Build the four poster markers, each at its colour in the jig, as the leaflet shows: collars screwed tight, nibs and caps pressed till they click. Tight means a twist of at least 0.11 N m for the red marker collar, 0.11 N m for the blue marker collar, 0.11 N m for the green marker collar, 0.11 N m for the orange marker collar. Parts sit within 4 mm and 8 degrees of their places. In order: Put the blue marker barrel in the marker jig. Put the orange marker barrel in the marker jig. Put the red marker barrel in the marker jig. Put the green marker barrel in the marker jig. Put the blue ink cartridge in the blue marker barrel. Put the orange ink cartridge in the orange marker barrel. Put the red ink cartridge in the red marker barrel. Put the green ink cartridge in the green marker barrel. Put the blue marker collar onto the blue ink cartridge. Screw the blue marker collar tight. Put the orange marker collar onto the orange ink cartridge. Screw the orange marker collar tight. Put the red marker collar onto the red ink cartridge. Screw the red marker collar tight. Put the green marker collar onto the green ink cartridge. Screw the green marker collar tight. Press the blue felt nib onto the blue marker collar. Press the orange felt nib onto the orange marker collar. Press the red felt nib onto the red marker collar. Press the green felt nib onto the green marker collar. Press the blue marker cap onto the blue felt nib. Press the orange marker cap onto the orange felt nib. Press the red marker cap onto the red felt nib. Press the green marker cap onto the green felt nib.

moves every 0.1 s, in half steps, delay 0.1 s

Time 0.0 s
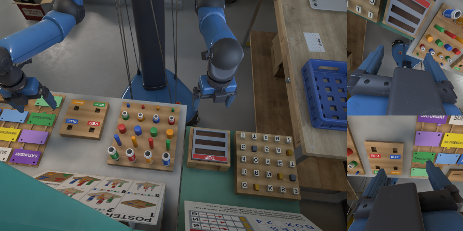C561 R392676355500600500401500488094e418637429 L535664349500600500401500488094e536629425

hold
B501503500
B503512500
B505524500
L509502500 B508536500
B510545500
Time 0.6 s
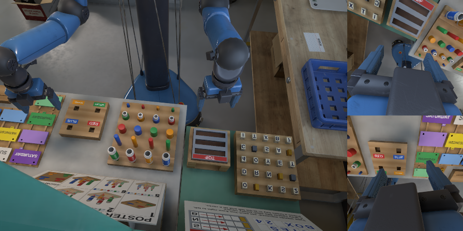C561 R400677354501600500401501488094e427637428 L543663348501600500401501488094e546629424

R513494500 B512553500
B513558500
B513561500
B513560500
B513558500
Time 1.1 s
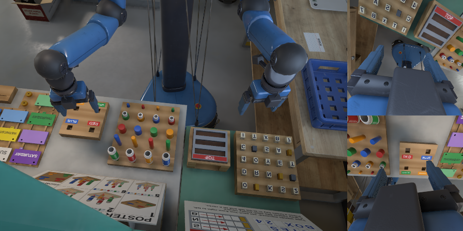C561 R435676351500600500401500488094e460637424 L578664345500600500401500488094e578629421

B512554500
B510547500
B509538500
B507528500
B504517500
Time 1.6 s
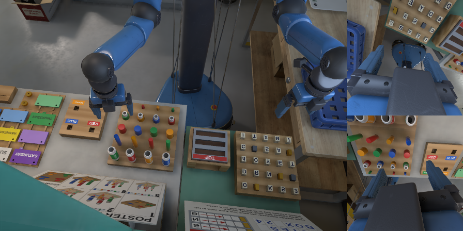C561 R460676348499600500401499488094e485637422 L604664343499600500401499488094e603629419

hold
hold
hold
hold
hold
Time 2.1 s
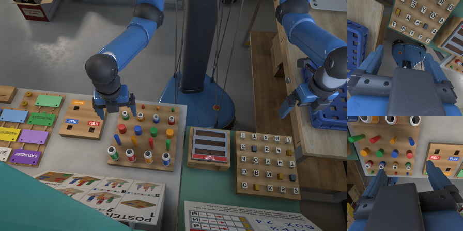C561 R460677349500600500401500488094e486637422 L603664343500600500401500488094e604629419

hold
hold
hold
hold
R518508486500502500500
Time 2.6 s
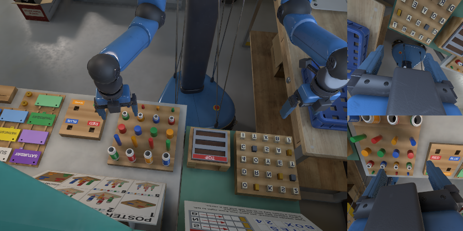C561 R461676348500600500401500488094e486637422 L604664343500600500401500488094e604629419

R544516468500504500460
R566522454500504500460
R578526446500504500460
R582528441500504500500
R582528441499504498500
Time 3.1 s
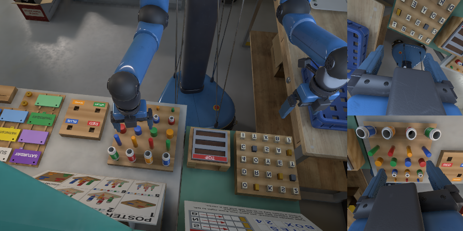C561 R478683335500600501400500492083e491634413 L604664343500600500401500488094e604629419

R579528443497504499462
R578526446497504499500
R568522453499504498500
R552516462500504500500
R527508479
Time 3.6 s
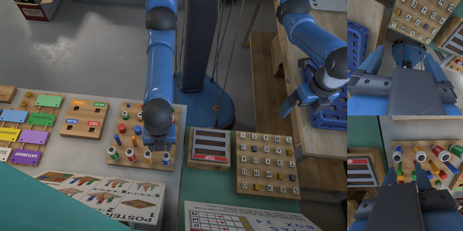C561 R497690321500600501400500496045e497626401 L604664343500600500401500488094e604629419

R509502495
hold
hold
R498498501
hold
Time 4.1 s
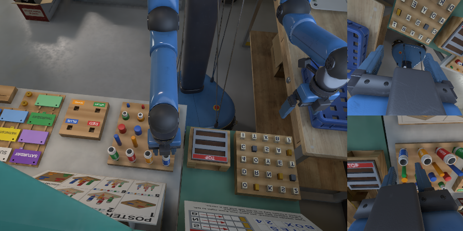C561 R498690321500600500400500496045e498626400 L604664343500600500401500488094e604629419

hold
hold
hold
R502520499
R504542495
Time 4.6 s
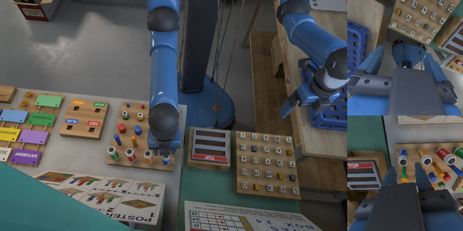C561 R499692320500600500400500496045e498625400 L604664343500600500401500488094e604629419

R504560495
R505568497
R504558498
R500540500
R500520500
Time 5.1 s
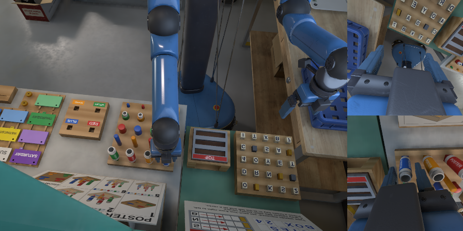C561 R499707319500600501400500496045e498621394 L604664342500600500401500488094e604629419

hold
hold
R501498502499500498460
R500500500500500500460
R498500501500500500460
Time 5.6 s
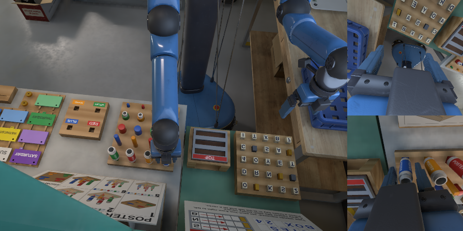C561 R499708320500600500400500496045e498620394 L604664343500600500401500488094e604629419

hold
hold
R500498500500500500470
hold
hold
R500496500
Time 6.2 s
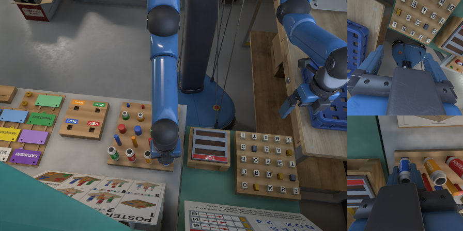C561 R499708320500600500400500496027e498620394 L604664343500600500401500488094e604629419

R500474500
R501446502
R501418502
R496400502
R481398507
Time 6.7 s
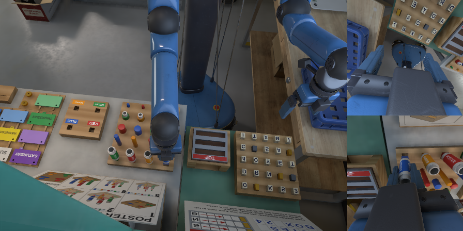C561 R499694319500600500400500496027e498625399 L604664343500600500401500488094e604629419

R461408516
R432438524
R409470534
R398488538
R394494539
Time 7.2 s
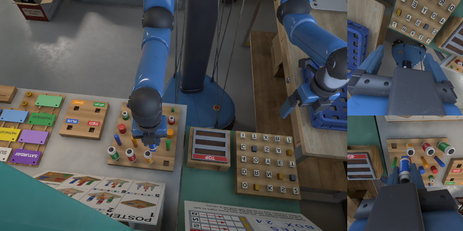C561 R483677326501600500400501496027e490629406 L604664342500600500401500488094e604629419

R396494539
R399494539
R400494537
R400496537
R398498538
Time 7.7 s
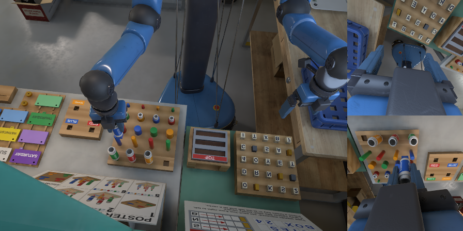C561 R454675337501600500400501496027e480631411 L604664343500600500401500488094e604629419

R398500538
R400512537
R401526536
R408542532
R415554531
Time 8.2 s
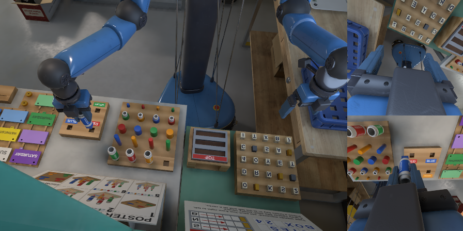C561 R426680347501600500400501496027e469629414 L604664343500600500401500488094e604629419

R416560530
R420560528
R432552524
R448540521
R472520510
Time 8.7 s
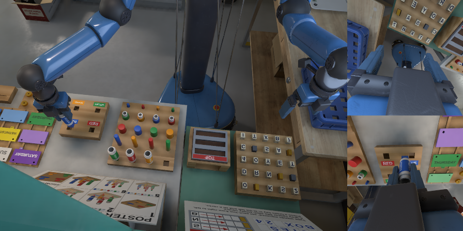C561 R405695355501600500400501496027e458623413 L604664343500600500401500488094e604629419

R493504504
hold
R503500501
hold
R499502498
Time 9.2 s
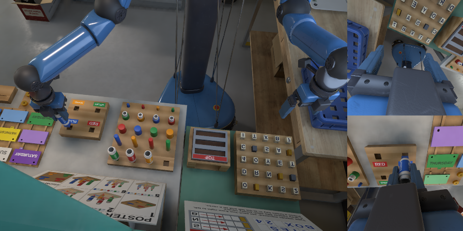C561 R403697357500600500400500496027e457623413 L604664343500600500401500488094e604629419

R499516498
R499528498
R500528500
R500520500
hold
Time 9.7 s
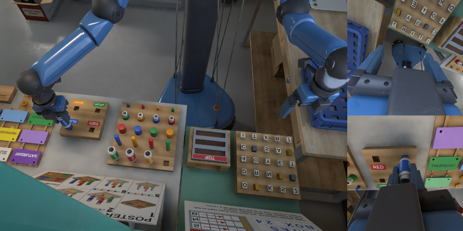C561 R403703356500600500400500496027e456621411 L604664343500600500401500488094e604629419

hold
hold
R500500500
R500502500
R500512500
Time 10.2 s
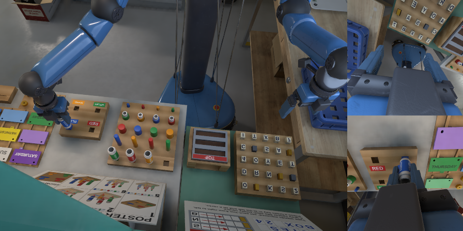C561 R403704356500600500400500496027e455621411 L604664343500600500401500488094e604629419

R500522500
R500520500
R500514500498500501517
hold
hold
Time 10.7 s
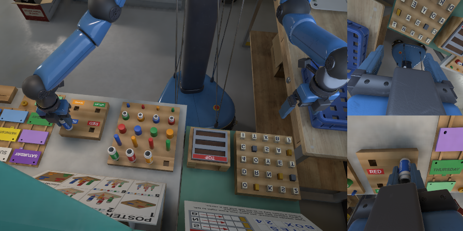C561 R403708356500600500400500496027e454619410 L604664343500600500401500488094e604629419

hold
hold
hold
hold
hold
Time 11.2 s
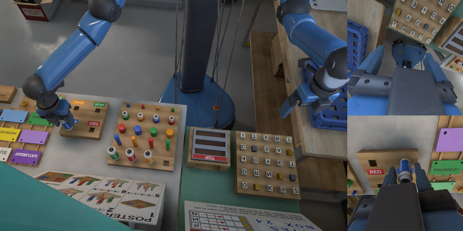C561 R403708356500600500400500496044e454619410 L604664343500600500401500488094e604629419

R500496500
R500472500
R500444500
R504420500
R514408497
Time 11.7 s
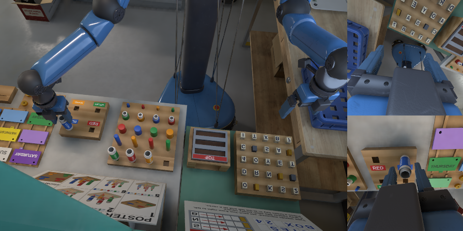C561 R403697356500600499400500496044e458623413 L604664343500600500401500488094e604629419

R542422485
R571448472
R589478463
R596498459
R597506461
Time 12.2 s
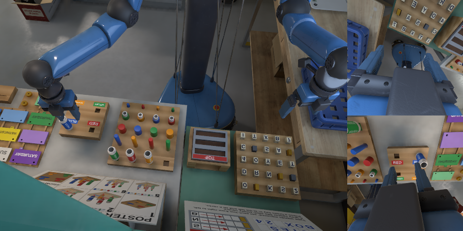C561 R422685348499600499400499496044e468629414 L604664343500600500401500488094e604629419

R597508461
R597508461
R595508462
R595506462
R597506461
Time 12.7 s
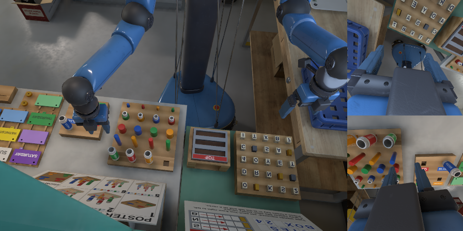C561 R449687337499600500400499496044e479630411 L604664343500600500401500488094e604629419

R597508461
R596506459
R595506462
R593506463
R580506467
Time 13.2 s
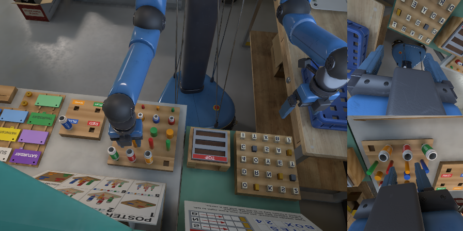C561 R478690324499600500400499496044e489628404 L604664343500600500401500488094e604629419

R561504475
R534502487
hold
hold
hold
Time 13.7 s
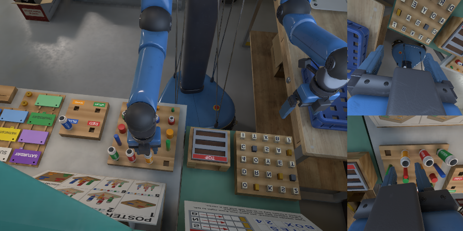C561 R484690321500600500400500496044e492626401 L604664343500600500401500488094e604629419

hold
R500520500
R500542500
R500560500500502500500
R500568500
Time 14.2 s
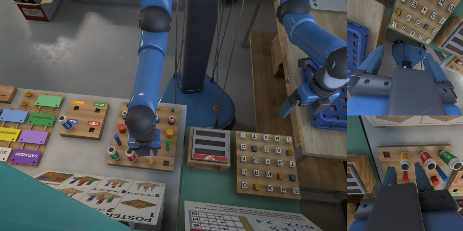C561 R484701322500600500400500497044e492625400 L604664343500600500401500488094e604629419

R500556500
R500538500
R500518500
hold
hold
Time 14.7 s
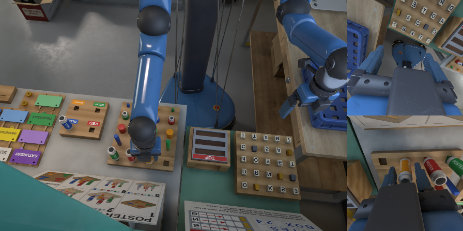C561 R484708321500600500400500497044e491622397 L604664343500600500401500488094e604629419

R501500502500500500460
R500500500500500500460
R500500500500500500460
hold
R500498500500500500466
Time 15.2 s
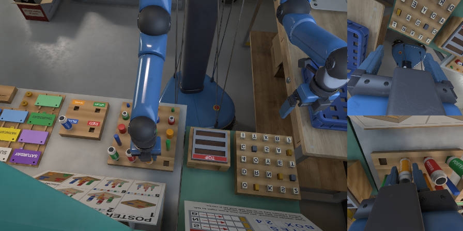C561 R484708321500600500400500497027e491622397 L604664343500600500401500488094e604629419

R500498500
R500494500
R500474500
R500450500
R499424503
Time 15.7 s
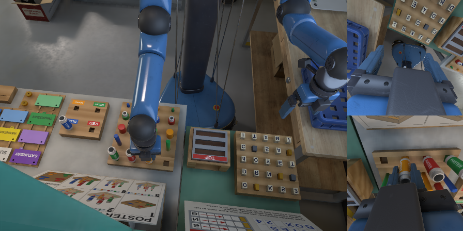C561 R484702321500600499400500497027e492624399 L604664342500600500401500488094e604629419

R497404504
R488400511
R474408520
R449436536
R427464550
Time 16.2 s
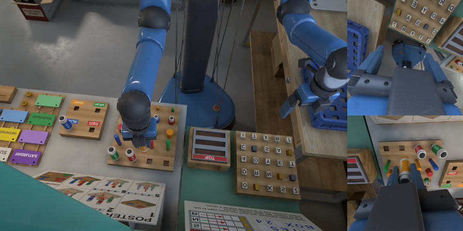C561 R478679326500600499400500497027e490629405 L604664343500600500401500488094e604629419

R416484560
R413492561
R413496561
R414496561
R417494561
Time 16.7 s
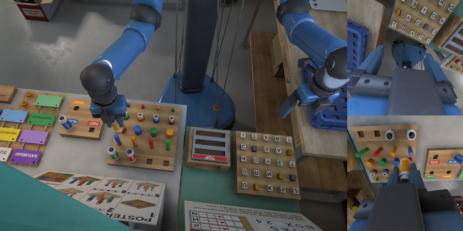C561 R454676343500600499400500497027e482634416 L604664343500600500401500488094e604629419

R417494561
R414498561
R414502561
R416514560
R420528558
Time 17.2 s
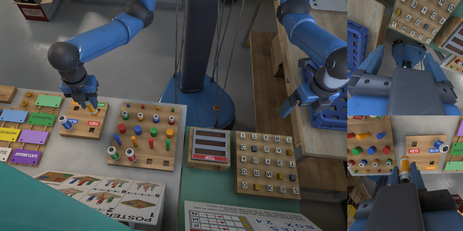C561 R431677360500600499400500497027e476636424 L604664343500600500401500488094e604629419

R426542552
R429554550
R433560549
R435560545
R443552539
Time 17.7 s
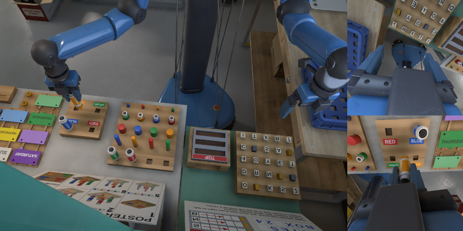C561 R412692375501600500400501497027e470636429 L604664343500600500401500488094e604629419

R458540531
R477520517
R494504505
hold
R502500499
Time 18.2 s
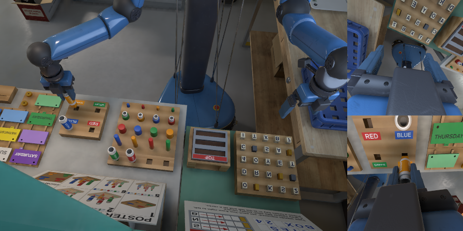C561 R406697379500600500400500497027e467635430 L604664343500600500401500488094e604629419

hold
R500502500
R500516500
R500528500
R499528498
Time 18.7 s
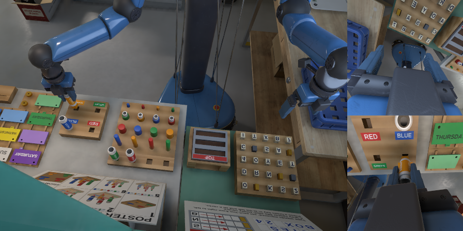C561 R406701379500600500400500497027e467635430 L604664343500600500401500488094e604629419

R500520500
R500510500
hold
R500498500
hold
hold
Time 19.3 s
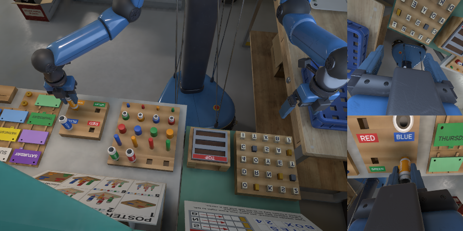C561 R406703379500600500400500497027e467635430 L604664343500600500401500488094e604629419

hold
R500512500
R500524500
R500520500
R500514500500500500517
hold
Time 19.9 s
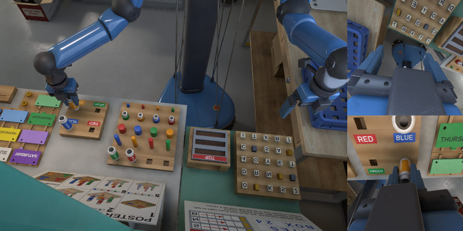C561 R406708379500600500400500497027e466634429 L604664343500600500401500488094e604629419

hold
hold
hold
hold
R500496500
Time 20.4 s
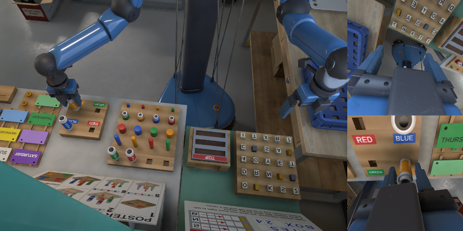C561 R406708379500600500400500497044e466634429 L604664343500600500401500488094e604629419

R500474500
R500446500
R504422498
R511412494
R531424477
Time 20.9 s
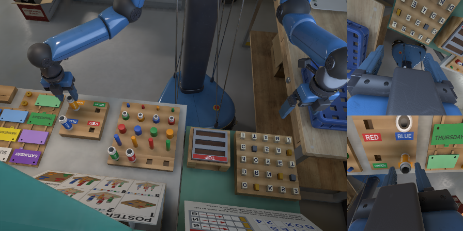C561 R406692378500600499400500497044e468635430 L604664343500600500401500488094e604629419

R552444457
R567472442
R573496437
R574506434
R576508433
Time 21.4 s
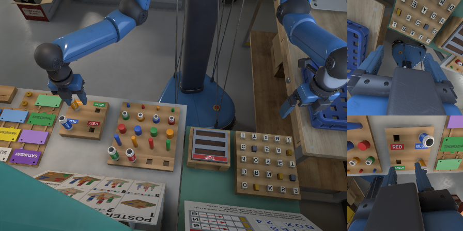C561 R424686362500600500400500497044e473635425 L604664343500600500401500488094e604629419

R575508436
R576508438
R575506436
R576506433
R577506435
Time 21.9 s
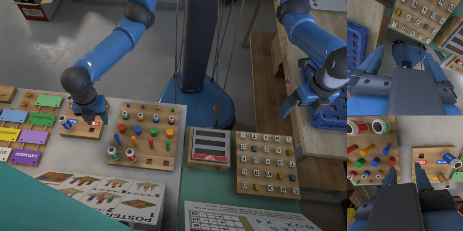C561 R445688344500600500400500497044e479633416 L604664343500600500401500488094e604629419

R575506436
R575506436
R573506437
R563506447
R547504460
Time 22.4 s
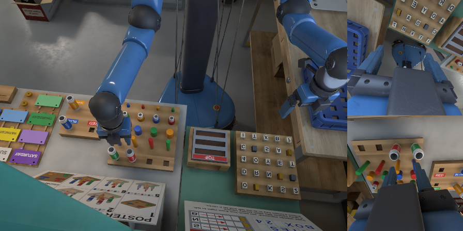C561 R465690326500600500400500497044e484627404 L604664343500600500401500488094e604629419

R525500478
hold
hold
hold
R500520500
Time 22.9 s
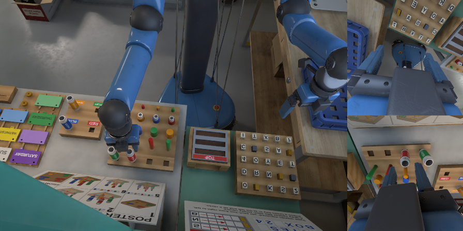C561 R468690324500600500400500497044e485625401 L604664343500600500401500488094e604629419

R500544500
R501560502
R500568500
R500558500
R500538500
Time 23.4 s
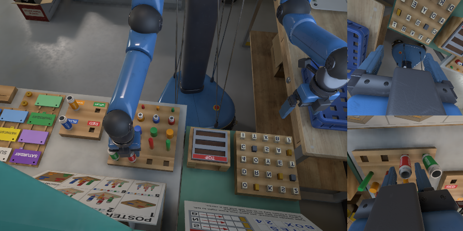C561 R468706323500600500400500497044e484622398 L604664342500600500401500488094e604629419

R501520502
hold
hold
R500498500500500500460
R498498501500500500460
R498500501500500500460
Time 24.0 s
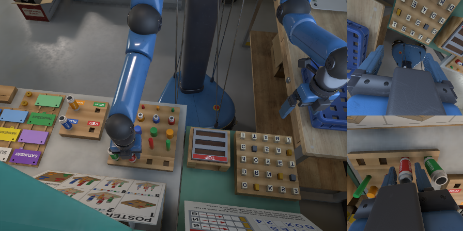C561 R468708323500600500400500497044e484622397 L604664343500600500401500488094e604629419

R500500500
R500498500500500500463
hold
R500496500
R500476500
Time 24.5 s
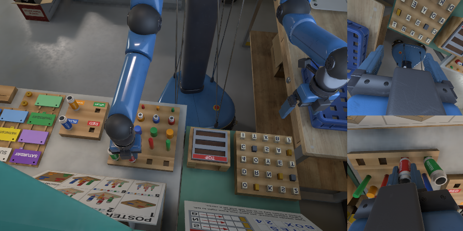C561 R468708324500600500400500497027e484622397 L604664343500600500401500488094e604629419

R500452500
R501430502
R499412503
R492406506
R482410514
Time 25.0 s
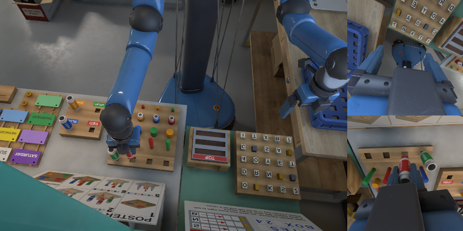C561 R467691324500600499400500497027e485626402 L604664343500600500401500488094e604629419

R460428528
R438452541
R425472551
R419488556
R420498558
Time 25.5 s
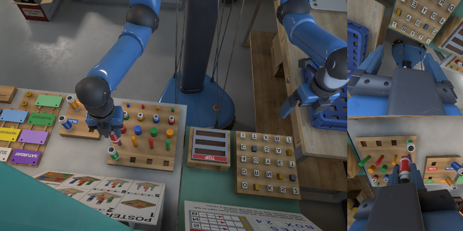C561 R453676334500600500400500497027e479629409 L604664342500600500401500488094e604629419

R423508556
R427528550
R434550546
R444566540
R451572532
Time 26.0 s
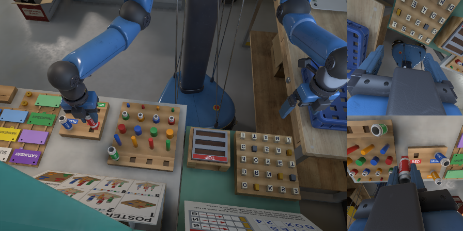C561 R433684348501600500400501497027e474632417 L604664343500600500401500488094e604629419

R462564527
R473548521
R485526510
hold
hold
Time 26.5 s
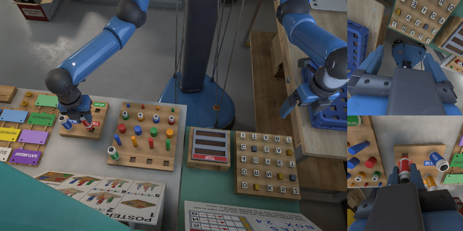C561 R425697354500600500400500497027e471632419 L604664343500600500401500488094e604629419

hold
hold
hold
R501516502500498500500
R501530502
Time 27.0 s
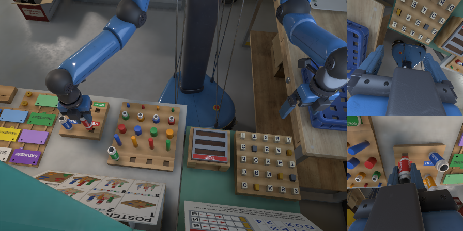C561 R425699354500600500400500496027e471632419 L604664343500600500401500488094e604629419

R501530502
R500520500498500501500
R500510500
hold
hold
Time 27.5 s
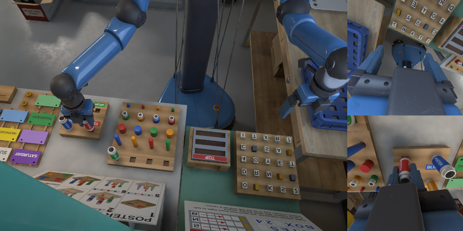C561 R425703354500600500400500496027e471632419 L604664343500600500401500488094e604629419

hold
hold
R500498500
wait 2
R500510500
R500522500
R500522500
R500516500500500500517
hold
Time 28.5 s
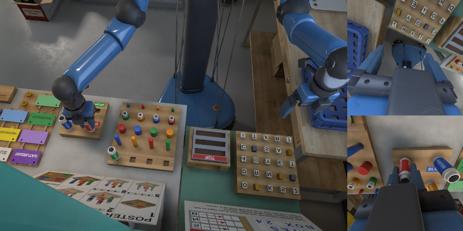C561 R425708354500600500400500496027e471631418 L604664343500600500401500488094e604629419

hold
hold
hold
hold
R500496500
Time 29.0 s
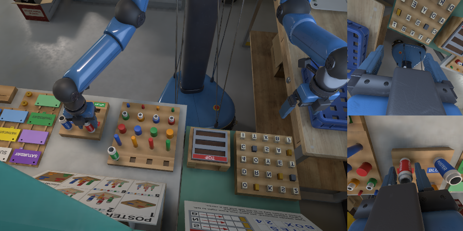C561 R425708354500600500400500496044e471631418 L604664343500600500401500488094e604629419

R500474500
R502446499
R504422498
R510412493
R529426474
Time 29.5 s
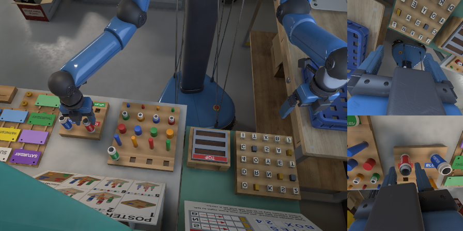C561 R426695353499600499400499496044e472633419 L604664343500600500401500488094e604629419

R548450450
R561482435
R567506429
R570516427
R568514431
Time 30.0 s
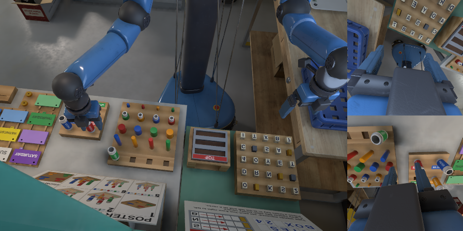C561 R440687337499600500400499496044e476628408 L604664343500600500401500488094e604629419

R558510443
R543508457499502498500
R522504477
hold
R500500500
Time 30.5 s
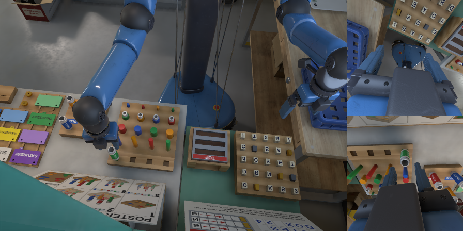C561 R452690325500600500400500497044e478623401 L604664342500600500401500488094e604629419

hold
R500502500
R500520500
R500540500
R500558500
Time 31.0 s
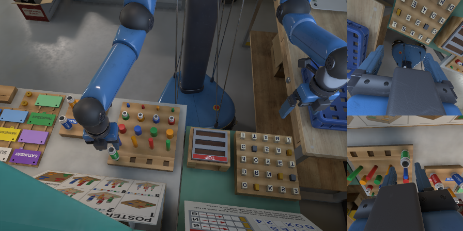C561 R452693325500600500400500497044e478622400 L604664343500600500401500488094e604629419

R498568501
R498558501
R501540502
R500518500
hold
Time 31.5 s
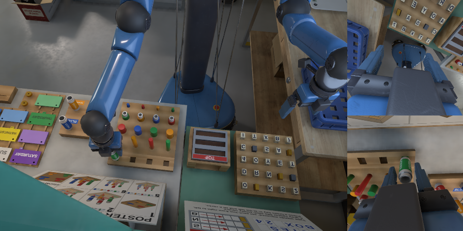C561 R452708326500600500400500497044e476618395 L604664342500600500401500488094e604629419

R500498500
R501498502500500500460
R500500500500500500460
R500500500500500500460
hold
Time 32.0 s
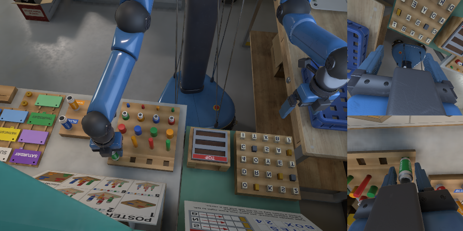C561 R452708325500600500400500497038e476618395 L604664343500600500401500488094e604629419

R500498500500500500469
hold
R500496500
R500478500
R500454500
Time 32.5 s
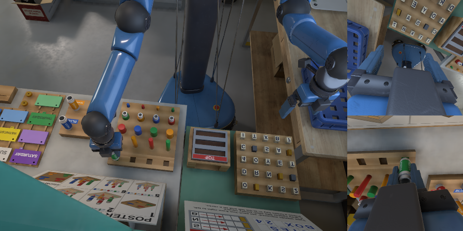C561 R452706325500600500400500497027e477619396 L604664343500600500401500488094e604629419

R499430503
R497416508
R486424530
R474442554
R466476574
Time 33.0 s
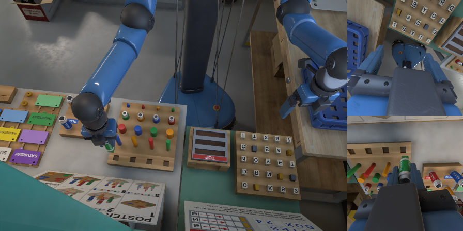C561 R449687331500600499400500497027e478627406 L604664342500600500401500488094e604629419

R460506584
R457522586
R457524586
R459524585
R459522585
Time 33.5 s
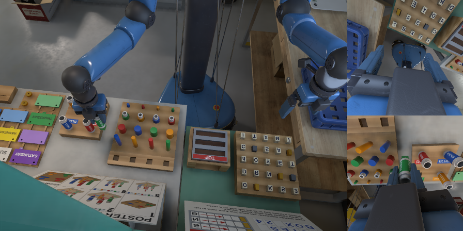C561 R438691355501600500400501497027e479636424 L604664343500600500401500488094e604629419

R459522585
R461522581
R466518569
R476514553
R486506530
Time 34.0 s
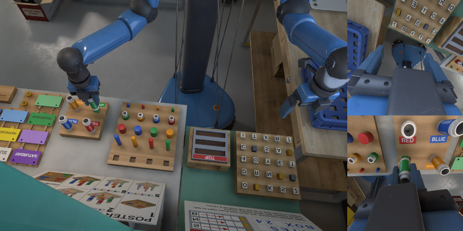C561 R429697375500600499400500497027e481640436 L604664343500600500401500488094e604629419

hold
hold
hold
hold
R500516500
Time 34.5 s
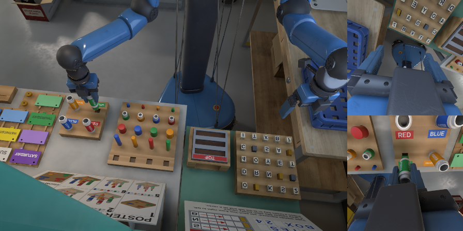C561 R428697376500600500400500497027e481640436 L604664342500600500401500488094e604629419

R500532500
R500530500
R500520500
hold
R500502500
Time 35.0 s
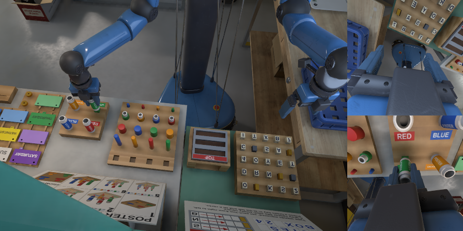C561 R428703376500600500400500497027e481640436 L604664343500600500401500488094e604629419

hold
hold
R500512500
R500522500
R500520500
R500514500500500500517
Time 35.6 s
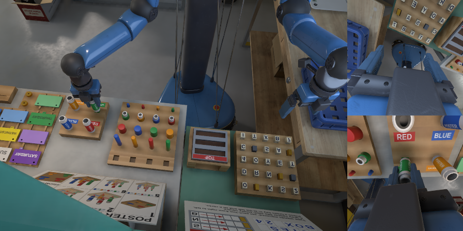C561 R428706376500600500400500497027e480640436 L604664343500600500401500488094e604629419

R500508500
hold
hold
hold
hold
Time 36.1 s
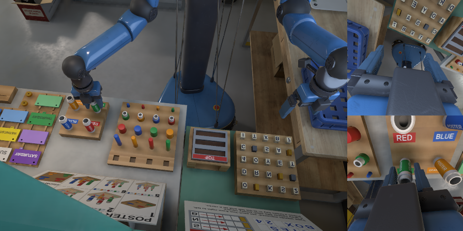C561 R428708376500600500400500497044e480640436 L604664343500600500401500488094e604629419

R501496502
R501476502
R500450500
R502428499
R505416493500502500489
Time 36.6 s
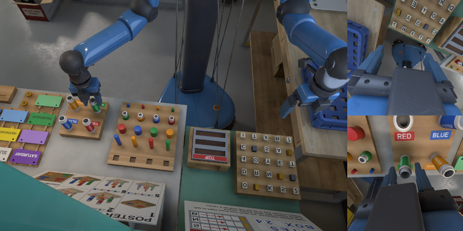C561 R428698376500600500400500497044e481640436 L604664343500600500401500488094e604629419

R521426471500506500500
R537446449500508500500
R547478435502508499500
R554504427502506499500
R558516425500506500500
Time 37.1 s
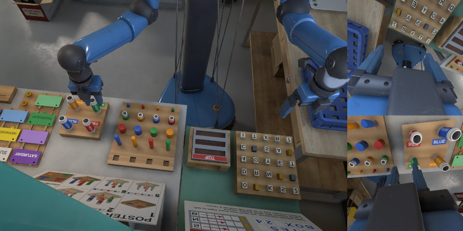C561 R438687362500600501400500503033e481638428 L604664343500600500401500488094e604629419

R556518426497508499500
R554522427497508499500
R552528430500506500500
R540532447500506500500
R526532464497508499500
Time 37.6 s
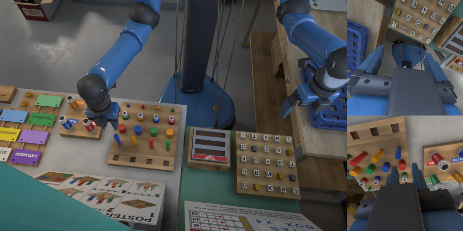C561 R452694343500600501400500510033e482634416 L604664343500600500401500488094e604629419

R513520482
hold
hold
R499498503500500500500
R500502500
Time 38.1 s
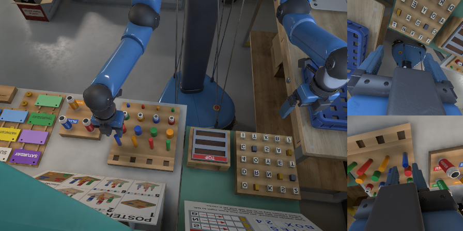C561 R454697340500600500401500512033e482633415 L604664343500600500401500488094e604629419

R500516500
R500530500
R500534500
R500528500
R500514500
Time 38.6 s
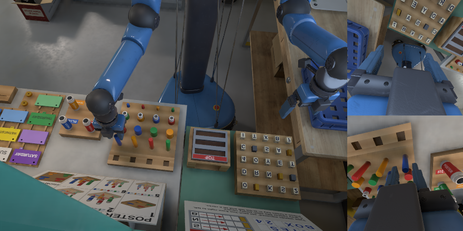C561 R454704340500600500401500512033e482633414 L604664342500600500401500488094e604629419

hold
hold
R499500503500500500467
hold
R500500500
hold
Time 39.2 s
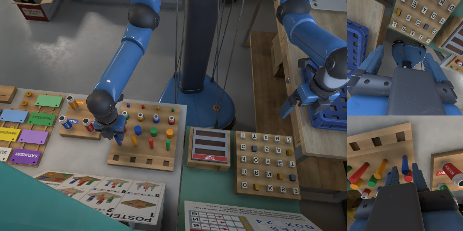C561 R454705340500600500401500512024e482633414 L604664343500600500401500488094e604629419

hold
hold
R501494502
R500470500
R500440500
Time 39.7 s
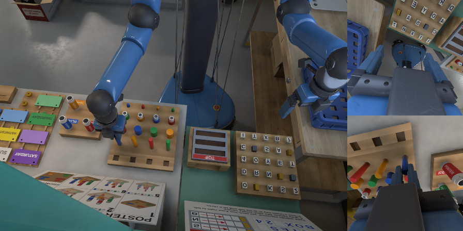C561 R454702340500600500401500512015e482633415 L604664343500600500401500488094e604629419

R496414502
R489402506
R464410512
R435426518
R414454525
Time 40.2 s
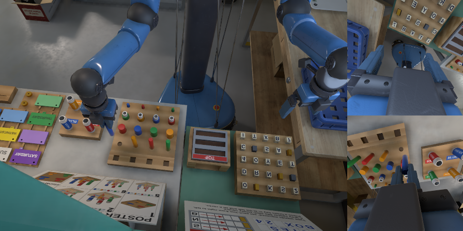C561 R446679343500600499401500512015e479632415 L604664343500600500401500488094e604629419

R400478529
R395488532
R395490532
R397492531
R400494529
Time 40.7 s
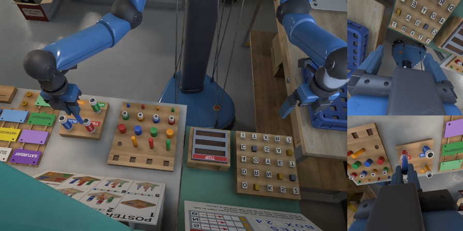C561 R418675352501600500401501512015e466628414 L604664343500600500401500488094e604629419

R415500527
R432506522
R464504512
R488500504
hold
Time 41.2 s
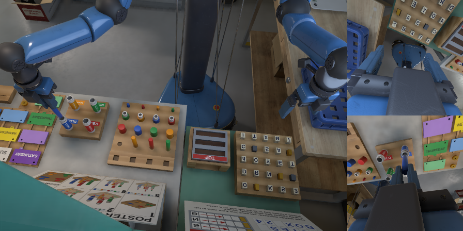C561 R403675357500600500401500512015e458624414 L604664343500600500401500488094e604629419

hold
hold
hold
R500510500
R500520500
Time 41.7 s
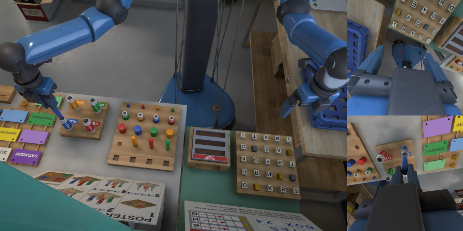C561 R403676357500600500401500512015e458624414 L604664343500600500401500488094e604629419

R500520500
R502514499
R502506499
R500502500
hold
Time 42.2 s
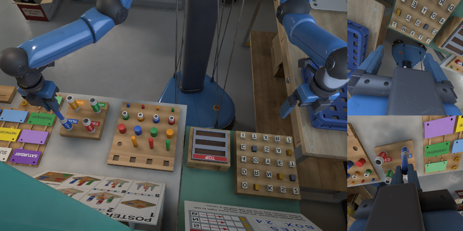C561 R403680356500600500401500512015e458624414 L604664343500600500401500488094e604629419

hold
R501524502
R501550502
R500562500
R499562498
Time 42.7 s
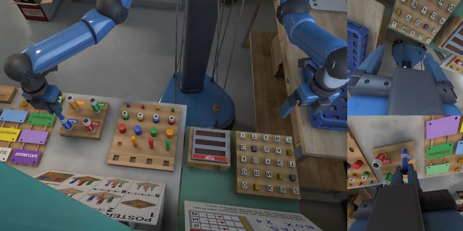C561 R403689356500600500401500512015e458624414 L604664343500600500401500488094e604629419

R500550500
R500530500500500500517
R501512502
R501502502
R501500502
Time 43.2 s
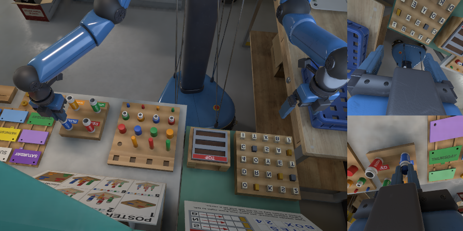C561 R403697356500600500401500512026e457623413 L604664343500600500401500488094e604629419

hold
hold
R500496500
R502474499
R508452498
R534446491
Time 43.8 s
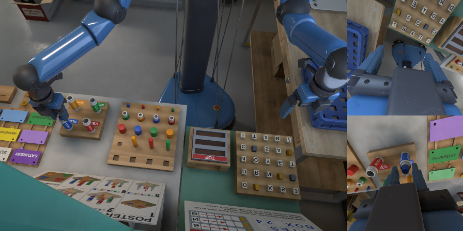C561 R403693356500600500401500512032e458624414 L604664342500600500401500488094e604629419

R562454485
R583480482
R594506476500500500500
R595520475
R594520476
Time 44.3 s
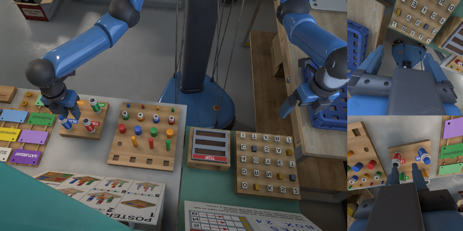C561 R423687351500600500401500512032e471631416 L604664343500600500401500488094e604629419

R592520477
R593520479
R594518478
R594518476
R592520477
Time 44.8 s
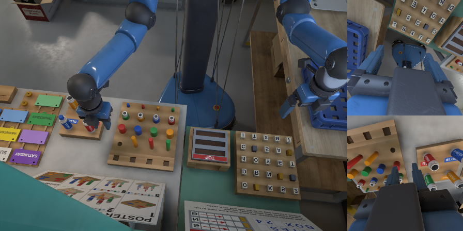C561 R449693344500600500401500512032e482634417 L604664343500600500401500488094e604629419

R590520478
R577516480
R558510486
R530504493
hold
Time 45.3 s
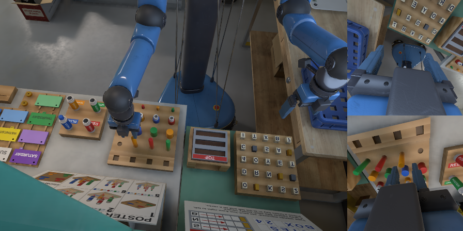C561 R469697338500600500401500512032e488635416 L604664342500600500401500488094e604629419

R500500500
hold
R500502500
R500514500
R500528500
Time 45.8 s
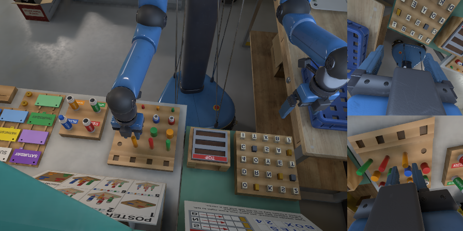C561 R470698338500600500401500512032e488635416 L604664343500600500401500488094e604629419

R499532503
R498528501
R500516500
hold
hold
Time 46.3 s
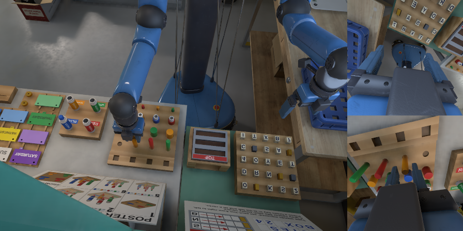C561 R470704338500600500401500512032e488634415 L604664343500600500401500488094e604629419

R501500502500500500468
hold
hold
hold
hold
hold
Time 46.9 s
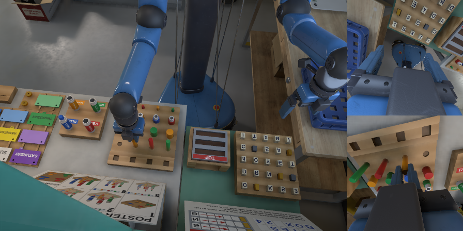C561 R470705339500600500401500512015e488634415 L604664343500600500401500488094e604629419

R500494500
R498474501
R495452503
R480434513
R461428525
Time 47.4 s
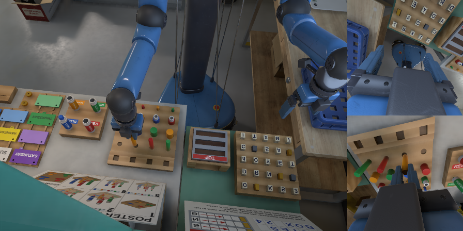C561 R468695339500600500401500512015e488635417 L604664342500600500401500488094e604629419

R443442537
R427460545
R419472549
R418478550
R418478550
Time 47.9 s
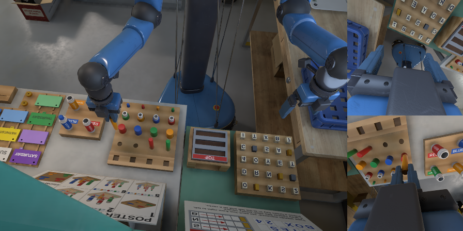C561 R448684352501600500401501512015e482637423 L604664343500600500401500488094e604629419

R419476549
R420476551
R420476551
R419476549
R419478549
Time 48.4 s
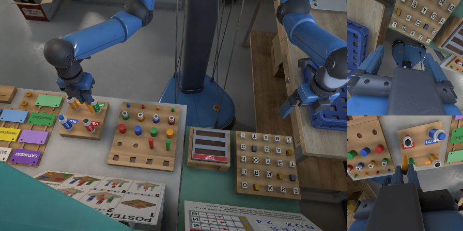C561 R426677366500600500401501512015e474636427 L604664343500600500401500488094e604629419

R418484550
R419490549
R434496541
R451502532
R473502517
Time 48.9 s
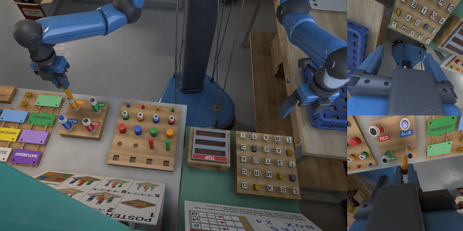C561 R407675378501600500401501512015e466634429 L604664343500600500401500488094e604629419

R491500505
hold
hold
hold
R503510501
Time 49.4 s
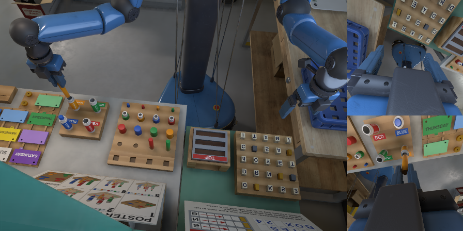C561 R406675379500600500401500512015e465634429 L604664343500600500401500488094e604629419

R503520501
R501520502
R500514500
hold
R500502500
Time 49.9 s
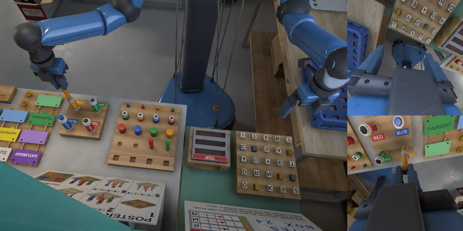C561 R406680379500600500401500512015e466634429 L604664343500600500401500488094e604629419

hold
hold
R500524500
R500550500
R500562500
R500564500
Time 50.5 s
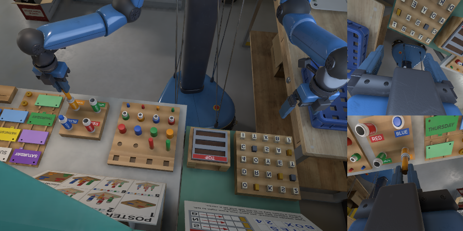C561 R406687379500600500401500512015e467635430 L604664343500600500401500488094e604629419

R501550502
R501530502498500501517
R501512502
hold
R500500500
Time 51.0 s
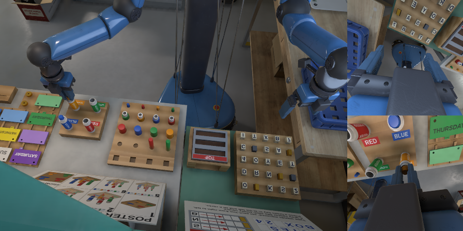C561 R406697379500600500401500512015e467635430 L604664343500600500401500488094e604629419

hold
hold
R500494500
R504470498
R512446496
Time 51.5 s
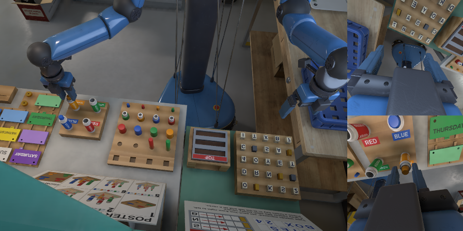C561 R406696379500600500401500512032e467635430 L604664343500600500401500488094e604629419

R540444481
R570458466
R587484455
R594506451
R596516450
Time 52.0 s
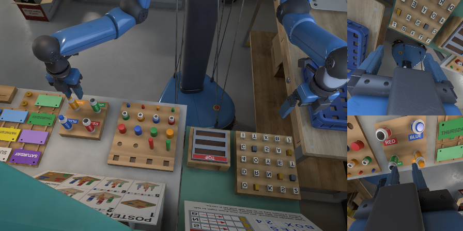C561 R422686370500600500401500512032e476638430 L604664343500600500401500488094e604629419

R595518453
R595516453
R595516453
R595516453
R596516450
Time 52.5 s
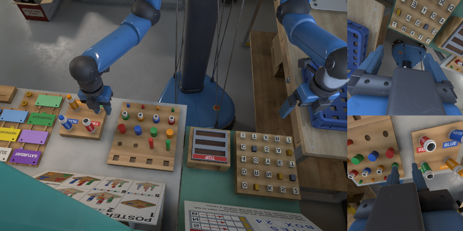C561 R448691356500600500401500512032e485639427 L604664343500600500401500488094e604629419

R596516450
R594516451
R594516451
R592514452
R581512460
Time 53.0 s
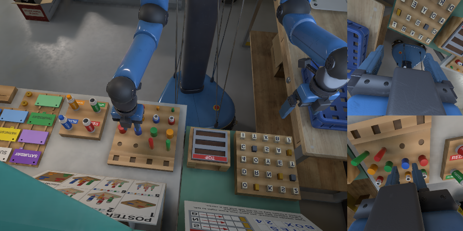C561 R475695342500600500401500512032e491637420 L604664343500600500401500488094e604629419

R561508470
R532504483
R509500495
hold
hold
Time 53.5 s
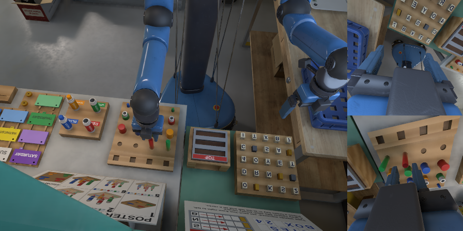C561 R486697337500600500401500512032e494635416 L604664342500600500401500488094e604629419

R500500500
hold
R500508500
R500522500
R500532500
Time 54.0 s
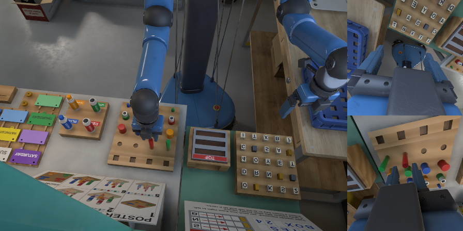C561 R485699337500600500401500512032e493635416 L604664343500600500401500488094e604629419

R500532500
R500522500
R500508500
hold
R500498500500500500468
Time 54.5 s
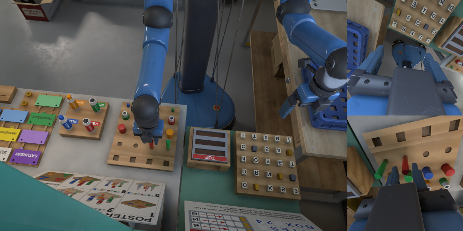C561 R485704336500600500401500512032e493635415 L604664343500600500401500488094e604629419

hold
hold
hold
hold
hold
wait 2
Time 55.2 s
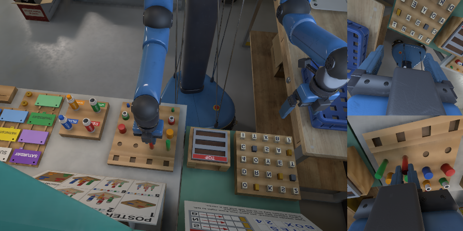C561 R485704336500600500401500512015e493635415 L604664343500600500401500488094e604629419

R501496502
R499476503
R496450502
R485428506
R469420509
R445434515
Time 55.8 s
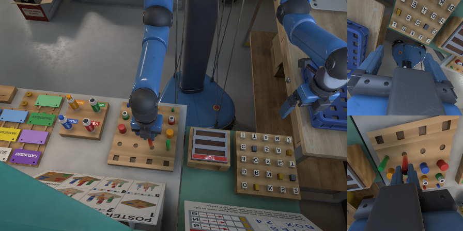C561 R483692337500600499401500512015e492635417 L604664343500600500401500488094e604629419

R424450519
R411466524
R406474524
R407478526
R409476525
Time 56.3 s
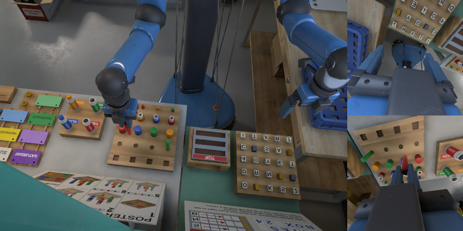C561 R461681343501600500401501512015e485635419 L604664343500600500401500488094e604629419

R409476525
R409478525
R409482525
R409486525
R423496522
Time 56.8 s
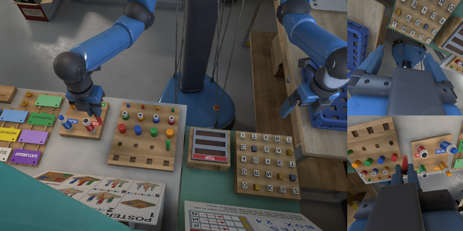C561 R436675351501600500401501512015e474633418 L604664343500600500401500488094e604629419

R443502516
R469502509
hold
hold
R502500499
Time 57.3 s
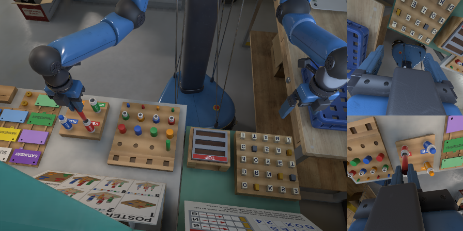C561 R425675354500600500401500512015e471632418 L604664343500600500401500488094e604629419

R500500500
R500500500
R500510500
R500518500
R500518500
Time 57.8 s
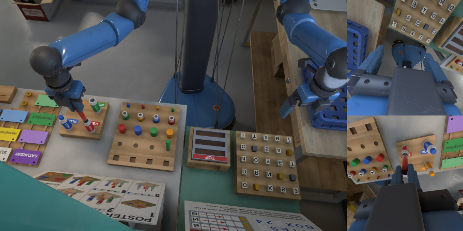C561 R425677354500600500401500512015e471632418 L604664343500600500401500488094e604629419

R500514500
R500508500
hold
hold
hold
R501524502
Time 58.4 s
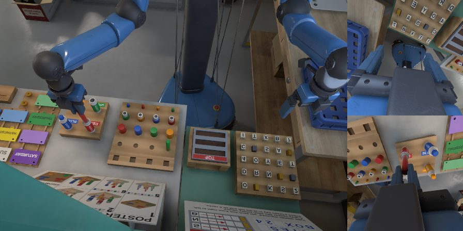C561 R425680353500600500401500512015e471632418 L604664343500600500401500488094e604629419

R501550502
R500564500
R500564500
R500550500
R500530500500500500517
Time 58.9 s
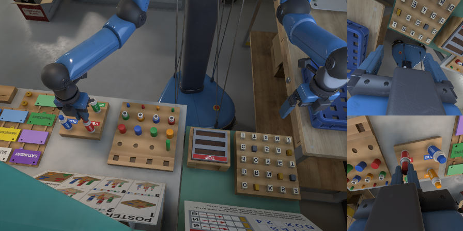C561 R425694354500600500401500512015e471632419 L604664343500600500401500488094e604629419

R501512502
R501502502
hold
hold
hold
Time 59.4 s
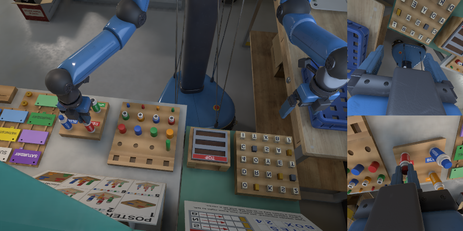C561 R425697354500600500401500512015e471632418 L604664343500600500401500488094e604629419

hold
hold
R502494499
R504470498
R512446498
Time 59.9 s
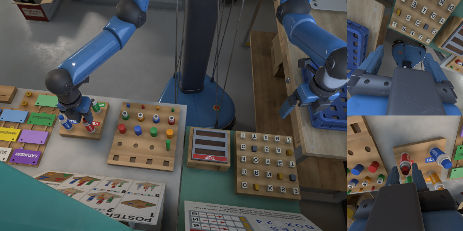C561 R426696353500600500401500512032e472632419 L604664343500600500401500488094e604629419

R543446491
R577460483500500500500
R596486477
R603508478
R605518477
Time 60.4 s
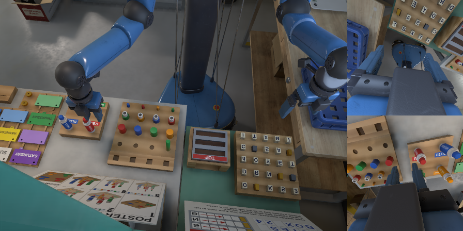C561 R443686349500600500401500512032e481635420 L604664343500600500401500488094e604629419

R605520477
R602520476
R602520476
R603518478
R605518477
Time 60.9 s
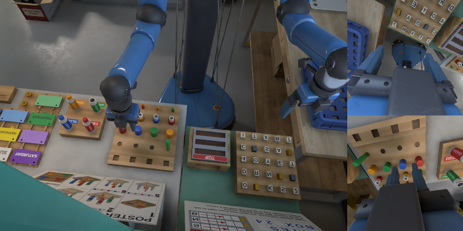C561 R472692342500600500401500512032e490636420 L604664343500600500401500488094e604629419

R604518475
R601518477
R586516480
R566512484
R537506492
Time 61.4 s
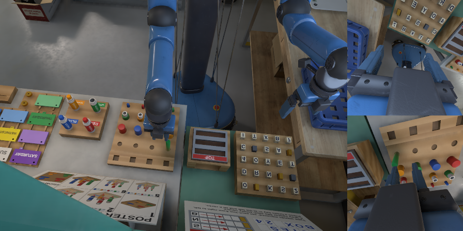C561 R498697335500600500401500512032e498634415 L604664343500600500401500488094e604629419

hold
R500498500
hold
R500502500
R500516500
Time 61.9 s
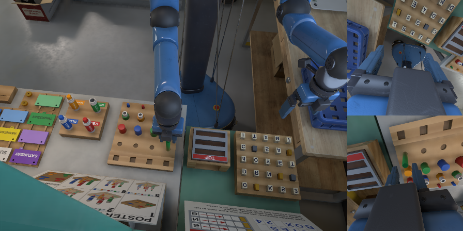C561 R501697335500600500401500512032e499634414 L604664343500600500401500488094e604629419

R500528500
R498530501
R498528501
R500516500
R501504502
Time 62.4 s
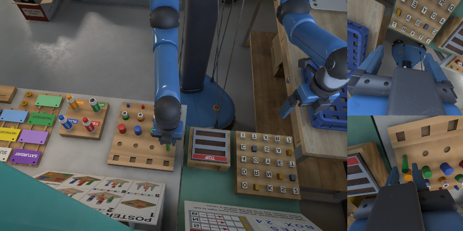C561 R501704335500600500401500512032e499634413 L604664343500600500401500488094e604629419

hold
R501500502500500500468
hold
hold
hold
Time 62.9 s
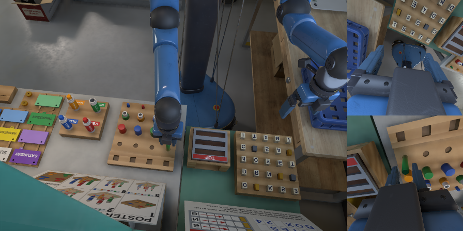C561 R501705335500600500401500512030e499634414 L604664343500600500401500488094e604629419

hold
hold
R500494500
R500470500
R495442503
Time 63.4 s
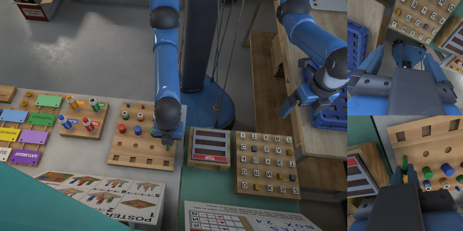C561 R501703335500600500401500512015e499634414 L604664343500600500401500488094e604629419

R480424513
R460420523
R435440536
R414464547
R405480552
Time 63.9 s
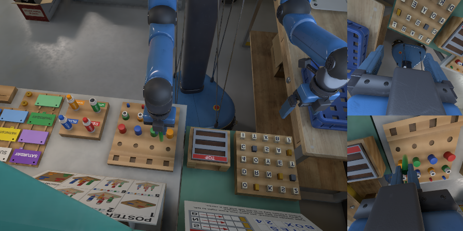C561 R490685341500600500401501512015e494637421 L604664343500600500401500488094e604629419

R405486552
R405486552
R405486552
R405486552
R405486552
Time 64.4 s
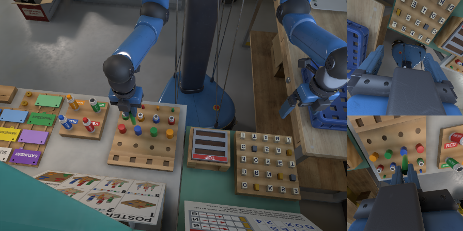C561 R464681355501600500401501512015e488640430 L604664343500600500401500488094e604629419

R405486552
R405486552
R406486554
R407486551
R421488543
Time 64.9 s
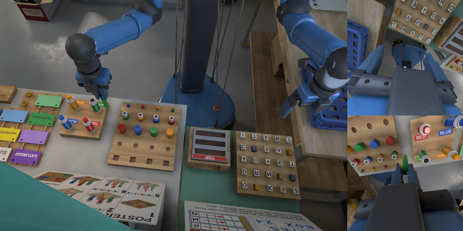C561 R439677370501600500401501512015e481640433 L604664343500600500401500488094e604629419

R439490534
R466494518
R489498506
hold
hold
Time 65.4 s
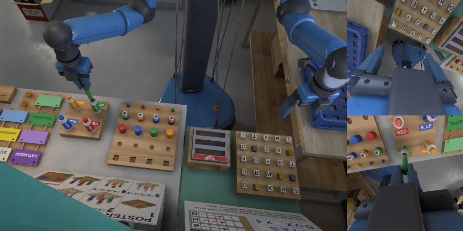C561 R428675376500600500401500512015e478639434 L604664343500600500401500488094e604629419

R502510499
R501520502
R501520502
R500514500
R500508500
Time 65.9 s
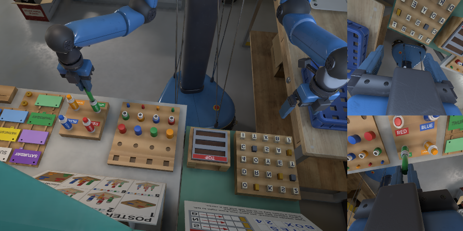C561 R428679376500600500401500512015e479640434 L604664343500600500401500488094e604629419

hold
hold
hold
R500524500
R500550500
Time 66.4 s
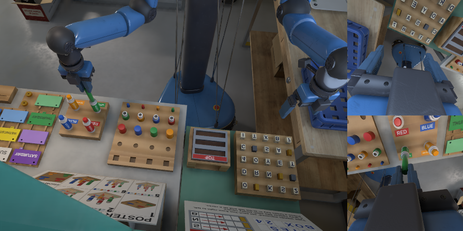C561 R428682376500600500401500512015e479640435 L604664343500600500401500488094e604629419

R500562500
R500564500
R501550502
R501530502498500501517
R501514502
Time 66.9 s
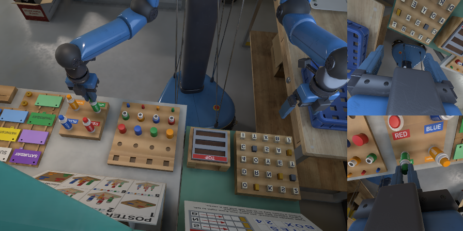C561 R428696376500600500401500512015e481640436 L604664343500600500401500488094e604629419

hold
R500500500
hold
hold
R500494500
R503470501
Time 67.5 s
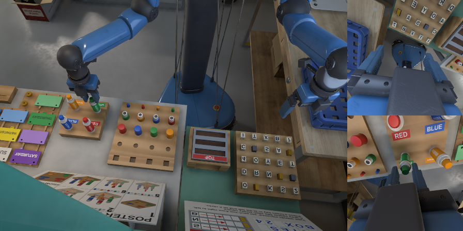C561 R428697376500600500401500512032e481640436 L604664343500600500401500488094e604629419

R512448498500500500513
R544456493
R576478490
R594506489
R597530488
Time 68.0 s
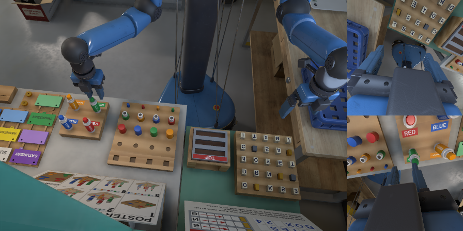C561 R440688374500600500401500512045e487642440 L604664343500600500401500488094e604629419

R599540487
R596540486
R596540486
R596540486
R597542488
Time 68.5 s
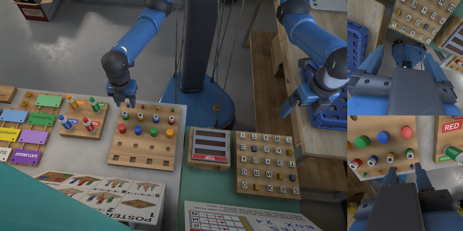C561 R467699370499600500401499512045e494643446 L604664343500600500401500488094e604629419

R596540488
R582534489
R562526490
R536514495
hold
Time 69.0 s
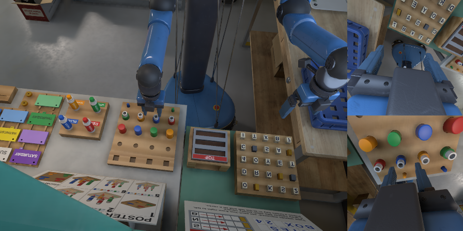C561 R489708367499600500401499512045e497644446 L604664343500600500401500488094e604629419

R500500500
hold
R500504500
R500526500
R500550500
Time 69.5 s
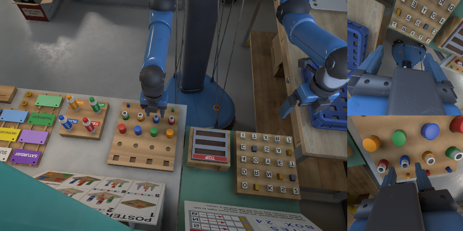C561 R489710367500600500401500512045e497643446 L604664343500600500401500488094e604629419

R500556500
R500546500500500500460
R500526500500500500460
R500508500500500500460
hold
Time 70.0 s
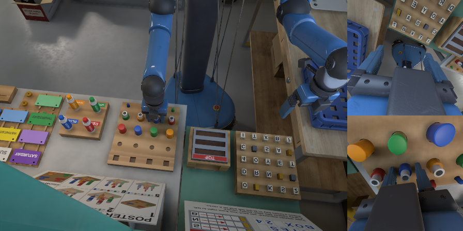C561 R489721367500600500401500512041e496643444 L604664343500600500401500488094e604629419

R500498500500500500466
hold
R500494500500498500500
R500472500500488500500
R496448502500476500500
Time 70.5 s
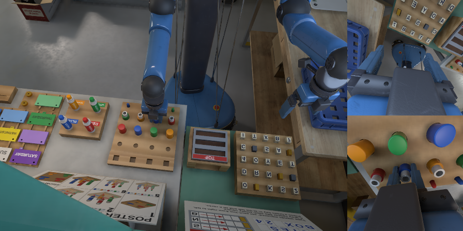C561 R489720366500600500401500510027e496643444 L604664343500600500401500488094e604629419

R484428499500460500500
R464420496500446500500
R437432492500440500500
R418452489500438500500
R407468486501438502500
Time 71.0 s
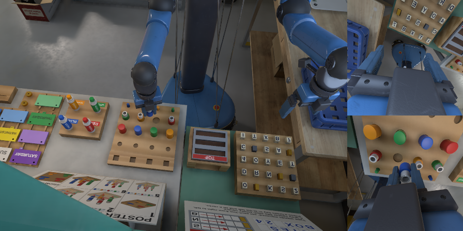C561 R479701365501600499406500465027e495643443 L604664343500600500401500488094e604629419

R402474486501438502500
R400476487501438502500
R400476487501438502500
R401476488501438502500
R401476488498438501500
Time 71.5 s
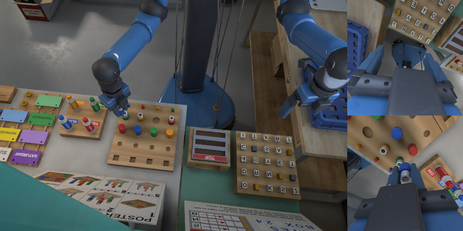C561 R452694362501600500442500418027e486640432 L604664343500600500401500488094e604629419

R401474488498438501500
R402474486501438502500
R402476486501438502500
R403476487498438501500
R403482487498438501500
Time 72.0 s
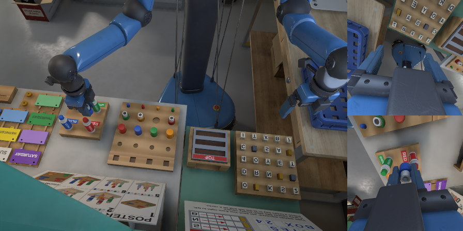C561 R424688359501600500498500400027e471633421 L604664343500600500401500488094e604629419

R406490488501438502500
R420504490501438502500
R442516492498442501500
R471514497498464501500
R493504499
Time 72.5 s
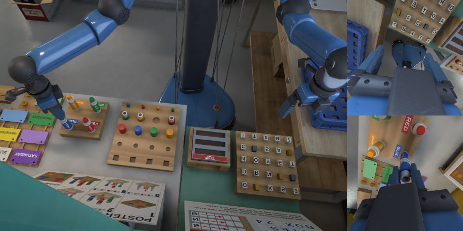C561 R403688356501600500552500414027e458624414 L604664343500600500401500488094e604629419

hold
hold
hold
hold
R500518500
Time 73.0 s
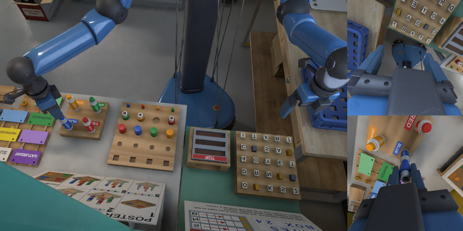C561 R403688356500600500553500415027e458624414 L604664343500600500401500488094e604629419

R500532500
R500528500
R500518500
R500514500
R500510500
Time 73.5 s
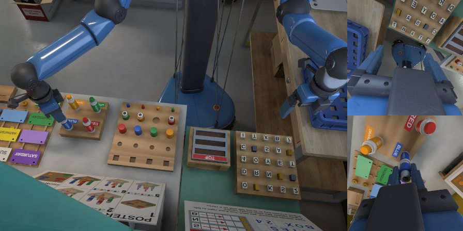C561 R403695356500600500553500415027e457623413 L604664343500600500401500488094e604629419

hold
R500502500
hold
hold
R500502500500544500500
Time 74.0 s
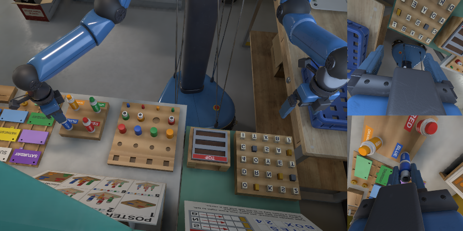C561 R403696356500600500553500415027e457623413 L604664343500600500401500488094e604629419

R500502500500590500500
R500502500500608500500
R500502500500610500500
R502502499500608500500
R502502499500608500500
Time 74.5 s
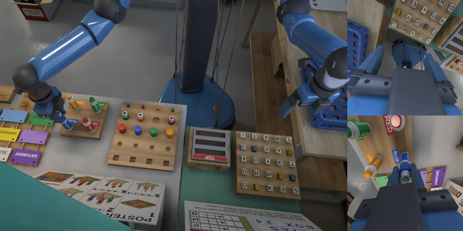C561 R403696356500600500471500404027e457623413 L604664343500600500401500488094e604629419

R500502500498608501500
R500502500498608501500
R500502500500608500500
R500502500500608500500
R500502500500608500500
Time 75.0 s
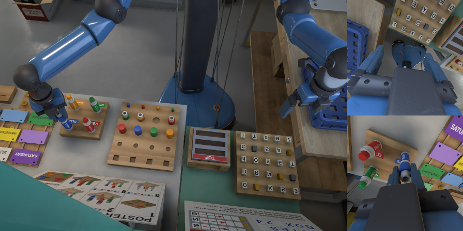C561 R403696356500600500403500476027e457623413 L604664343500600500401500488094e604629419

R500502500499608498500
R500502500498608501500
R502502499500608500500
R499502498500608500500
R499502498500608500500
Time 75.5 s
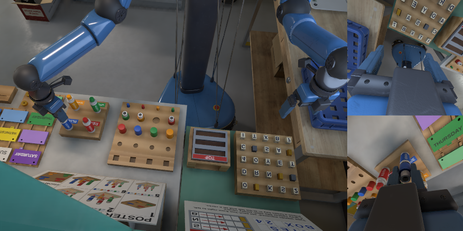C561 R403696356500600500430500571027e457623413 L604664343500600500401500488094e604629419

R500502500498608501500
R500502500498608501500
R500502500498608501500
R499502498500608500500
R499502498499608498500
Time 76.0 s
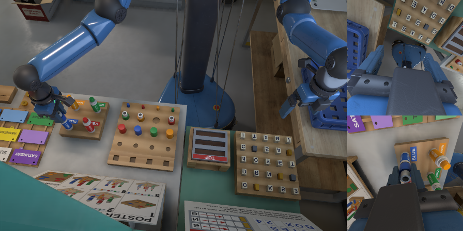C561 R403696356500600500526500597027e457623413 L604664343500600500401500488094e604629419

R500502500498608501500
R500502500498608501500
R500502500500606500500
R499502498500606500500
R500502500500608500500
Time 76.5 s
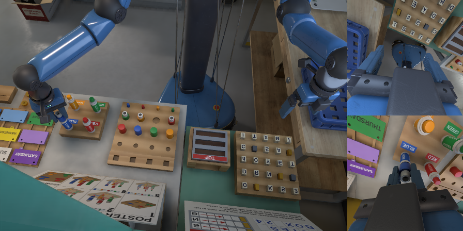C561 R403696356500600500596500528027e457623413 L604664343500600500401500488094e604629419

R500502500498608501500
R500502500500600500514
R500502500500562500508
hold
hold
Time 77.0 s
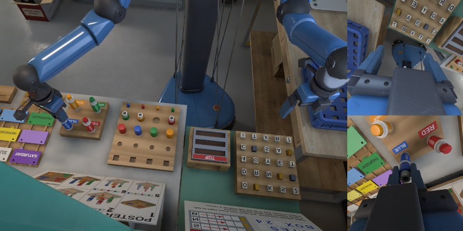C561 R403696356500600500587500451040e457623413 L604664343500600500401500488094e604629419

R500498500500500500500
R500498500
R500498500500492500500
R500498500500454500500
R500496500500414500500
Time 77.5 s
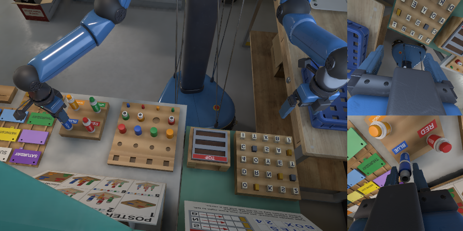C561 R403696356500600500590500457035e457623413 L604664343500600500401500488094e604629419

R500498500500396500500
R501500502499392498500
R501498502499392498500
R500498500500392500500
R500500500500392500500
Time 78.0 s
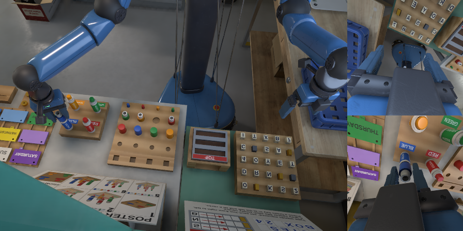C561 R403696356500600500585500552035e457623413 L604664343500600500401500488094e604629419

R500500500500392500500
R500498500500394500500
R500498500500392500500
R500500500500392500500
R500500500500392500500
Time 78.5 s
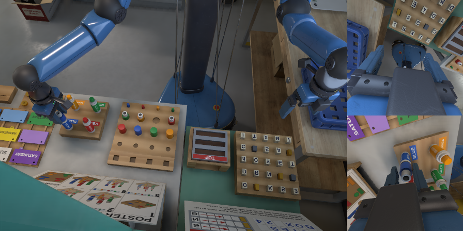C561 R403696356500600500498500600035e457623413 L604664343500600500401500488094e604629419

R501500502500392500500
R501500502500392500500
R500500500500394500500
R500498500500394500500
R500498500500392500500
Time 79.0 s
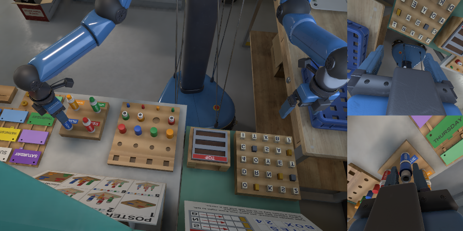C561 R403696356500600500413500550035e458623413 L604664343500600500401500488094e604629419

R500500500500392500500
R498500501500394500500
R498498501500392500500
R500498500500392500500
R500500500500392500500
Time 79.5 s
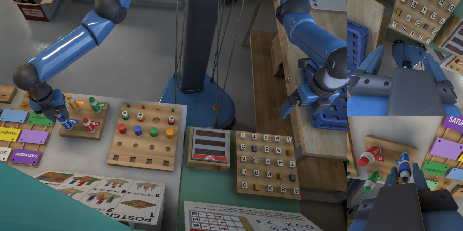C561 R403696356500600500413500450035e457623413 L604664343500600500401500488094e604629419

R501500502500392500500
R501498502500394500500
R500500500500392500500
R500500500500392500500
R500500500500392500500
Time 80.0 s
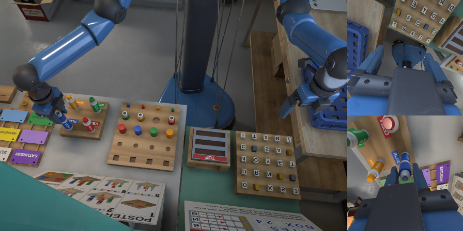C561 R403696356500600500498500400035e457623413 L604664343500600500401500488094e604629419

R500500500500400500500
R500498500498438501500
hold
R501500502500498500500
R500500500500500500465
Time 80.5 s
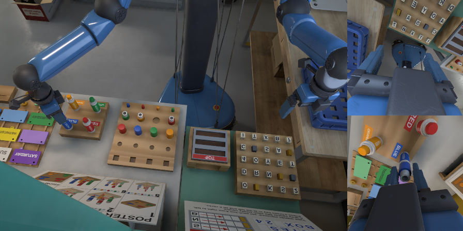C561 R403696356500600500554500416035e457623413 L604664343500600500401500488094e604629419

hold
hold
hold
hold
hold
hold
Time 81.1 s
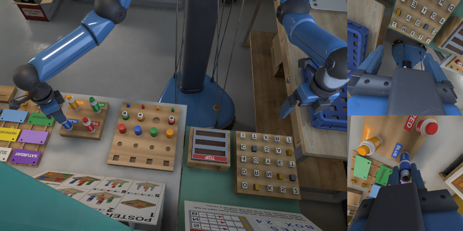C561 R403696356500600500554500416027e457623413 L604664343500600500401500488094e604629419

hold
hold
R501498502500546500500
R501498502500592500500
R501500502502606499500
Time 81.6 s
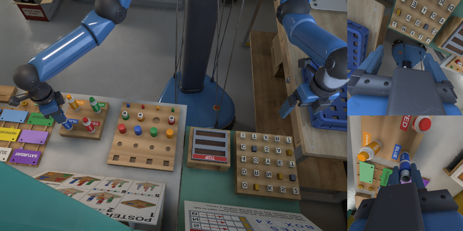C561 R403696356500600500522500402027e458623414 L604664343500600500401500488094e604629419

R500500500502608499500
R503500501500608500500
R503500501500608500500
R502500499499608498500
R502500499499608498500
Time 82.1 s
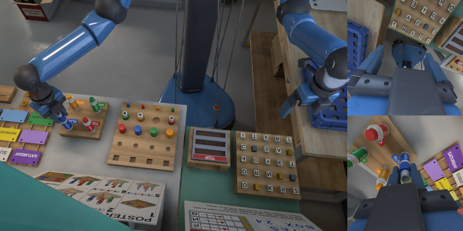C561 R403696356499600500427500431027e457623413 L604664343500600500401500488094e604629419

R500500500499608498500
R500500500499606498500
R502500499499606498500
R502500499500608500500
R502500499500608500500
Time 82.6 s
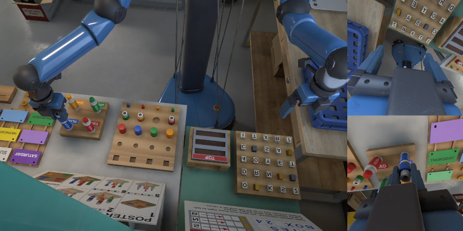C561 R403696356500600501404499527027e457623413 L604664343500600500401500488094e604629419

R500500500497608499500
R500500500497608499500
R500500500499608498500
R501500497499608498500
R501500497498608501500
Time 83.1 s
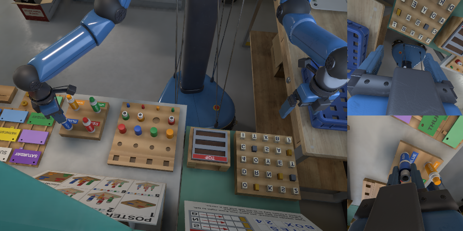C561 R403696356500600501475499597027e457623413 L604664343500600500401500488094e604629419

R502500499498606501500
R500500500498608501500
R499500498497608499500
R499500498497608499500
R499500498498608501500
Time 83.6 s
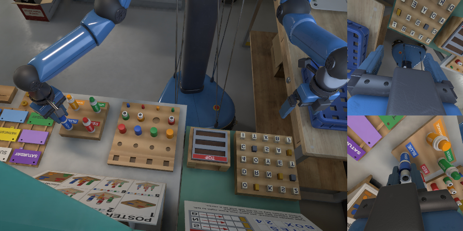C561 R403696356500600500570500571027e457623413 L604664343500600500401500488094e604629419

R500500500500608500500
R500500500500608500500
R500500500498608501500
R500500500498606501500
R500500500500600500515
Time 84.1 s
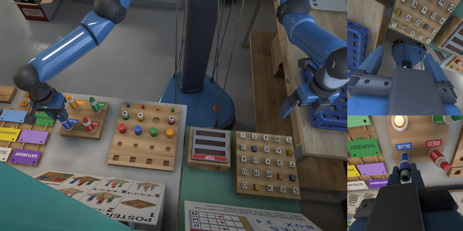C561 R403696356500600500597500476027e457623413 L604664343500600500401500488094e604629419

R500500500500562500508
hold
R500500500500504500500
R500500500500494500500
R500498500500454500500
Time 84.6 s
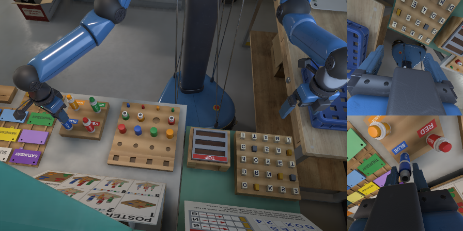C561 R403696356500600500588500452035e457623413 L604664343500600500401500488094e604629419

R501498502500412500500
R501498502500394500500
R500500500500392500500
R500500500500392500500
R500498500500392500500
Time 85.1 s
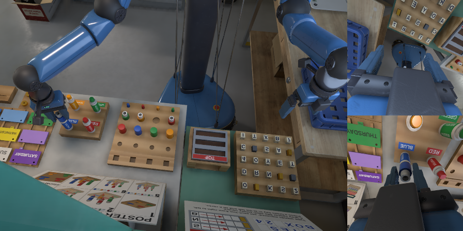C561 R403696356500600500590500544035e457623413 L604664343500600500401500488094e604629419

R500498500500392500500
R500500500500394500500
R501500502499394498500
R501500502499392498500
R500498500500392500500
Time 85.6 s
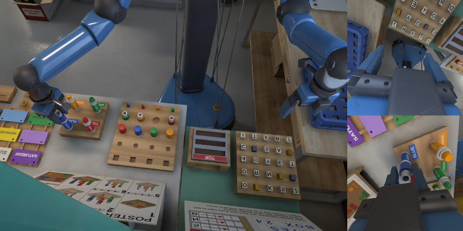C561 R403696356500600500498500600035e457623413 L604664343500600500401500488094e604629419

R500498500500392500500
R500498500500392500500
R500500500500392500500
R500500500500392500500
R500500500500394500500
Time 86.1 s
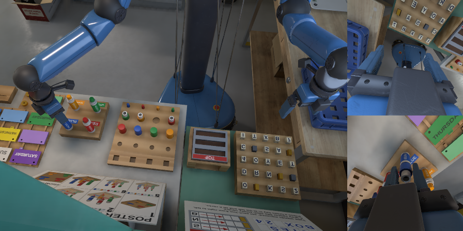C561 R403696356500600500418500558035e457623413 L604664343500600500401500488094e604629419

R500500500500394500500
R500498500500392500500
R501498502500392500500
R501500502500392500500
R500500500500392500500
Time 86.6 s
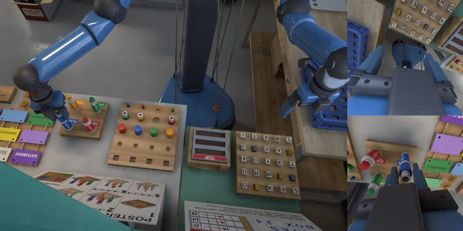C561 R403696356500600500409500460035e457623413 L604664343500600500401500488094e604629419

R500498500500392500500
R500500500500392500500
R500500500500394500500
R500498500500394500500
R501498502500392500500
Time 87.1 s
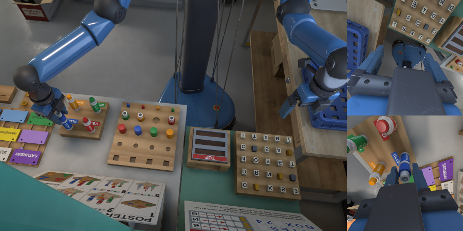C561 R403696356500600500488500401035e457623413 L604664343500600500401500488094e604629419

R501500502500392500500
R498500501499400498500
R498500501499438498500
hold
hold
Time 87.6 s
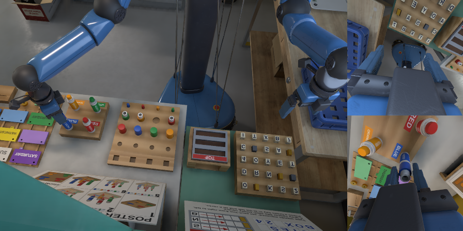C561 R403696356501600500554500416035e457623413 L604664343500600500401500488094e604629419

R500498500500500500465
hold
hold
hold
hold
hold
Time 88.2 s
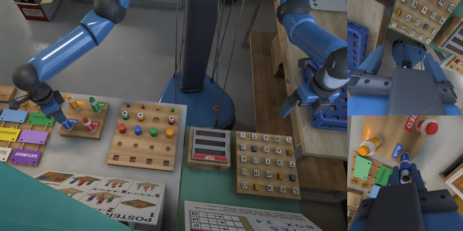C561 R403696356501600500554500416027e457623413 L604664343500600500401500488094e604629419

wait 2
R500500500500546500500
R500500500500592500500
R502500499500606500500
R502500499500608500500
R500500500500608500500
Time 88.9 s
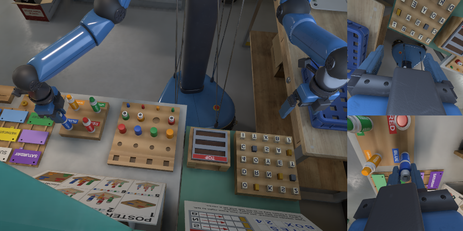C561 R403696356500600500481500402027e457623413 L604664343500600500401500488094e604629419

R500500500500608500500
R502500499500608500500
R502500499500606500500
R500500500500606500500
R500500500500608500500
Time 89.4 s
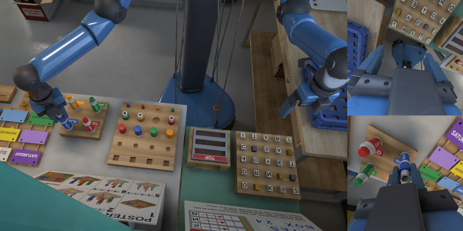C561 R403696356500600500406500466027e457623413 L604664343500600500401500488094e604629419

R500500500500608500500
R500502500499608498500
R500502500497608499500
R502502499498608501500
R502502499500608500500
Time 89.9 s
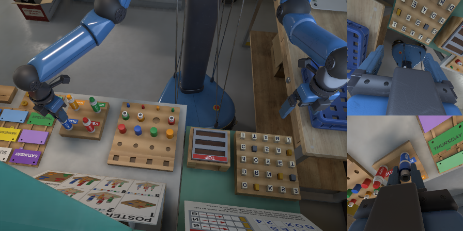C561 R403696356500600500423500564027e457623413 L604664343500600500401500488094e604629419

R499502498499608498500
R499502498499608498500
R500502500500608500500
R502502499498608501500
R500502500498608501500
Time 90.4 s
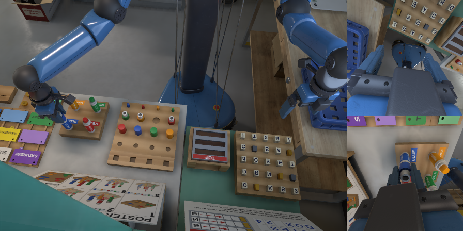C561 R403696356500600501516499599027e457623413 L604664343500600500401500488094e604629419

R500502500498608501500
R499502498500606500500
R499502498500606500500
R500502500498608501500
R500502500498608501500
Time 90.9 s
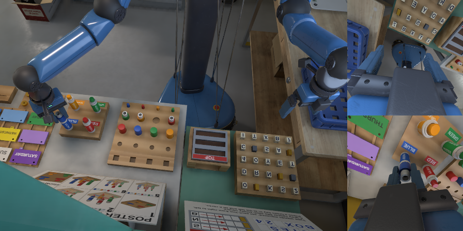C561 R403696356500600500593500537027e457623413 L604664343500600500401500488094e604629419

R500502500498608501500
R500502500500608500500
R500502500500600500515
R500502500500562500508
hold
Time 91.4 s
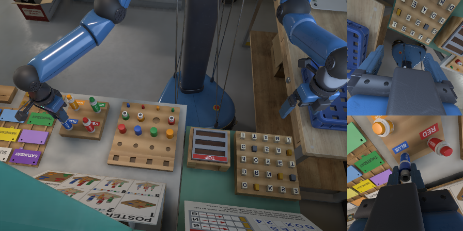C561 R403697356500600500587500452027e457623413 L604664343500600500401500488094e604629419

hold
hold
hold
R500498500500494500500
R500498500500458500500
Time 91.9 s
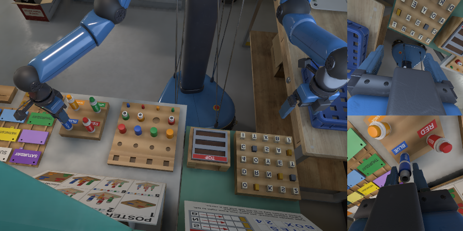C561 R403697356500600500588500452035e457623413 L604664343500600500401500488094e604629419

R500498500498418501500
R500498500498400501500
R501498502500398500500
R500498500500400500500
R500500500500400500500
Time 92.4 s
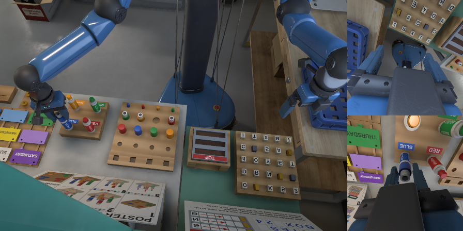C561 R403697356500600500592500538035e457623413 L604664343500600500401500488094e604629419

R498500501500398500500
R498498501500398500500
R500498500500398500500
R500500500500406500500
R501500502500442500500
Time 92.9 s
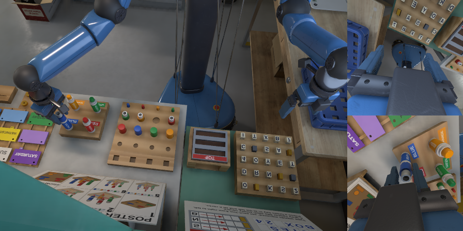C561 R403697356500600500522500598035e457623413 L604664343500600500401500488094e604629419

hold
R500500500500498500500
R500500500500500500465
hold
hold
R500498500
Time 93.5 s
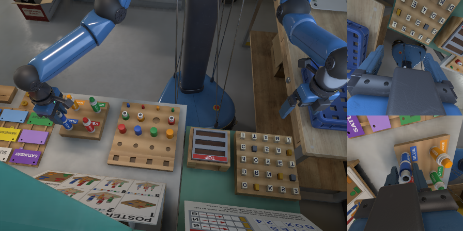C561 R403697356500600500513500599027e457623413 L604664343500600500401500488094e604629419

hold
hold
R500498500500508500500
R500498500500542500500
R500500500500580500500
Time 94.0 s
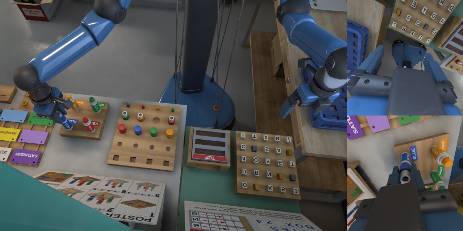C561 R403697356500600500527500596027e457623413 L604664343500600500401500488094e604629419

R500500500500596500500
R500500500500600500500
R500500500500600500500
R500500500500598500500
R503500501500588500500
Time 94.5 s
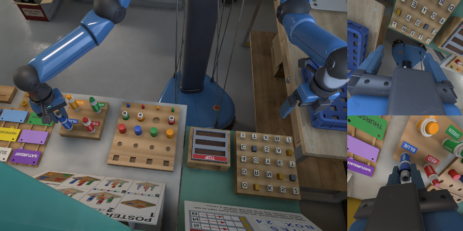C561 R403697356500600500594500534027e457623413 L604664343500600500401500488094e604629419

R503498501500576500500
R502500499500570500500
R500500500499568498500
R500500500499570498500
R500500500500566500500
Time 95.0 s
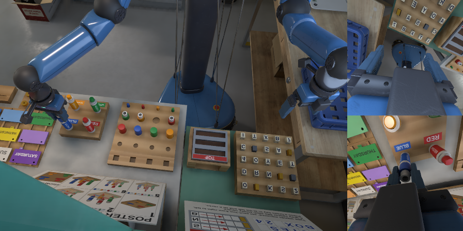C561 R403697356500600500595500467028e457623413 L604664343500600500401500488094e604629419

R501500502500542500500
hold
R501500502500504500500
hold
R501498502500502500517
hold
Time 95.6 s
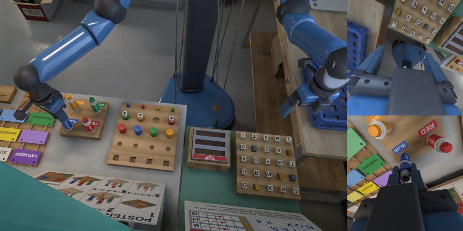C561 R403697356500600500587500451027e457623413 L604664343500600500401500488094e604629419

hold
R500498500
hold
hold
hold
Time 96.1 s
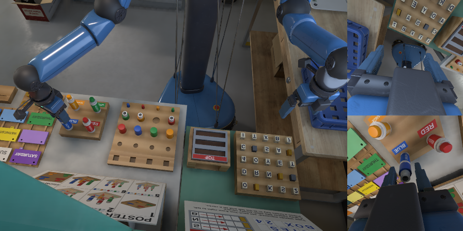C561 R403697356500600500587500450044e457623413 L604664343500600500401500488094e604629419

R500478500
R503452501500494500500
R505430502500466500500
R513422504500434500500
R540446508500412500500
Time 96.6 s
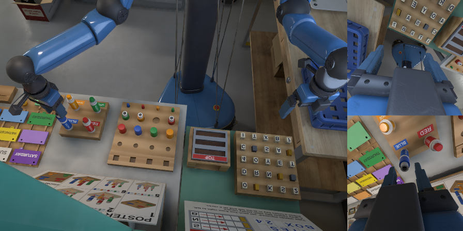C561 R404683357500600500597500475044e459625415 L604664343500600500401500488094e604629419

R570478513502400499500
R583510516502394499500
R583532516500394500500
R583540516500394500500
R583540516502396499500
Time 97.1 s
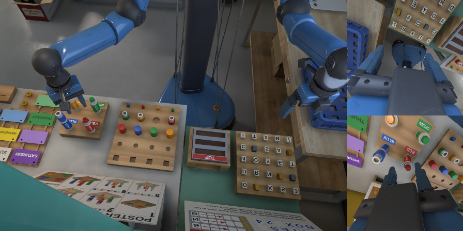C561 R425685360499600500574501567044e474635424 L604664343500600500401500488094e604629419

R581540516502396499500
R581540516499394498500
R583538516499394498500
R583538516500396500500
R581538516500396500500
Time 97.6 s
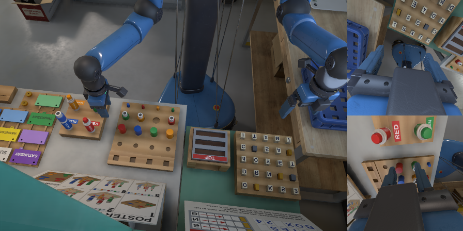C561 R448696364500600500483500598044e486641435 L604664343500600500401500488094e604629419

R581540516502396499500
R581538516500396500500
R578538516499396498500
R566532513499396498500
R549522508500404500500
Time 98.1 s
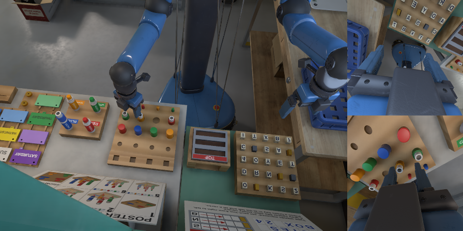C561 R470707368500600500407500538044e494643444 L604664343500600500401500488094e604629419

R528512506500440500500
hold
hold
R497500499500500500500
hold
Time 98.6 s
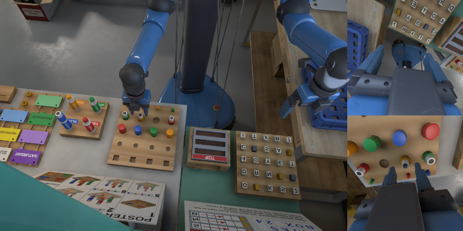C561 R473709368500600500401500512044e495643445 L604664343500600500401500488094e604629419

R500502500
R500526500
R500550500
R500554500
R500546500500500500460
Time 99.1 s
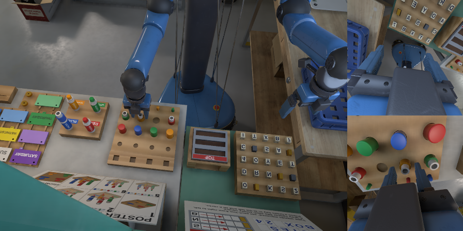C561 R473717368500600500401500512044e494643444 L604664343500600500401500488094e604629419

R501526502500500500460
R501508502500500500460
hold
R500498500500500500469
hold
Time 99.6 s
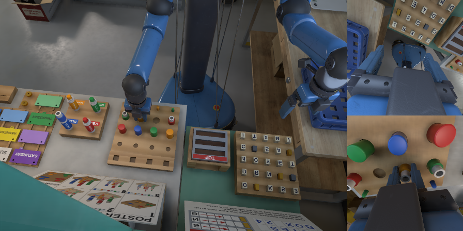C561 R473721368500600500401500512027e494643443 L604664343500600500401500488094e604629419

R500496500500498500500
R500474500500488500500
R498448501500476500500
R496424502500458500500
R490412503500442500500
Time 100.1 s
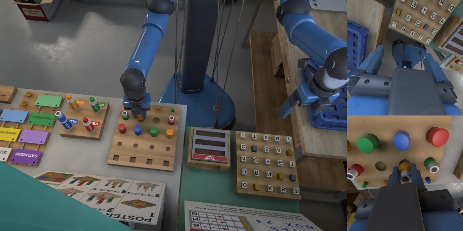C561 R473710368500600500400500493027e495643445 L604664342500600500401500488094e604629419

R467416506502436499500
R441430508502434499500
R420450510500434500500
R407468512500434500500
R403478512501434502500
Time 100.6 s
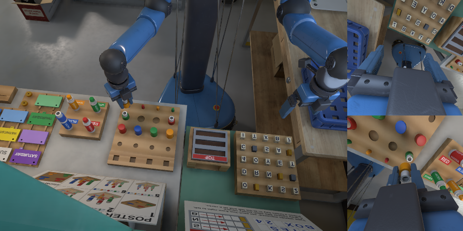C561 R456693371501600499424500435027e491643443 L604664343500600500401500488094e604629419

R403480512501434502500
R404478514501434502500
R404478514501434502500
R401480513501434502500
R401480513498434501500
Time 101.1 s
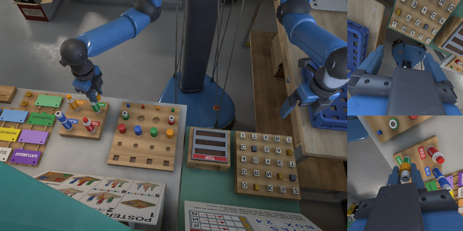C561 R429688375501600500477500403027e480640435 L604664343500600500401500488094e604629419

R403484512498434501500
R407490512501434502500
R424506510501434502500
R446518508498438501500
R473514505498462501500
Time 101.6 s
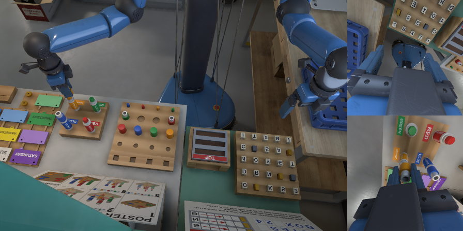C561 R406688378501600500538500408027e467635430 L604664343500600500401500488094e604629419

R492504502501486502500
R501500502501498502500
hold
R502502499
R502516499
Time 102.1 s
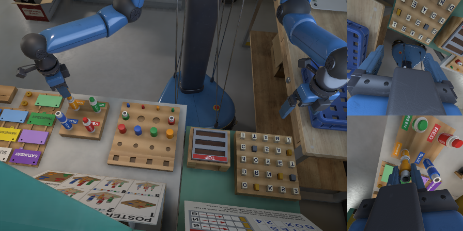C561 R406689379500600500544500410027e467635430 L604664343500600500401500488094e604629419

R500530500
R500530500
R500520500
R501512502
R501510502
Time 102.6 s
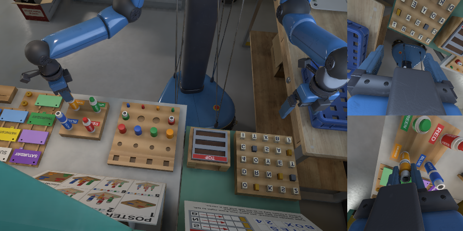C561 R406695379500600500544500410027e467635430 L604664343500600500401500488094e604629419

hold
hold
hold
hold
R500492500
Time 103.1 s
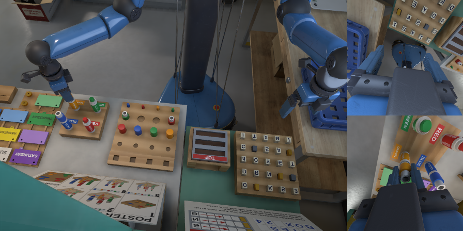C561 R406695379500600500544500410027e467635430 L604664343500600500401500488094e604629419

R500478500
R500468500
R501468502
R501480502
R501492502
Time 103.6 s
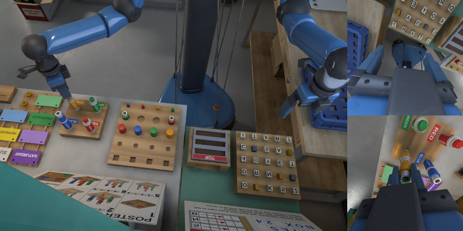C561 R406689379500600500544500410027e467635430 L604664343500600500401500488094e604629419

hold
hold
hold
hold
R500516500
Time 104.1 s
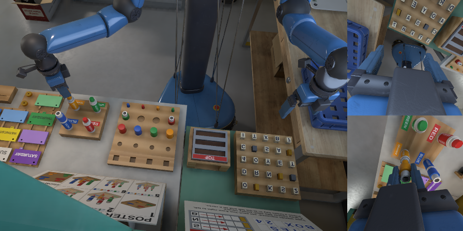C561 R406689379500600500544500410027e467635430 L604664343500600500401500488094e604629419

R499532498
R499528498
R500520500
R500514500
R500510500
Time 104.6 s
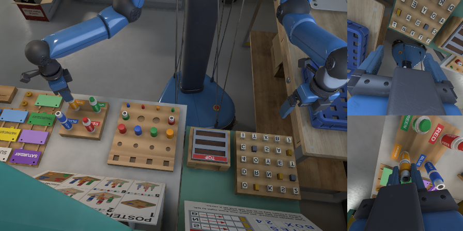C561 R406695379500600500544500410027e467635430 L604664343500600500401500488094e604629419

R500504500
hold
hold
hold
R500502500500546500500
R500502500500592500500
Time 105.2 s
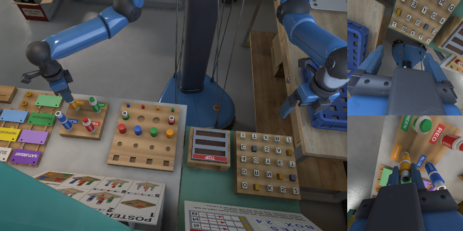C561 R406696379500600500539500408027e467635430 L604664343500600500401500488094e604629419

R500502500500606500500
R500502500500608500500
R500502500500608500500
R500502500500608500500
R500502500500608500500
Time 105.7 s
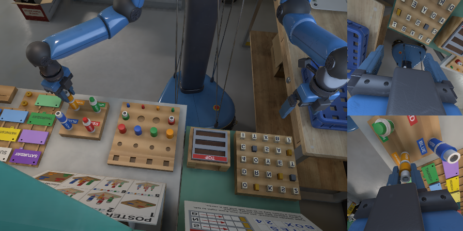C561 R406696379500600500443500418027e467635430 L604664343500600500401500488094e604629419

R500502500500610500500
R500502500500610500500
R500502500500608500500
R499502498498608501500
R499502498498608501500
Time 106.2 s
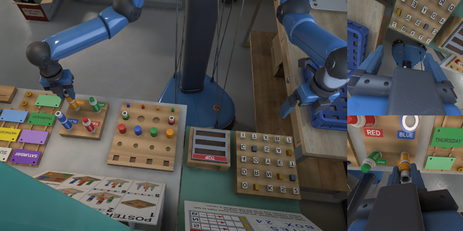C561 R406696379500600501400500508027e467635430 L604664343500600500401500488094e604629419

R500502500499608498500
R500502500499608498500
R500502500500608500500
R500502500500608500500
R500502500498608501500
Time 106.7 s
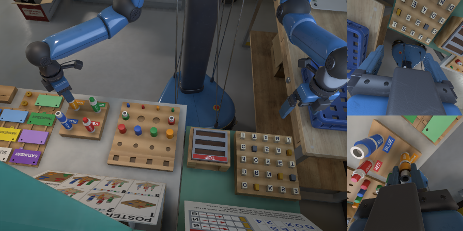C561 R406696379500600501456500590027e467635430 L604664343500600500401500488094e604629419

R500502500498608501500
R499502498500608500500
R499502498499608498500
R500502500498606501500
R500502500498608501500
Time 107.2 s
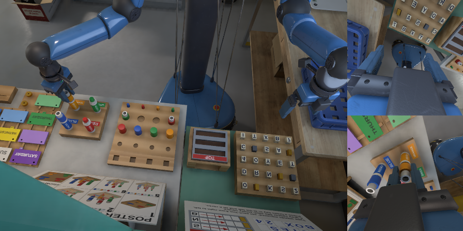C561 R406696379500600500555499584027e467635430 L604664343500600500401500488094e604629419

R500502500500608500500
R499502498500608500500
R499502498498608501500
R500502500498608501500
R500502500500608500500
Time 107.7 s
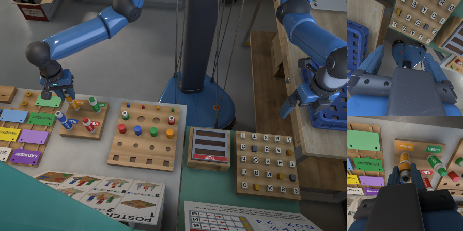C561 R406696379500600500600500495027e467635430 L604664343500600500401500488094e604629419

R499502498500600500514
R499502498500562500508
hold
hold
R500500500
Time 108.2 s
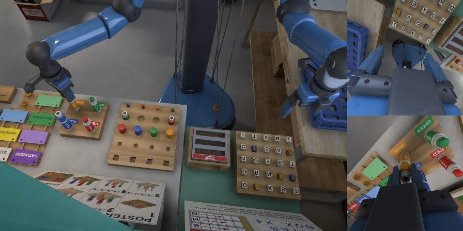C561 R406696379500600500580500441035e467635430 L604664343500600500401500488094e604629419

hold
R500498500500492500500
R501498502500454500500
R501498502500414500500
R500498500500396500500
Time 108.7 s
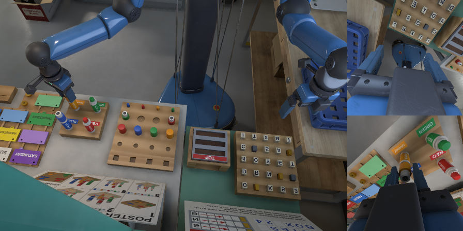C561 R406696379500600500593500462035e467635430 L604664343500600500401500488094e604629419

R500498500500392500500
R500500500498392501500
R500500500500392500500
R500500500500392500500
R500500500500392500500
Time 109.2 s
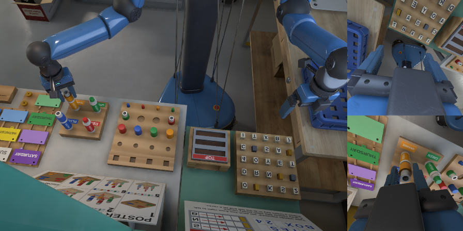C561 R406696379500600500580500560035e467635430 L604664343500600500401500488094e604629419

R501500502500394500500
R500498500500394500500
R500498500500392500500
R500500500500392500500
R501500502500392500500
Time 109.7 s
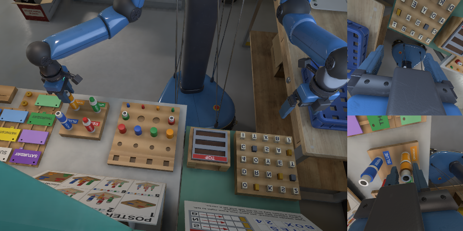C561 R406696378500600500489500599035e467635430 L604664343500600500401500488094e604629419

R501500502500392500500
R500500500500392500500
R500500500500392500500
R500498500500392500500
R500498500500394500500
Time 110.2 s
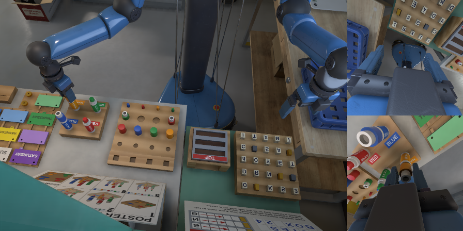C561 R406696379500600500409500541035e467635430 L604664343500600500401500488094e604629419

R500500500500394500500
R500500500501392502500
R500498500501392502500
R501500502500392500500
R500500500500392500500
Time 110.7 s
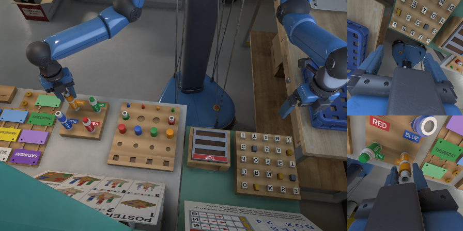C561 R406696378500600500418500443035e467635430 L604664343500600500401500488094e604629419

R500500500500392500500
R500498500500392500500
R499500503500392500500
R498500501500394500500
R500500500500400500500
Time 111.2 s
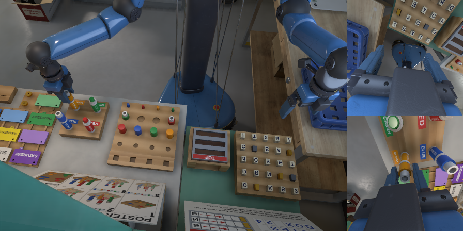C561 R406696379500600500508500400035e467635430 L604664343500600500401500488094e604629419

R500498500500438500500
R501498502500480500500
hold
R500500500500500500465
hold
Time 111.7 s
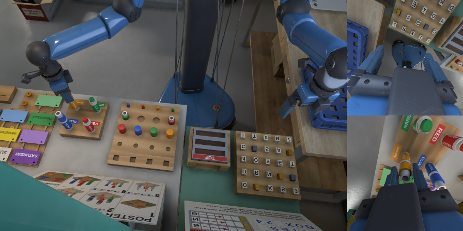C561 R406696379500600500544500410035e467635430 L604664343500600500401500488094e604629419

hold
hold
hold
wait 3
R500500500500546500500
R500500500500592500500
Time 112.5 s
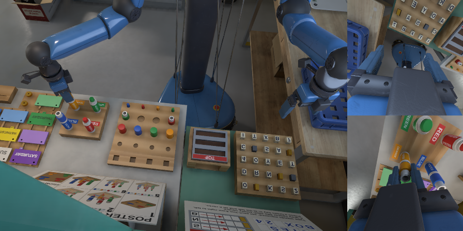C561 R406696379500600500540500408027e467635430 L604664343500600500401500488094e604629419

R500500500500606500500
R500500500500608500500
R502500499500608500500
R502500499500608500500
R500500500500608500500
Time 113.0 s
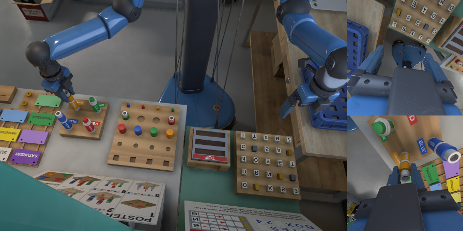C561 R406696379500600501442500418027e467635430 L604664343500600500401500488094e604629419

R500500500498608501500
R500500500498608501500
R500500500499608498500
R500500500499608498500
R502500499500608500500
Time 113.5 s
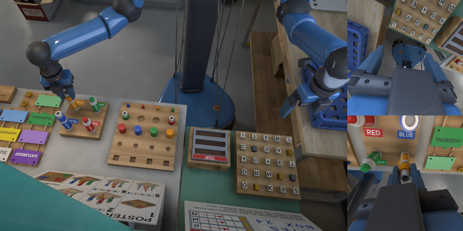C561 R406696379500600500400500508027e467635430 L604664343500600500401500488094e604629419

R502500499500608500500
R500500500498606501500
R500500500498606501500
R499500498500608500500
R499500498500608500500
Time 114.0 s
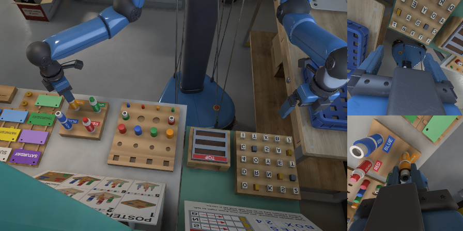C561 R406696379500600501465499594027e467635430 L604664343500600500401500488094e604629419

R500500500498608501500
R500500500498608501500
R500500500498608501500
R500500500498608501500
R500500500500608500500
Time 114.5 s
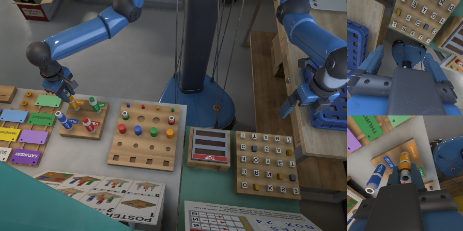C561 R406696379500600500555500584027e467635430 L604664343500600500401500488094e604629419

R500500500500608500500
R500502500500608500500
R500502500500608500500
R500500500500608500500
R500502500500606500500
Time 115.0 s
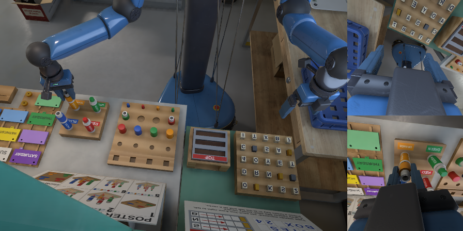C561 R406696379500600500600500495027e467635430 L604664343500600500401500488094e604629419

R500502500500600500514
R500502500500562500508
R500500500500520500500
hold
R500500500500492500500
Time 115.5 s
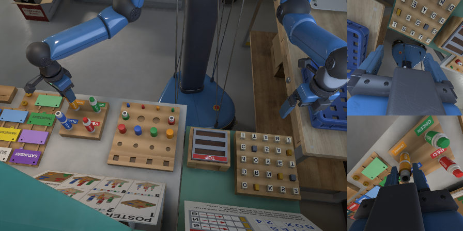C561 R406696379500600500581500441035e467635430 L604664343500600500401500488094e604629419

R500500500500454500500
R501498502500414500500
R500496500498396501500
R500498500498392501500
R501500502500392500500
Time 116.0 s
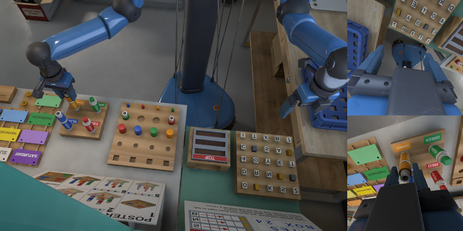C561 R406696378500600500600500502035e467635430 L604664343500600500401500488094e604629419

R501500502500392500500
R500500500500392500500
R500500500500394500500
R500500500500392500500
R500500500500392500500
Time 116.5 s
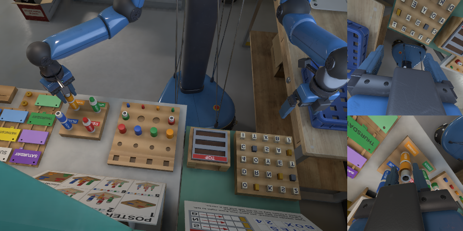C561 R406696379500600500549500587035e467635430 L604664343500600500401500488094e604629419

R500498500500394500500
R500498500500392500500
R500500500500392500500
R501500502500392500500
R501500502500392500500
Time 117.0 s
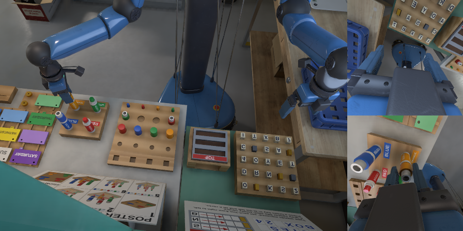C561 R406696379500600500450500586035e467635430 L604664343500600500401500488094e604629419

R500500500500394500500
R500500500500394500500
R500498500500392500500
R500498500500392500500
R500498500500392500500
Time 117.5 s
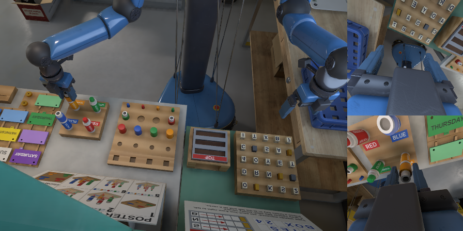C561 R406696379501600500400501501035e467635430 L604664343500600500401500488094e604629419

R500500500500392500500
R500500500498392501500
R500500500498392501500
R501500502500394500500
R501500502500392500500
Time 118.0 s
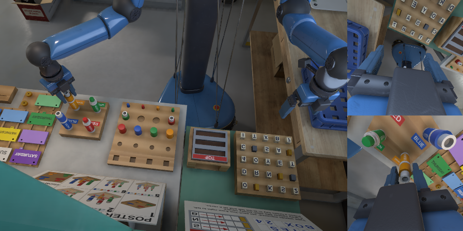C561 R406696379500600500448500414035e467635430 L604664343500600500401500488094e604629419

R500498500500392500500
R500498500500394500500
R500500500498400501500
R498500501498438501500
R498500501500480500500
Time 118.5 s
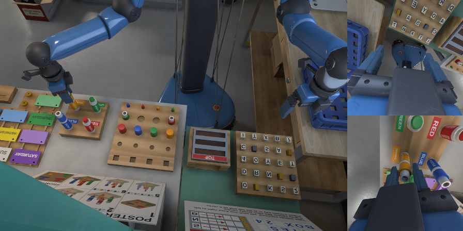C561 R406696379500600500541500409035e467635430 L604664343500600500401500488094e604629419

hold
R501498502500500500465
hold
R500500500
hold
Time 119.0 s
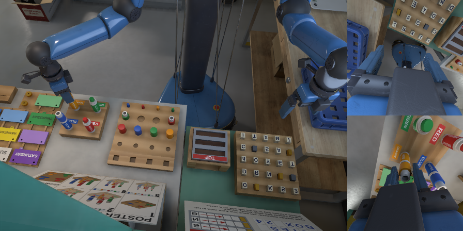C561 R406696379500600500544500410028e467635430 L604664343500600500401500488094e604629419

hold
hold
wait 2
R500500500500546500500
R500500500500592500500
R500500500500606500500
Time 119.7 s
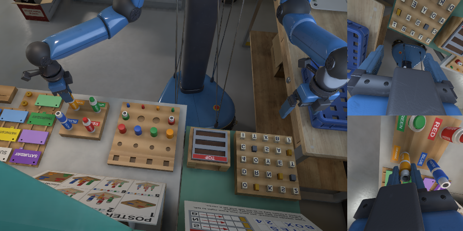C561 R405696379500600500511500401027e467635430 L604664343500600500401500488094e604629419

R500500500500608500500
R502500499500608500500
R502500499500608500500
R500500500500608500500
R500500500500608500500
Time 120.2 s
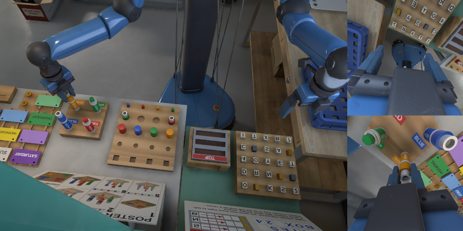C561 R406696379500600500420500440027e467635430 L604664343500600500401500488094e604629419

R500500500499608498500
R500500500499608498500
R502502499500608500500
R502502499500608500500
R500502500498606501500
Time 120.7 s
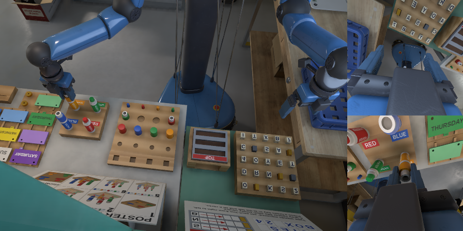C561 R406696379500600501408500538027e467635430 L604664343500600500401500488094e604629419

R500502500497606499500
R500502500499608498500
R499502498500608500500
R499502498500608500500
R500502500498608501500
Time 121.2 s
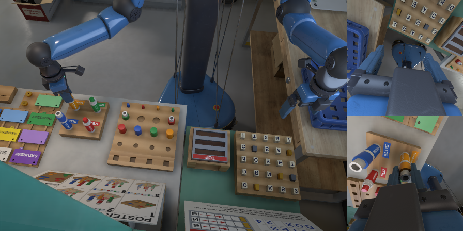C561 R406696379500600501486499599027e467635429 L604664343500600500401500488094e604629419

R500502500498608501500
R499502498498608501500
R499502498500608500500
R499502498500608500500
R500502500498608501500
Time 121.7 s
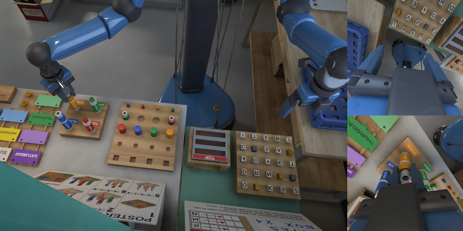C561 R406696379500600501578499563027e467635429 L604664343500600500401500488094e604629419

R500502500498608501500
R500502500498608501500
R500502500500606500500
R500502500500608500500
R500502500500600500515
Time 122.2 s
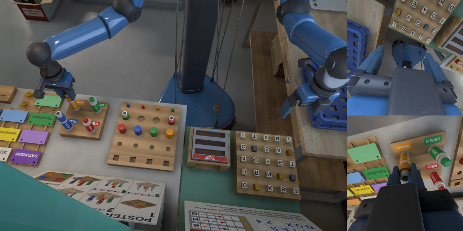C561 R406696379500600500594500465027e467635430 L604664343500600500401500488094e604629419

R500502500500562500508
hold
hold
R500502500500500500500
hold
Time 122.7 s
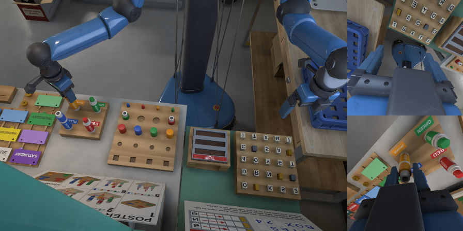C561 R406697379500600500580500441035e467635430 L604664343500600500401500488094e604629419

R500498500500492500500
R500498500500456500500
R500496500498418501500
R500498500500402500500
R501500502500400500500
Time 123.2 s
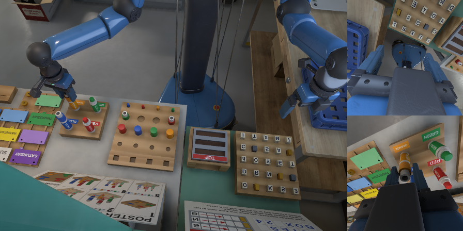C561 R406697379500600500599500488035e467635430 L604664343500600500401500488094e604629419

R500500500500398500500
R498500501500398500500
R500500500500398500500
R501498502500398500500
R501498502500398500500
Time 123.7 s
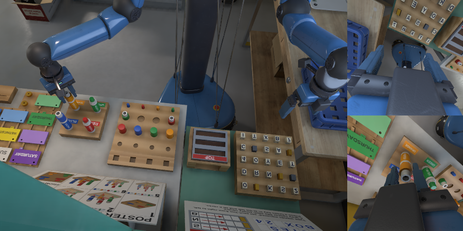C561 R406697379500600500565500576035e467635430 L604664343500600500401500488094e604629419

R500500500500406500500
R500500500500442500500
hold
hold
R500500500500500500465
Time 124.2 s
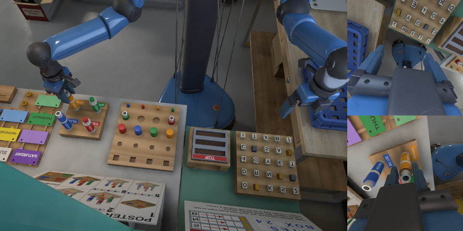C561 R406697379500600500525500597035e467635430 L604664343500600500401500488094e604629419

hold
hold
hold
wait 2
R500500500500508500500
R500500500500542500500
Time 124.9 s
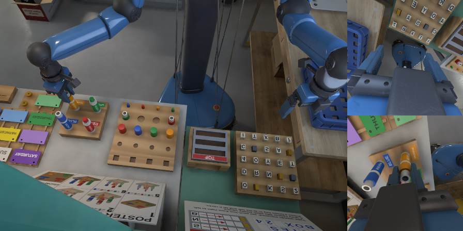C561 R406697379500600500526500597027e467635430 L604664343500600500401500488094e604629419

R501500502500580500500
R501500502500596500500
R500500500499600498500
R500500500499600498500
R500500500500598500500
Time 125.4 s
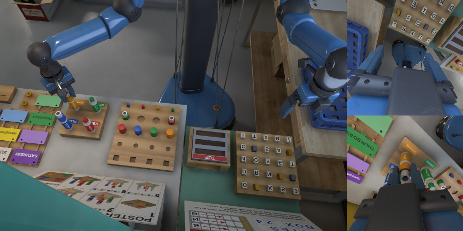C561 R405697379500600500587500549027e467635430 L604664343500600500401500488094e604629419

R502500499500586500500
R502500499500576500500
R500500500499570498500
R500500500499570498500
R500500500499570498500
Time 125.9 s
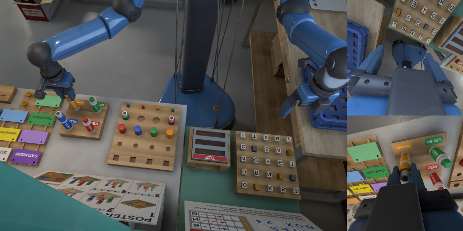C561 R405697379500600500597500475027e467635430 L604664343500600500401500488094e604629419

R500500500500566500500
R501500502500542500500
hold
R501500502500504500500
hold
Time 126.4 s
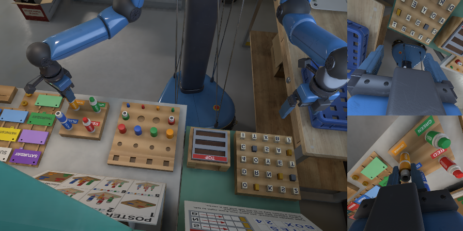C561 R405697379500600500581500442027e467635430 L604664343500600500401500488094e604629419

R502500499500502500517
hold
hold
hold
hold
hold
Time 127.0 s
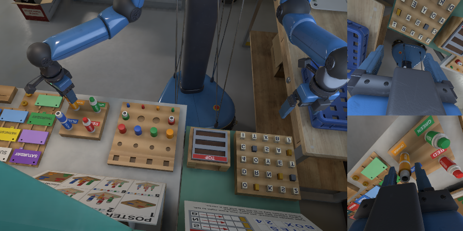C561 R406697378500600500581500441044e467635430 L604664343500600500401500488094e604629419

hold
hold
R498472501
R500444500500494500500
R503422501500468500500
R512414501500440500500
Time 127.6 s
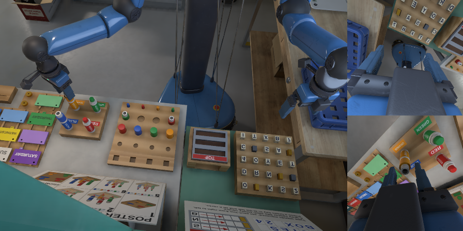C561 R406686379500600500587500450044e467635430 L604664343500600500401500488094e604629419

R540430495500422500500
R570460491502414499500
R587496490502412499500
R594522489500412500500
R596534488500412500500
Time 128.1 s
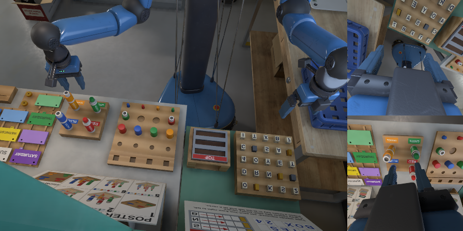C561 R424678376499600500596501527044e477639433 L604664343500600500401500488094e604629419

R595536487501412497500
R594536489501414497500
R594534489499414498500
R593534488500412500500
R593534488500414500500
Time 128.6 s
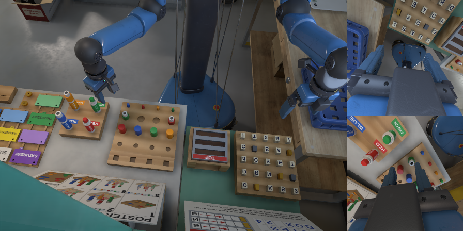C561 R450688372499600500543500590044e489642441 L604664343500600500401500488094e604629419

R594534489499414498500
R594534489499414498500
R591532489499414498500
R591534489499414498500
R593534488499414498500
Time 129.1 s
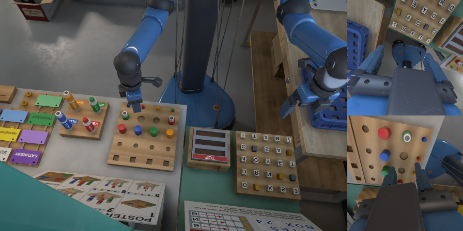C561 R476698368500600500462500593044e495643446 L604664343500600500401500488094e604629419

R594534489500414500500
R594532489500414500500
R591532489501412497500
R576528490501412497500
R557522493499420498500
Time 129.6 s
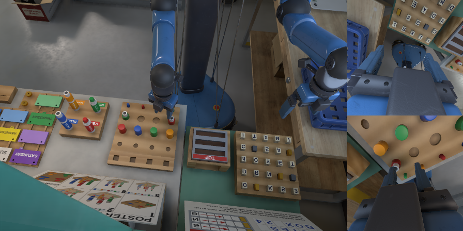C561 R501707365500600501406499533044e498643445 L604664343500600500401500488094e604629419

R531510495499452498500
R510502497
R502500499500498500500
hold
R498502501
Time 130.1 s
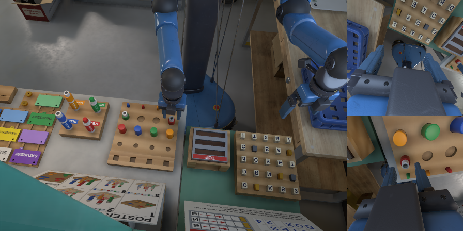C561 R505708365500600500401500511044e498643444 L604664343500600500401500488094e604629419

R498526501
R500550500
R500554500
R500546500499500498460
R501528502499500498460
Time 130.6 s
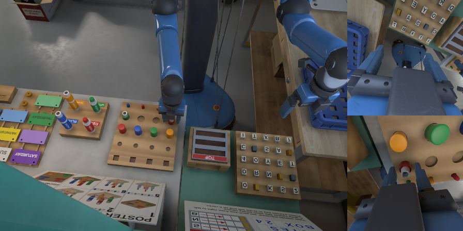C561 R505720364500600500401500512044e499643442 L604664343500600500401500488094e604629419

R501508502498500501460
R500498500498500501463
hold
hold
R500496500500498500500
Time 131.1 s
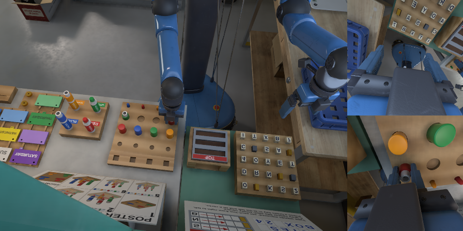C561 R505721365500600500401500512027e499643442 L604664343500600500401500488094e604629419

R500472500500486500500
R496444500500470500500
R479424499500452500500
R460418496503436501500
R434434490503428501500
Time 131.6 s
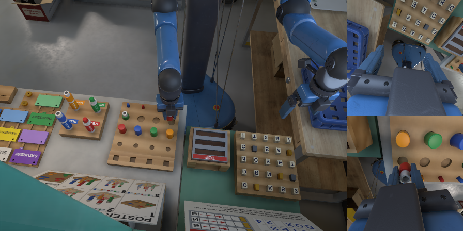C561 R500705364500600500403500476027e498643444 L604664343500600500401500488094e604629419

R411454485500426500500
R400468485500426500500
R397474484501426502500
R397476484499426503500
R398476486499426503500
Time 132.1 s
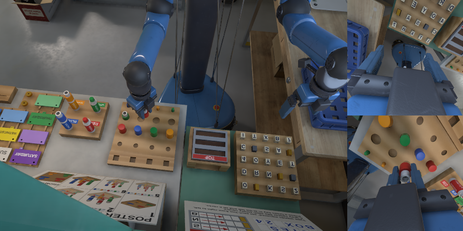C561 R474696360501600500442500418027e493642438 L604664342500600500401500488094e604629419

R398476486501426502500
R397476484501426502500
R397476484498426501500
R397476484498426501500
R397480484501426502500
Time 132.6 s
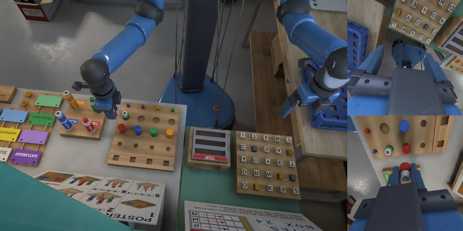C561 R446689356501600500510500400027e482638427 L604664343500600500401500488094e604629419

R400486487501426502500
R415496488498426501500
R434502490498432501500
R463502494499458503500
hold
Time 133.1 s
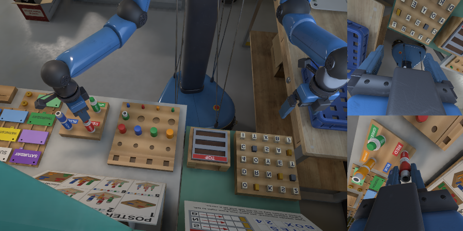C561 R425688354500600500565500424027e471632419 L604664343500600500401500488094e604629419

R501500502500498500500
hold
hold
R500516500
R502532499
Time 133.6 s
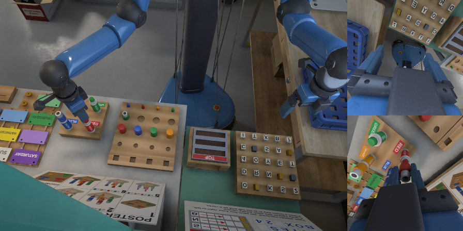C561 R425690354500600500565500424027e471632419 L604664343500600500401500488094e604629419

R502530499
R500520500
R500514500
R500508500
R500504500
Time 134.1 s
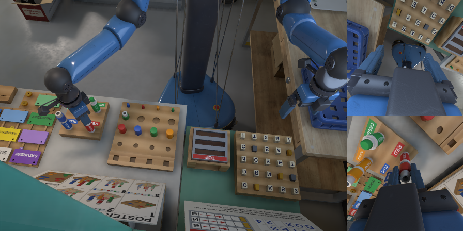C561 R425696354500600500565500424027e471632419 L604664343500600500401500488094e604629419

hold
hold
hold
R500502500500546500500
R500502500500592500500
R500502500500608500500
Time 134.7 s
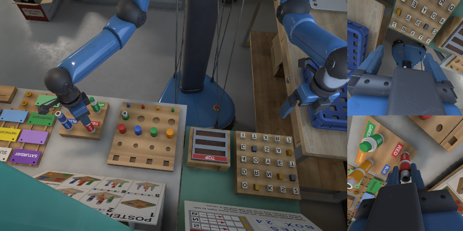C561 R425696354500600500545500411027e471632418 L604664343500600500401500488094e604629419

R500502500498608501500
R500502500498608501500
R500502500500608500500
R500502500500610500500
R500502500500608500500
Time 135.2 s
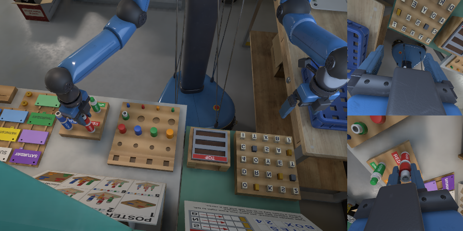C561 R425696354500600500447500416027e472632419 L604664343500600500401500488094e604629419

R500502500500608500500
R500502500500608500500
R500502500500608500500
R500502500500608500500
R500502500500608500500
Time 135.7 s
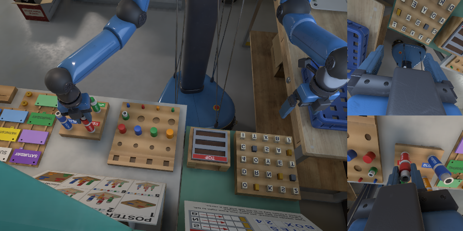C561 R425696354500600500400500503027e471632418 L604664343500600500401500488094e604629419

R500502500500608500500
R500502500500608500500
R500502500500606500500
R500502500500608500500
R500502500500608500500
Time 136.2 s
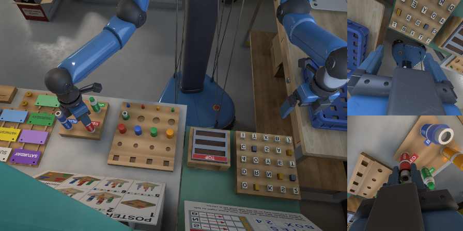C561 R425696354500600500451500587027e471632418 L604664343500600500401500488094e604629419

R500502500498608501500
R500502500498608501500
R500502500500608500500
R500502500500608500500
R500502500500608500500
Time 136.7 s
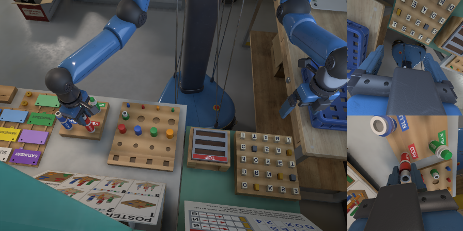C561 R425696354500600500551500586027e472632419 L604664343500600500401500488094e604629419

R500502500500606500500
R500502500500608500500
R500502500500608500500
R500500500500608500500
R500502500500600500514
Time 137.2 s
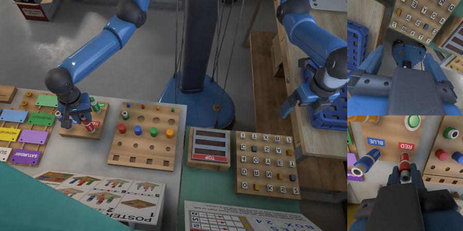C561 R425696354500600500600500500027e471632418 L604664343500600500401500488094e604629419

R500502500500562500508
hold
hold
hold
hold
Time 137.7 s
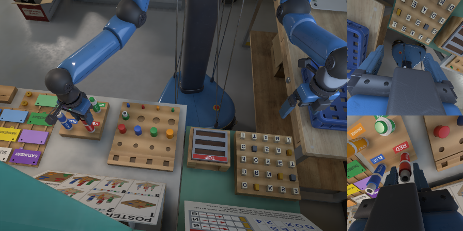C561 R425696354500600500593500463041e471632418 L604664343500600500401500488094e604629419

R500498500
hold
hold
hold
R500498500500494500500
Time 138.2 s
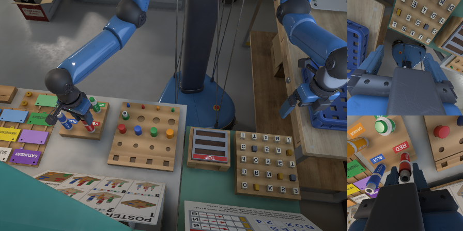C561 R425696354500600500593500464035e471632418 L604664343500600500401500488094e604629419

R500498500500454500500
R500498500500414500500
R501498502500396500500
R501498502499392498500
R501500502499392498500
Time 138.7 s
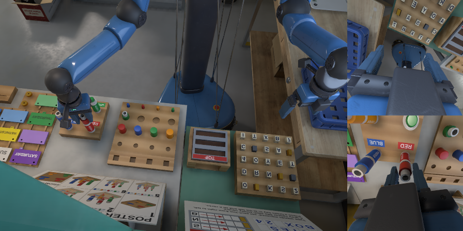C561 R425696354500600500593500538035e471632419 L604664343500600500401500488094e604629419

R498500501500392500500
R498500501500394500500
R500500500500394500500
R500500500500392500500
R500500500500392500500
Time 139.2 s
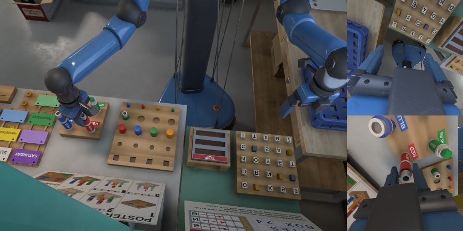C561 R425696354500600500515500599035e471632419 L604664343500600500401500488094e604629419

R500498500500392500500
R501498502500392500500
R501500502500392500500
R500500500500392500500
R500500500500392500500
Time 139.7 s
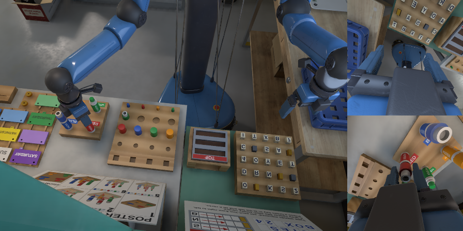C561 R425696354500600500423500563035e472632419 L604664343500600500401500488094e604629419

R500500500500392500500
R500500500500394500500
R500498500500394500500
R501498502500392500500
R501500502500392500500
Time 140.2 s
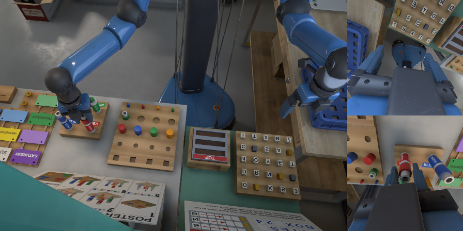C561 R425696354500600500406500466035e472632419 L604664343500600500401500488094e604629419

R500500500500392500500
R500498500500392500500
R500498500500392500500
R500500500500392500500
R500500500500394500500
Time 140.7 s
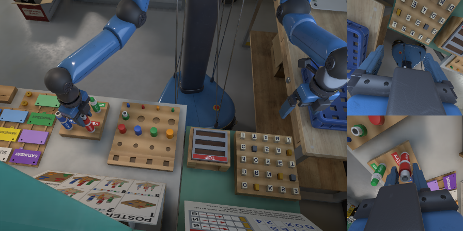C561 R425696354500600500482500402035e471632419 L604664343500600500401500488094e604629419

R500500500500394500500
R500500500500392500500
R500498500498400501500
R500498500498438501500
R501500502500480500500
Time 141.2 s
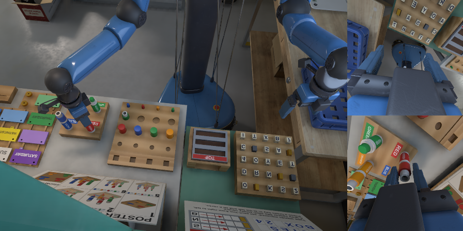C561 R425696353500600500564500423035e472632419 L604664343500600500401500488094e604629419

hold
R500500500500500500465
hold
hold
hold
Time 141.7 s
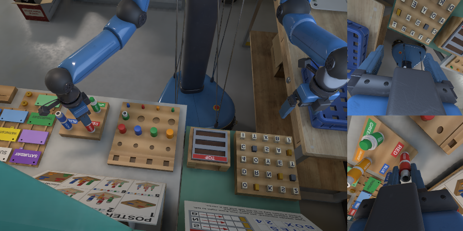C561 R425696353500600500565500424027e472632419 L604664343500600500401500488094e604629419

hold
hold
hold
R499498503500546500500
R499498503500592500500
R500500500500606500500
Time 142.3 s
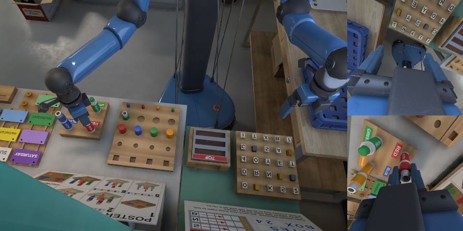C561 R425696354500600500536500407027e472632419 L604664343500600500401500488094e604629419

R500500500500608500500
R501500502500608500500
R501500502500608500500
R500500500502608499500
R502500499501608497500
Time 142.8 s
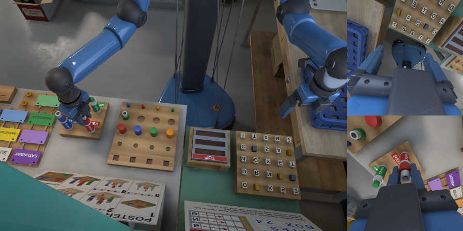C561 R425696354500600500438500422027e472632419 L604664343500600500401500488094e604629419

R502500499499606498500
R501500502500606500500
R500500500500608500500
R500500500500608500500
R500500500499608498500
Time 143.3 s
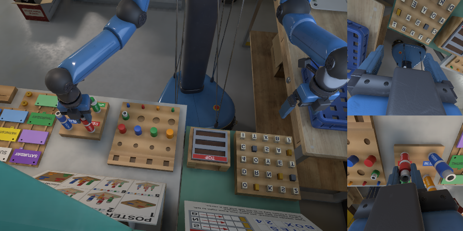C561 R425696354500600500401500513027e472632419 L604664343500600500401500488094e604629419

R500500500499608498500
R502500499500608500500
R502500499500608500500
R500500500497608499500
R500500500497608499500
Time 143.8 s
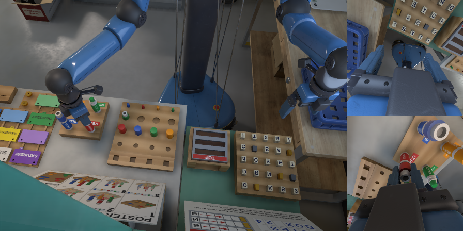C561 R425696354500600500461500592027e472632419 L604664343500600500401500488094e604629419

R502500499500608500500
R501500497500608500500
R500500500497606499500
R500500500497606499500
R499500498500608500500
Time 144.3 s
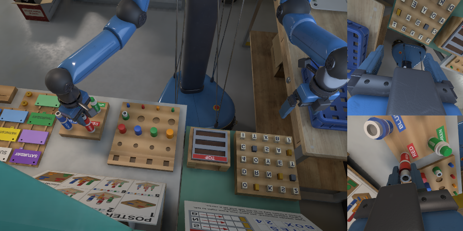C561 R425696354500600500559500581027e471632419 L604664343500600500401500488094e604629419

R499500498500608500500
R500500500498608501500
R500500500498608501500
R500500500500608500500
R500500500500600500515
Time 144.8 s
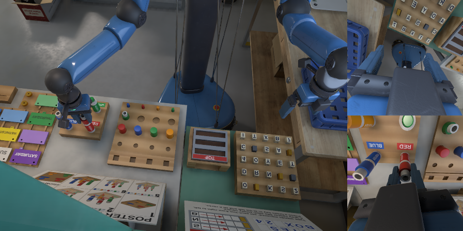C561 R425696354500600500600500490027e471632418 L604664343500600500401500488094e604629419

R500500500500562500508
R500500500500522500500
hold
hold
hold
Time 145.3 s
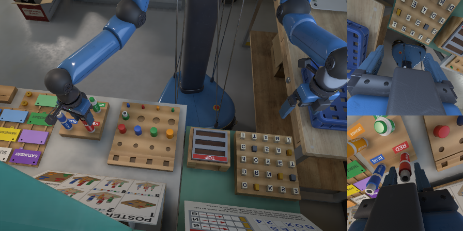C561 R425696354501600500593500463035e471632418 L604664343500600500401500488094e604629419

R500498500498492501500
R500498500498454501500
R501498502500412500500
R501500502500396500500
R500500500500392500500
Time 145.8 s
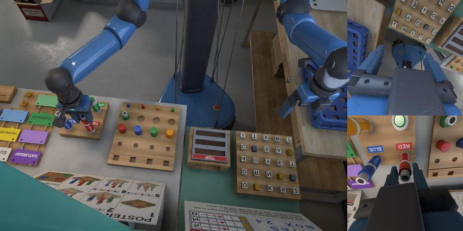C561 R425696354500600500598500517035e472632419 L604664343500600500401500488094e604629419

R500500500500392500500
R500498500500392500500
R501500502500392500500
R501500502500394500500
R500500500500392500500
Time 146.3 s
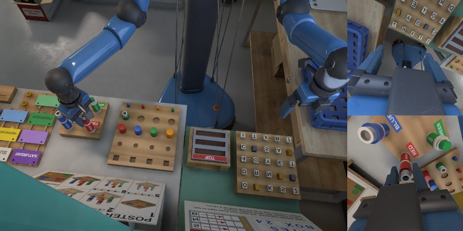C561 R425696354500600500535500594035e472632419 L604664343500600500401500488094e604629419

R500498500500392500500
R500498500500392500500
R500500500500392500500
R500500500500394500500
R500500500500394500500
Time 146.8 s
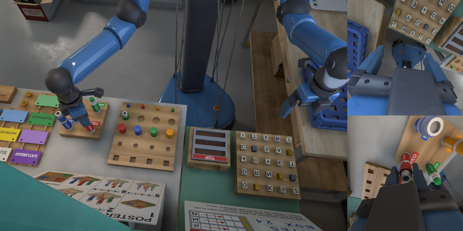C561 R425696354500600500437500578035e472632419 L604664343500600500401500488094e604629419

R498498501500392500500
R499498503500392500500
R501500502500392500500
R500500500500392500500
R500500500500392500500
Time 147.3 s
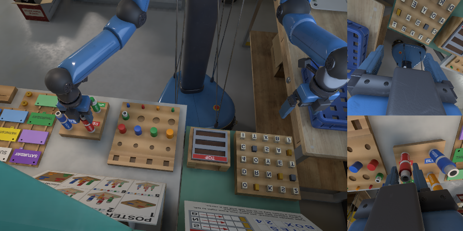C561 R425696354500600500401500486035e471632419 L604664343500600500401500488094e604629419

R500498500500394500500
R500500500500394500500
R500500500500392500500
R501498502500392500500
R500498500498392501500
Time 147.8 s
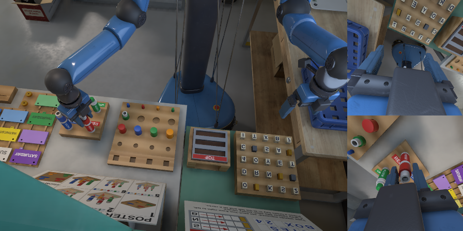C561 R425696354500600500462500408035e471632419 L604664343500600500401500488094e604629419

R500500500500392500500
R501500502500392500500
R500500500500392500500
R500500500500400500500
R500498500500438500500
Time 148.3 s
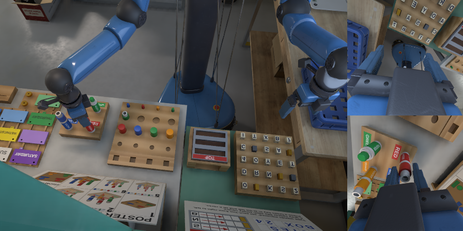C561 R425696354500600500558500419035e471632419 L604664343500600500401500488094e604629419

hold
hold
R501500502500500500465
hold
R500500500
hold
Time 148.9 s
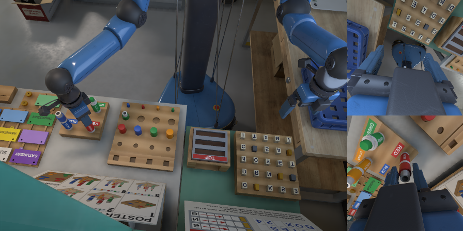C561 R425696354500600500566500424035e472632419 L604664343500600500401500488094e604629419

hold
hold
hold
hold
R500498500500546500500
R500498500500592500500
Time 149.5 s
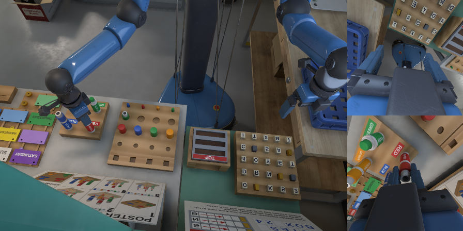C561 R425696354500600500562500421027e471632419 L604664343500600500401500488094e604629419

R500500500500606500500
R500500500500608500500
R500500500500608500500
R500500500500608500500
R500500500500608500500
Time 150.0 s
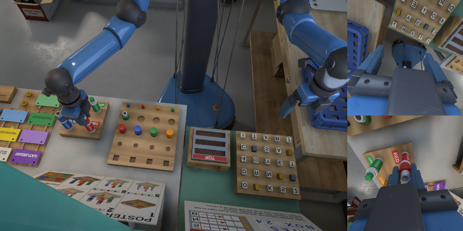C561 R425696354500600500465500406027e471632418 L604664343500600500401500488094e604629419

R500500500500608500500
R500500500500608500500
R500500500500608500500
R500500500500608500500
R500500500498608501500
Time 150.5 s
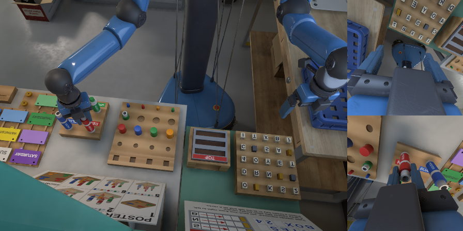C561 R425696354500600501402500483027e471632418 L604664343500600500401500488094e604629419

R500500500498608501500
R500500500500608500500
R500500500499606498500
R500500500500606500500
R502500499500608500500
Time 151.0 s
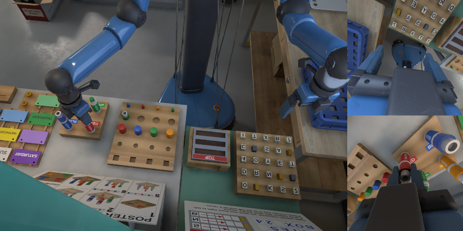C561 R425696354500600500434500576027e471632418 L604664343500600500401500488094e604629419

R502500499498608501500
R500500500498608501500
R500500500499608498500
R500500500499608498500
R500500500500608500500
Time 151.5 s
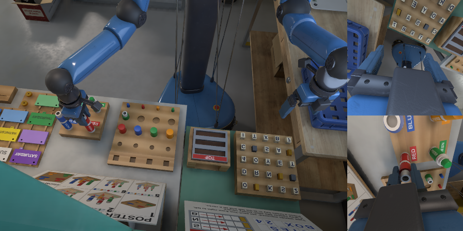C561 R425697354500600500532500595027e471632419 L604664343500600500401500488094e604629419

R500500500500608500500
R500500500500608500500
R500500500498608501500
R500500500498608501500
R500500500500606500500
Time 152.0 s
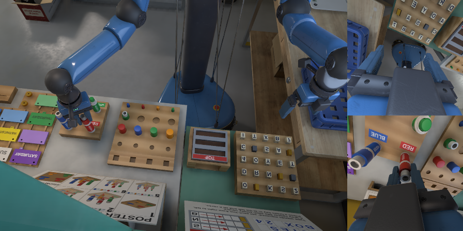C561 R425697354500600500598500521027e472632419 L604664343500600500401500488094e604629419

R500500500500600500515
R500500500500562500508
R500500500500520500500
hold
hold
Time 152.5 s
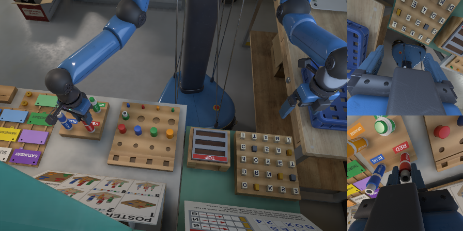C561 R425697354500600500593500463035e471632419 L604664343500600500401500488094e604629419

hold
R500500500500494500500
R500498500500458500500
R500498500500418500500
R500498500500402500500
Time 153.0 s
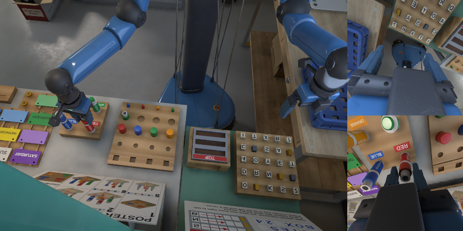C561 R425697354500600500600500495035e471632419 L604664343500600500401500488094e604629419

R500498500500398500500
R500498500500398500500
R501500502500400500500
R501500502500400500500
R500500500500398500500
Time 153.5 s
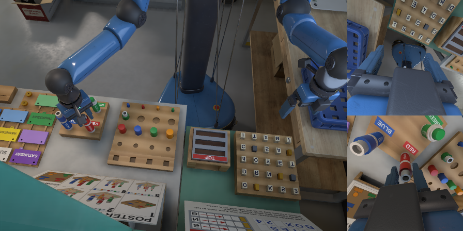C561 R425697354500600500561500580035e472632419 L604664343500600500401500488094e604629419

R500500500499398498500
R500500500499406498500
R500498500500442500500
hold
R500500500500498500500
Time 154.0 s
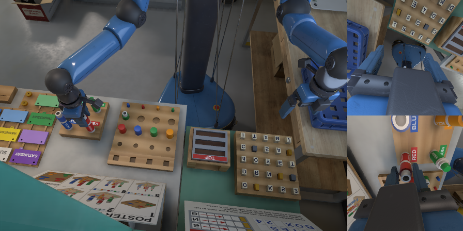C561 R425696353500600500500500600035e471632419 L604664343500600500401500488094e604629419

R501500502500500500465
hold
hold
hold
hold
hold
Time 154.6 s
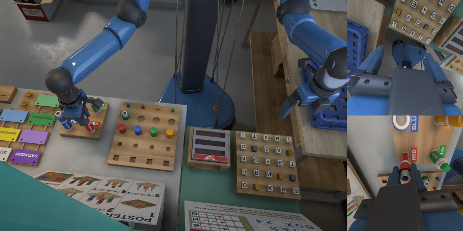C561 R425697354500600500500500600027e472632419 L604664343500600500401500488094e604629419

R500500500500506500500
R500500500500542500500
R500500500500580500500
R500500500500596500500
R500500500500600500500
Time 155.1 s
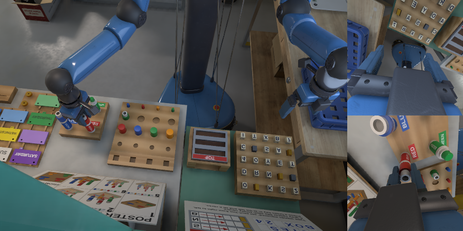C561 R425697354500600500548500588027e471632419 L604664343500600500401500488094e604629419

R500500500500600500500
R500500500500598500500
R500500500500586500500
R500500500500576500500
R501500502500570500500
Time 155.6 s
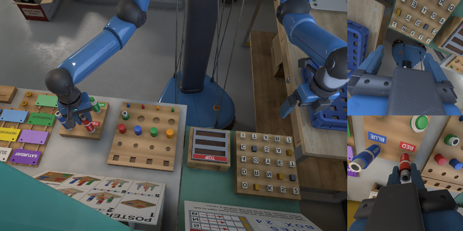C561 R425697354500600500598500520027e472632419 L604664343500600500401500488094e604629419

R501500502500570500500
R500500500499570498500
R500500500499566498500
R501500502500542500500
hold
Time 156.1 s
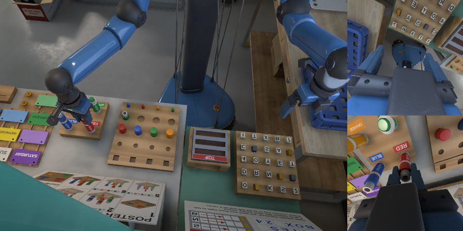C561 R425697354500600500594500465027e472632419 L604664343500600500401500488094e604629419

R500500500500504500500
hold
R500500500500502500517
hold
hold
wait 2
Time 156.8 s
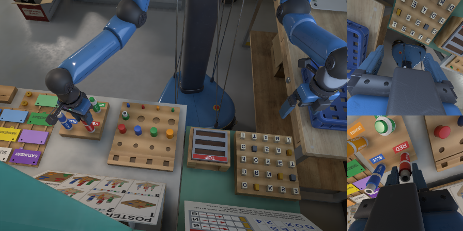C561 R425697354500600500593500464044e472632419 L604664343500600500401500488094e604629419

hold
hold
hold
R500486500
R500472500
R501460502500492500500
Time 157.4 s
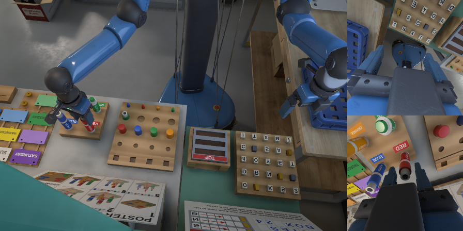C561 R425693354500600500593500464044e472632419 L604664343500600500401500488094e604629419

R504450503500476500500
R513448507502442499500
R525454514502410499500
R538480521500396500500
R547508525500392500500
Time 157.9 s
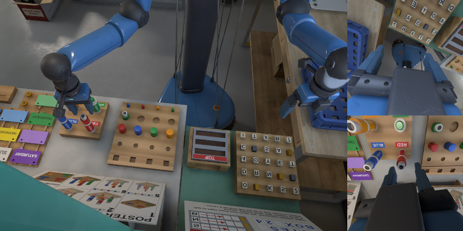C561 R430683356500600500597500525044e475635422 L604664343500600500401500488094e604629419

R551524528500392500500
R548530527500392500500
R547532525502392499500
R547532525502394499500
R547532525500394500500
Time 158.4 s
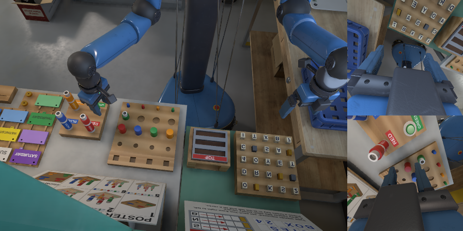C561 R444691363500600500527500596044e484640432 L604664343500600500401500488094e604629419

R545534526500392500500
R542538525499392498500
R539542523499392498500
R532544517500392500500
R524546512500392500500
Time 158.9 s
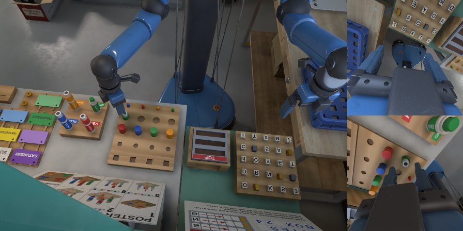C561 R455702369500600500431500572044e491643441 L604664343500600500401500488094e604629419

R513540507500392500500
R506530503500400500500
R503516501500438500500
R500504500
hold
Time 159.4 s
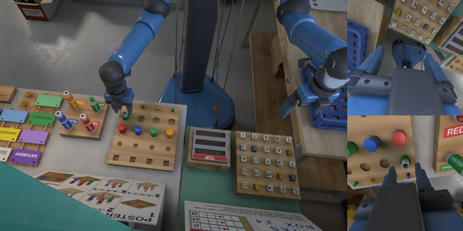C561 R457709370500600500401500512044e491643442 L604664343500600500401500488094e604629419

hold
R500526500
R500552500
R501556502
R500548500500500500460
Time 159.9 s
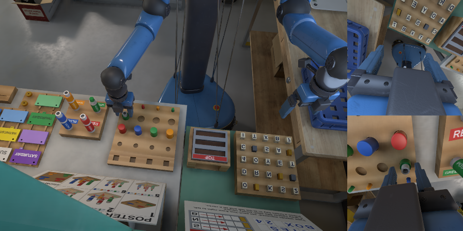C561 R457717370500600500401500512044e491643441 L604664343500600500401500488094e604629419

R500528500500500500460
R500506500498500501460
hold
R499498503500500500469
hold
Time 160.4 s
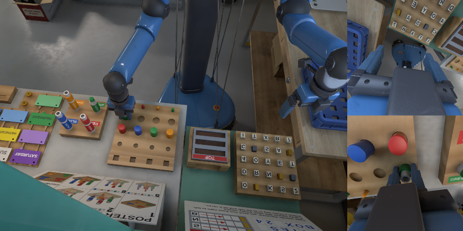C561 R457721370500600500401500512027e490643441 L604664343500600500401500488094e604629419

R500496500
R500482500500494500500
R500464500500482500500
R500444500500452500500
R498430501500420500500
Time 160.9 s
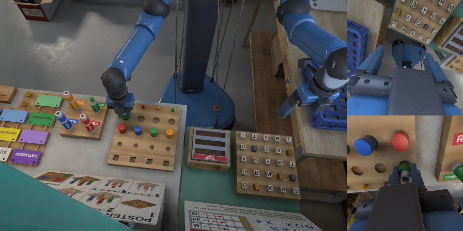C561 R457713370500600499400500493027e491643442 L604664343500600500401500488094e604629419

R490426503500406500500
R479428504502402499500
R463436506503402501500
R446446510501402502500
R437456513500402500500
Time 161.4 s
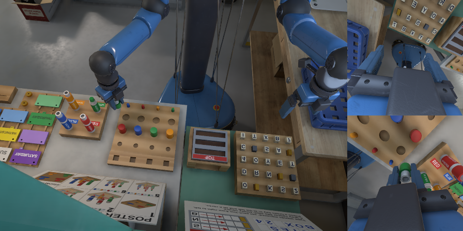C561 R449695372500600500446500416027e489642441 L604664343500600500401500488094e604629419

R430466514500404500500
R428474513500404500500
R430478512500402500500
R443490512501402502500
R459500508499410503500
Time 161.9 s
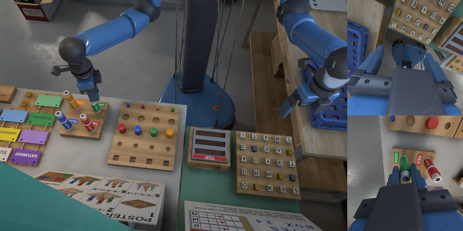C561 R430688376500600500543500410027e481641436 L604664343500600500401500488094e604629419

R477500503498444501500
R494498501500480500500
hold
hold
R501518502
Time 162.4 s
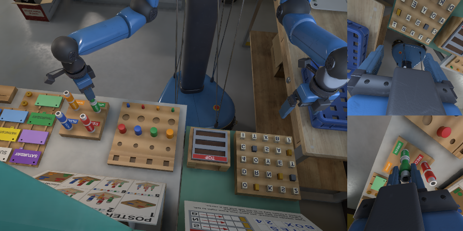C561 R428688376500600500557500418027e480640436 L604664343500600500401500488094e604629419

R501532502
R500530500
R500520500
R500514500
R501510502
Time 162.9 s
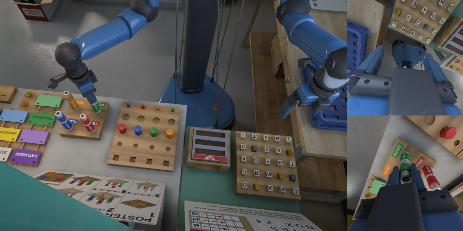C561 R428695376500600500557500418027e481640436 L604664343500600500401500488094e604629419

hold
R500502500
hold
hold
R500502500500546500500
R500502500500592500500
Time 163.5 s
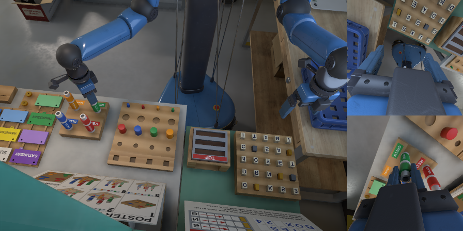C561 R428696376500600500553500415027e481640436 L604664343500600500401500488094e604629419

R500502500500608500500
R500502500500610500500
R499502498500608500500
R499502498500608500500
R499502498500610500500
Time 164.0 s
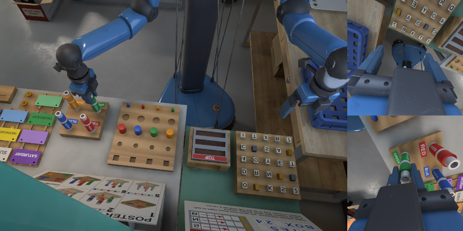C561 R428696376500600500456500410027e481640436 L604664343500600500401500488094e604629419

R499502498500610500500
R499502498500608500500
R500502500500608500500
R500502500500610500500
R500502500500610500500
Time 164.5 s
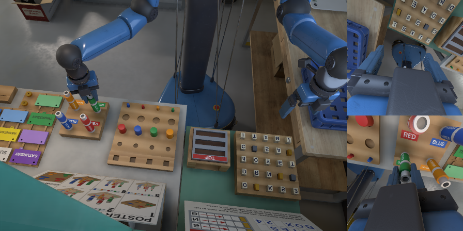C561 R428696376500600500400500492027e481640436 L604664343500600500401500488094e604629419

R500502500500608500500
R500502500500608500500
R500502500499610498500
R498502501499610498500
R500502500500608500500
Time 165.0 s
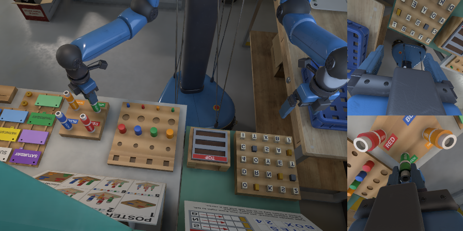C561 R428696376500600500443500582027e480640436 L604664343500600500401500488094e604629419

R500502500500608500500
R500502500500610500500
R500502500499610498500
R500502500500608500500
R500502500500608500500
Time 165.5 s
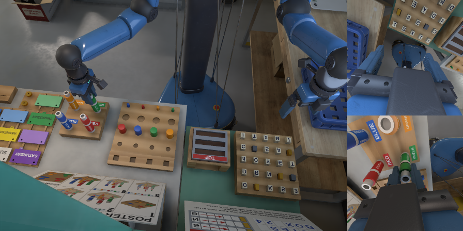C561 R428696376500600500541500591027e480640436 L604664343500600500401500488094e604629419

R500502500498608501500
R500502500498610501500
R502502499500610500500
R502502499500610500500
R500502500498608501500
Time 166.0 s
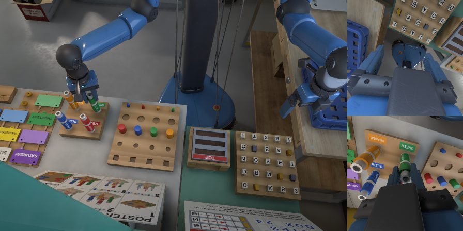C561 R428696376500600501599500511027e481640436 L604664343500600500401500488094e604629419

R500502500498600501514
R500500500500564500508
hold
hold
R499500498500492500500
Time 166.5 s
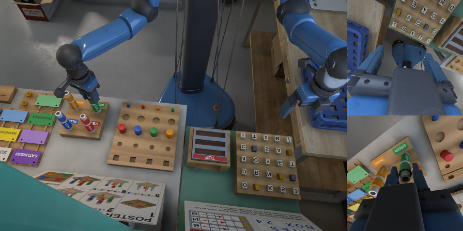C561 R428696376500600500589500454035e481640436 L604664343500600500401500488094e604629419

R500498500500454500500
R500496500498414501500
R500498500499396498500
R500500500500394500500
R500500500500392500500
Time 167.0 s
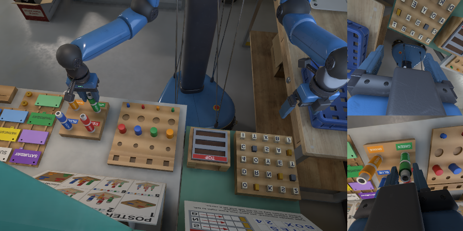C561 R428696376500600500598500517035e481640436 L604664343500600500401500488094e604629419

R500500500500392500500
R500498500500392500500
R500498500500392500500
R500500500500392500500
R500500500500394500500
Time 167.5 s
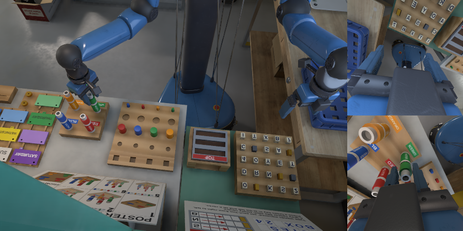C561 R428696376500600500535500594035e481640436 L604664343500600500401500488094e604629419

R501500502500394500500
R501500502500392500500
R500500500500392500500
R500498500500392500500
R500498500500392500500
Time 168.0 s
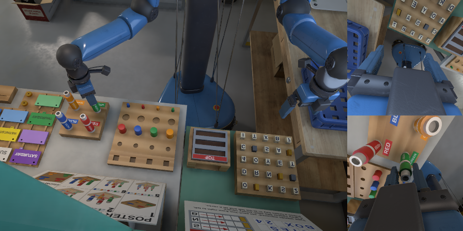C561 R428696376500600500438500578035e481640436 L604664343500600500401500488094e604629419

R500500500500392500500
R500500500500392500500
R500500500500392500500
R500500500500394500500
R500498500500394500500
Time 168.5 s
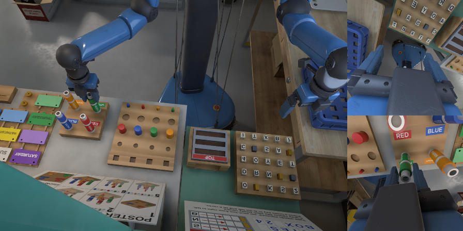C561 R428696376500600500401500486035e481640436 L604664343500600500401500488094e604629419

R501498502500392500500
R500500500500392500500
R500500500500392500500
R500498500498392501500
R499500503498392501500
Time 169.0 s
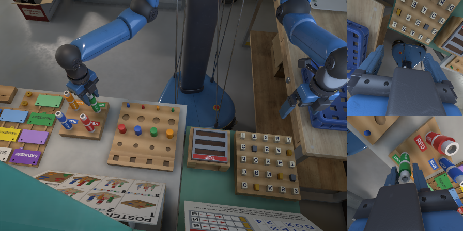C561 R428696376501600500462500408035e481640436 L604664343500600500401500488094e604629419

R499500503500392500500
R500500500500392500500
R500500500500400500500
R500500500500440500500
R500498500500480500500
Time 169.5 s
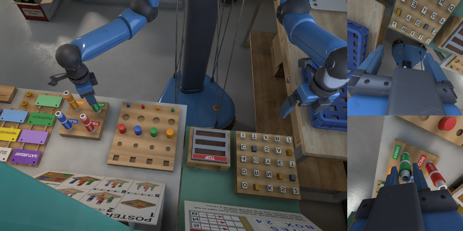C561 R428696376500600500554500416035e480640436 L604664343500600500401500488094e604629419

hold
R500500500498500501465
hold
hold
hold
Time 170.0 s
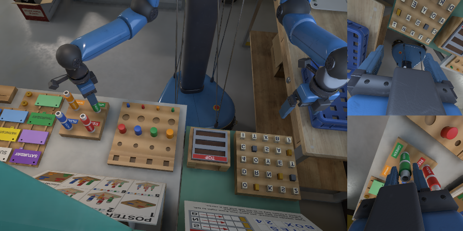C561 R428696376500600500557500418035e481640436 L604664343500600500401500488094e604629419

hold
hold
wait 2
R500498500500546500500
R500498500502592499500
R500500500502606499500
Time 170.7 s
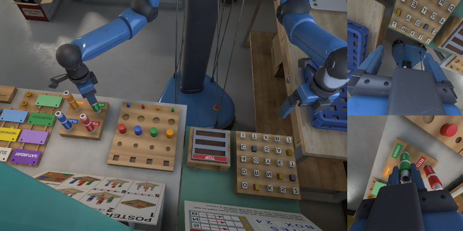C561 R428696376500600500535500406027e481640436 L604664343500600500401500488094e604629419

R501500502500608500500
R501500502500608500500
R501500502500608500500
R502500499500608500500
R502500499500608500500
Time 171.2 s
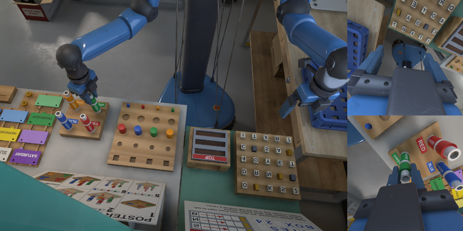C561 R428696376500600500438500422027e481640436 L604664343500600500401500488094e604629419

R500500500499608498500
R500500500499608498500
R500500500499608498500
R502500499499606498500
R502500499500606500500
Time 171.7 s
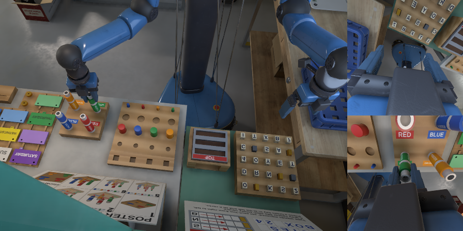C561 R428696376500600500401500514027e481640436 L604664343500600500401500488094e604629419

R502500499500608500500
R500500500497608499500
R500500500497608499500
R499500498499608498500
R499500498500608500500
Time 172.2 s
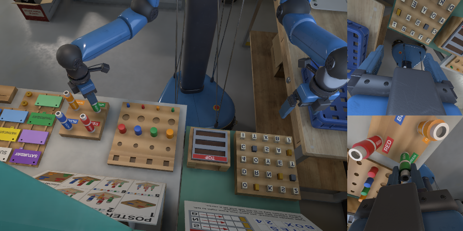C561 R428696376500600500461500592027e481640436 L604664343500600500401500488094e604629419

R500500500498608501500
R500500500498608501500
R500500500500608500500
R500500500500608500500
R500500500498608501500
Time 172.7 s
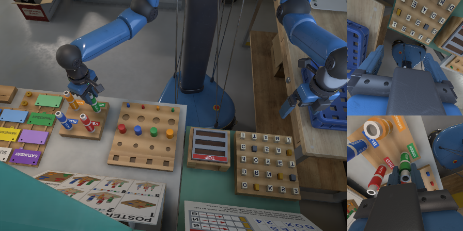C561 R428696376500600500560499580027e481640436 L604664343500600500401500488094e604629419

R500500500500608500500
R500500500500608500500
R500500500500608500500
R500500500500606500500
R500500500500600500514
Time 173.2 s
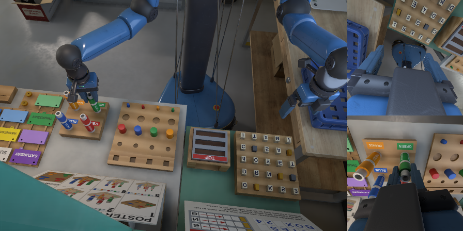C561 R428696376500600500599499490027e481640436 L604664343500600500401500488094e604629419

R500500500501562502508
R500500500500520500500
hold
R500500500500492500500
R500498500501454502500
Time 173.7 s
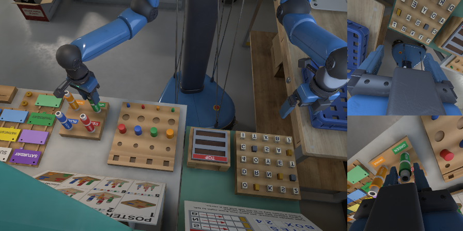C561 R428696376500600500589499454035e481640436 L604664343500600500401500488094e604629419

R501498502500414500500
R501498502500396500500
R500500500500392500500
R500500500500392500500
R500498500500392500500
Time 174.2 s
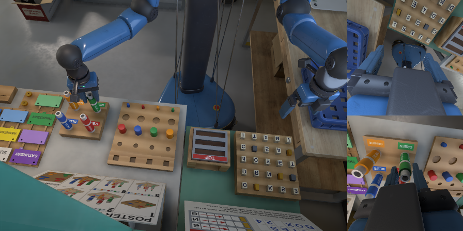C561 R428696376500600500593500537035e481640436 L604664343500600500401500488094e604629419

R500498500500392500500
R500500500500392500500
R498500501500392500500
R499500503500394500500
R500500500500394500500
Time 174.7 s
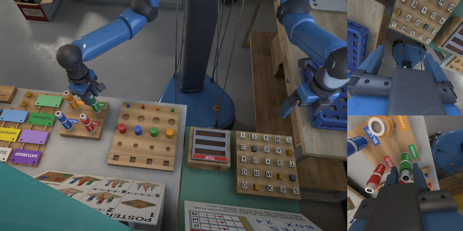C561 R428696376500600500515500599035e481640436 L604664343500600500401500488094e604629419

R500500500500392500500
R500498500500392500500
R500498500500392500500
R500500500500392500500
R500500500500392500500
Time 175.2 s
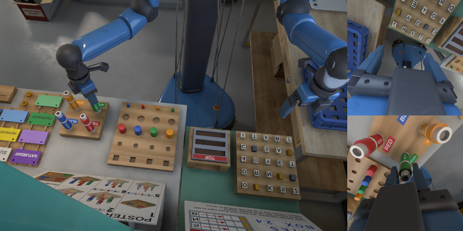C561 R428696376500600500423500563035e481640436 L604664343500600500401500488094e604629419

R501500502500392500500
R501498502500394500500
R500498500500394500500
R500500500500392500500
R500500500500392500500
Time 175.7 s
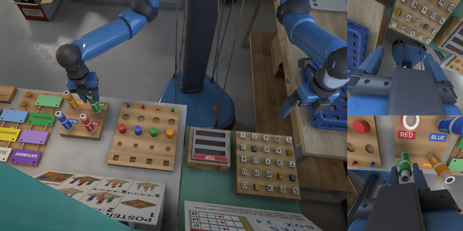C561 R428696376500600500406500466035e481640436 L604664343500600500401500488094e604629419

R500500500500392500500
R500500500500392500500
R500500500500392500500
R500498500498392501500
R501498502498392501500
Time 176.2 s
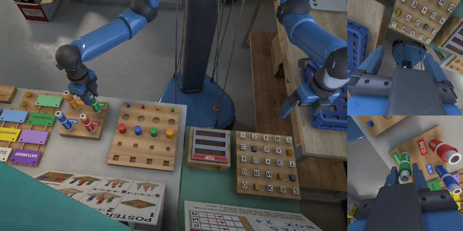C561 R428696376501600500481500402035e481640436 L604664343500600500401500488094e604629419

R501500502500394500500
R500500500500400500500
R500500500500438500500
R500500500500480500500
hold
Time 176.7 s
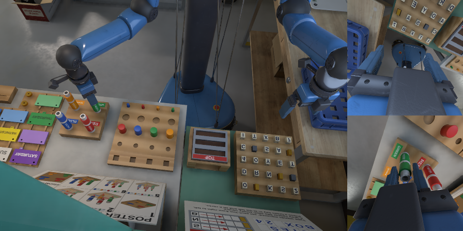C561 R428696376500600500557500418035e481640436 L604664343500600500401500488094e604629419

R500498500500500500465
hold
hold
hold
hold
hold
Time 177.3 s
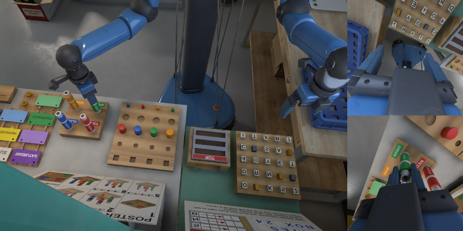C561 R428696376500600500557500418027e481640436 L604664343500600500401500488094e604629419

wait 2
R500500500500546500500
R500500500500592500500
R500500500500606500500
R500500500500608500500
R500500500500608500500
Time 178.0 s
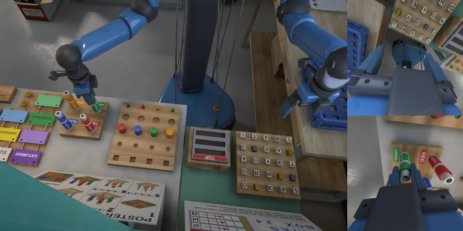C561 R428696376500600500495500400027e481640436 L604664343500600500401500488094e604629419

R501500502500608500500
R501500502500608500500
R500500500500608500500
R500500500500608500500
R500500500500606500500
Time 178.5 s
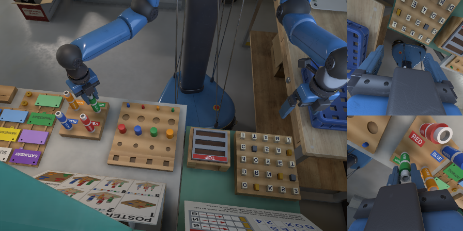C561 R428696376500600500411500454027e481640436 L604664343500600500401500488094e604629419

R500500500500608500500
R500500500499608498500
R500500500499608498500
R500500500500608500500
R502500499500608500500
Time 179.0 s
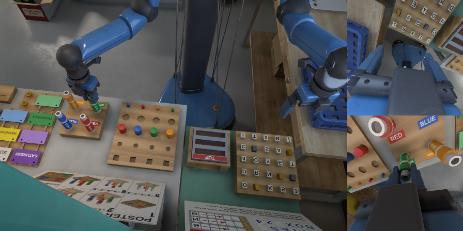C561 R428696376500600500415500553027e481640436 L604664343500600500401500488094e604629419

R500500500499608498500
R500500500499608498500
R500500500500606500500
R502502499500606500500
R500502500500608500500
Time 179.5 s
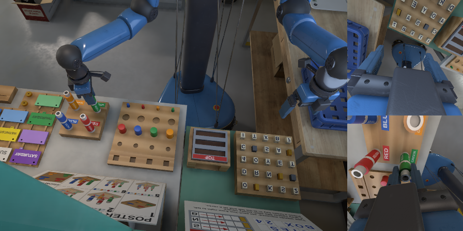C561 R428696376500600501501499600027e481640436 L604664343500600500401500488094e604629419

R500502500498608501500
R500502500498608501500
R500502500500608500500
R500502500500608500500
R500502500498608501500
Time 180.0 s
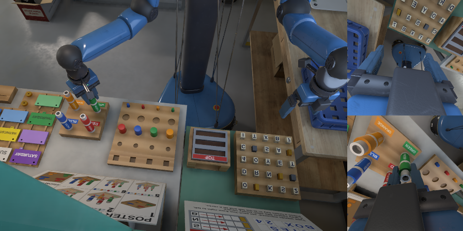C561 R428696376500600501587500550027e481640436 L604664343500600500401500488094e604629419

R500502500498608501500
R500502500500608500500
R500502500500600500515
R500502500500562500508
hold
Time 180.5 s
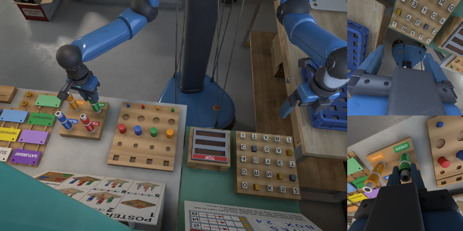C561 R428696376500600500590500457027e481640436 L604664343500600500401500488094e604629419

hold
R500498500500500500500
hold
hold
hold
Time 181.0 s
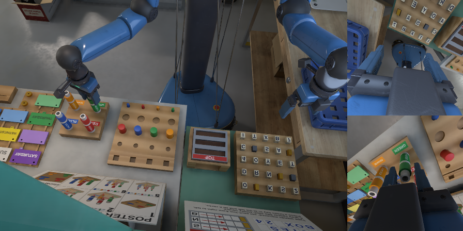C561 R428697376500600500589500454039e481640436 L604664343500600500401500488094e604629419

hold
hold
R500500500500492500500
R500500500500456500500
R500498500498420501500
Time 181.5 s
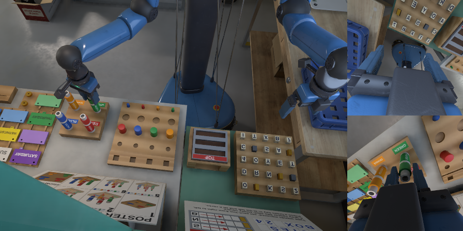C561 R428697376500600500594500467035e481640436 L604664343500600500401500488094e604629419

R501498502498402501500
R501500502500398500500
R500500500500398500500
R500498500500400500500
R498498501500400500500
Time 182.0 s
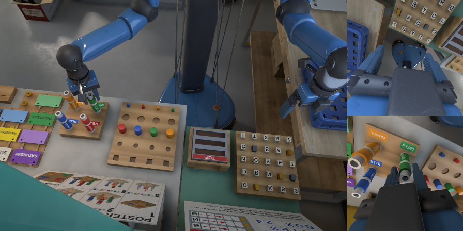C561 R428697376500600500581500558035e481640436 L604664343500600500401500488094e604629419

R498500501500398500500
R500500500500398500500
R500500500500406500500
R500498500500442500500
hold
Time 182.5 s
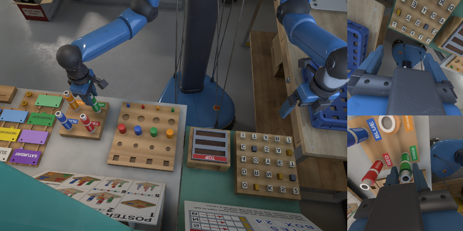C561 R428697376500600500511500599035e481640436 L604664343500600500401500488094e604629419

R500500500500498500500
R500500500500500500465
hold
hold
hold
R501500502500508500500
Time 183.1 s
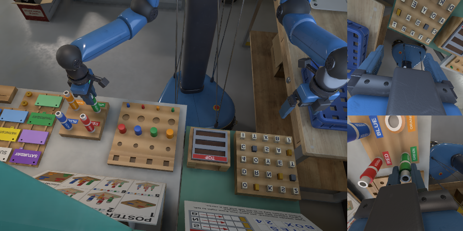C561 R428697376500600500510500599027e481640436 L604664343500600500401500488094e604629419

R501500502500542500500
R500500500500580500500
R500500500500596500500
R500500500500600500500
R500500500500600500500
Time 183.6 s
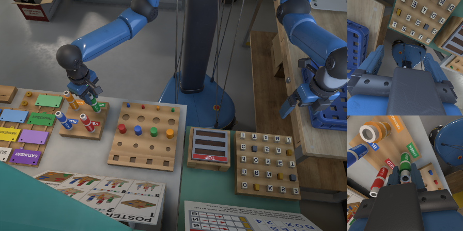C561 R428697376500600500565500576027e481640436 L604664343500600500401500488094e604629419

R500500500500596500500
R500500500500586500500
R500500500500576500500
R500500500499570498500
R500500500499570498500
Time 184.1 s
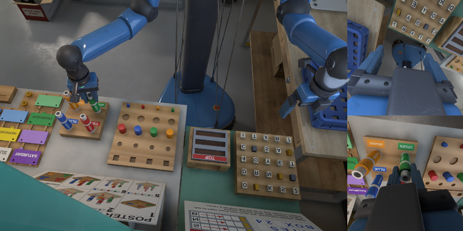C561 R428697376500600500600500503027e481640436 L604664343500600500401500488094e604629419

R502500499500570500500
R500500500500566500500
R501500502500542500500
R501500502
hold
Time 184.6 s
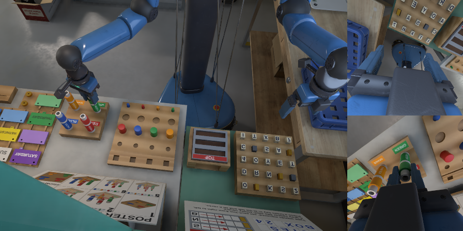C561 R428697376500600500589500455027e481640436 L604664343500600500401500488094e604629419

hold
R500500500500502500517
hold
hold
hold
hold
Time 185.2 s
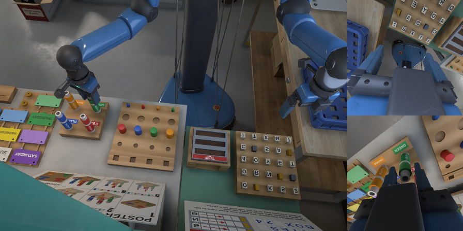C561 R428697376500600500589500454044e481640436 L604664343500600500401500488094e604629419

hold
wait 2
R501486502
R501472502500498500500
R500458500500490500500
R503448501500474500500
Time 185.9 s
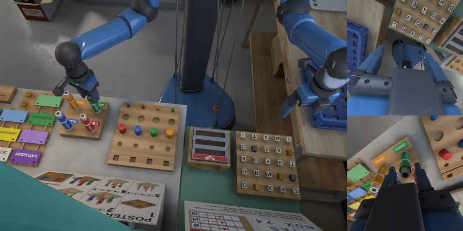C561 R428691376500600500590500457044e481640436 L604664343500600500401500488094e604629419

R511444503500440500500
R522448507500406500484
R537472510500392500500
R552498513502390499500
R555520514502390499500
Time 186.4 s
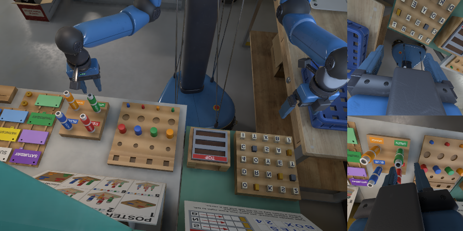C561 R436682378500600500592500538028e485642439 L604664343500600500401500488094e604629419

R550532514500390500500
R545542513500390500500
R540546511500388500500
R537550510499388498500
R534554509501390497500
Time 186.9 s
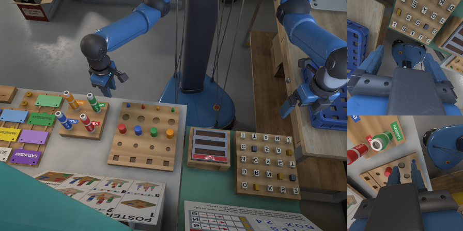C561 R448693381500600500511500599028e492643447 L604664343500600500401500488094e604629419

R531554508500390500500
R531552508500390500500
R529550508500390500500
R526548507500390500500
R522538507500390500500
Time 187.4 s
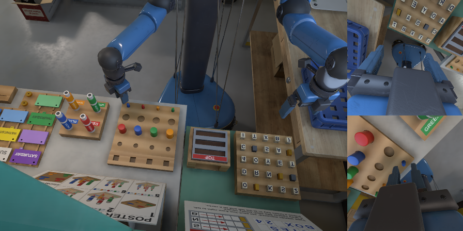C561 R457708383500600501418500558028e496644452 L604664343500600500401500488094e604629419

R516526505499396498500
R508514503497436499500
hold
R500500500500498500500
hold
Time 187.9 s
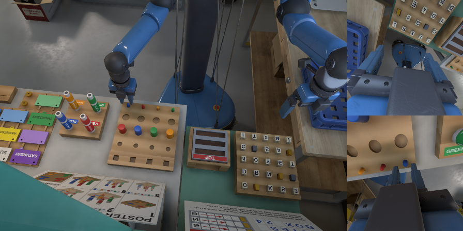C561 R459712384500600500401500512028e497644454 L604664343500600500401500488094e604629419

R500502500
R500518500
R498534501
R498536501
R500532500
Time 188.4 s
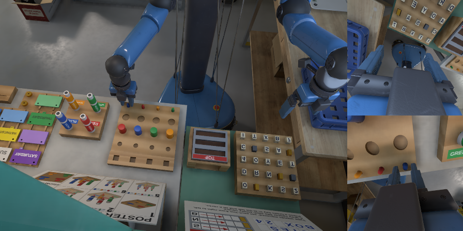C561 R459718384500600500401500512028e496644453 L604664343500600500401500488094e604629419

R500518500
hold
R501500502
R501500502500500500472
hold
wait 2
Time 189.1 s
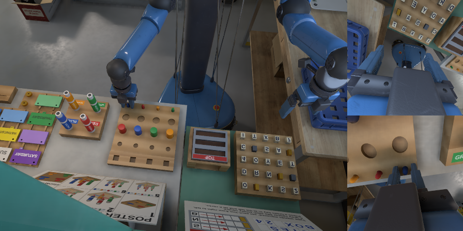C561 R459720384500600500401500512014e496644452 L604664343500600500401500488094e604629419

hold
hold
R500494500
R500472500
R501446502
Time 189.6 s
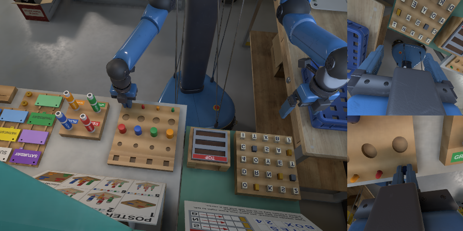C561 R459718384500600500401500512010e496644453 L604664343500600500401500488094e604629419

R501422502
R500406500
R496398497
R488400495
R464416483
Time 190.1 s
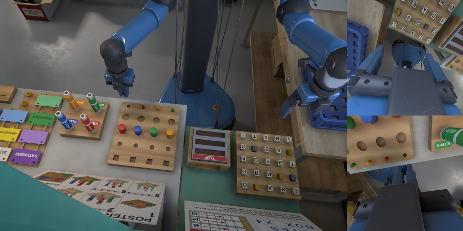C561 R458693383500600499401500512010e496644453 L604664343500600500401500488094e604629419

R438436467
R420462458
R411482454
R408490453
R408492453
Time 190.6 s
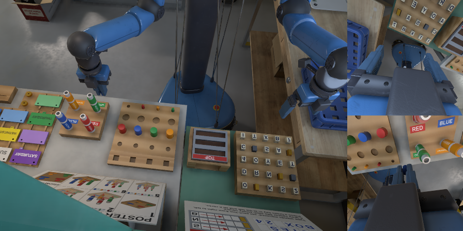C561 R436683373501600500401501512010e483641435 L604664342500600500401500488094e604629419

R411492454
R411490454
R409494455
R412498456
R425502460
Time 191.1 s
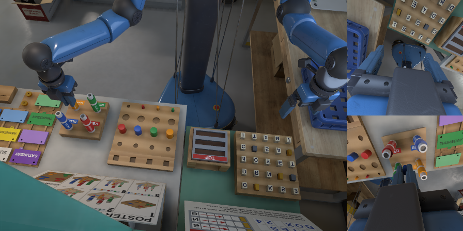C561 R411681361501600500401501512010e464630419 L604664343500600500401500488094e604629419

R441506470
R469506484
hold
R503498501
hold
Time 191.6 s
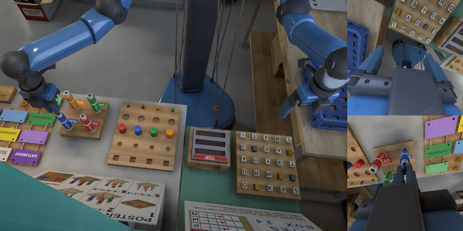C561 R403682356500600500401500512010e458624414 L604664343500600500401500488094e604629419

hold
hold
hold
R500502500
R500502500
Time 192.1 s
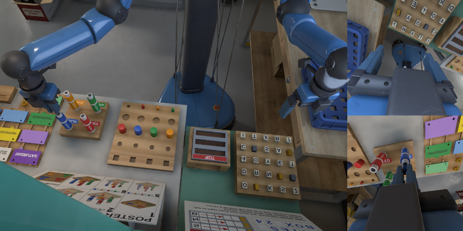C561 R403683356500600500401500512010e458624414 L604664343500600500401500488094e604629419

hold
hold
R500508500
R500520500
R500520500
R500516500
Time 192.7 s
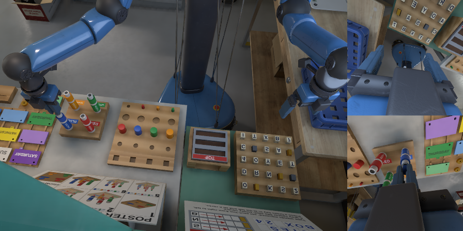C561 R403686356500600500401500512010e458624414 L604664343500600500401500488094e604629419

R501516502
R501514502
R501508502
R500508500
hold
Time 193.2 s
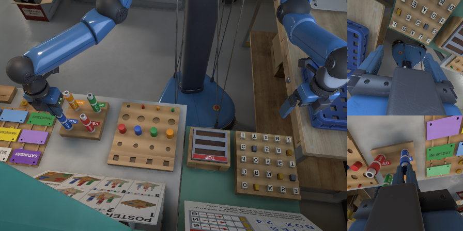C561 R403688356500600500401500512010e458624414 L604664343500600500401500488094e604629419

R500508500
hold
R501504502
R501502502500500500517
R500500500
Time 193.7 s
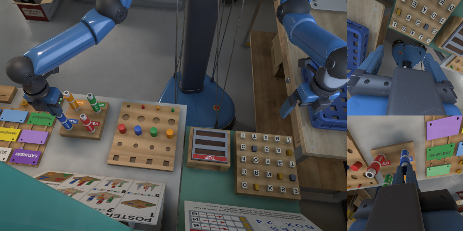C561 R403688356500600500401500512010e458624414 L604664343500600500401500488094e604629419

hold
hold
hold
hold
R501494502
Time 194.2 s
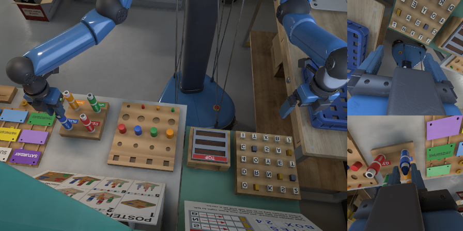C561 R403688356500600500401500512027e458624414 L604664343500600500401500488094e604629419

R501472502
R508448503
R537442510
R569454520
R588484526
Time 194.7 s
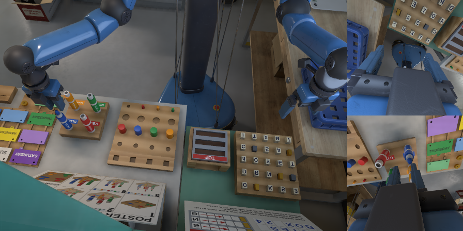C561 R411677358500600500401500512027e464629418 L604664342500600500401500488094e604629419

R598512528
R602526530
R601530529
R599528530
R599528530
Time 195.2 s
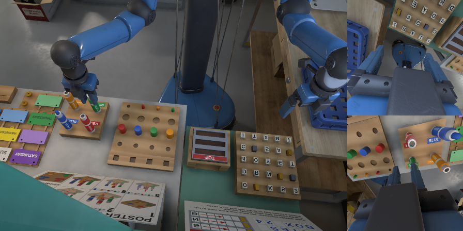C561 R438682366499600500401500512027e482639431 L604664343500600500401500488094e604629419

R599528530
R599528530
R597534526
R593544526
R588554526
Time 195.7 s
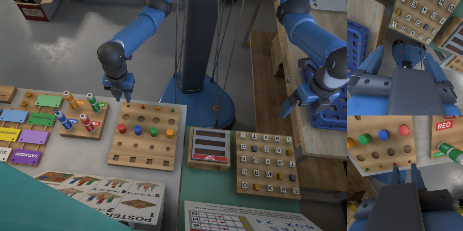C561 R466692373499600500401499512027e494644447 L604664343500600500401500488094e604629419

R583560524
R579564522
R576566521
R567556519
R550542514
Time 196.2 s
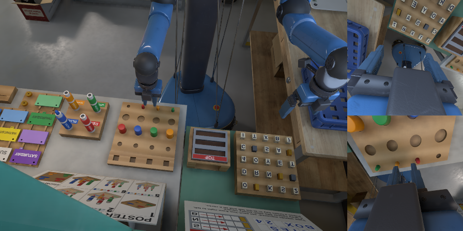C561 R487709379499600500401499512027e498644458 L604664343500600500401500488094e604629419

R527524508
R508508503
hold
hold
hold
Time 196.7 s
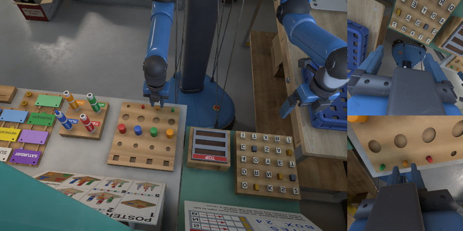C561 R490712380500600500401500512027e498644459 L604664343500600500401500488094e604629419

hold
R500498500
hold
R500498500
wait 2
R501518502
R501536502
R500538500
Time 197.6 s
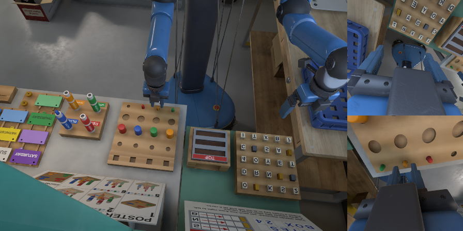C561 R491715380500600500401500512027e498644459 L604664343500600500401500488094e604629419

R499532498
R500518500
R501506502
hold
R501500502500500500473
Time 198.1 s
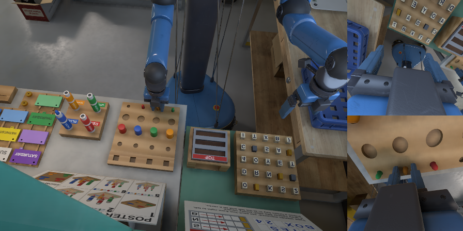C561 R491720380500600500401500512027e498644458 L604664343500600500401500488094e604629419

hold
hold
hold
hold
hold
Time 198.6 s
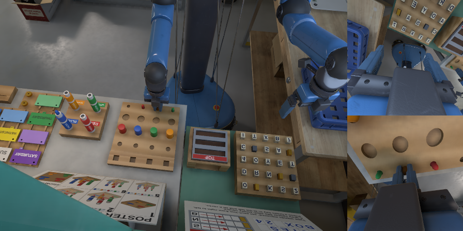C561 R491720380500600500401500512011e498644458 L604664343500600500401500488094e604629419

R498494501
R498470501
R500444500
R496420500
R484406499
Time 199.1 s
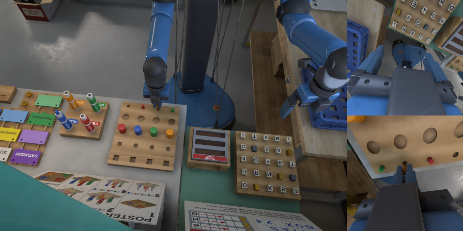C561 R490709380500600499401500512010e498644460 L604664343500600500401500488094e604629419

R459414499
R433430497
R412452496
R399468496
R394474496
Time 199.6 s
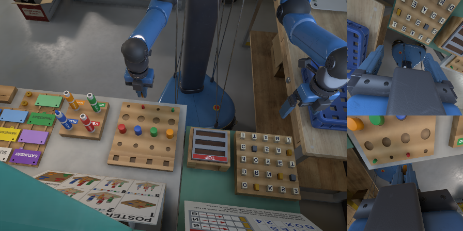C561 R471692380501600500401501512010e497644455 L604664343500600500401500488094e604629419

R395476498
R397476497
R396476496
R394474496
R395474498
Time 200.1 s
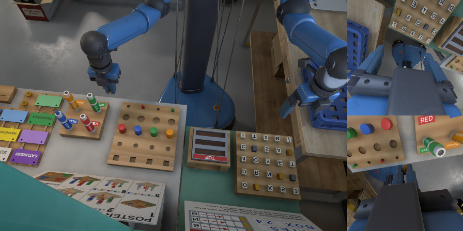C561 R440684379501600500401501512010e488643443 L604664343500600500401500488094e604629419

R395476498
R397478497
R396480496
R399486496
R416504499
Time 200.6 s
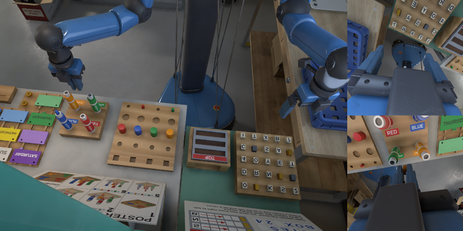C561 R414680379501600500401501512010e472637432 L604664343500600500401500488094e604629419

R439518500
R469514501
R491504500
hold
hold
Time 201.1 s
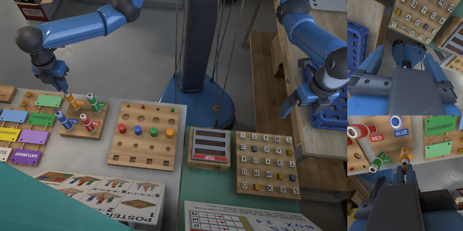C561 R406682379500600500401500512010e467635430 L604664343500600500401500488094e604629419

hold
R500510500
R500520500
R500522500
R500518500
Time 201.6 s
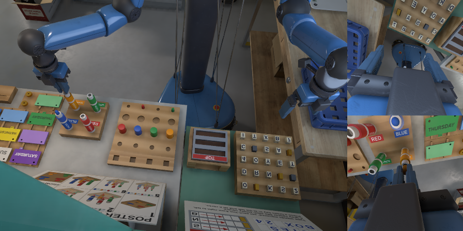C561 R406686379500600500401500512010e467635430 L604664343500600500401500488094e604629419

R501516502
R501514502
R500508500
hold
hold
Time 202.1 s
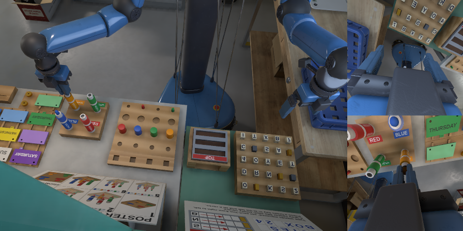C561 R406688379500600500401500512010e467635430 L604664343500600500401500488094e604629419

hold
R501502502
R501500502500500500517
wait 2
R500498500
hold
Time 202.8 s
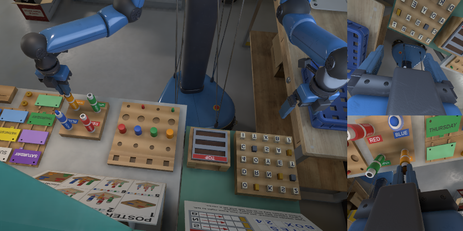C561 R406688379500600500401500512019e467635430 L604664343500600500401500488094e604629419

hold
R500496500
R501474502
R507450501
R532440501
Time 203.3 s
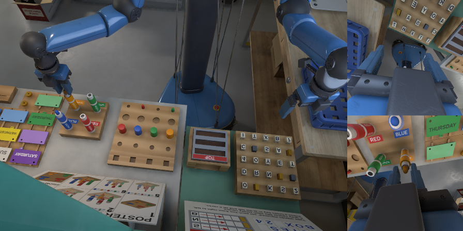C561 R406684379500600500401500512027e467635430 L604664343500600500401500488094e604629419

R561446504
R582474507
R596502506
R599518505
R596524506
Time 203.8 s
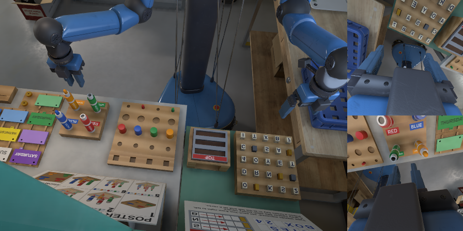C561 R426677380499600500401499512027e481640437 L604664343500600500401500488094e604629419

R591534506
R589546506
R581556505
R577562505
R575566506
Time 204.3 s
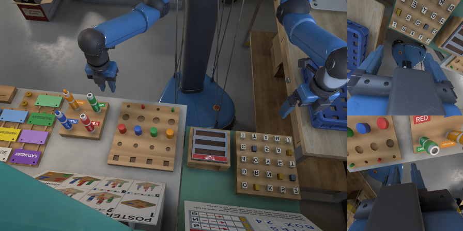C561 R450689381499600500401499512027e493644449 L604664343500600500401500488094e604629419

R573568505
R573568505
R570566504
R558556503
R545542504
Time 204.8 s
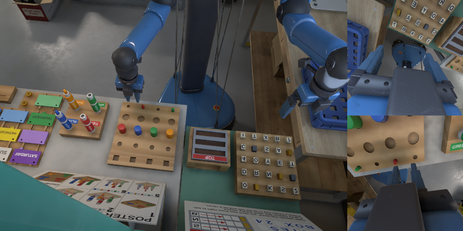C561 R471709382499600500401499512027e498644457 L604664343500600500401500488094e604629419

R526522502
hold
hold
hold
R500518500
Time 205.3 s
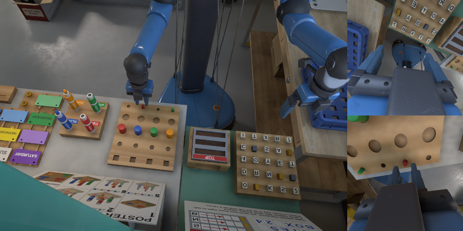C561 R475712382500600500401500512027e498644458 L604664343500600500401500488094e604629419

R500536500
R500538500
R500532500
R500518500
hold
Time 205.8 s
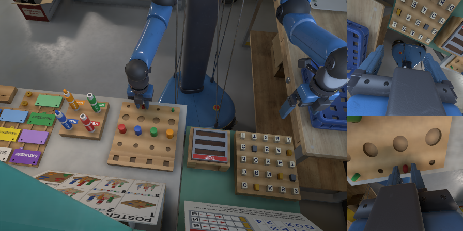C561 R475720382500600500401500512027e498644457 L604664343500600500401500488094e604629419

R498500501
R498500501500500500473
hold
hold
hold
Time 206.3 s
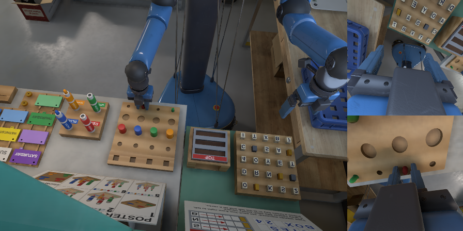C561 R475720382500600500401500512027e498644456 L604664343500600500401500488094e604629419

hold
hold
hold
hold
R500494500
R500470500
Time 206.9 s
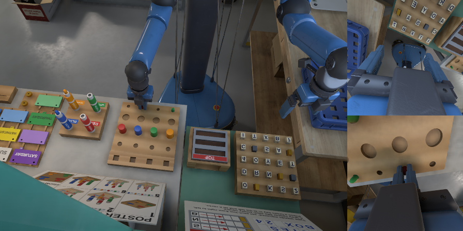C561 R475720382500600500401500512010e498644456 L604664343500600500401500488094e604629419

R497442499
R484420490
R467412481
R445422468
R425440456
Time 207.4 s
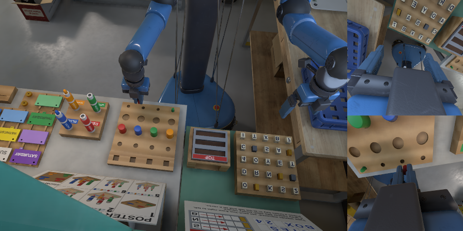C561 R469701379500600499401500512010e496644452 L604664343500600500401500488094e604629419

R415452450
R412456449
R412456449
R413456451
R413458451
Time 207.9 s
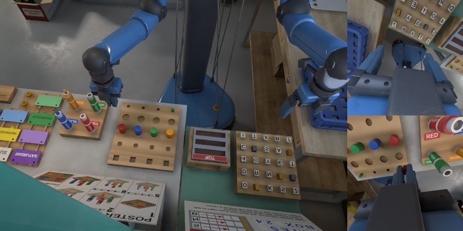C561 R446688365500600500401500512010e484640432 L604664342500600500401500488094e604629419

R415464450
R425480456
R441494465
R467498481
R491498496
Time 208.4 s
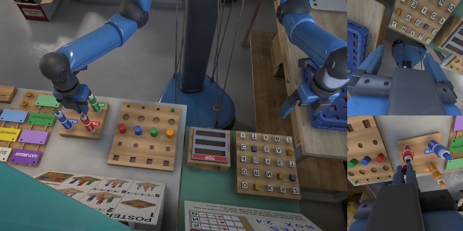C561 R426682354500600500401500512010e471632419 L604664342500600500401500488094e604629419

hold
hold
hold
hold
R499512498
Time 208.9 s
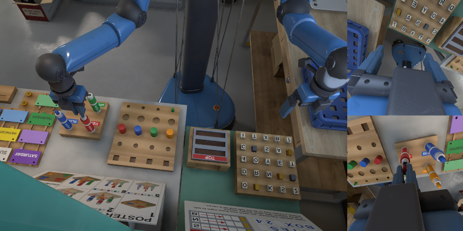C561 R425682354500600500401500512010e472632419 L604664343500600500401500488094e604629419

R500522500
R501520502
R500516500
R500516500
R501514502
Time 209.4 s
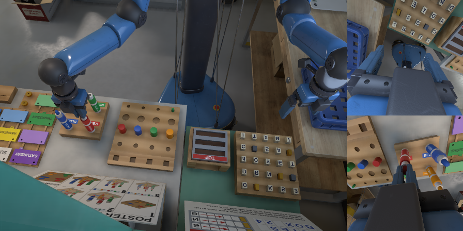C561 R425687354500600500401500512010e472632419 L604664343500600500401500488094e604629419

R500508500
hold
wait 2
R500504500
R501500502500500500517
hold
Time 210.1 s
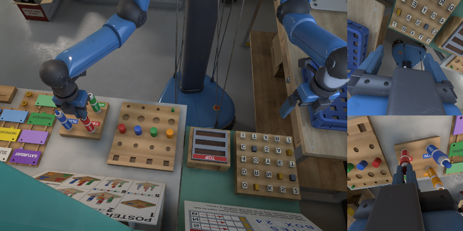C561 R425688354500600500401500512010e472632419 L604664343500600500401500488094e604629419

R500500500
hold
hold
hold
R500494500
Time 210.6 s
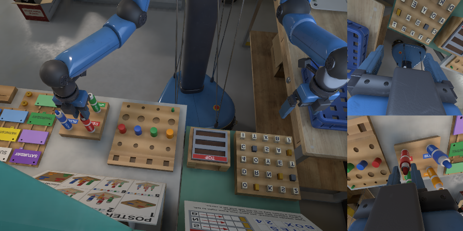C561 R425688354500600500401500512027e472632419 L604664343500600500401500488094e604629419

R501472502
R506452503
R532450510
R559460519
R578490525
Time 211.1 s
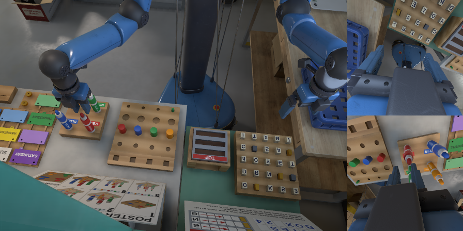C561 R432678356500600500401500512027e475635422 L604664343500600500401500488094e604629419

R587522529
R589538528
R586540527
R587538529
R587538529
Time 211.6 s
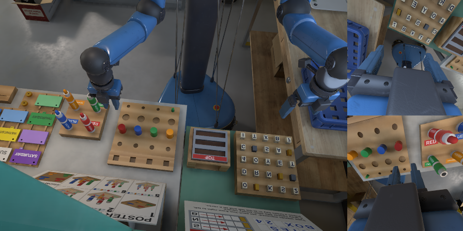C561 R456686363499600500401499512027e489641435 L604664343500600500401500488094e604629419

R587538529
R589538528
R589538528
R586538527
R586538527
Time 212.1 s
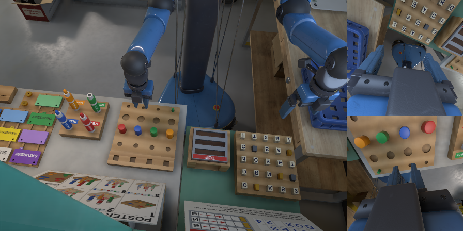C561 R481697370499600500401499512027e496644449 L604664343500600500401500488094e604629419

R586540527
R585542528
R581544525
R565542520
R547536516
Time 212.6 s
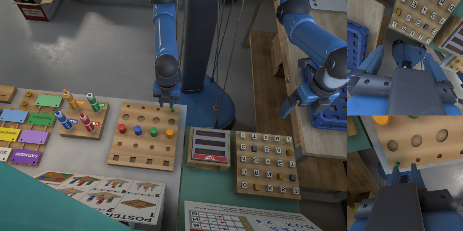C561 R503709377499600500401499512027e497644457 L604664343500600500401500488094e604629419

R524520508
R508506503
hold
R500500500
R500502500
R500518500
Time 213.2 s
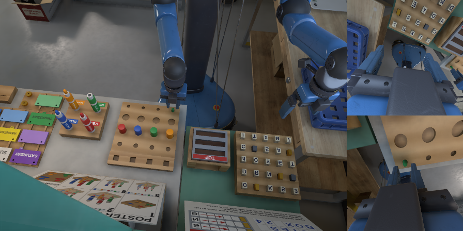C561 R506712378500600500401500512027e497644457 L604664343500600500401500488094e604629419

R499534498
R500538500
R500532500
R500518500
hold
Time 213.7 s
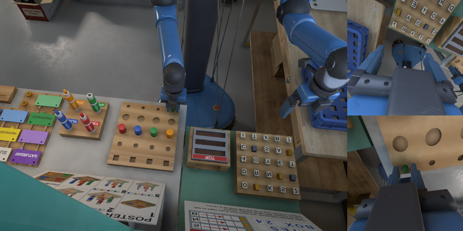C561 R506720378500600500401500512027e497644455 L604664343500600500401500488094e604629419

hold
R500500500500500500473
hold
hold
hold
hold
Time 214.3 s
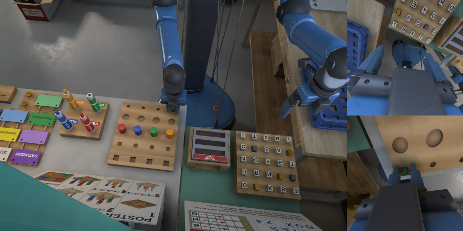C561 R506720378500600500401500512012e497644455 L604664343500600500401500488094e604629419

hold
R499494503
R499472503
R496444500
R482424500
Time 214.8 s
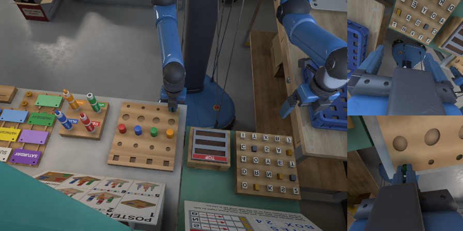C561 R506714378500600500401500512010e497644457 L604664342500600500401500488094e604629419

R462416500
R436430498
R415448497
R403460496
R398466495
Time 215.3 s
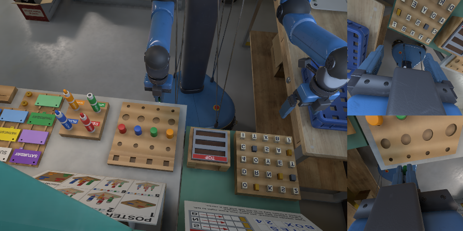C561 R488696378501600500401501512010e498644457 L604664343500600500401500488094e604629419

R396470496
R396468496
R399468496
R399468496
R397468497
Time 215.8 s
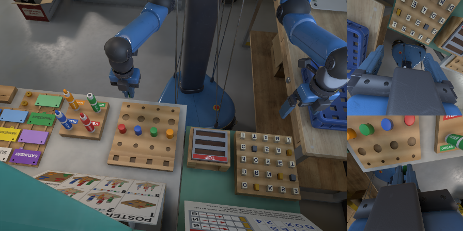C561 R460688377500600500401501512010e494644448 L604664343500600500401500488094e604629419

R396470496
R396474496
R398480495
R410492497
R431500498
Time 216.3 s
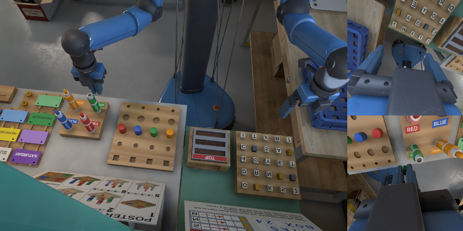C561 R433682376500600500401500512010e482641436 L604664343500600500401500488094e604629419

R462502500
hold
hold
hold
R502510499
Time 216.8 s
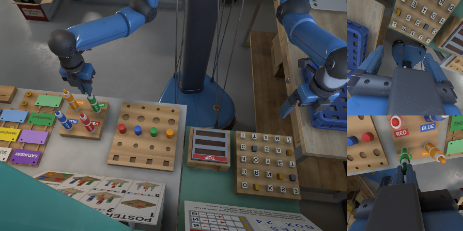C561 R428682376500600500401500512010e480640435 L604664343500600500401500488094e604629419

R501520497
R500522500
R500518500
R500516500
R501514502
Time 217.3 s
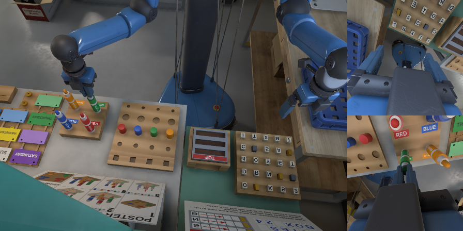C561 R428688376500600500401500512010e480640435 L604664343500600500401500488094e604629419

R501508502
hold
hold
hold
R500504500
R500500500500500500517
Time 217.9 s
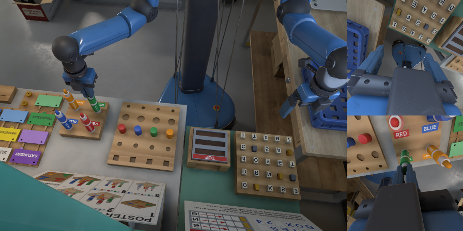C561 R428688376500600500401500512010e480640435 L604664343500600500401500488094e604629419

hold
hold
hold
R500494500
R500472500
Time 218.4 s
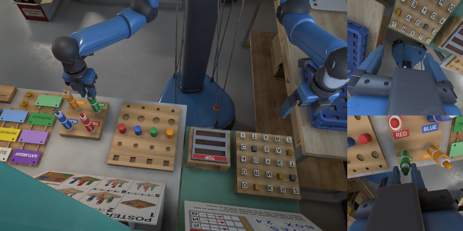C561 R428688376500600500401500512027e480640436 L604664343500600500401500488094e604629419

R505448497
R531444486
R559456471502500499518
R577488462
R582522457499500498500
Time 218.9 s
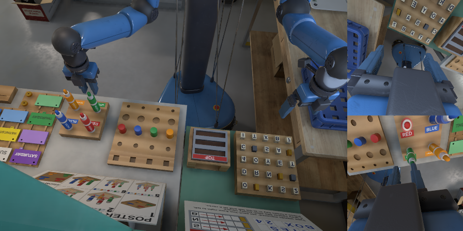C561 R437677371499600500401499512027e483640433 L604664343500600500401500488094e604629419

R580544458
R577554462
R570564466
R564572467
R560576469
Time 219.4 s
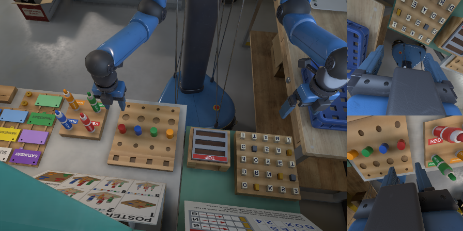C561 R458691360500600500401500512045e489641433 L604664343500600500401500488094e604629419

R559574471
R550564474
R539548480
R521526489
hold
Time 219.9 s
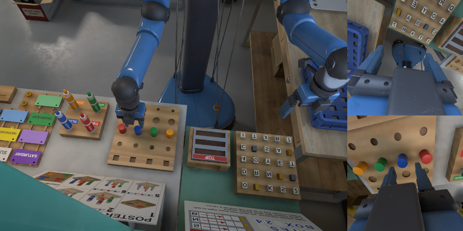C561 R471708353500600500401500512045e491640430 L604664342500600500401500488094e604629419

hold
hold
R500526500
R500552500
R500554500
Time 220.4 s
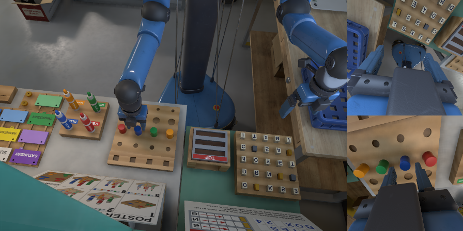C561 R471712353500600500401500512045e491640429 L604664343500600500401500488094e604629419

R500544500
R500524500
hold
hold
R501500502500500500460
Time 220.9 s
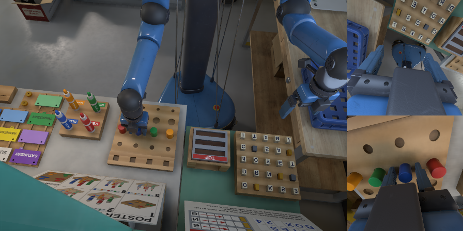C561 R471720353500600500401500512045e490639428 L604664343500600500401500488094e604629419

R501500502500500500460
R500500500500500500460
hold
R500500500500500500469
hold
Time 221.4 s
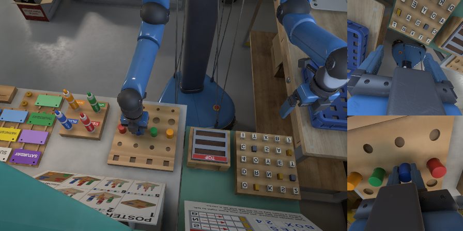C561 R471720353500600500401500512027e490639428 L604664343500600500401500488094e604629419

R500494500
R500474500
R500448500
R500422500
R500406500
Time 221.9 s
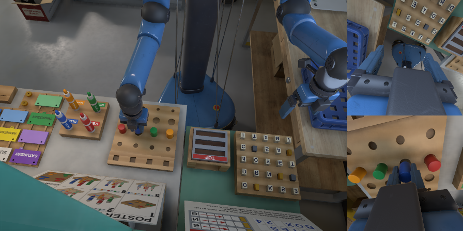C561 R471709353500600499401500512027e491640430 L604664343500600500401500488094e604629419

R499400503
R494402501
R475408500
R454420502
R427446502
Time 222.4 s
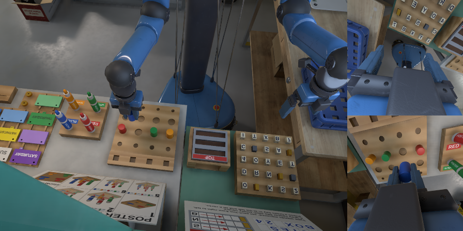C561 R466684353500600499401500512027e489640429 L604664343500600500401500488094e604629419

R409470502
R401484504
R398488504
R400490503
R401490504
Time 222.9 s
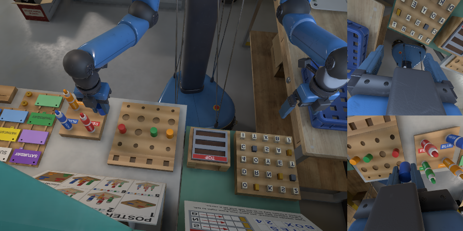C561 R439679355501600500401501512027e478636422 L604664343500600500401500488094e604629419

R401490504
R401490504
R400492503
R403496504
R419502504
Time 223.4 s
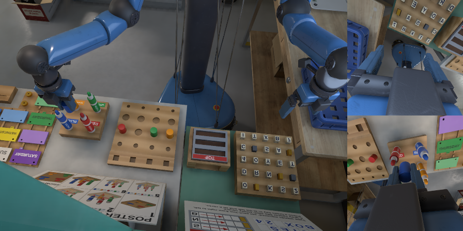C561 R411677356501600500401501512027e463627416 L604664343500600500401500488094e604629419

R438506503
R467504501
R491500500
hold
hold
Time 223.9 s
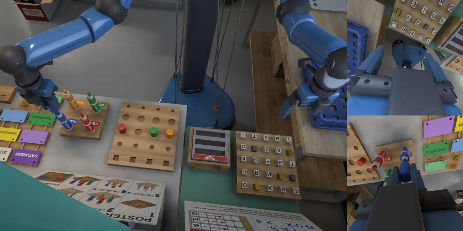C561 R403678356500600500401500512027e458624414 L604664343500600500401500488094e604629419

hold
hold
R500524500
R500544500
R500540500
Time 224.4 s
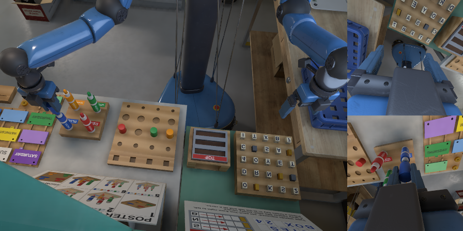C561 R403683356501600500401501512027e458624414 L604664343500600500401500488094e604629419

R500528500
R500522500
R500520500
R500520500
R500518500
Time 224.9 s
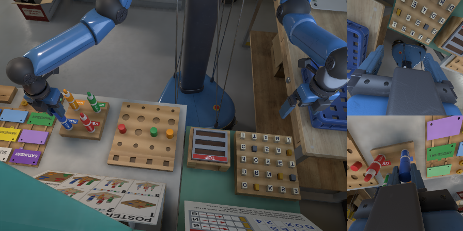C561 R403689356500600500401500512027e458624414 L604664343500600500401500488094e604629419

R501518502
hold
hold
hold
R500508500
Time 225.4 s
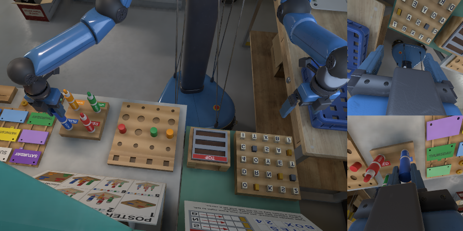C561 R403689356500600500401500512027e457623413 L604664343500600500401500488094e604629419

R501502502500500500517
R500500500
hold
hold
hold
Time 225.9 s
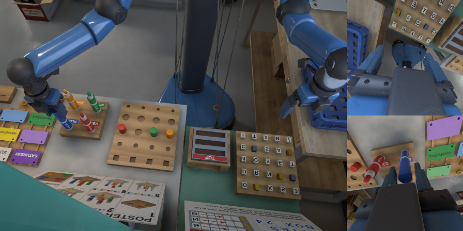C561 R403689356500600500401500512044e458624414 L604664342500600500401500488094e604629419

R501498502
R501494502
R500474500
R502448499
R511424499
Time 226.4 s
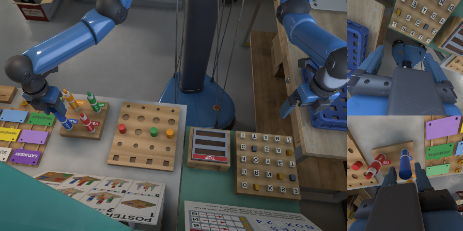C561 R403683356500600500401500512044e458624414 L604664343500600500401500488094e604629419

R525416500
R555440498
R584470497
R597496495
R601512495
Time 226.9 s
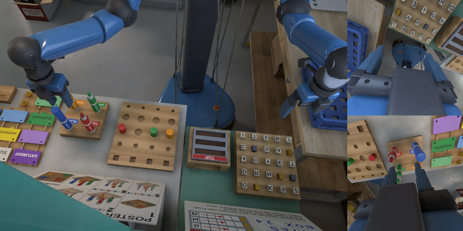C561 R420670355499600500401500512044e468630417 L604664343500600500401500488094e604629419

R601518495
R599518496
R599518496
R599522496
R597530495
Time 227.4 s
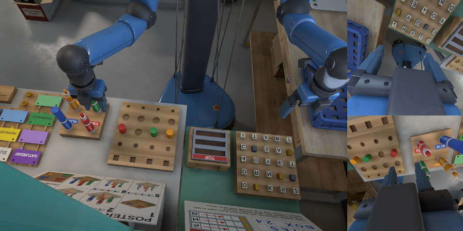C561 R448675353499600500401499512044e482637423 L604664343500600500401500488094e604629419

R593538497
R590544496
R586550496
R583554495
R583554495
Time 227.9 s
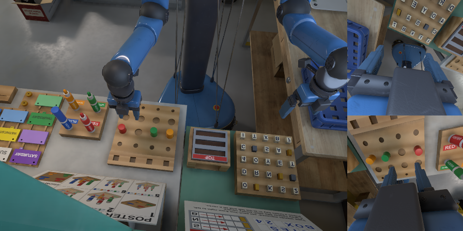C561 R472688351500600500401500512044e491640428 L604664343500600500401500488094e604629419

R583554495
R586554496
R586554496
R581552496
R568542496
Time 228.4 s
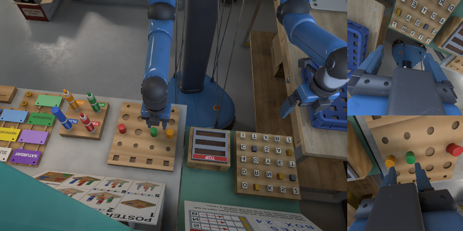C561 R496704350500600500401499512044e497640429 L604664343500600500401500488094e604629419

R553532497
R529518499
hold
R500498500
hold
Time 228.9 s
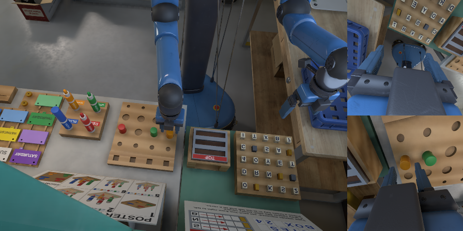C561 R503708349500600500401500512044e499640428 L604664343500600500401500488094e604629419

R500504500
R500526500
R500548500
R500552500
R500544500
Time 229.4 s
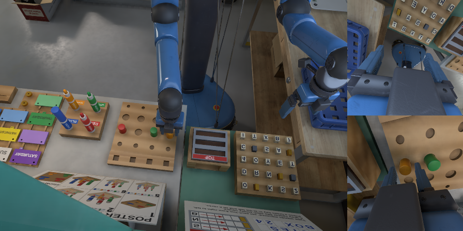C561 R503717349500600500401500512044e499639427 L604664343500600500401500488094e604629419

R500526500
hold
hold
R499498503500500500460
R499498503500500500460
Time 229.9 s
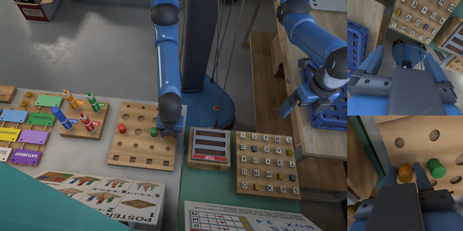C561 R503720349500600500401500512044e499639426 L604664343500600500401500488094e604629419

R500500500500500500460
R500500500500500500463
hold
hold
R500496500
R500474500
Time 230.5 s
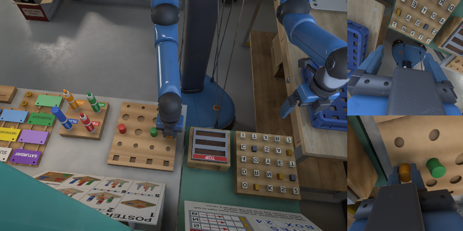C561 R503720349500600500401500512027e499639426 L604664343500600500401500488094e604629419

R500446500
R498420501
R495406503
R475408508
R451420514
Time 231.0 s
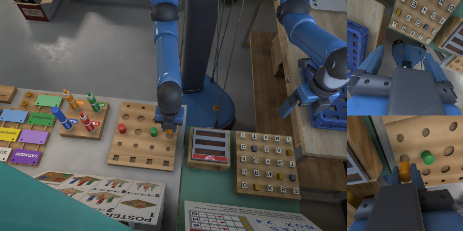C561 R502701350500600499401500512027e498640430 L604664343500600500401500488094e604629419

R427442520
R411462524
R404474528
R402478529
R402478529
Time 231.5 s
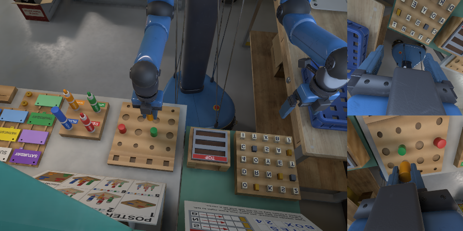C561 R480688356501600500401501512027e493641434 L604664343500600500401500488094e604629419

R404478528
R404480528
R402478529
R402478529
R402478529
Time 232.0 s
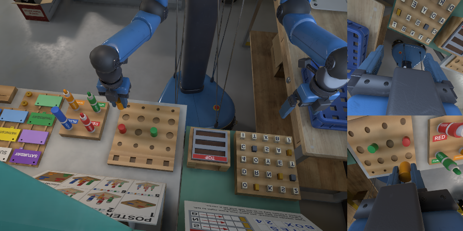C561 R453682364501600500401501512027e487641434 L604664343500600500401500488094e604629419

R402480529
R403478526
R404478528
R404478528
R404484528
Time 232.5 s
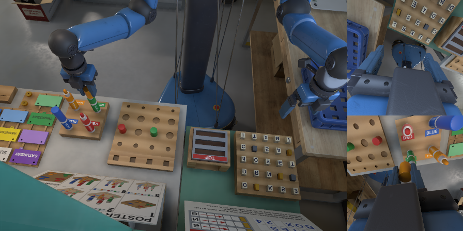C561 R427676373501600500401501512027e475638431 L604664343500600500401500488094e604629419

R406494527
R422508523
R444518518
R471514509
hold
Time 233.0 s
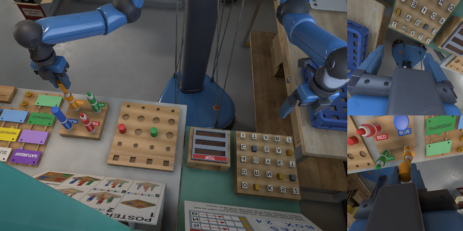C561 R406678379501600500401501512027e466634429 L604664343500600500401500488094e604629419

R500498500
hold
R500504500
R500522500
R500540500
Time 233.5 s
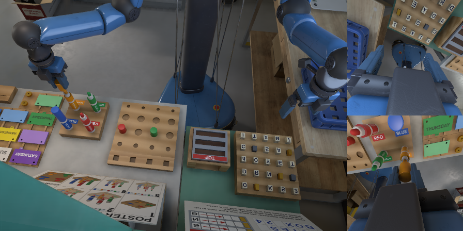C561 R405679379500600500401500512027e466634429 L604664343500600500401500488094e604629419

R502540499
R502530499
R500522500
R501520502
R501520502
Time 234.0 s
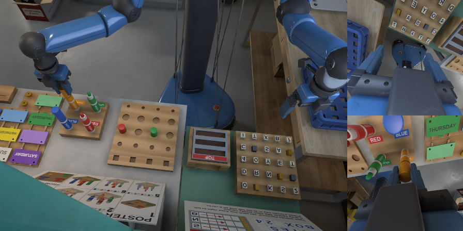C561 R406688379500600500401500512027e467635430 L604664343500600500401500488094e604629419

R500520500
R500518500
hold
hold
hold
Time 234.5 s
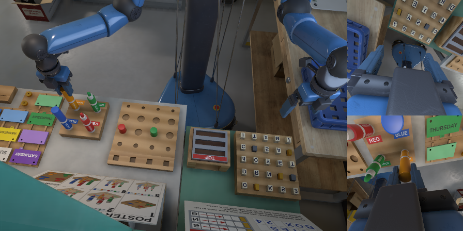C561 R406689379499600500401499512027e467635429 L604664343500600500401500488094e604629419

R500508500
R500502500500500500517
R500500500
hold
hold
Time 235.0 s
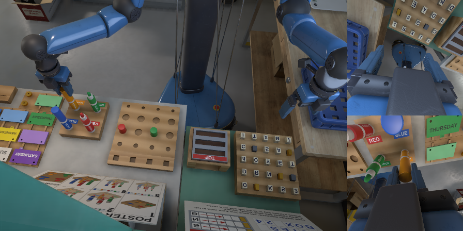C561 R406689379500600500401500512043e467635430 L604664342500600500401500488094e604629419

R501494502
R501472502
R500448500
R501424497
R511416494
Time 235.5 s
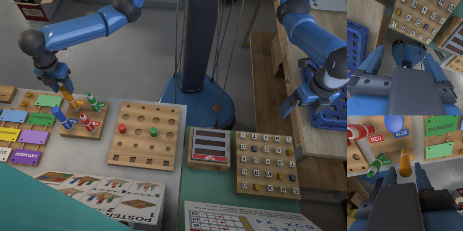C561 R406681379500600500401500512044e466634429 L604664343500600500401500488094e604629419

R536438483
R564474471
R579510466
R583534464
R580546463
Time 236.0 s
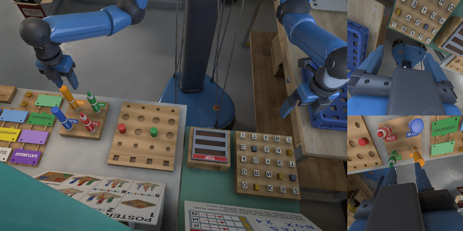C561 R420673372499600500401499512044e474637428 L604664343500600500401500488094e604629419

R578548464499500498500
R578546464
R578546464
R575552467
R570560470
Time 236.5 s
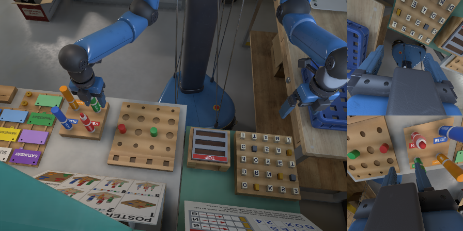C561 R442686361500600500401500512044e483639429 L604664343500600500401500488094e604629419

R559570474
R545578479
R529572487
R519556493
R509530495
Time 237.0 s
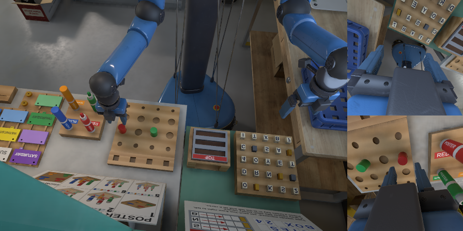C561 R455706355500600501401500512044e486639428 L604664343500600500401500488094e604629419

R502508499
hold
hold
R498526501
R498552501
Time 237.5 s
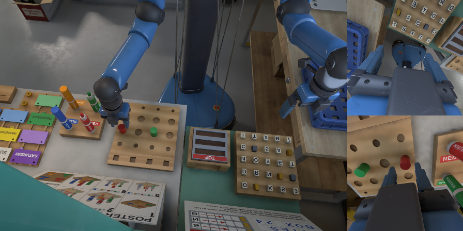C561 R455709355500600500401500512044e486639428 L604664343500600500401500488094e604629419

R500554500
R500544500
R500526500
hold
hold
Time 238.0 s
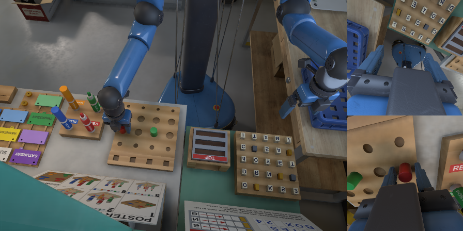C561 R455720355500600500401500512044e485638425 L604664342500600500401500488094e604629419

R501498502500500500460
R500498500500500500460
R500500500500500500460
hold
hold
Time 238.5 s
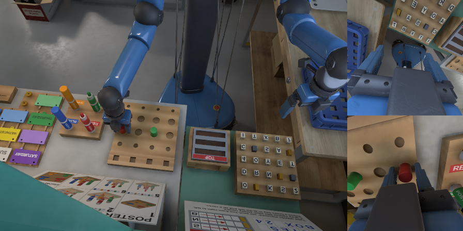C561 R455720355500600500401500512033e485638425 L604664343500600500401500488094e604629419

R500498500500500500467
hold
hold
R500496500
R500472500
R500444500
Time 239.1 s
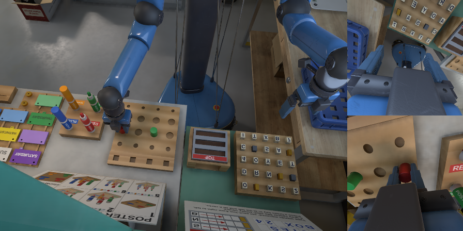C561 R455719355500600500401500512027e485638426 L604664343500600500401500488094e604629419

R498418501
R495402503
R480400501
R462406500
R439416496
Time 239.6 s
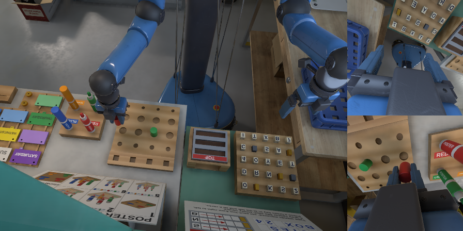C561 R452695355500600499401500512027e485639427 L604664343500600500401500488094e604629419

R423428495
R414438495
R414446495
R427470498
R445496499
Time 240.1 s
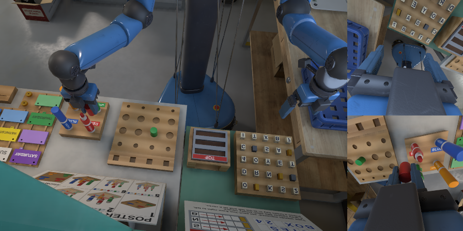C561 R431677354500600500401501512027e473633419 L604664342500600500401500488094e604629419

R470504500
hold
hold
R500498500
R500502500
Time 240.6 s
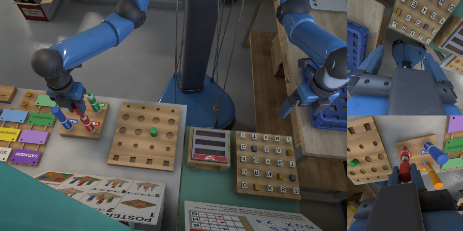C561 R425678354500600500401500512027e471632418 L604664343500600500401500488094e604629419

R500522500
R500542500
R500540500
R500528500
R500522500
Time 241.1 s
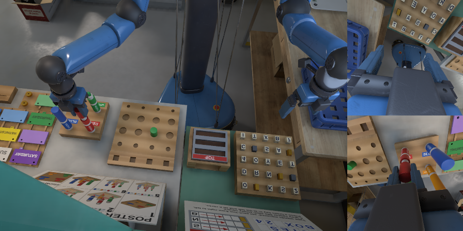C561 R425685354500600500401500512027e471632419 L604664343500600500401500488094e604629419

R501522502
R500520500
R500518500
R500516500
hold
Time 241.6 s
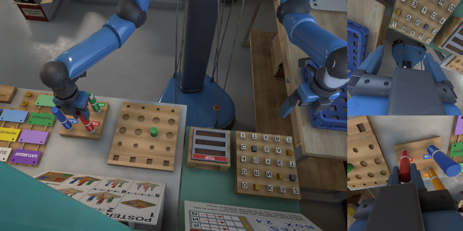C561 R425689354500600500401500512027e471632418 L604664343500600500401500488094e604629419

R500516500
hold
R500514500
R500508500
R500500500500500500517
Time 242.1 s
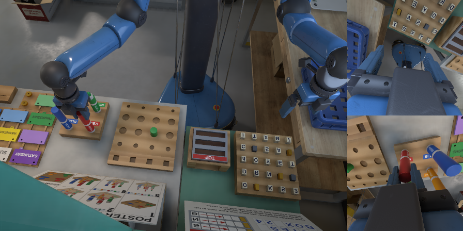C561 R425689354500600500401500512027e471632418 L604664343500600500401500488094e604629419

hold
R500500500
hold
hold
hold
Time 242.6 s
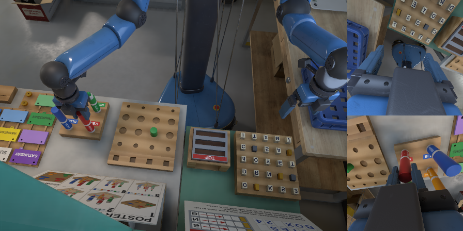C561 R425689354500600500401500512043e472632419 L604664343500600500401500488094e604629419

R500494500
R500474500
R501450502
R509426500
R522420500
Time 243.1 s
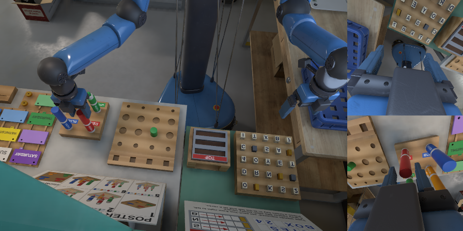C561 R426681354500600500401500512044e472632418 L604664342500600500401500488094e604629419

R552450500
R580490499
R593520497
R593534497
R589542498
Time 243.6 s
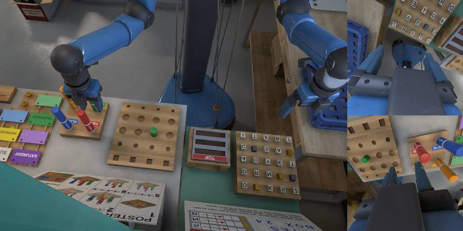C561 R444676353500600500401500512044e481636422 L604664343500600500401500488094e604629419

R585546499
R580552499
R576558499
R574562500
R573564498
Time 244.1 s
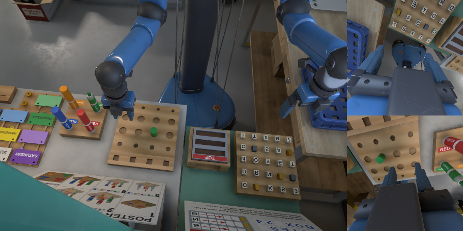C561 R467690352500600500401500512044e490640428 L604664343500600500401500488094e604629419

R573564498
R572562499
R561552500
R545538499
R525520500
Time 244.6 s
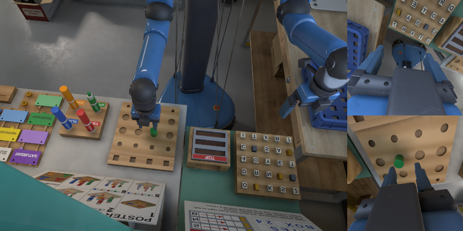C561 R485706351500600501401500512044e495640430 L604664343500600500401500488094e604629419

hold
R500500500
hold
R500504500
R500524500
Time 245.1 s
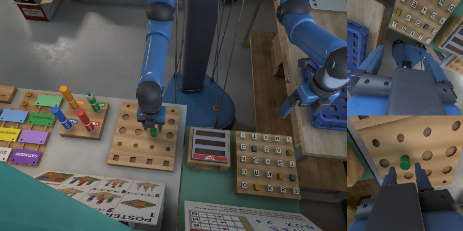C561 R487708351500600500401500512044e495640430 L604664343500600500401500488094e604629419

R500546500
R498554501
R498546501
R500524500
hold
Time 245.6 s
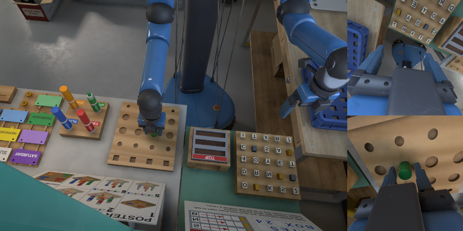C561 R487720351500600501401500512044e495640428 L604664343500600500401500488094e604629419

hold
R501500502500500500460
R500500500500500500460
R500500500500500500460
R500500500500500500460
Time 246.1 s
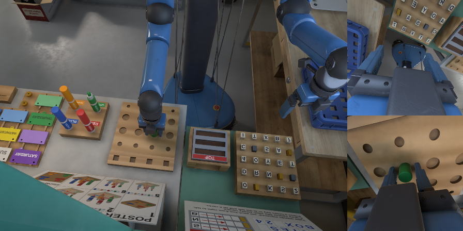C561 R487720351500600500401500512034e495640428 L604664343500600500401500488094e604629419

hold
hold
R500494500
R500472500
R496444502
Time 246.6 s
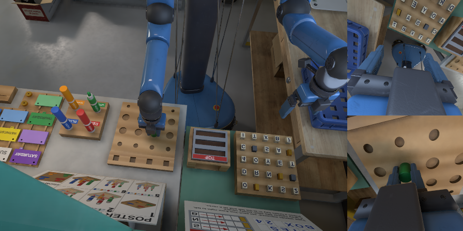C561 R487718351500600500401500512027e495640428 L604664343500600500401500488094e604629419

R484422508
R467414515
R444422522
R426436532
R415448535
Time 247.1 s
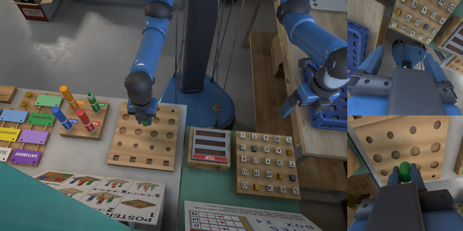C561 R476697356500600500401500512027e493641434 L604664343500600500401500488094e604629419

R410456536
R410458536
R411456537
R409456538
R409458538
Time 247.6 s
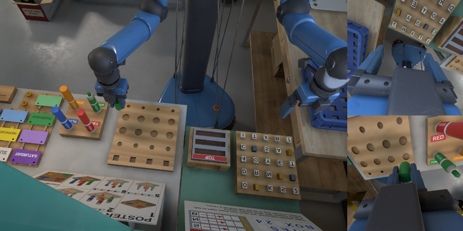C561 R451684366500600500401500512027e487641436 L604664343500600500401500488094e604629419

R407460537
R409466536
R420482533
R437496526
R464500514
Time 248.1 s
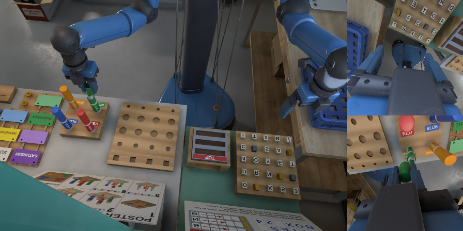C561 R429678376501600500401501512027e479640434 L604664343500600500401500488094e604629419

hold
hold
hold
R501500502
hold
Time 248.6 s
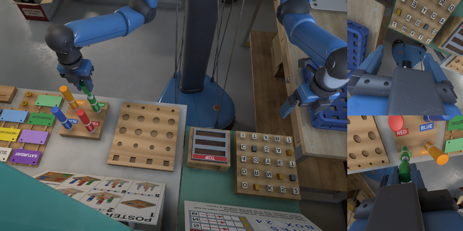C561 R428678376500600500401500512027e479640434 L604664343500600500401500488094e604629419

R499500503
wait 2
R500500500
hold
R500504500
R500522500
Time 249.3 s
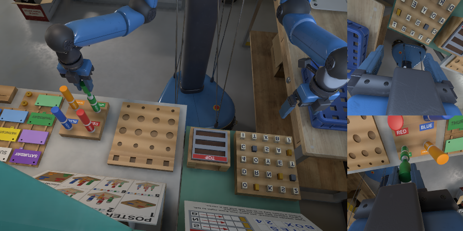C561 R428678376500600500401500512027e479640434 L604664343500600500401500488094e604629419

R500540500
R500538500
R500528500
R502524499
R502522499
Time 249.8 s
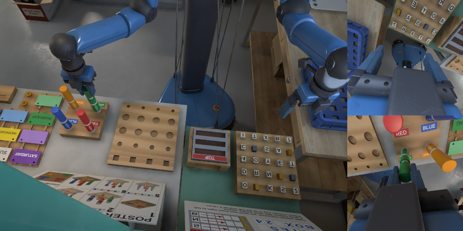C561 R428687376500600500401500512027e480640435 L604664343500600500401500488094e604629419

R501520502
R499520503
hold
R501518502
R500518500
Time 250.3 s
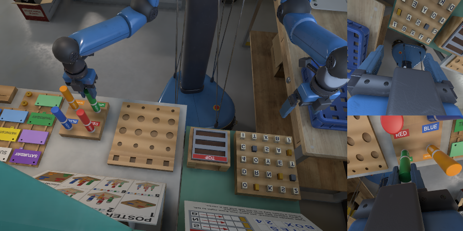C561 R428689376499600500401499512027e480640436 L604664343500600500401500488094e604629419

hold
hold
R501510502
R501502502500500500517
R500500500
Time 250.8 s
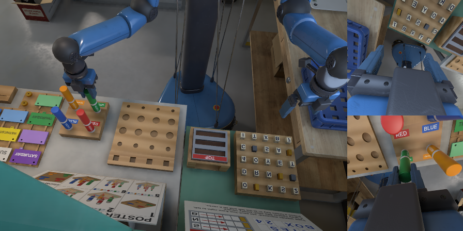C561 R428689376500600500401500512027e480640436 L604664343500600500401500488094e604629419

hold
hold
R501494502
R501474502
R495452503
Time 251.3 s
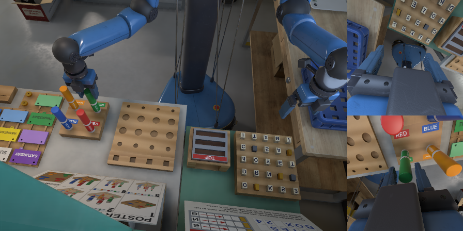C561 R428688376500600500401500512044e480640436 L604664343500600500401500488094e604629419

R471444504
R444448505499500498540
R422468507499500498540
R410490509500500500540
R404498510501500502540
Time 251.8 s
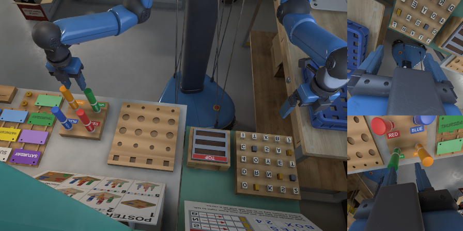C561 R415677378500600499401500512044e470636430 L604664343500600500401500488094e604629419

R406498511501500502540
R421498509500500500534
R442498505
R468498503
hold
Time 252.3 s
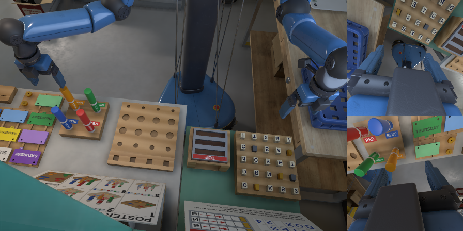C561 R393676380501600500401501512094e457629426 L604664343500600500401500488094e604629419

hold
hold
hold
hold
hold
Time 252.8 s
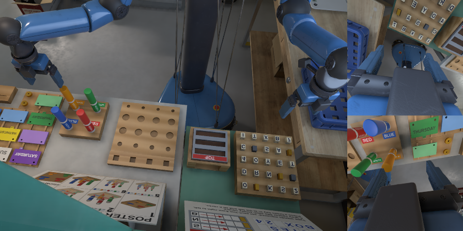C561 R393676380500600500401500512094e457629427 L604664343500600500401500488094e604629419

hold
hold
R502500499
hold
hold
hold
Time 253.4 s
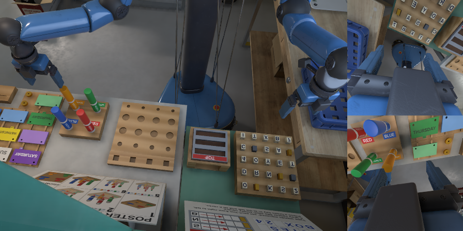C561 R393676380500600500401500512094e457629426 L604664343500600500401500488094e604629419

hold
hold
hold
hold
hold
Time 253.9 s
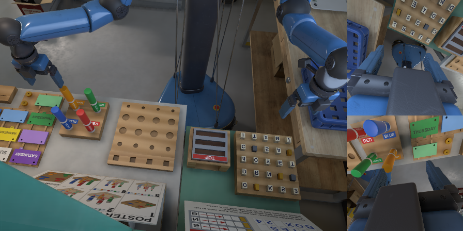C561 R393677380500600500401500512094e457629426 L604664343500600500401500488094e604629419

hold
hold
hold
hold
hold
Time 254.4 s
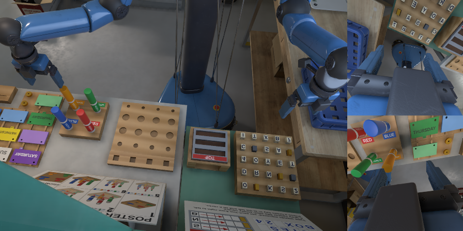C561 R393677380500600500401500512094e457629426 L604664343500600500401500488094e604629419

done
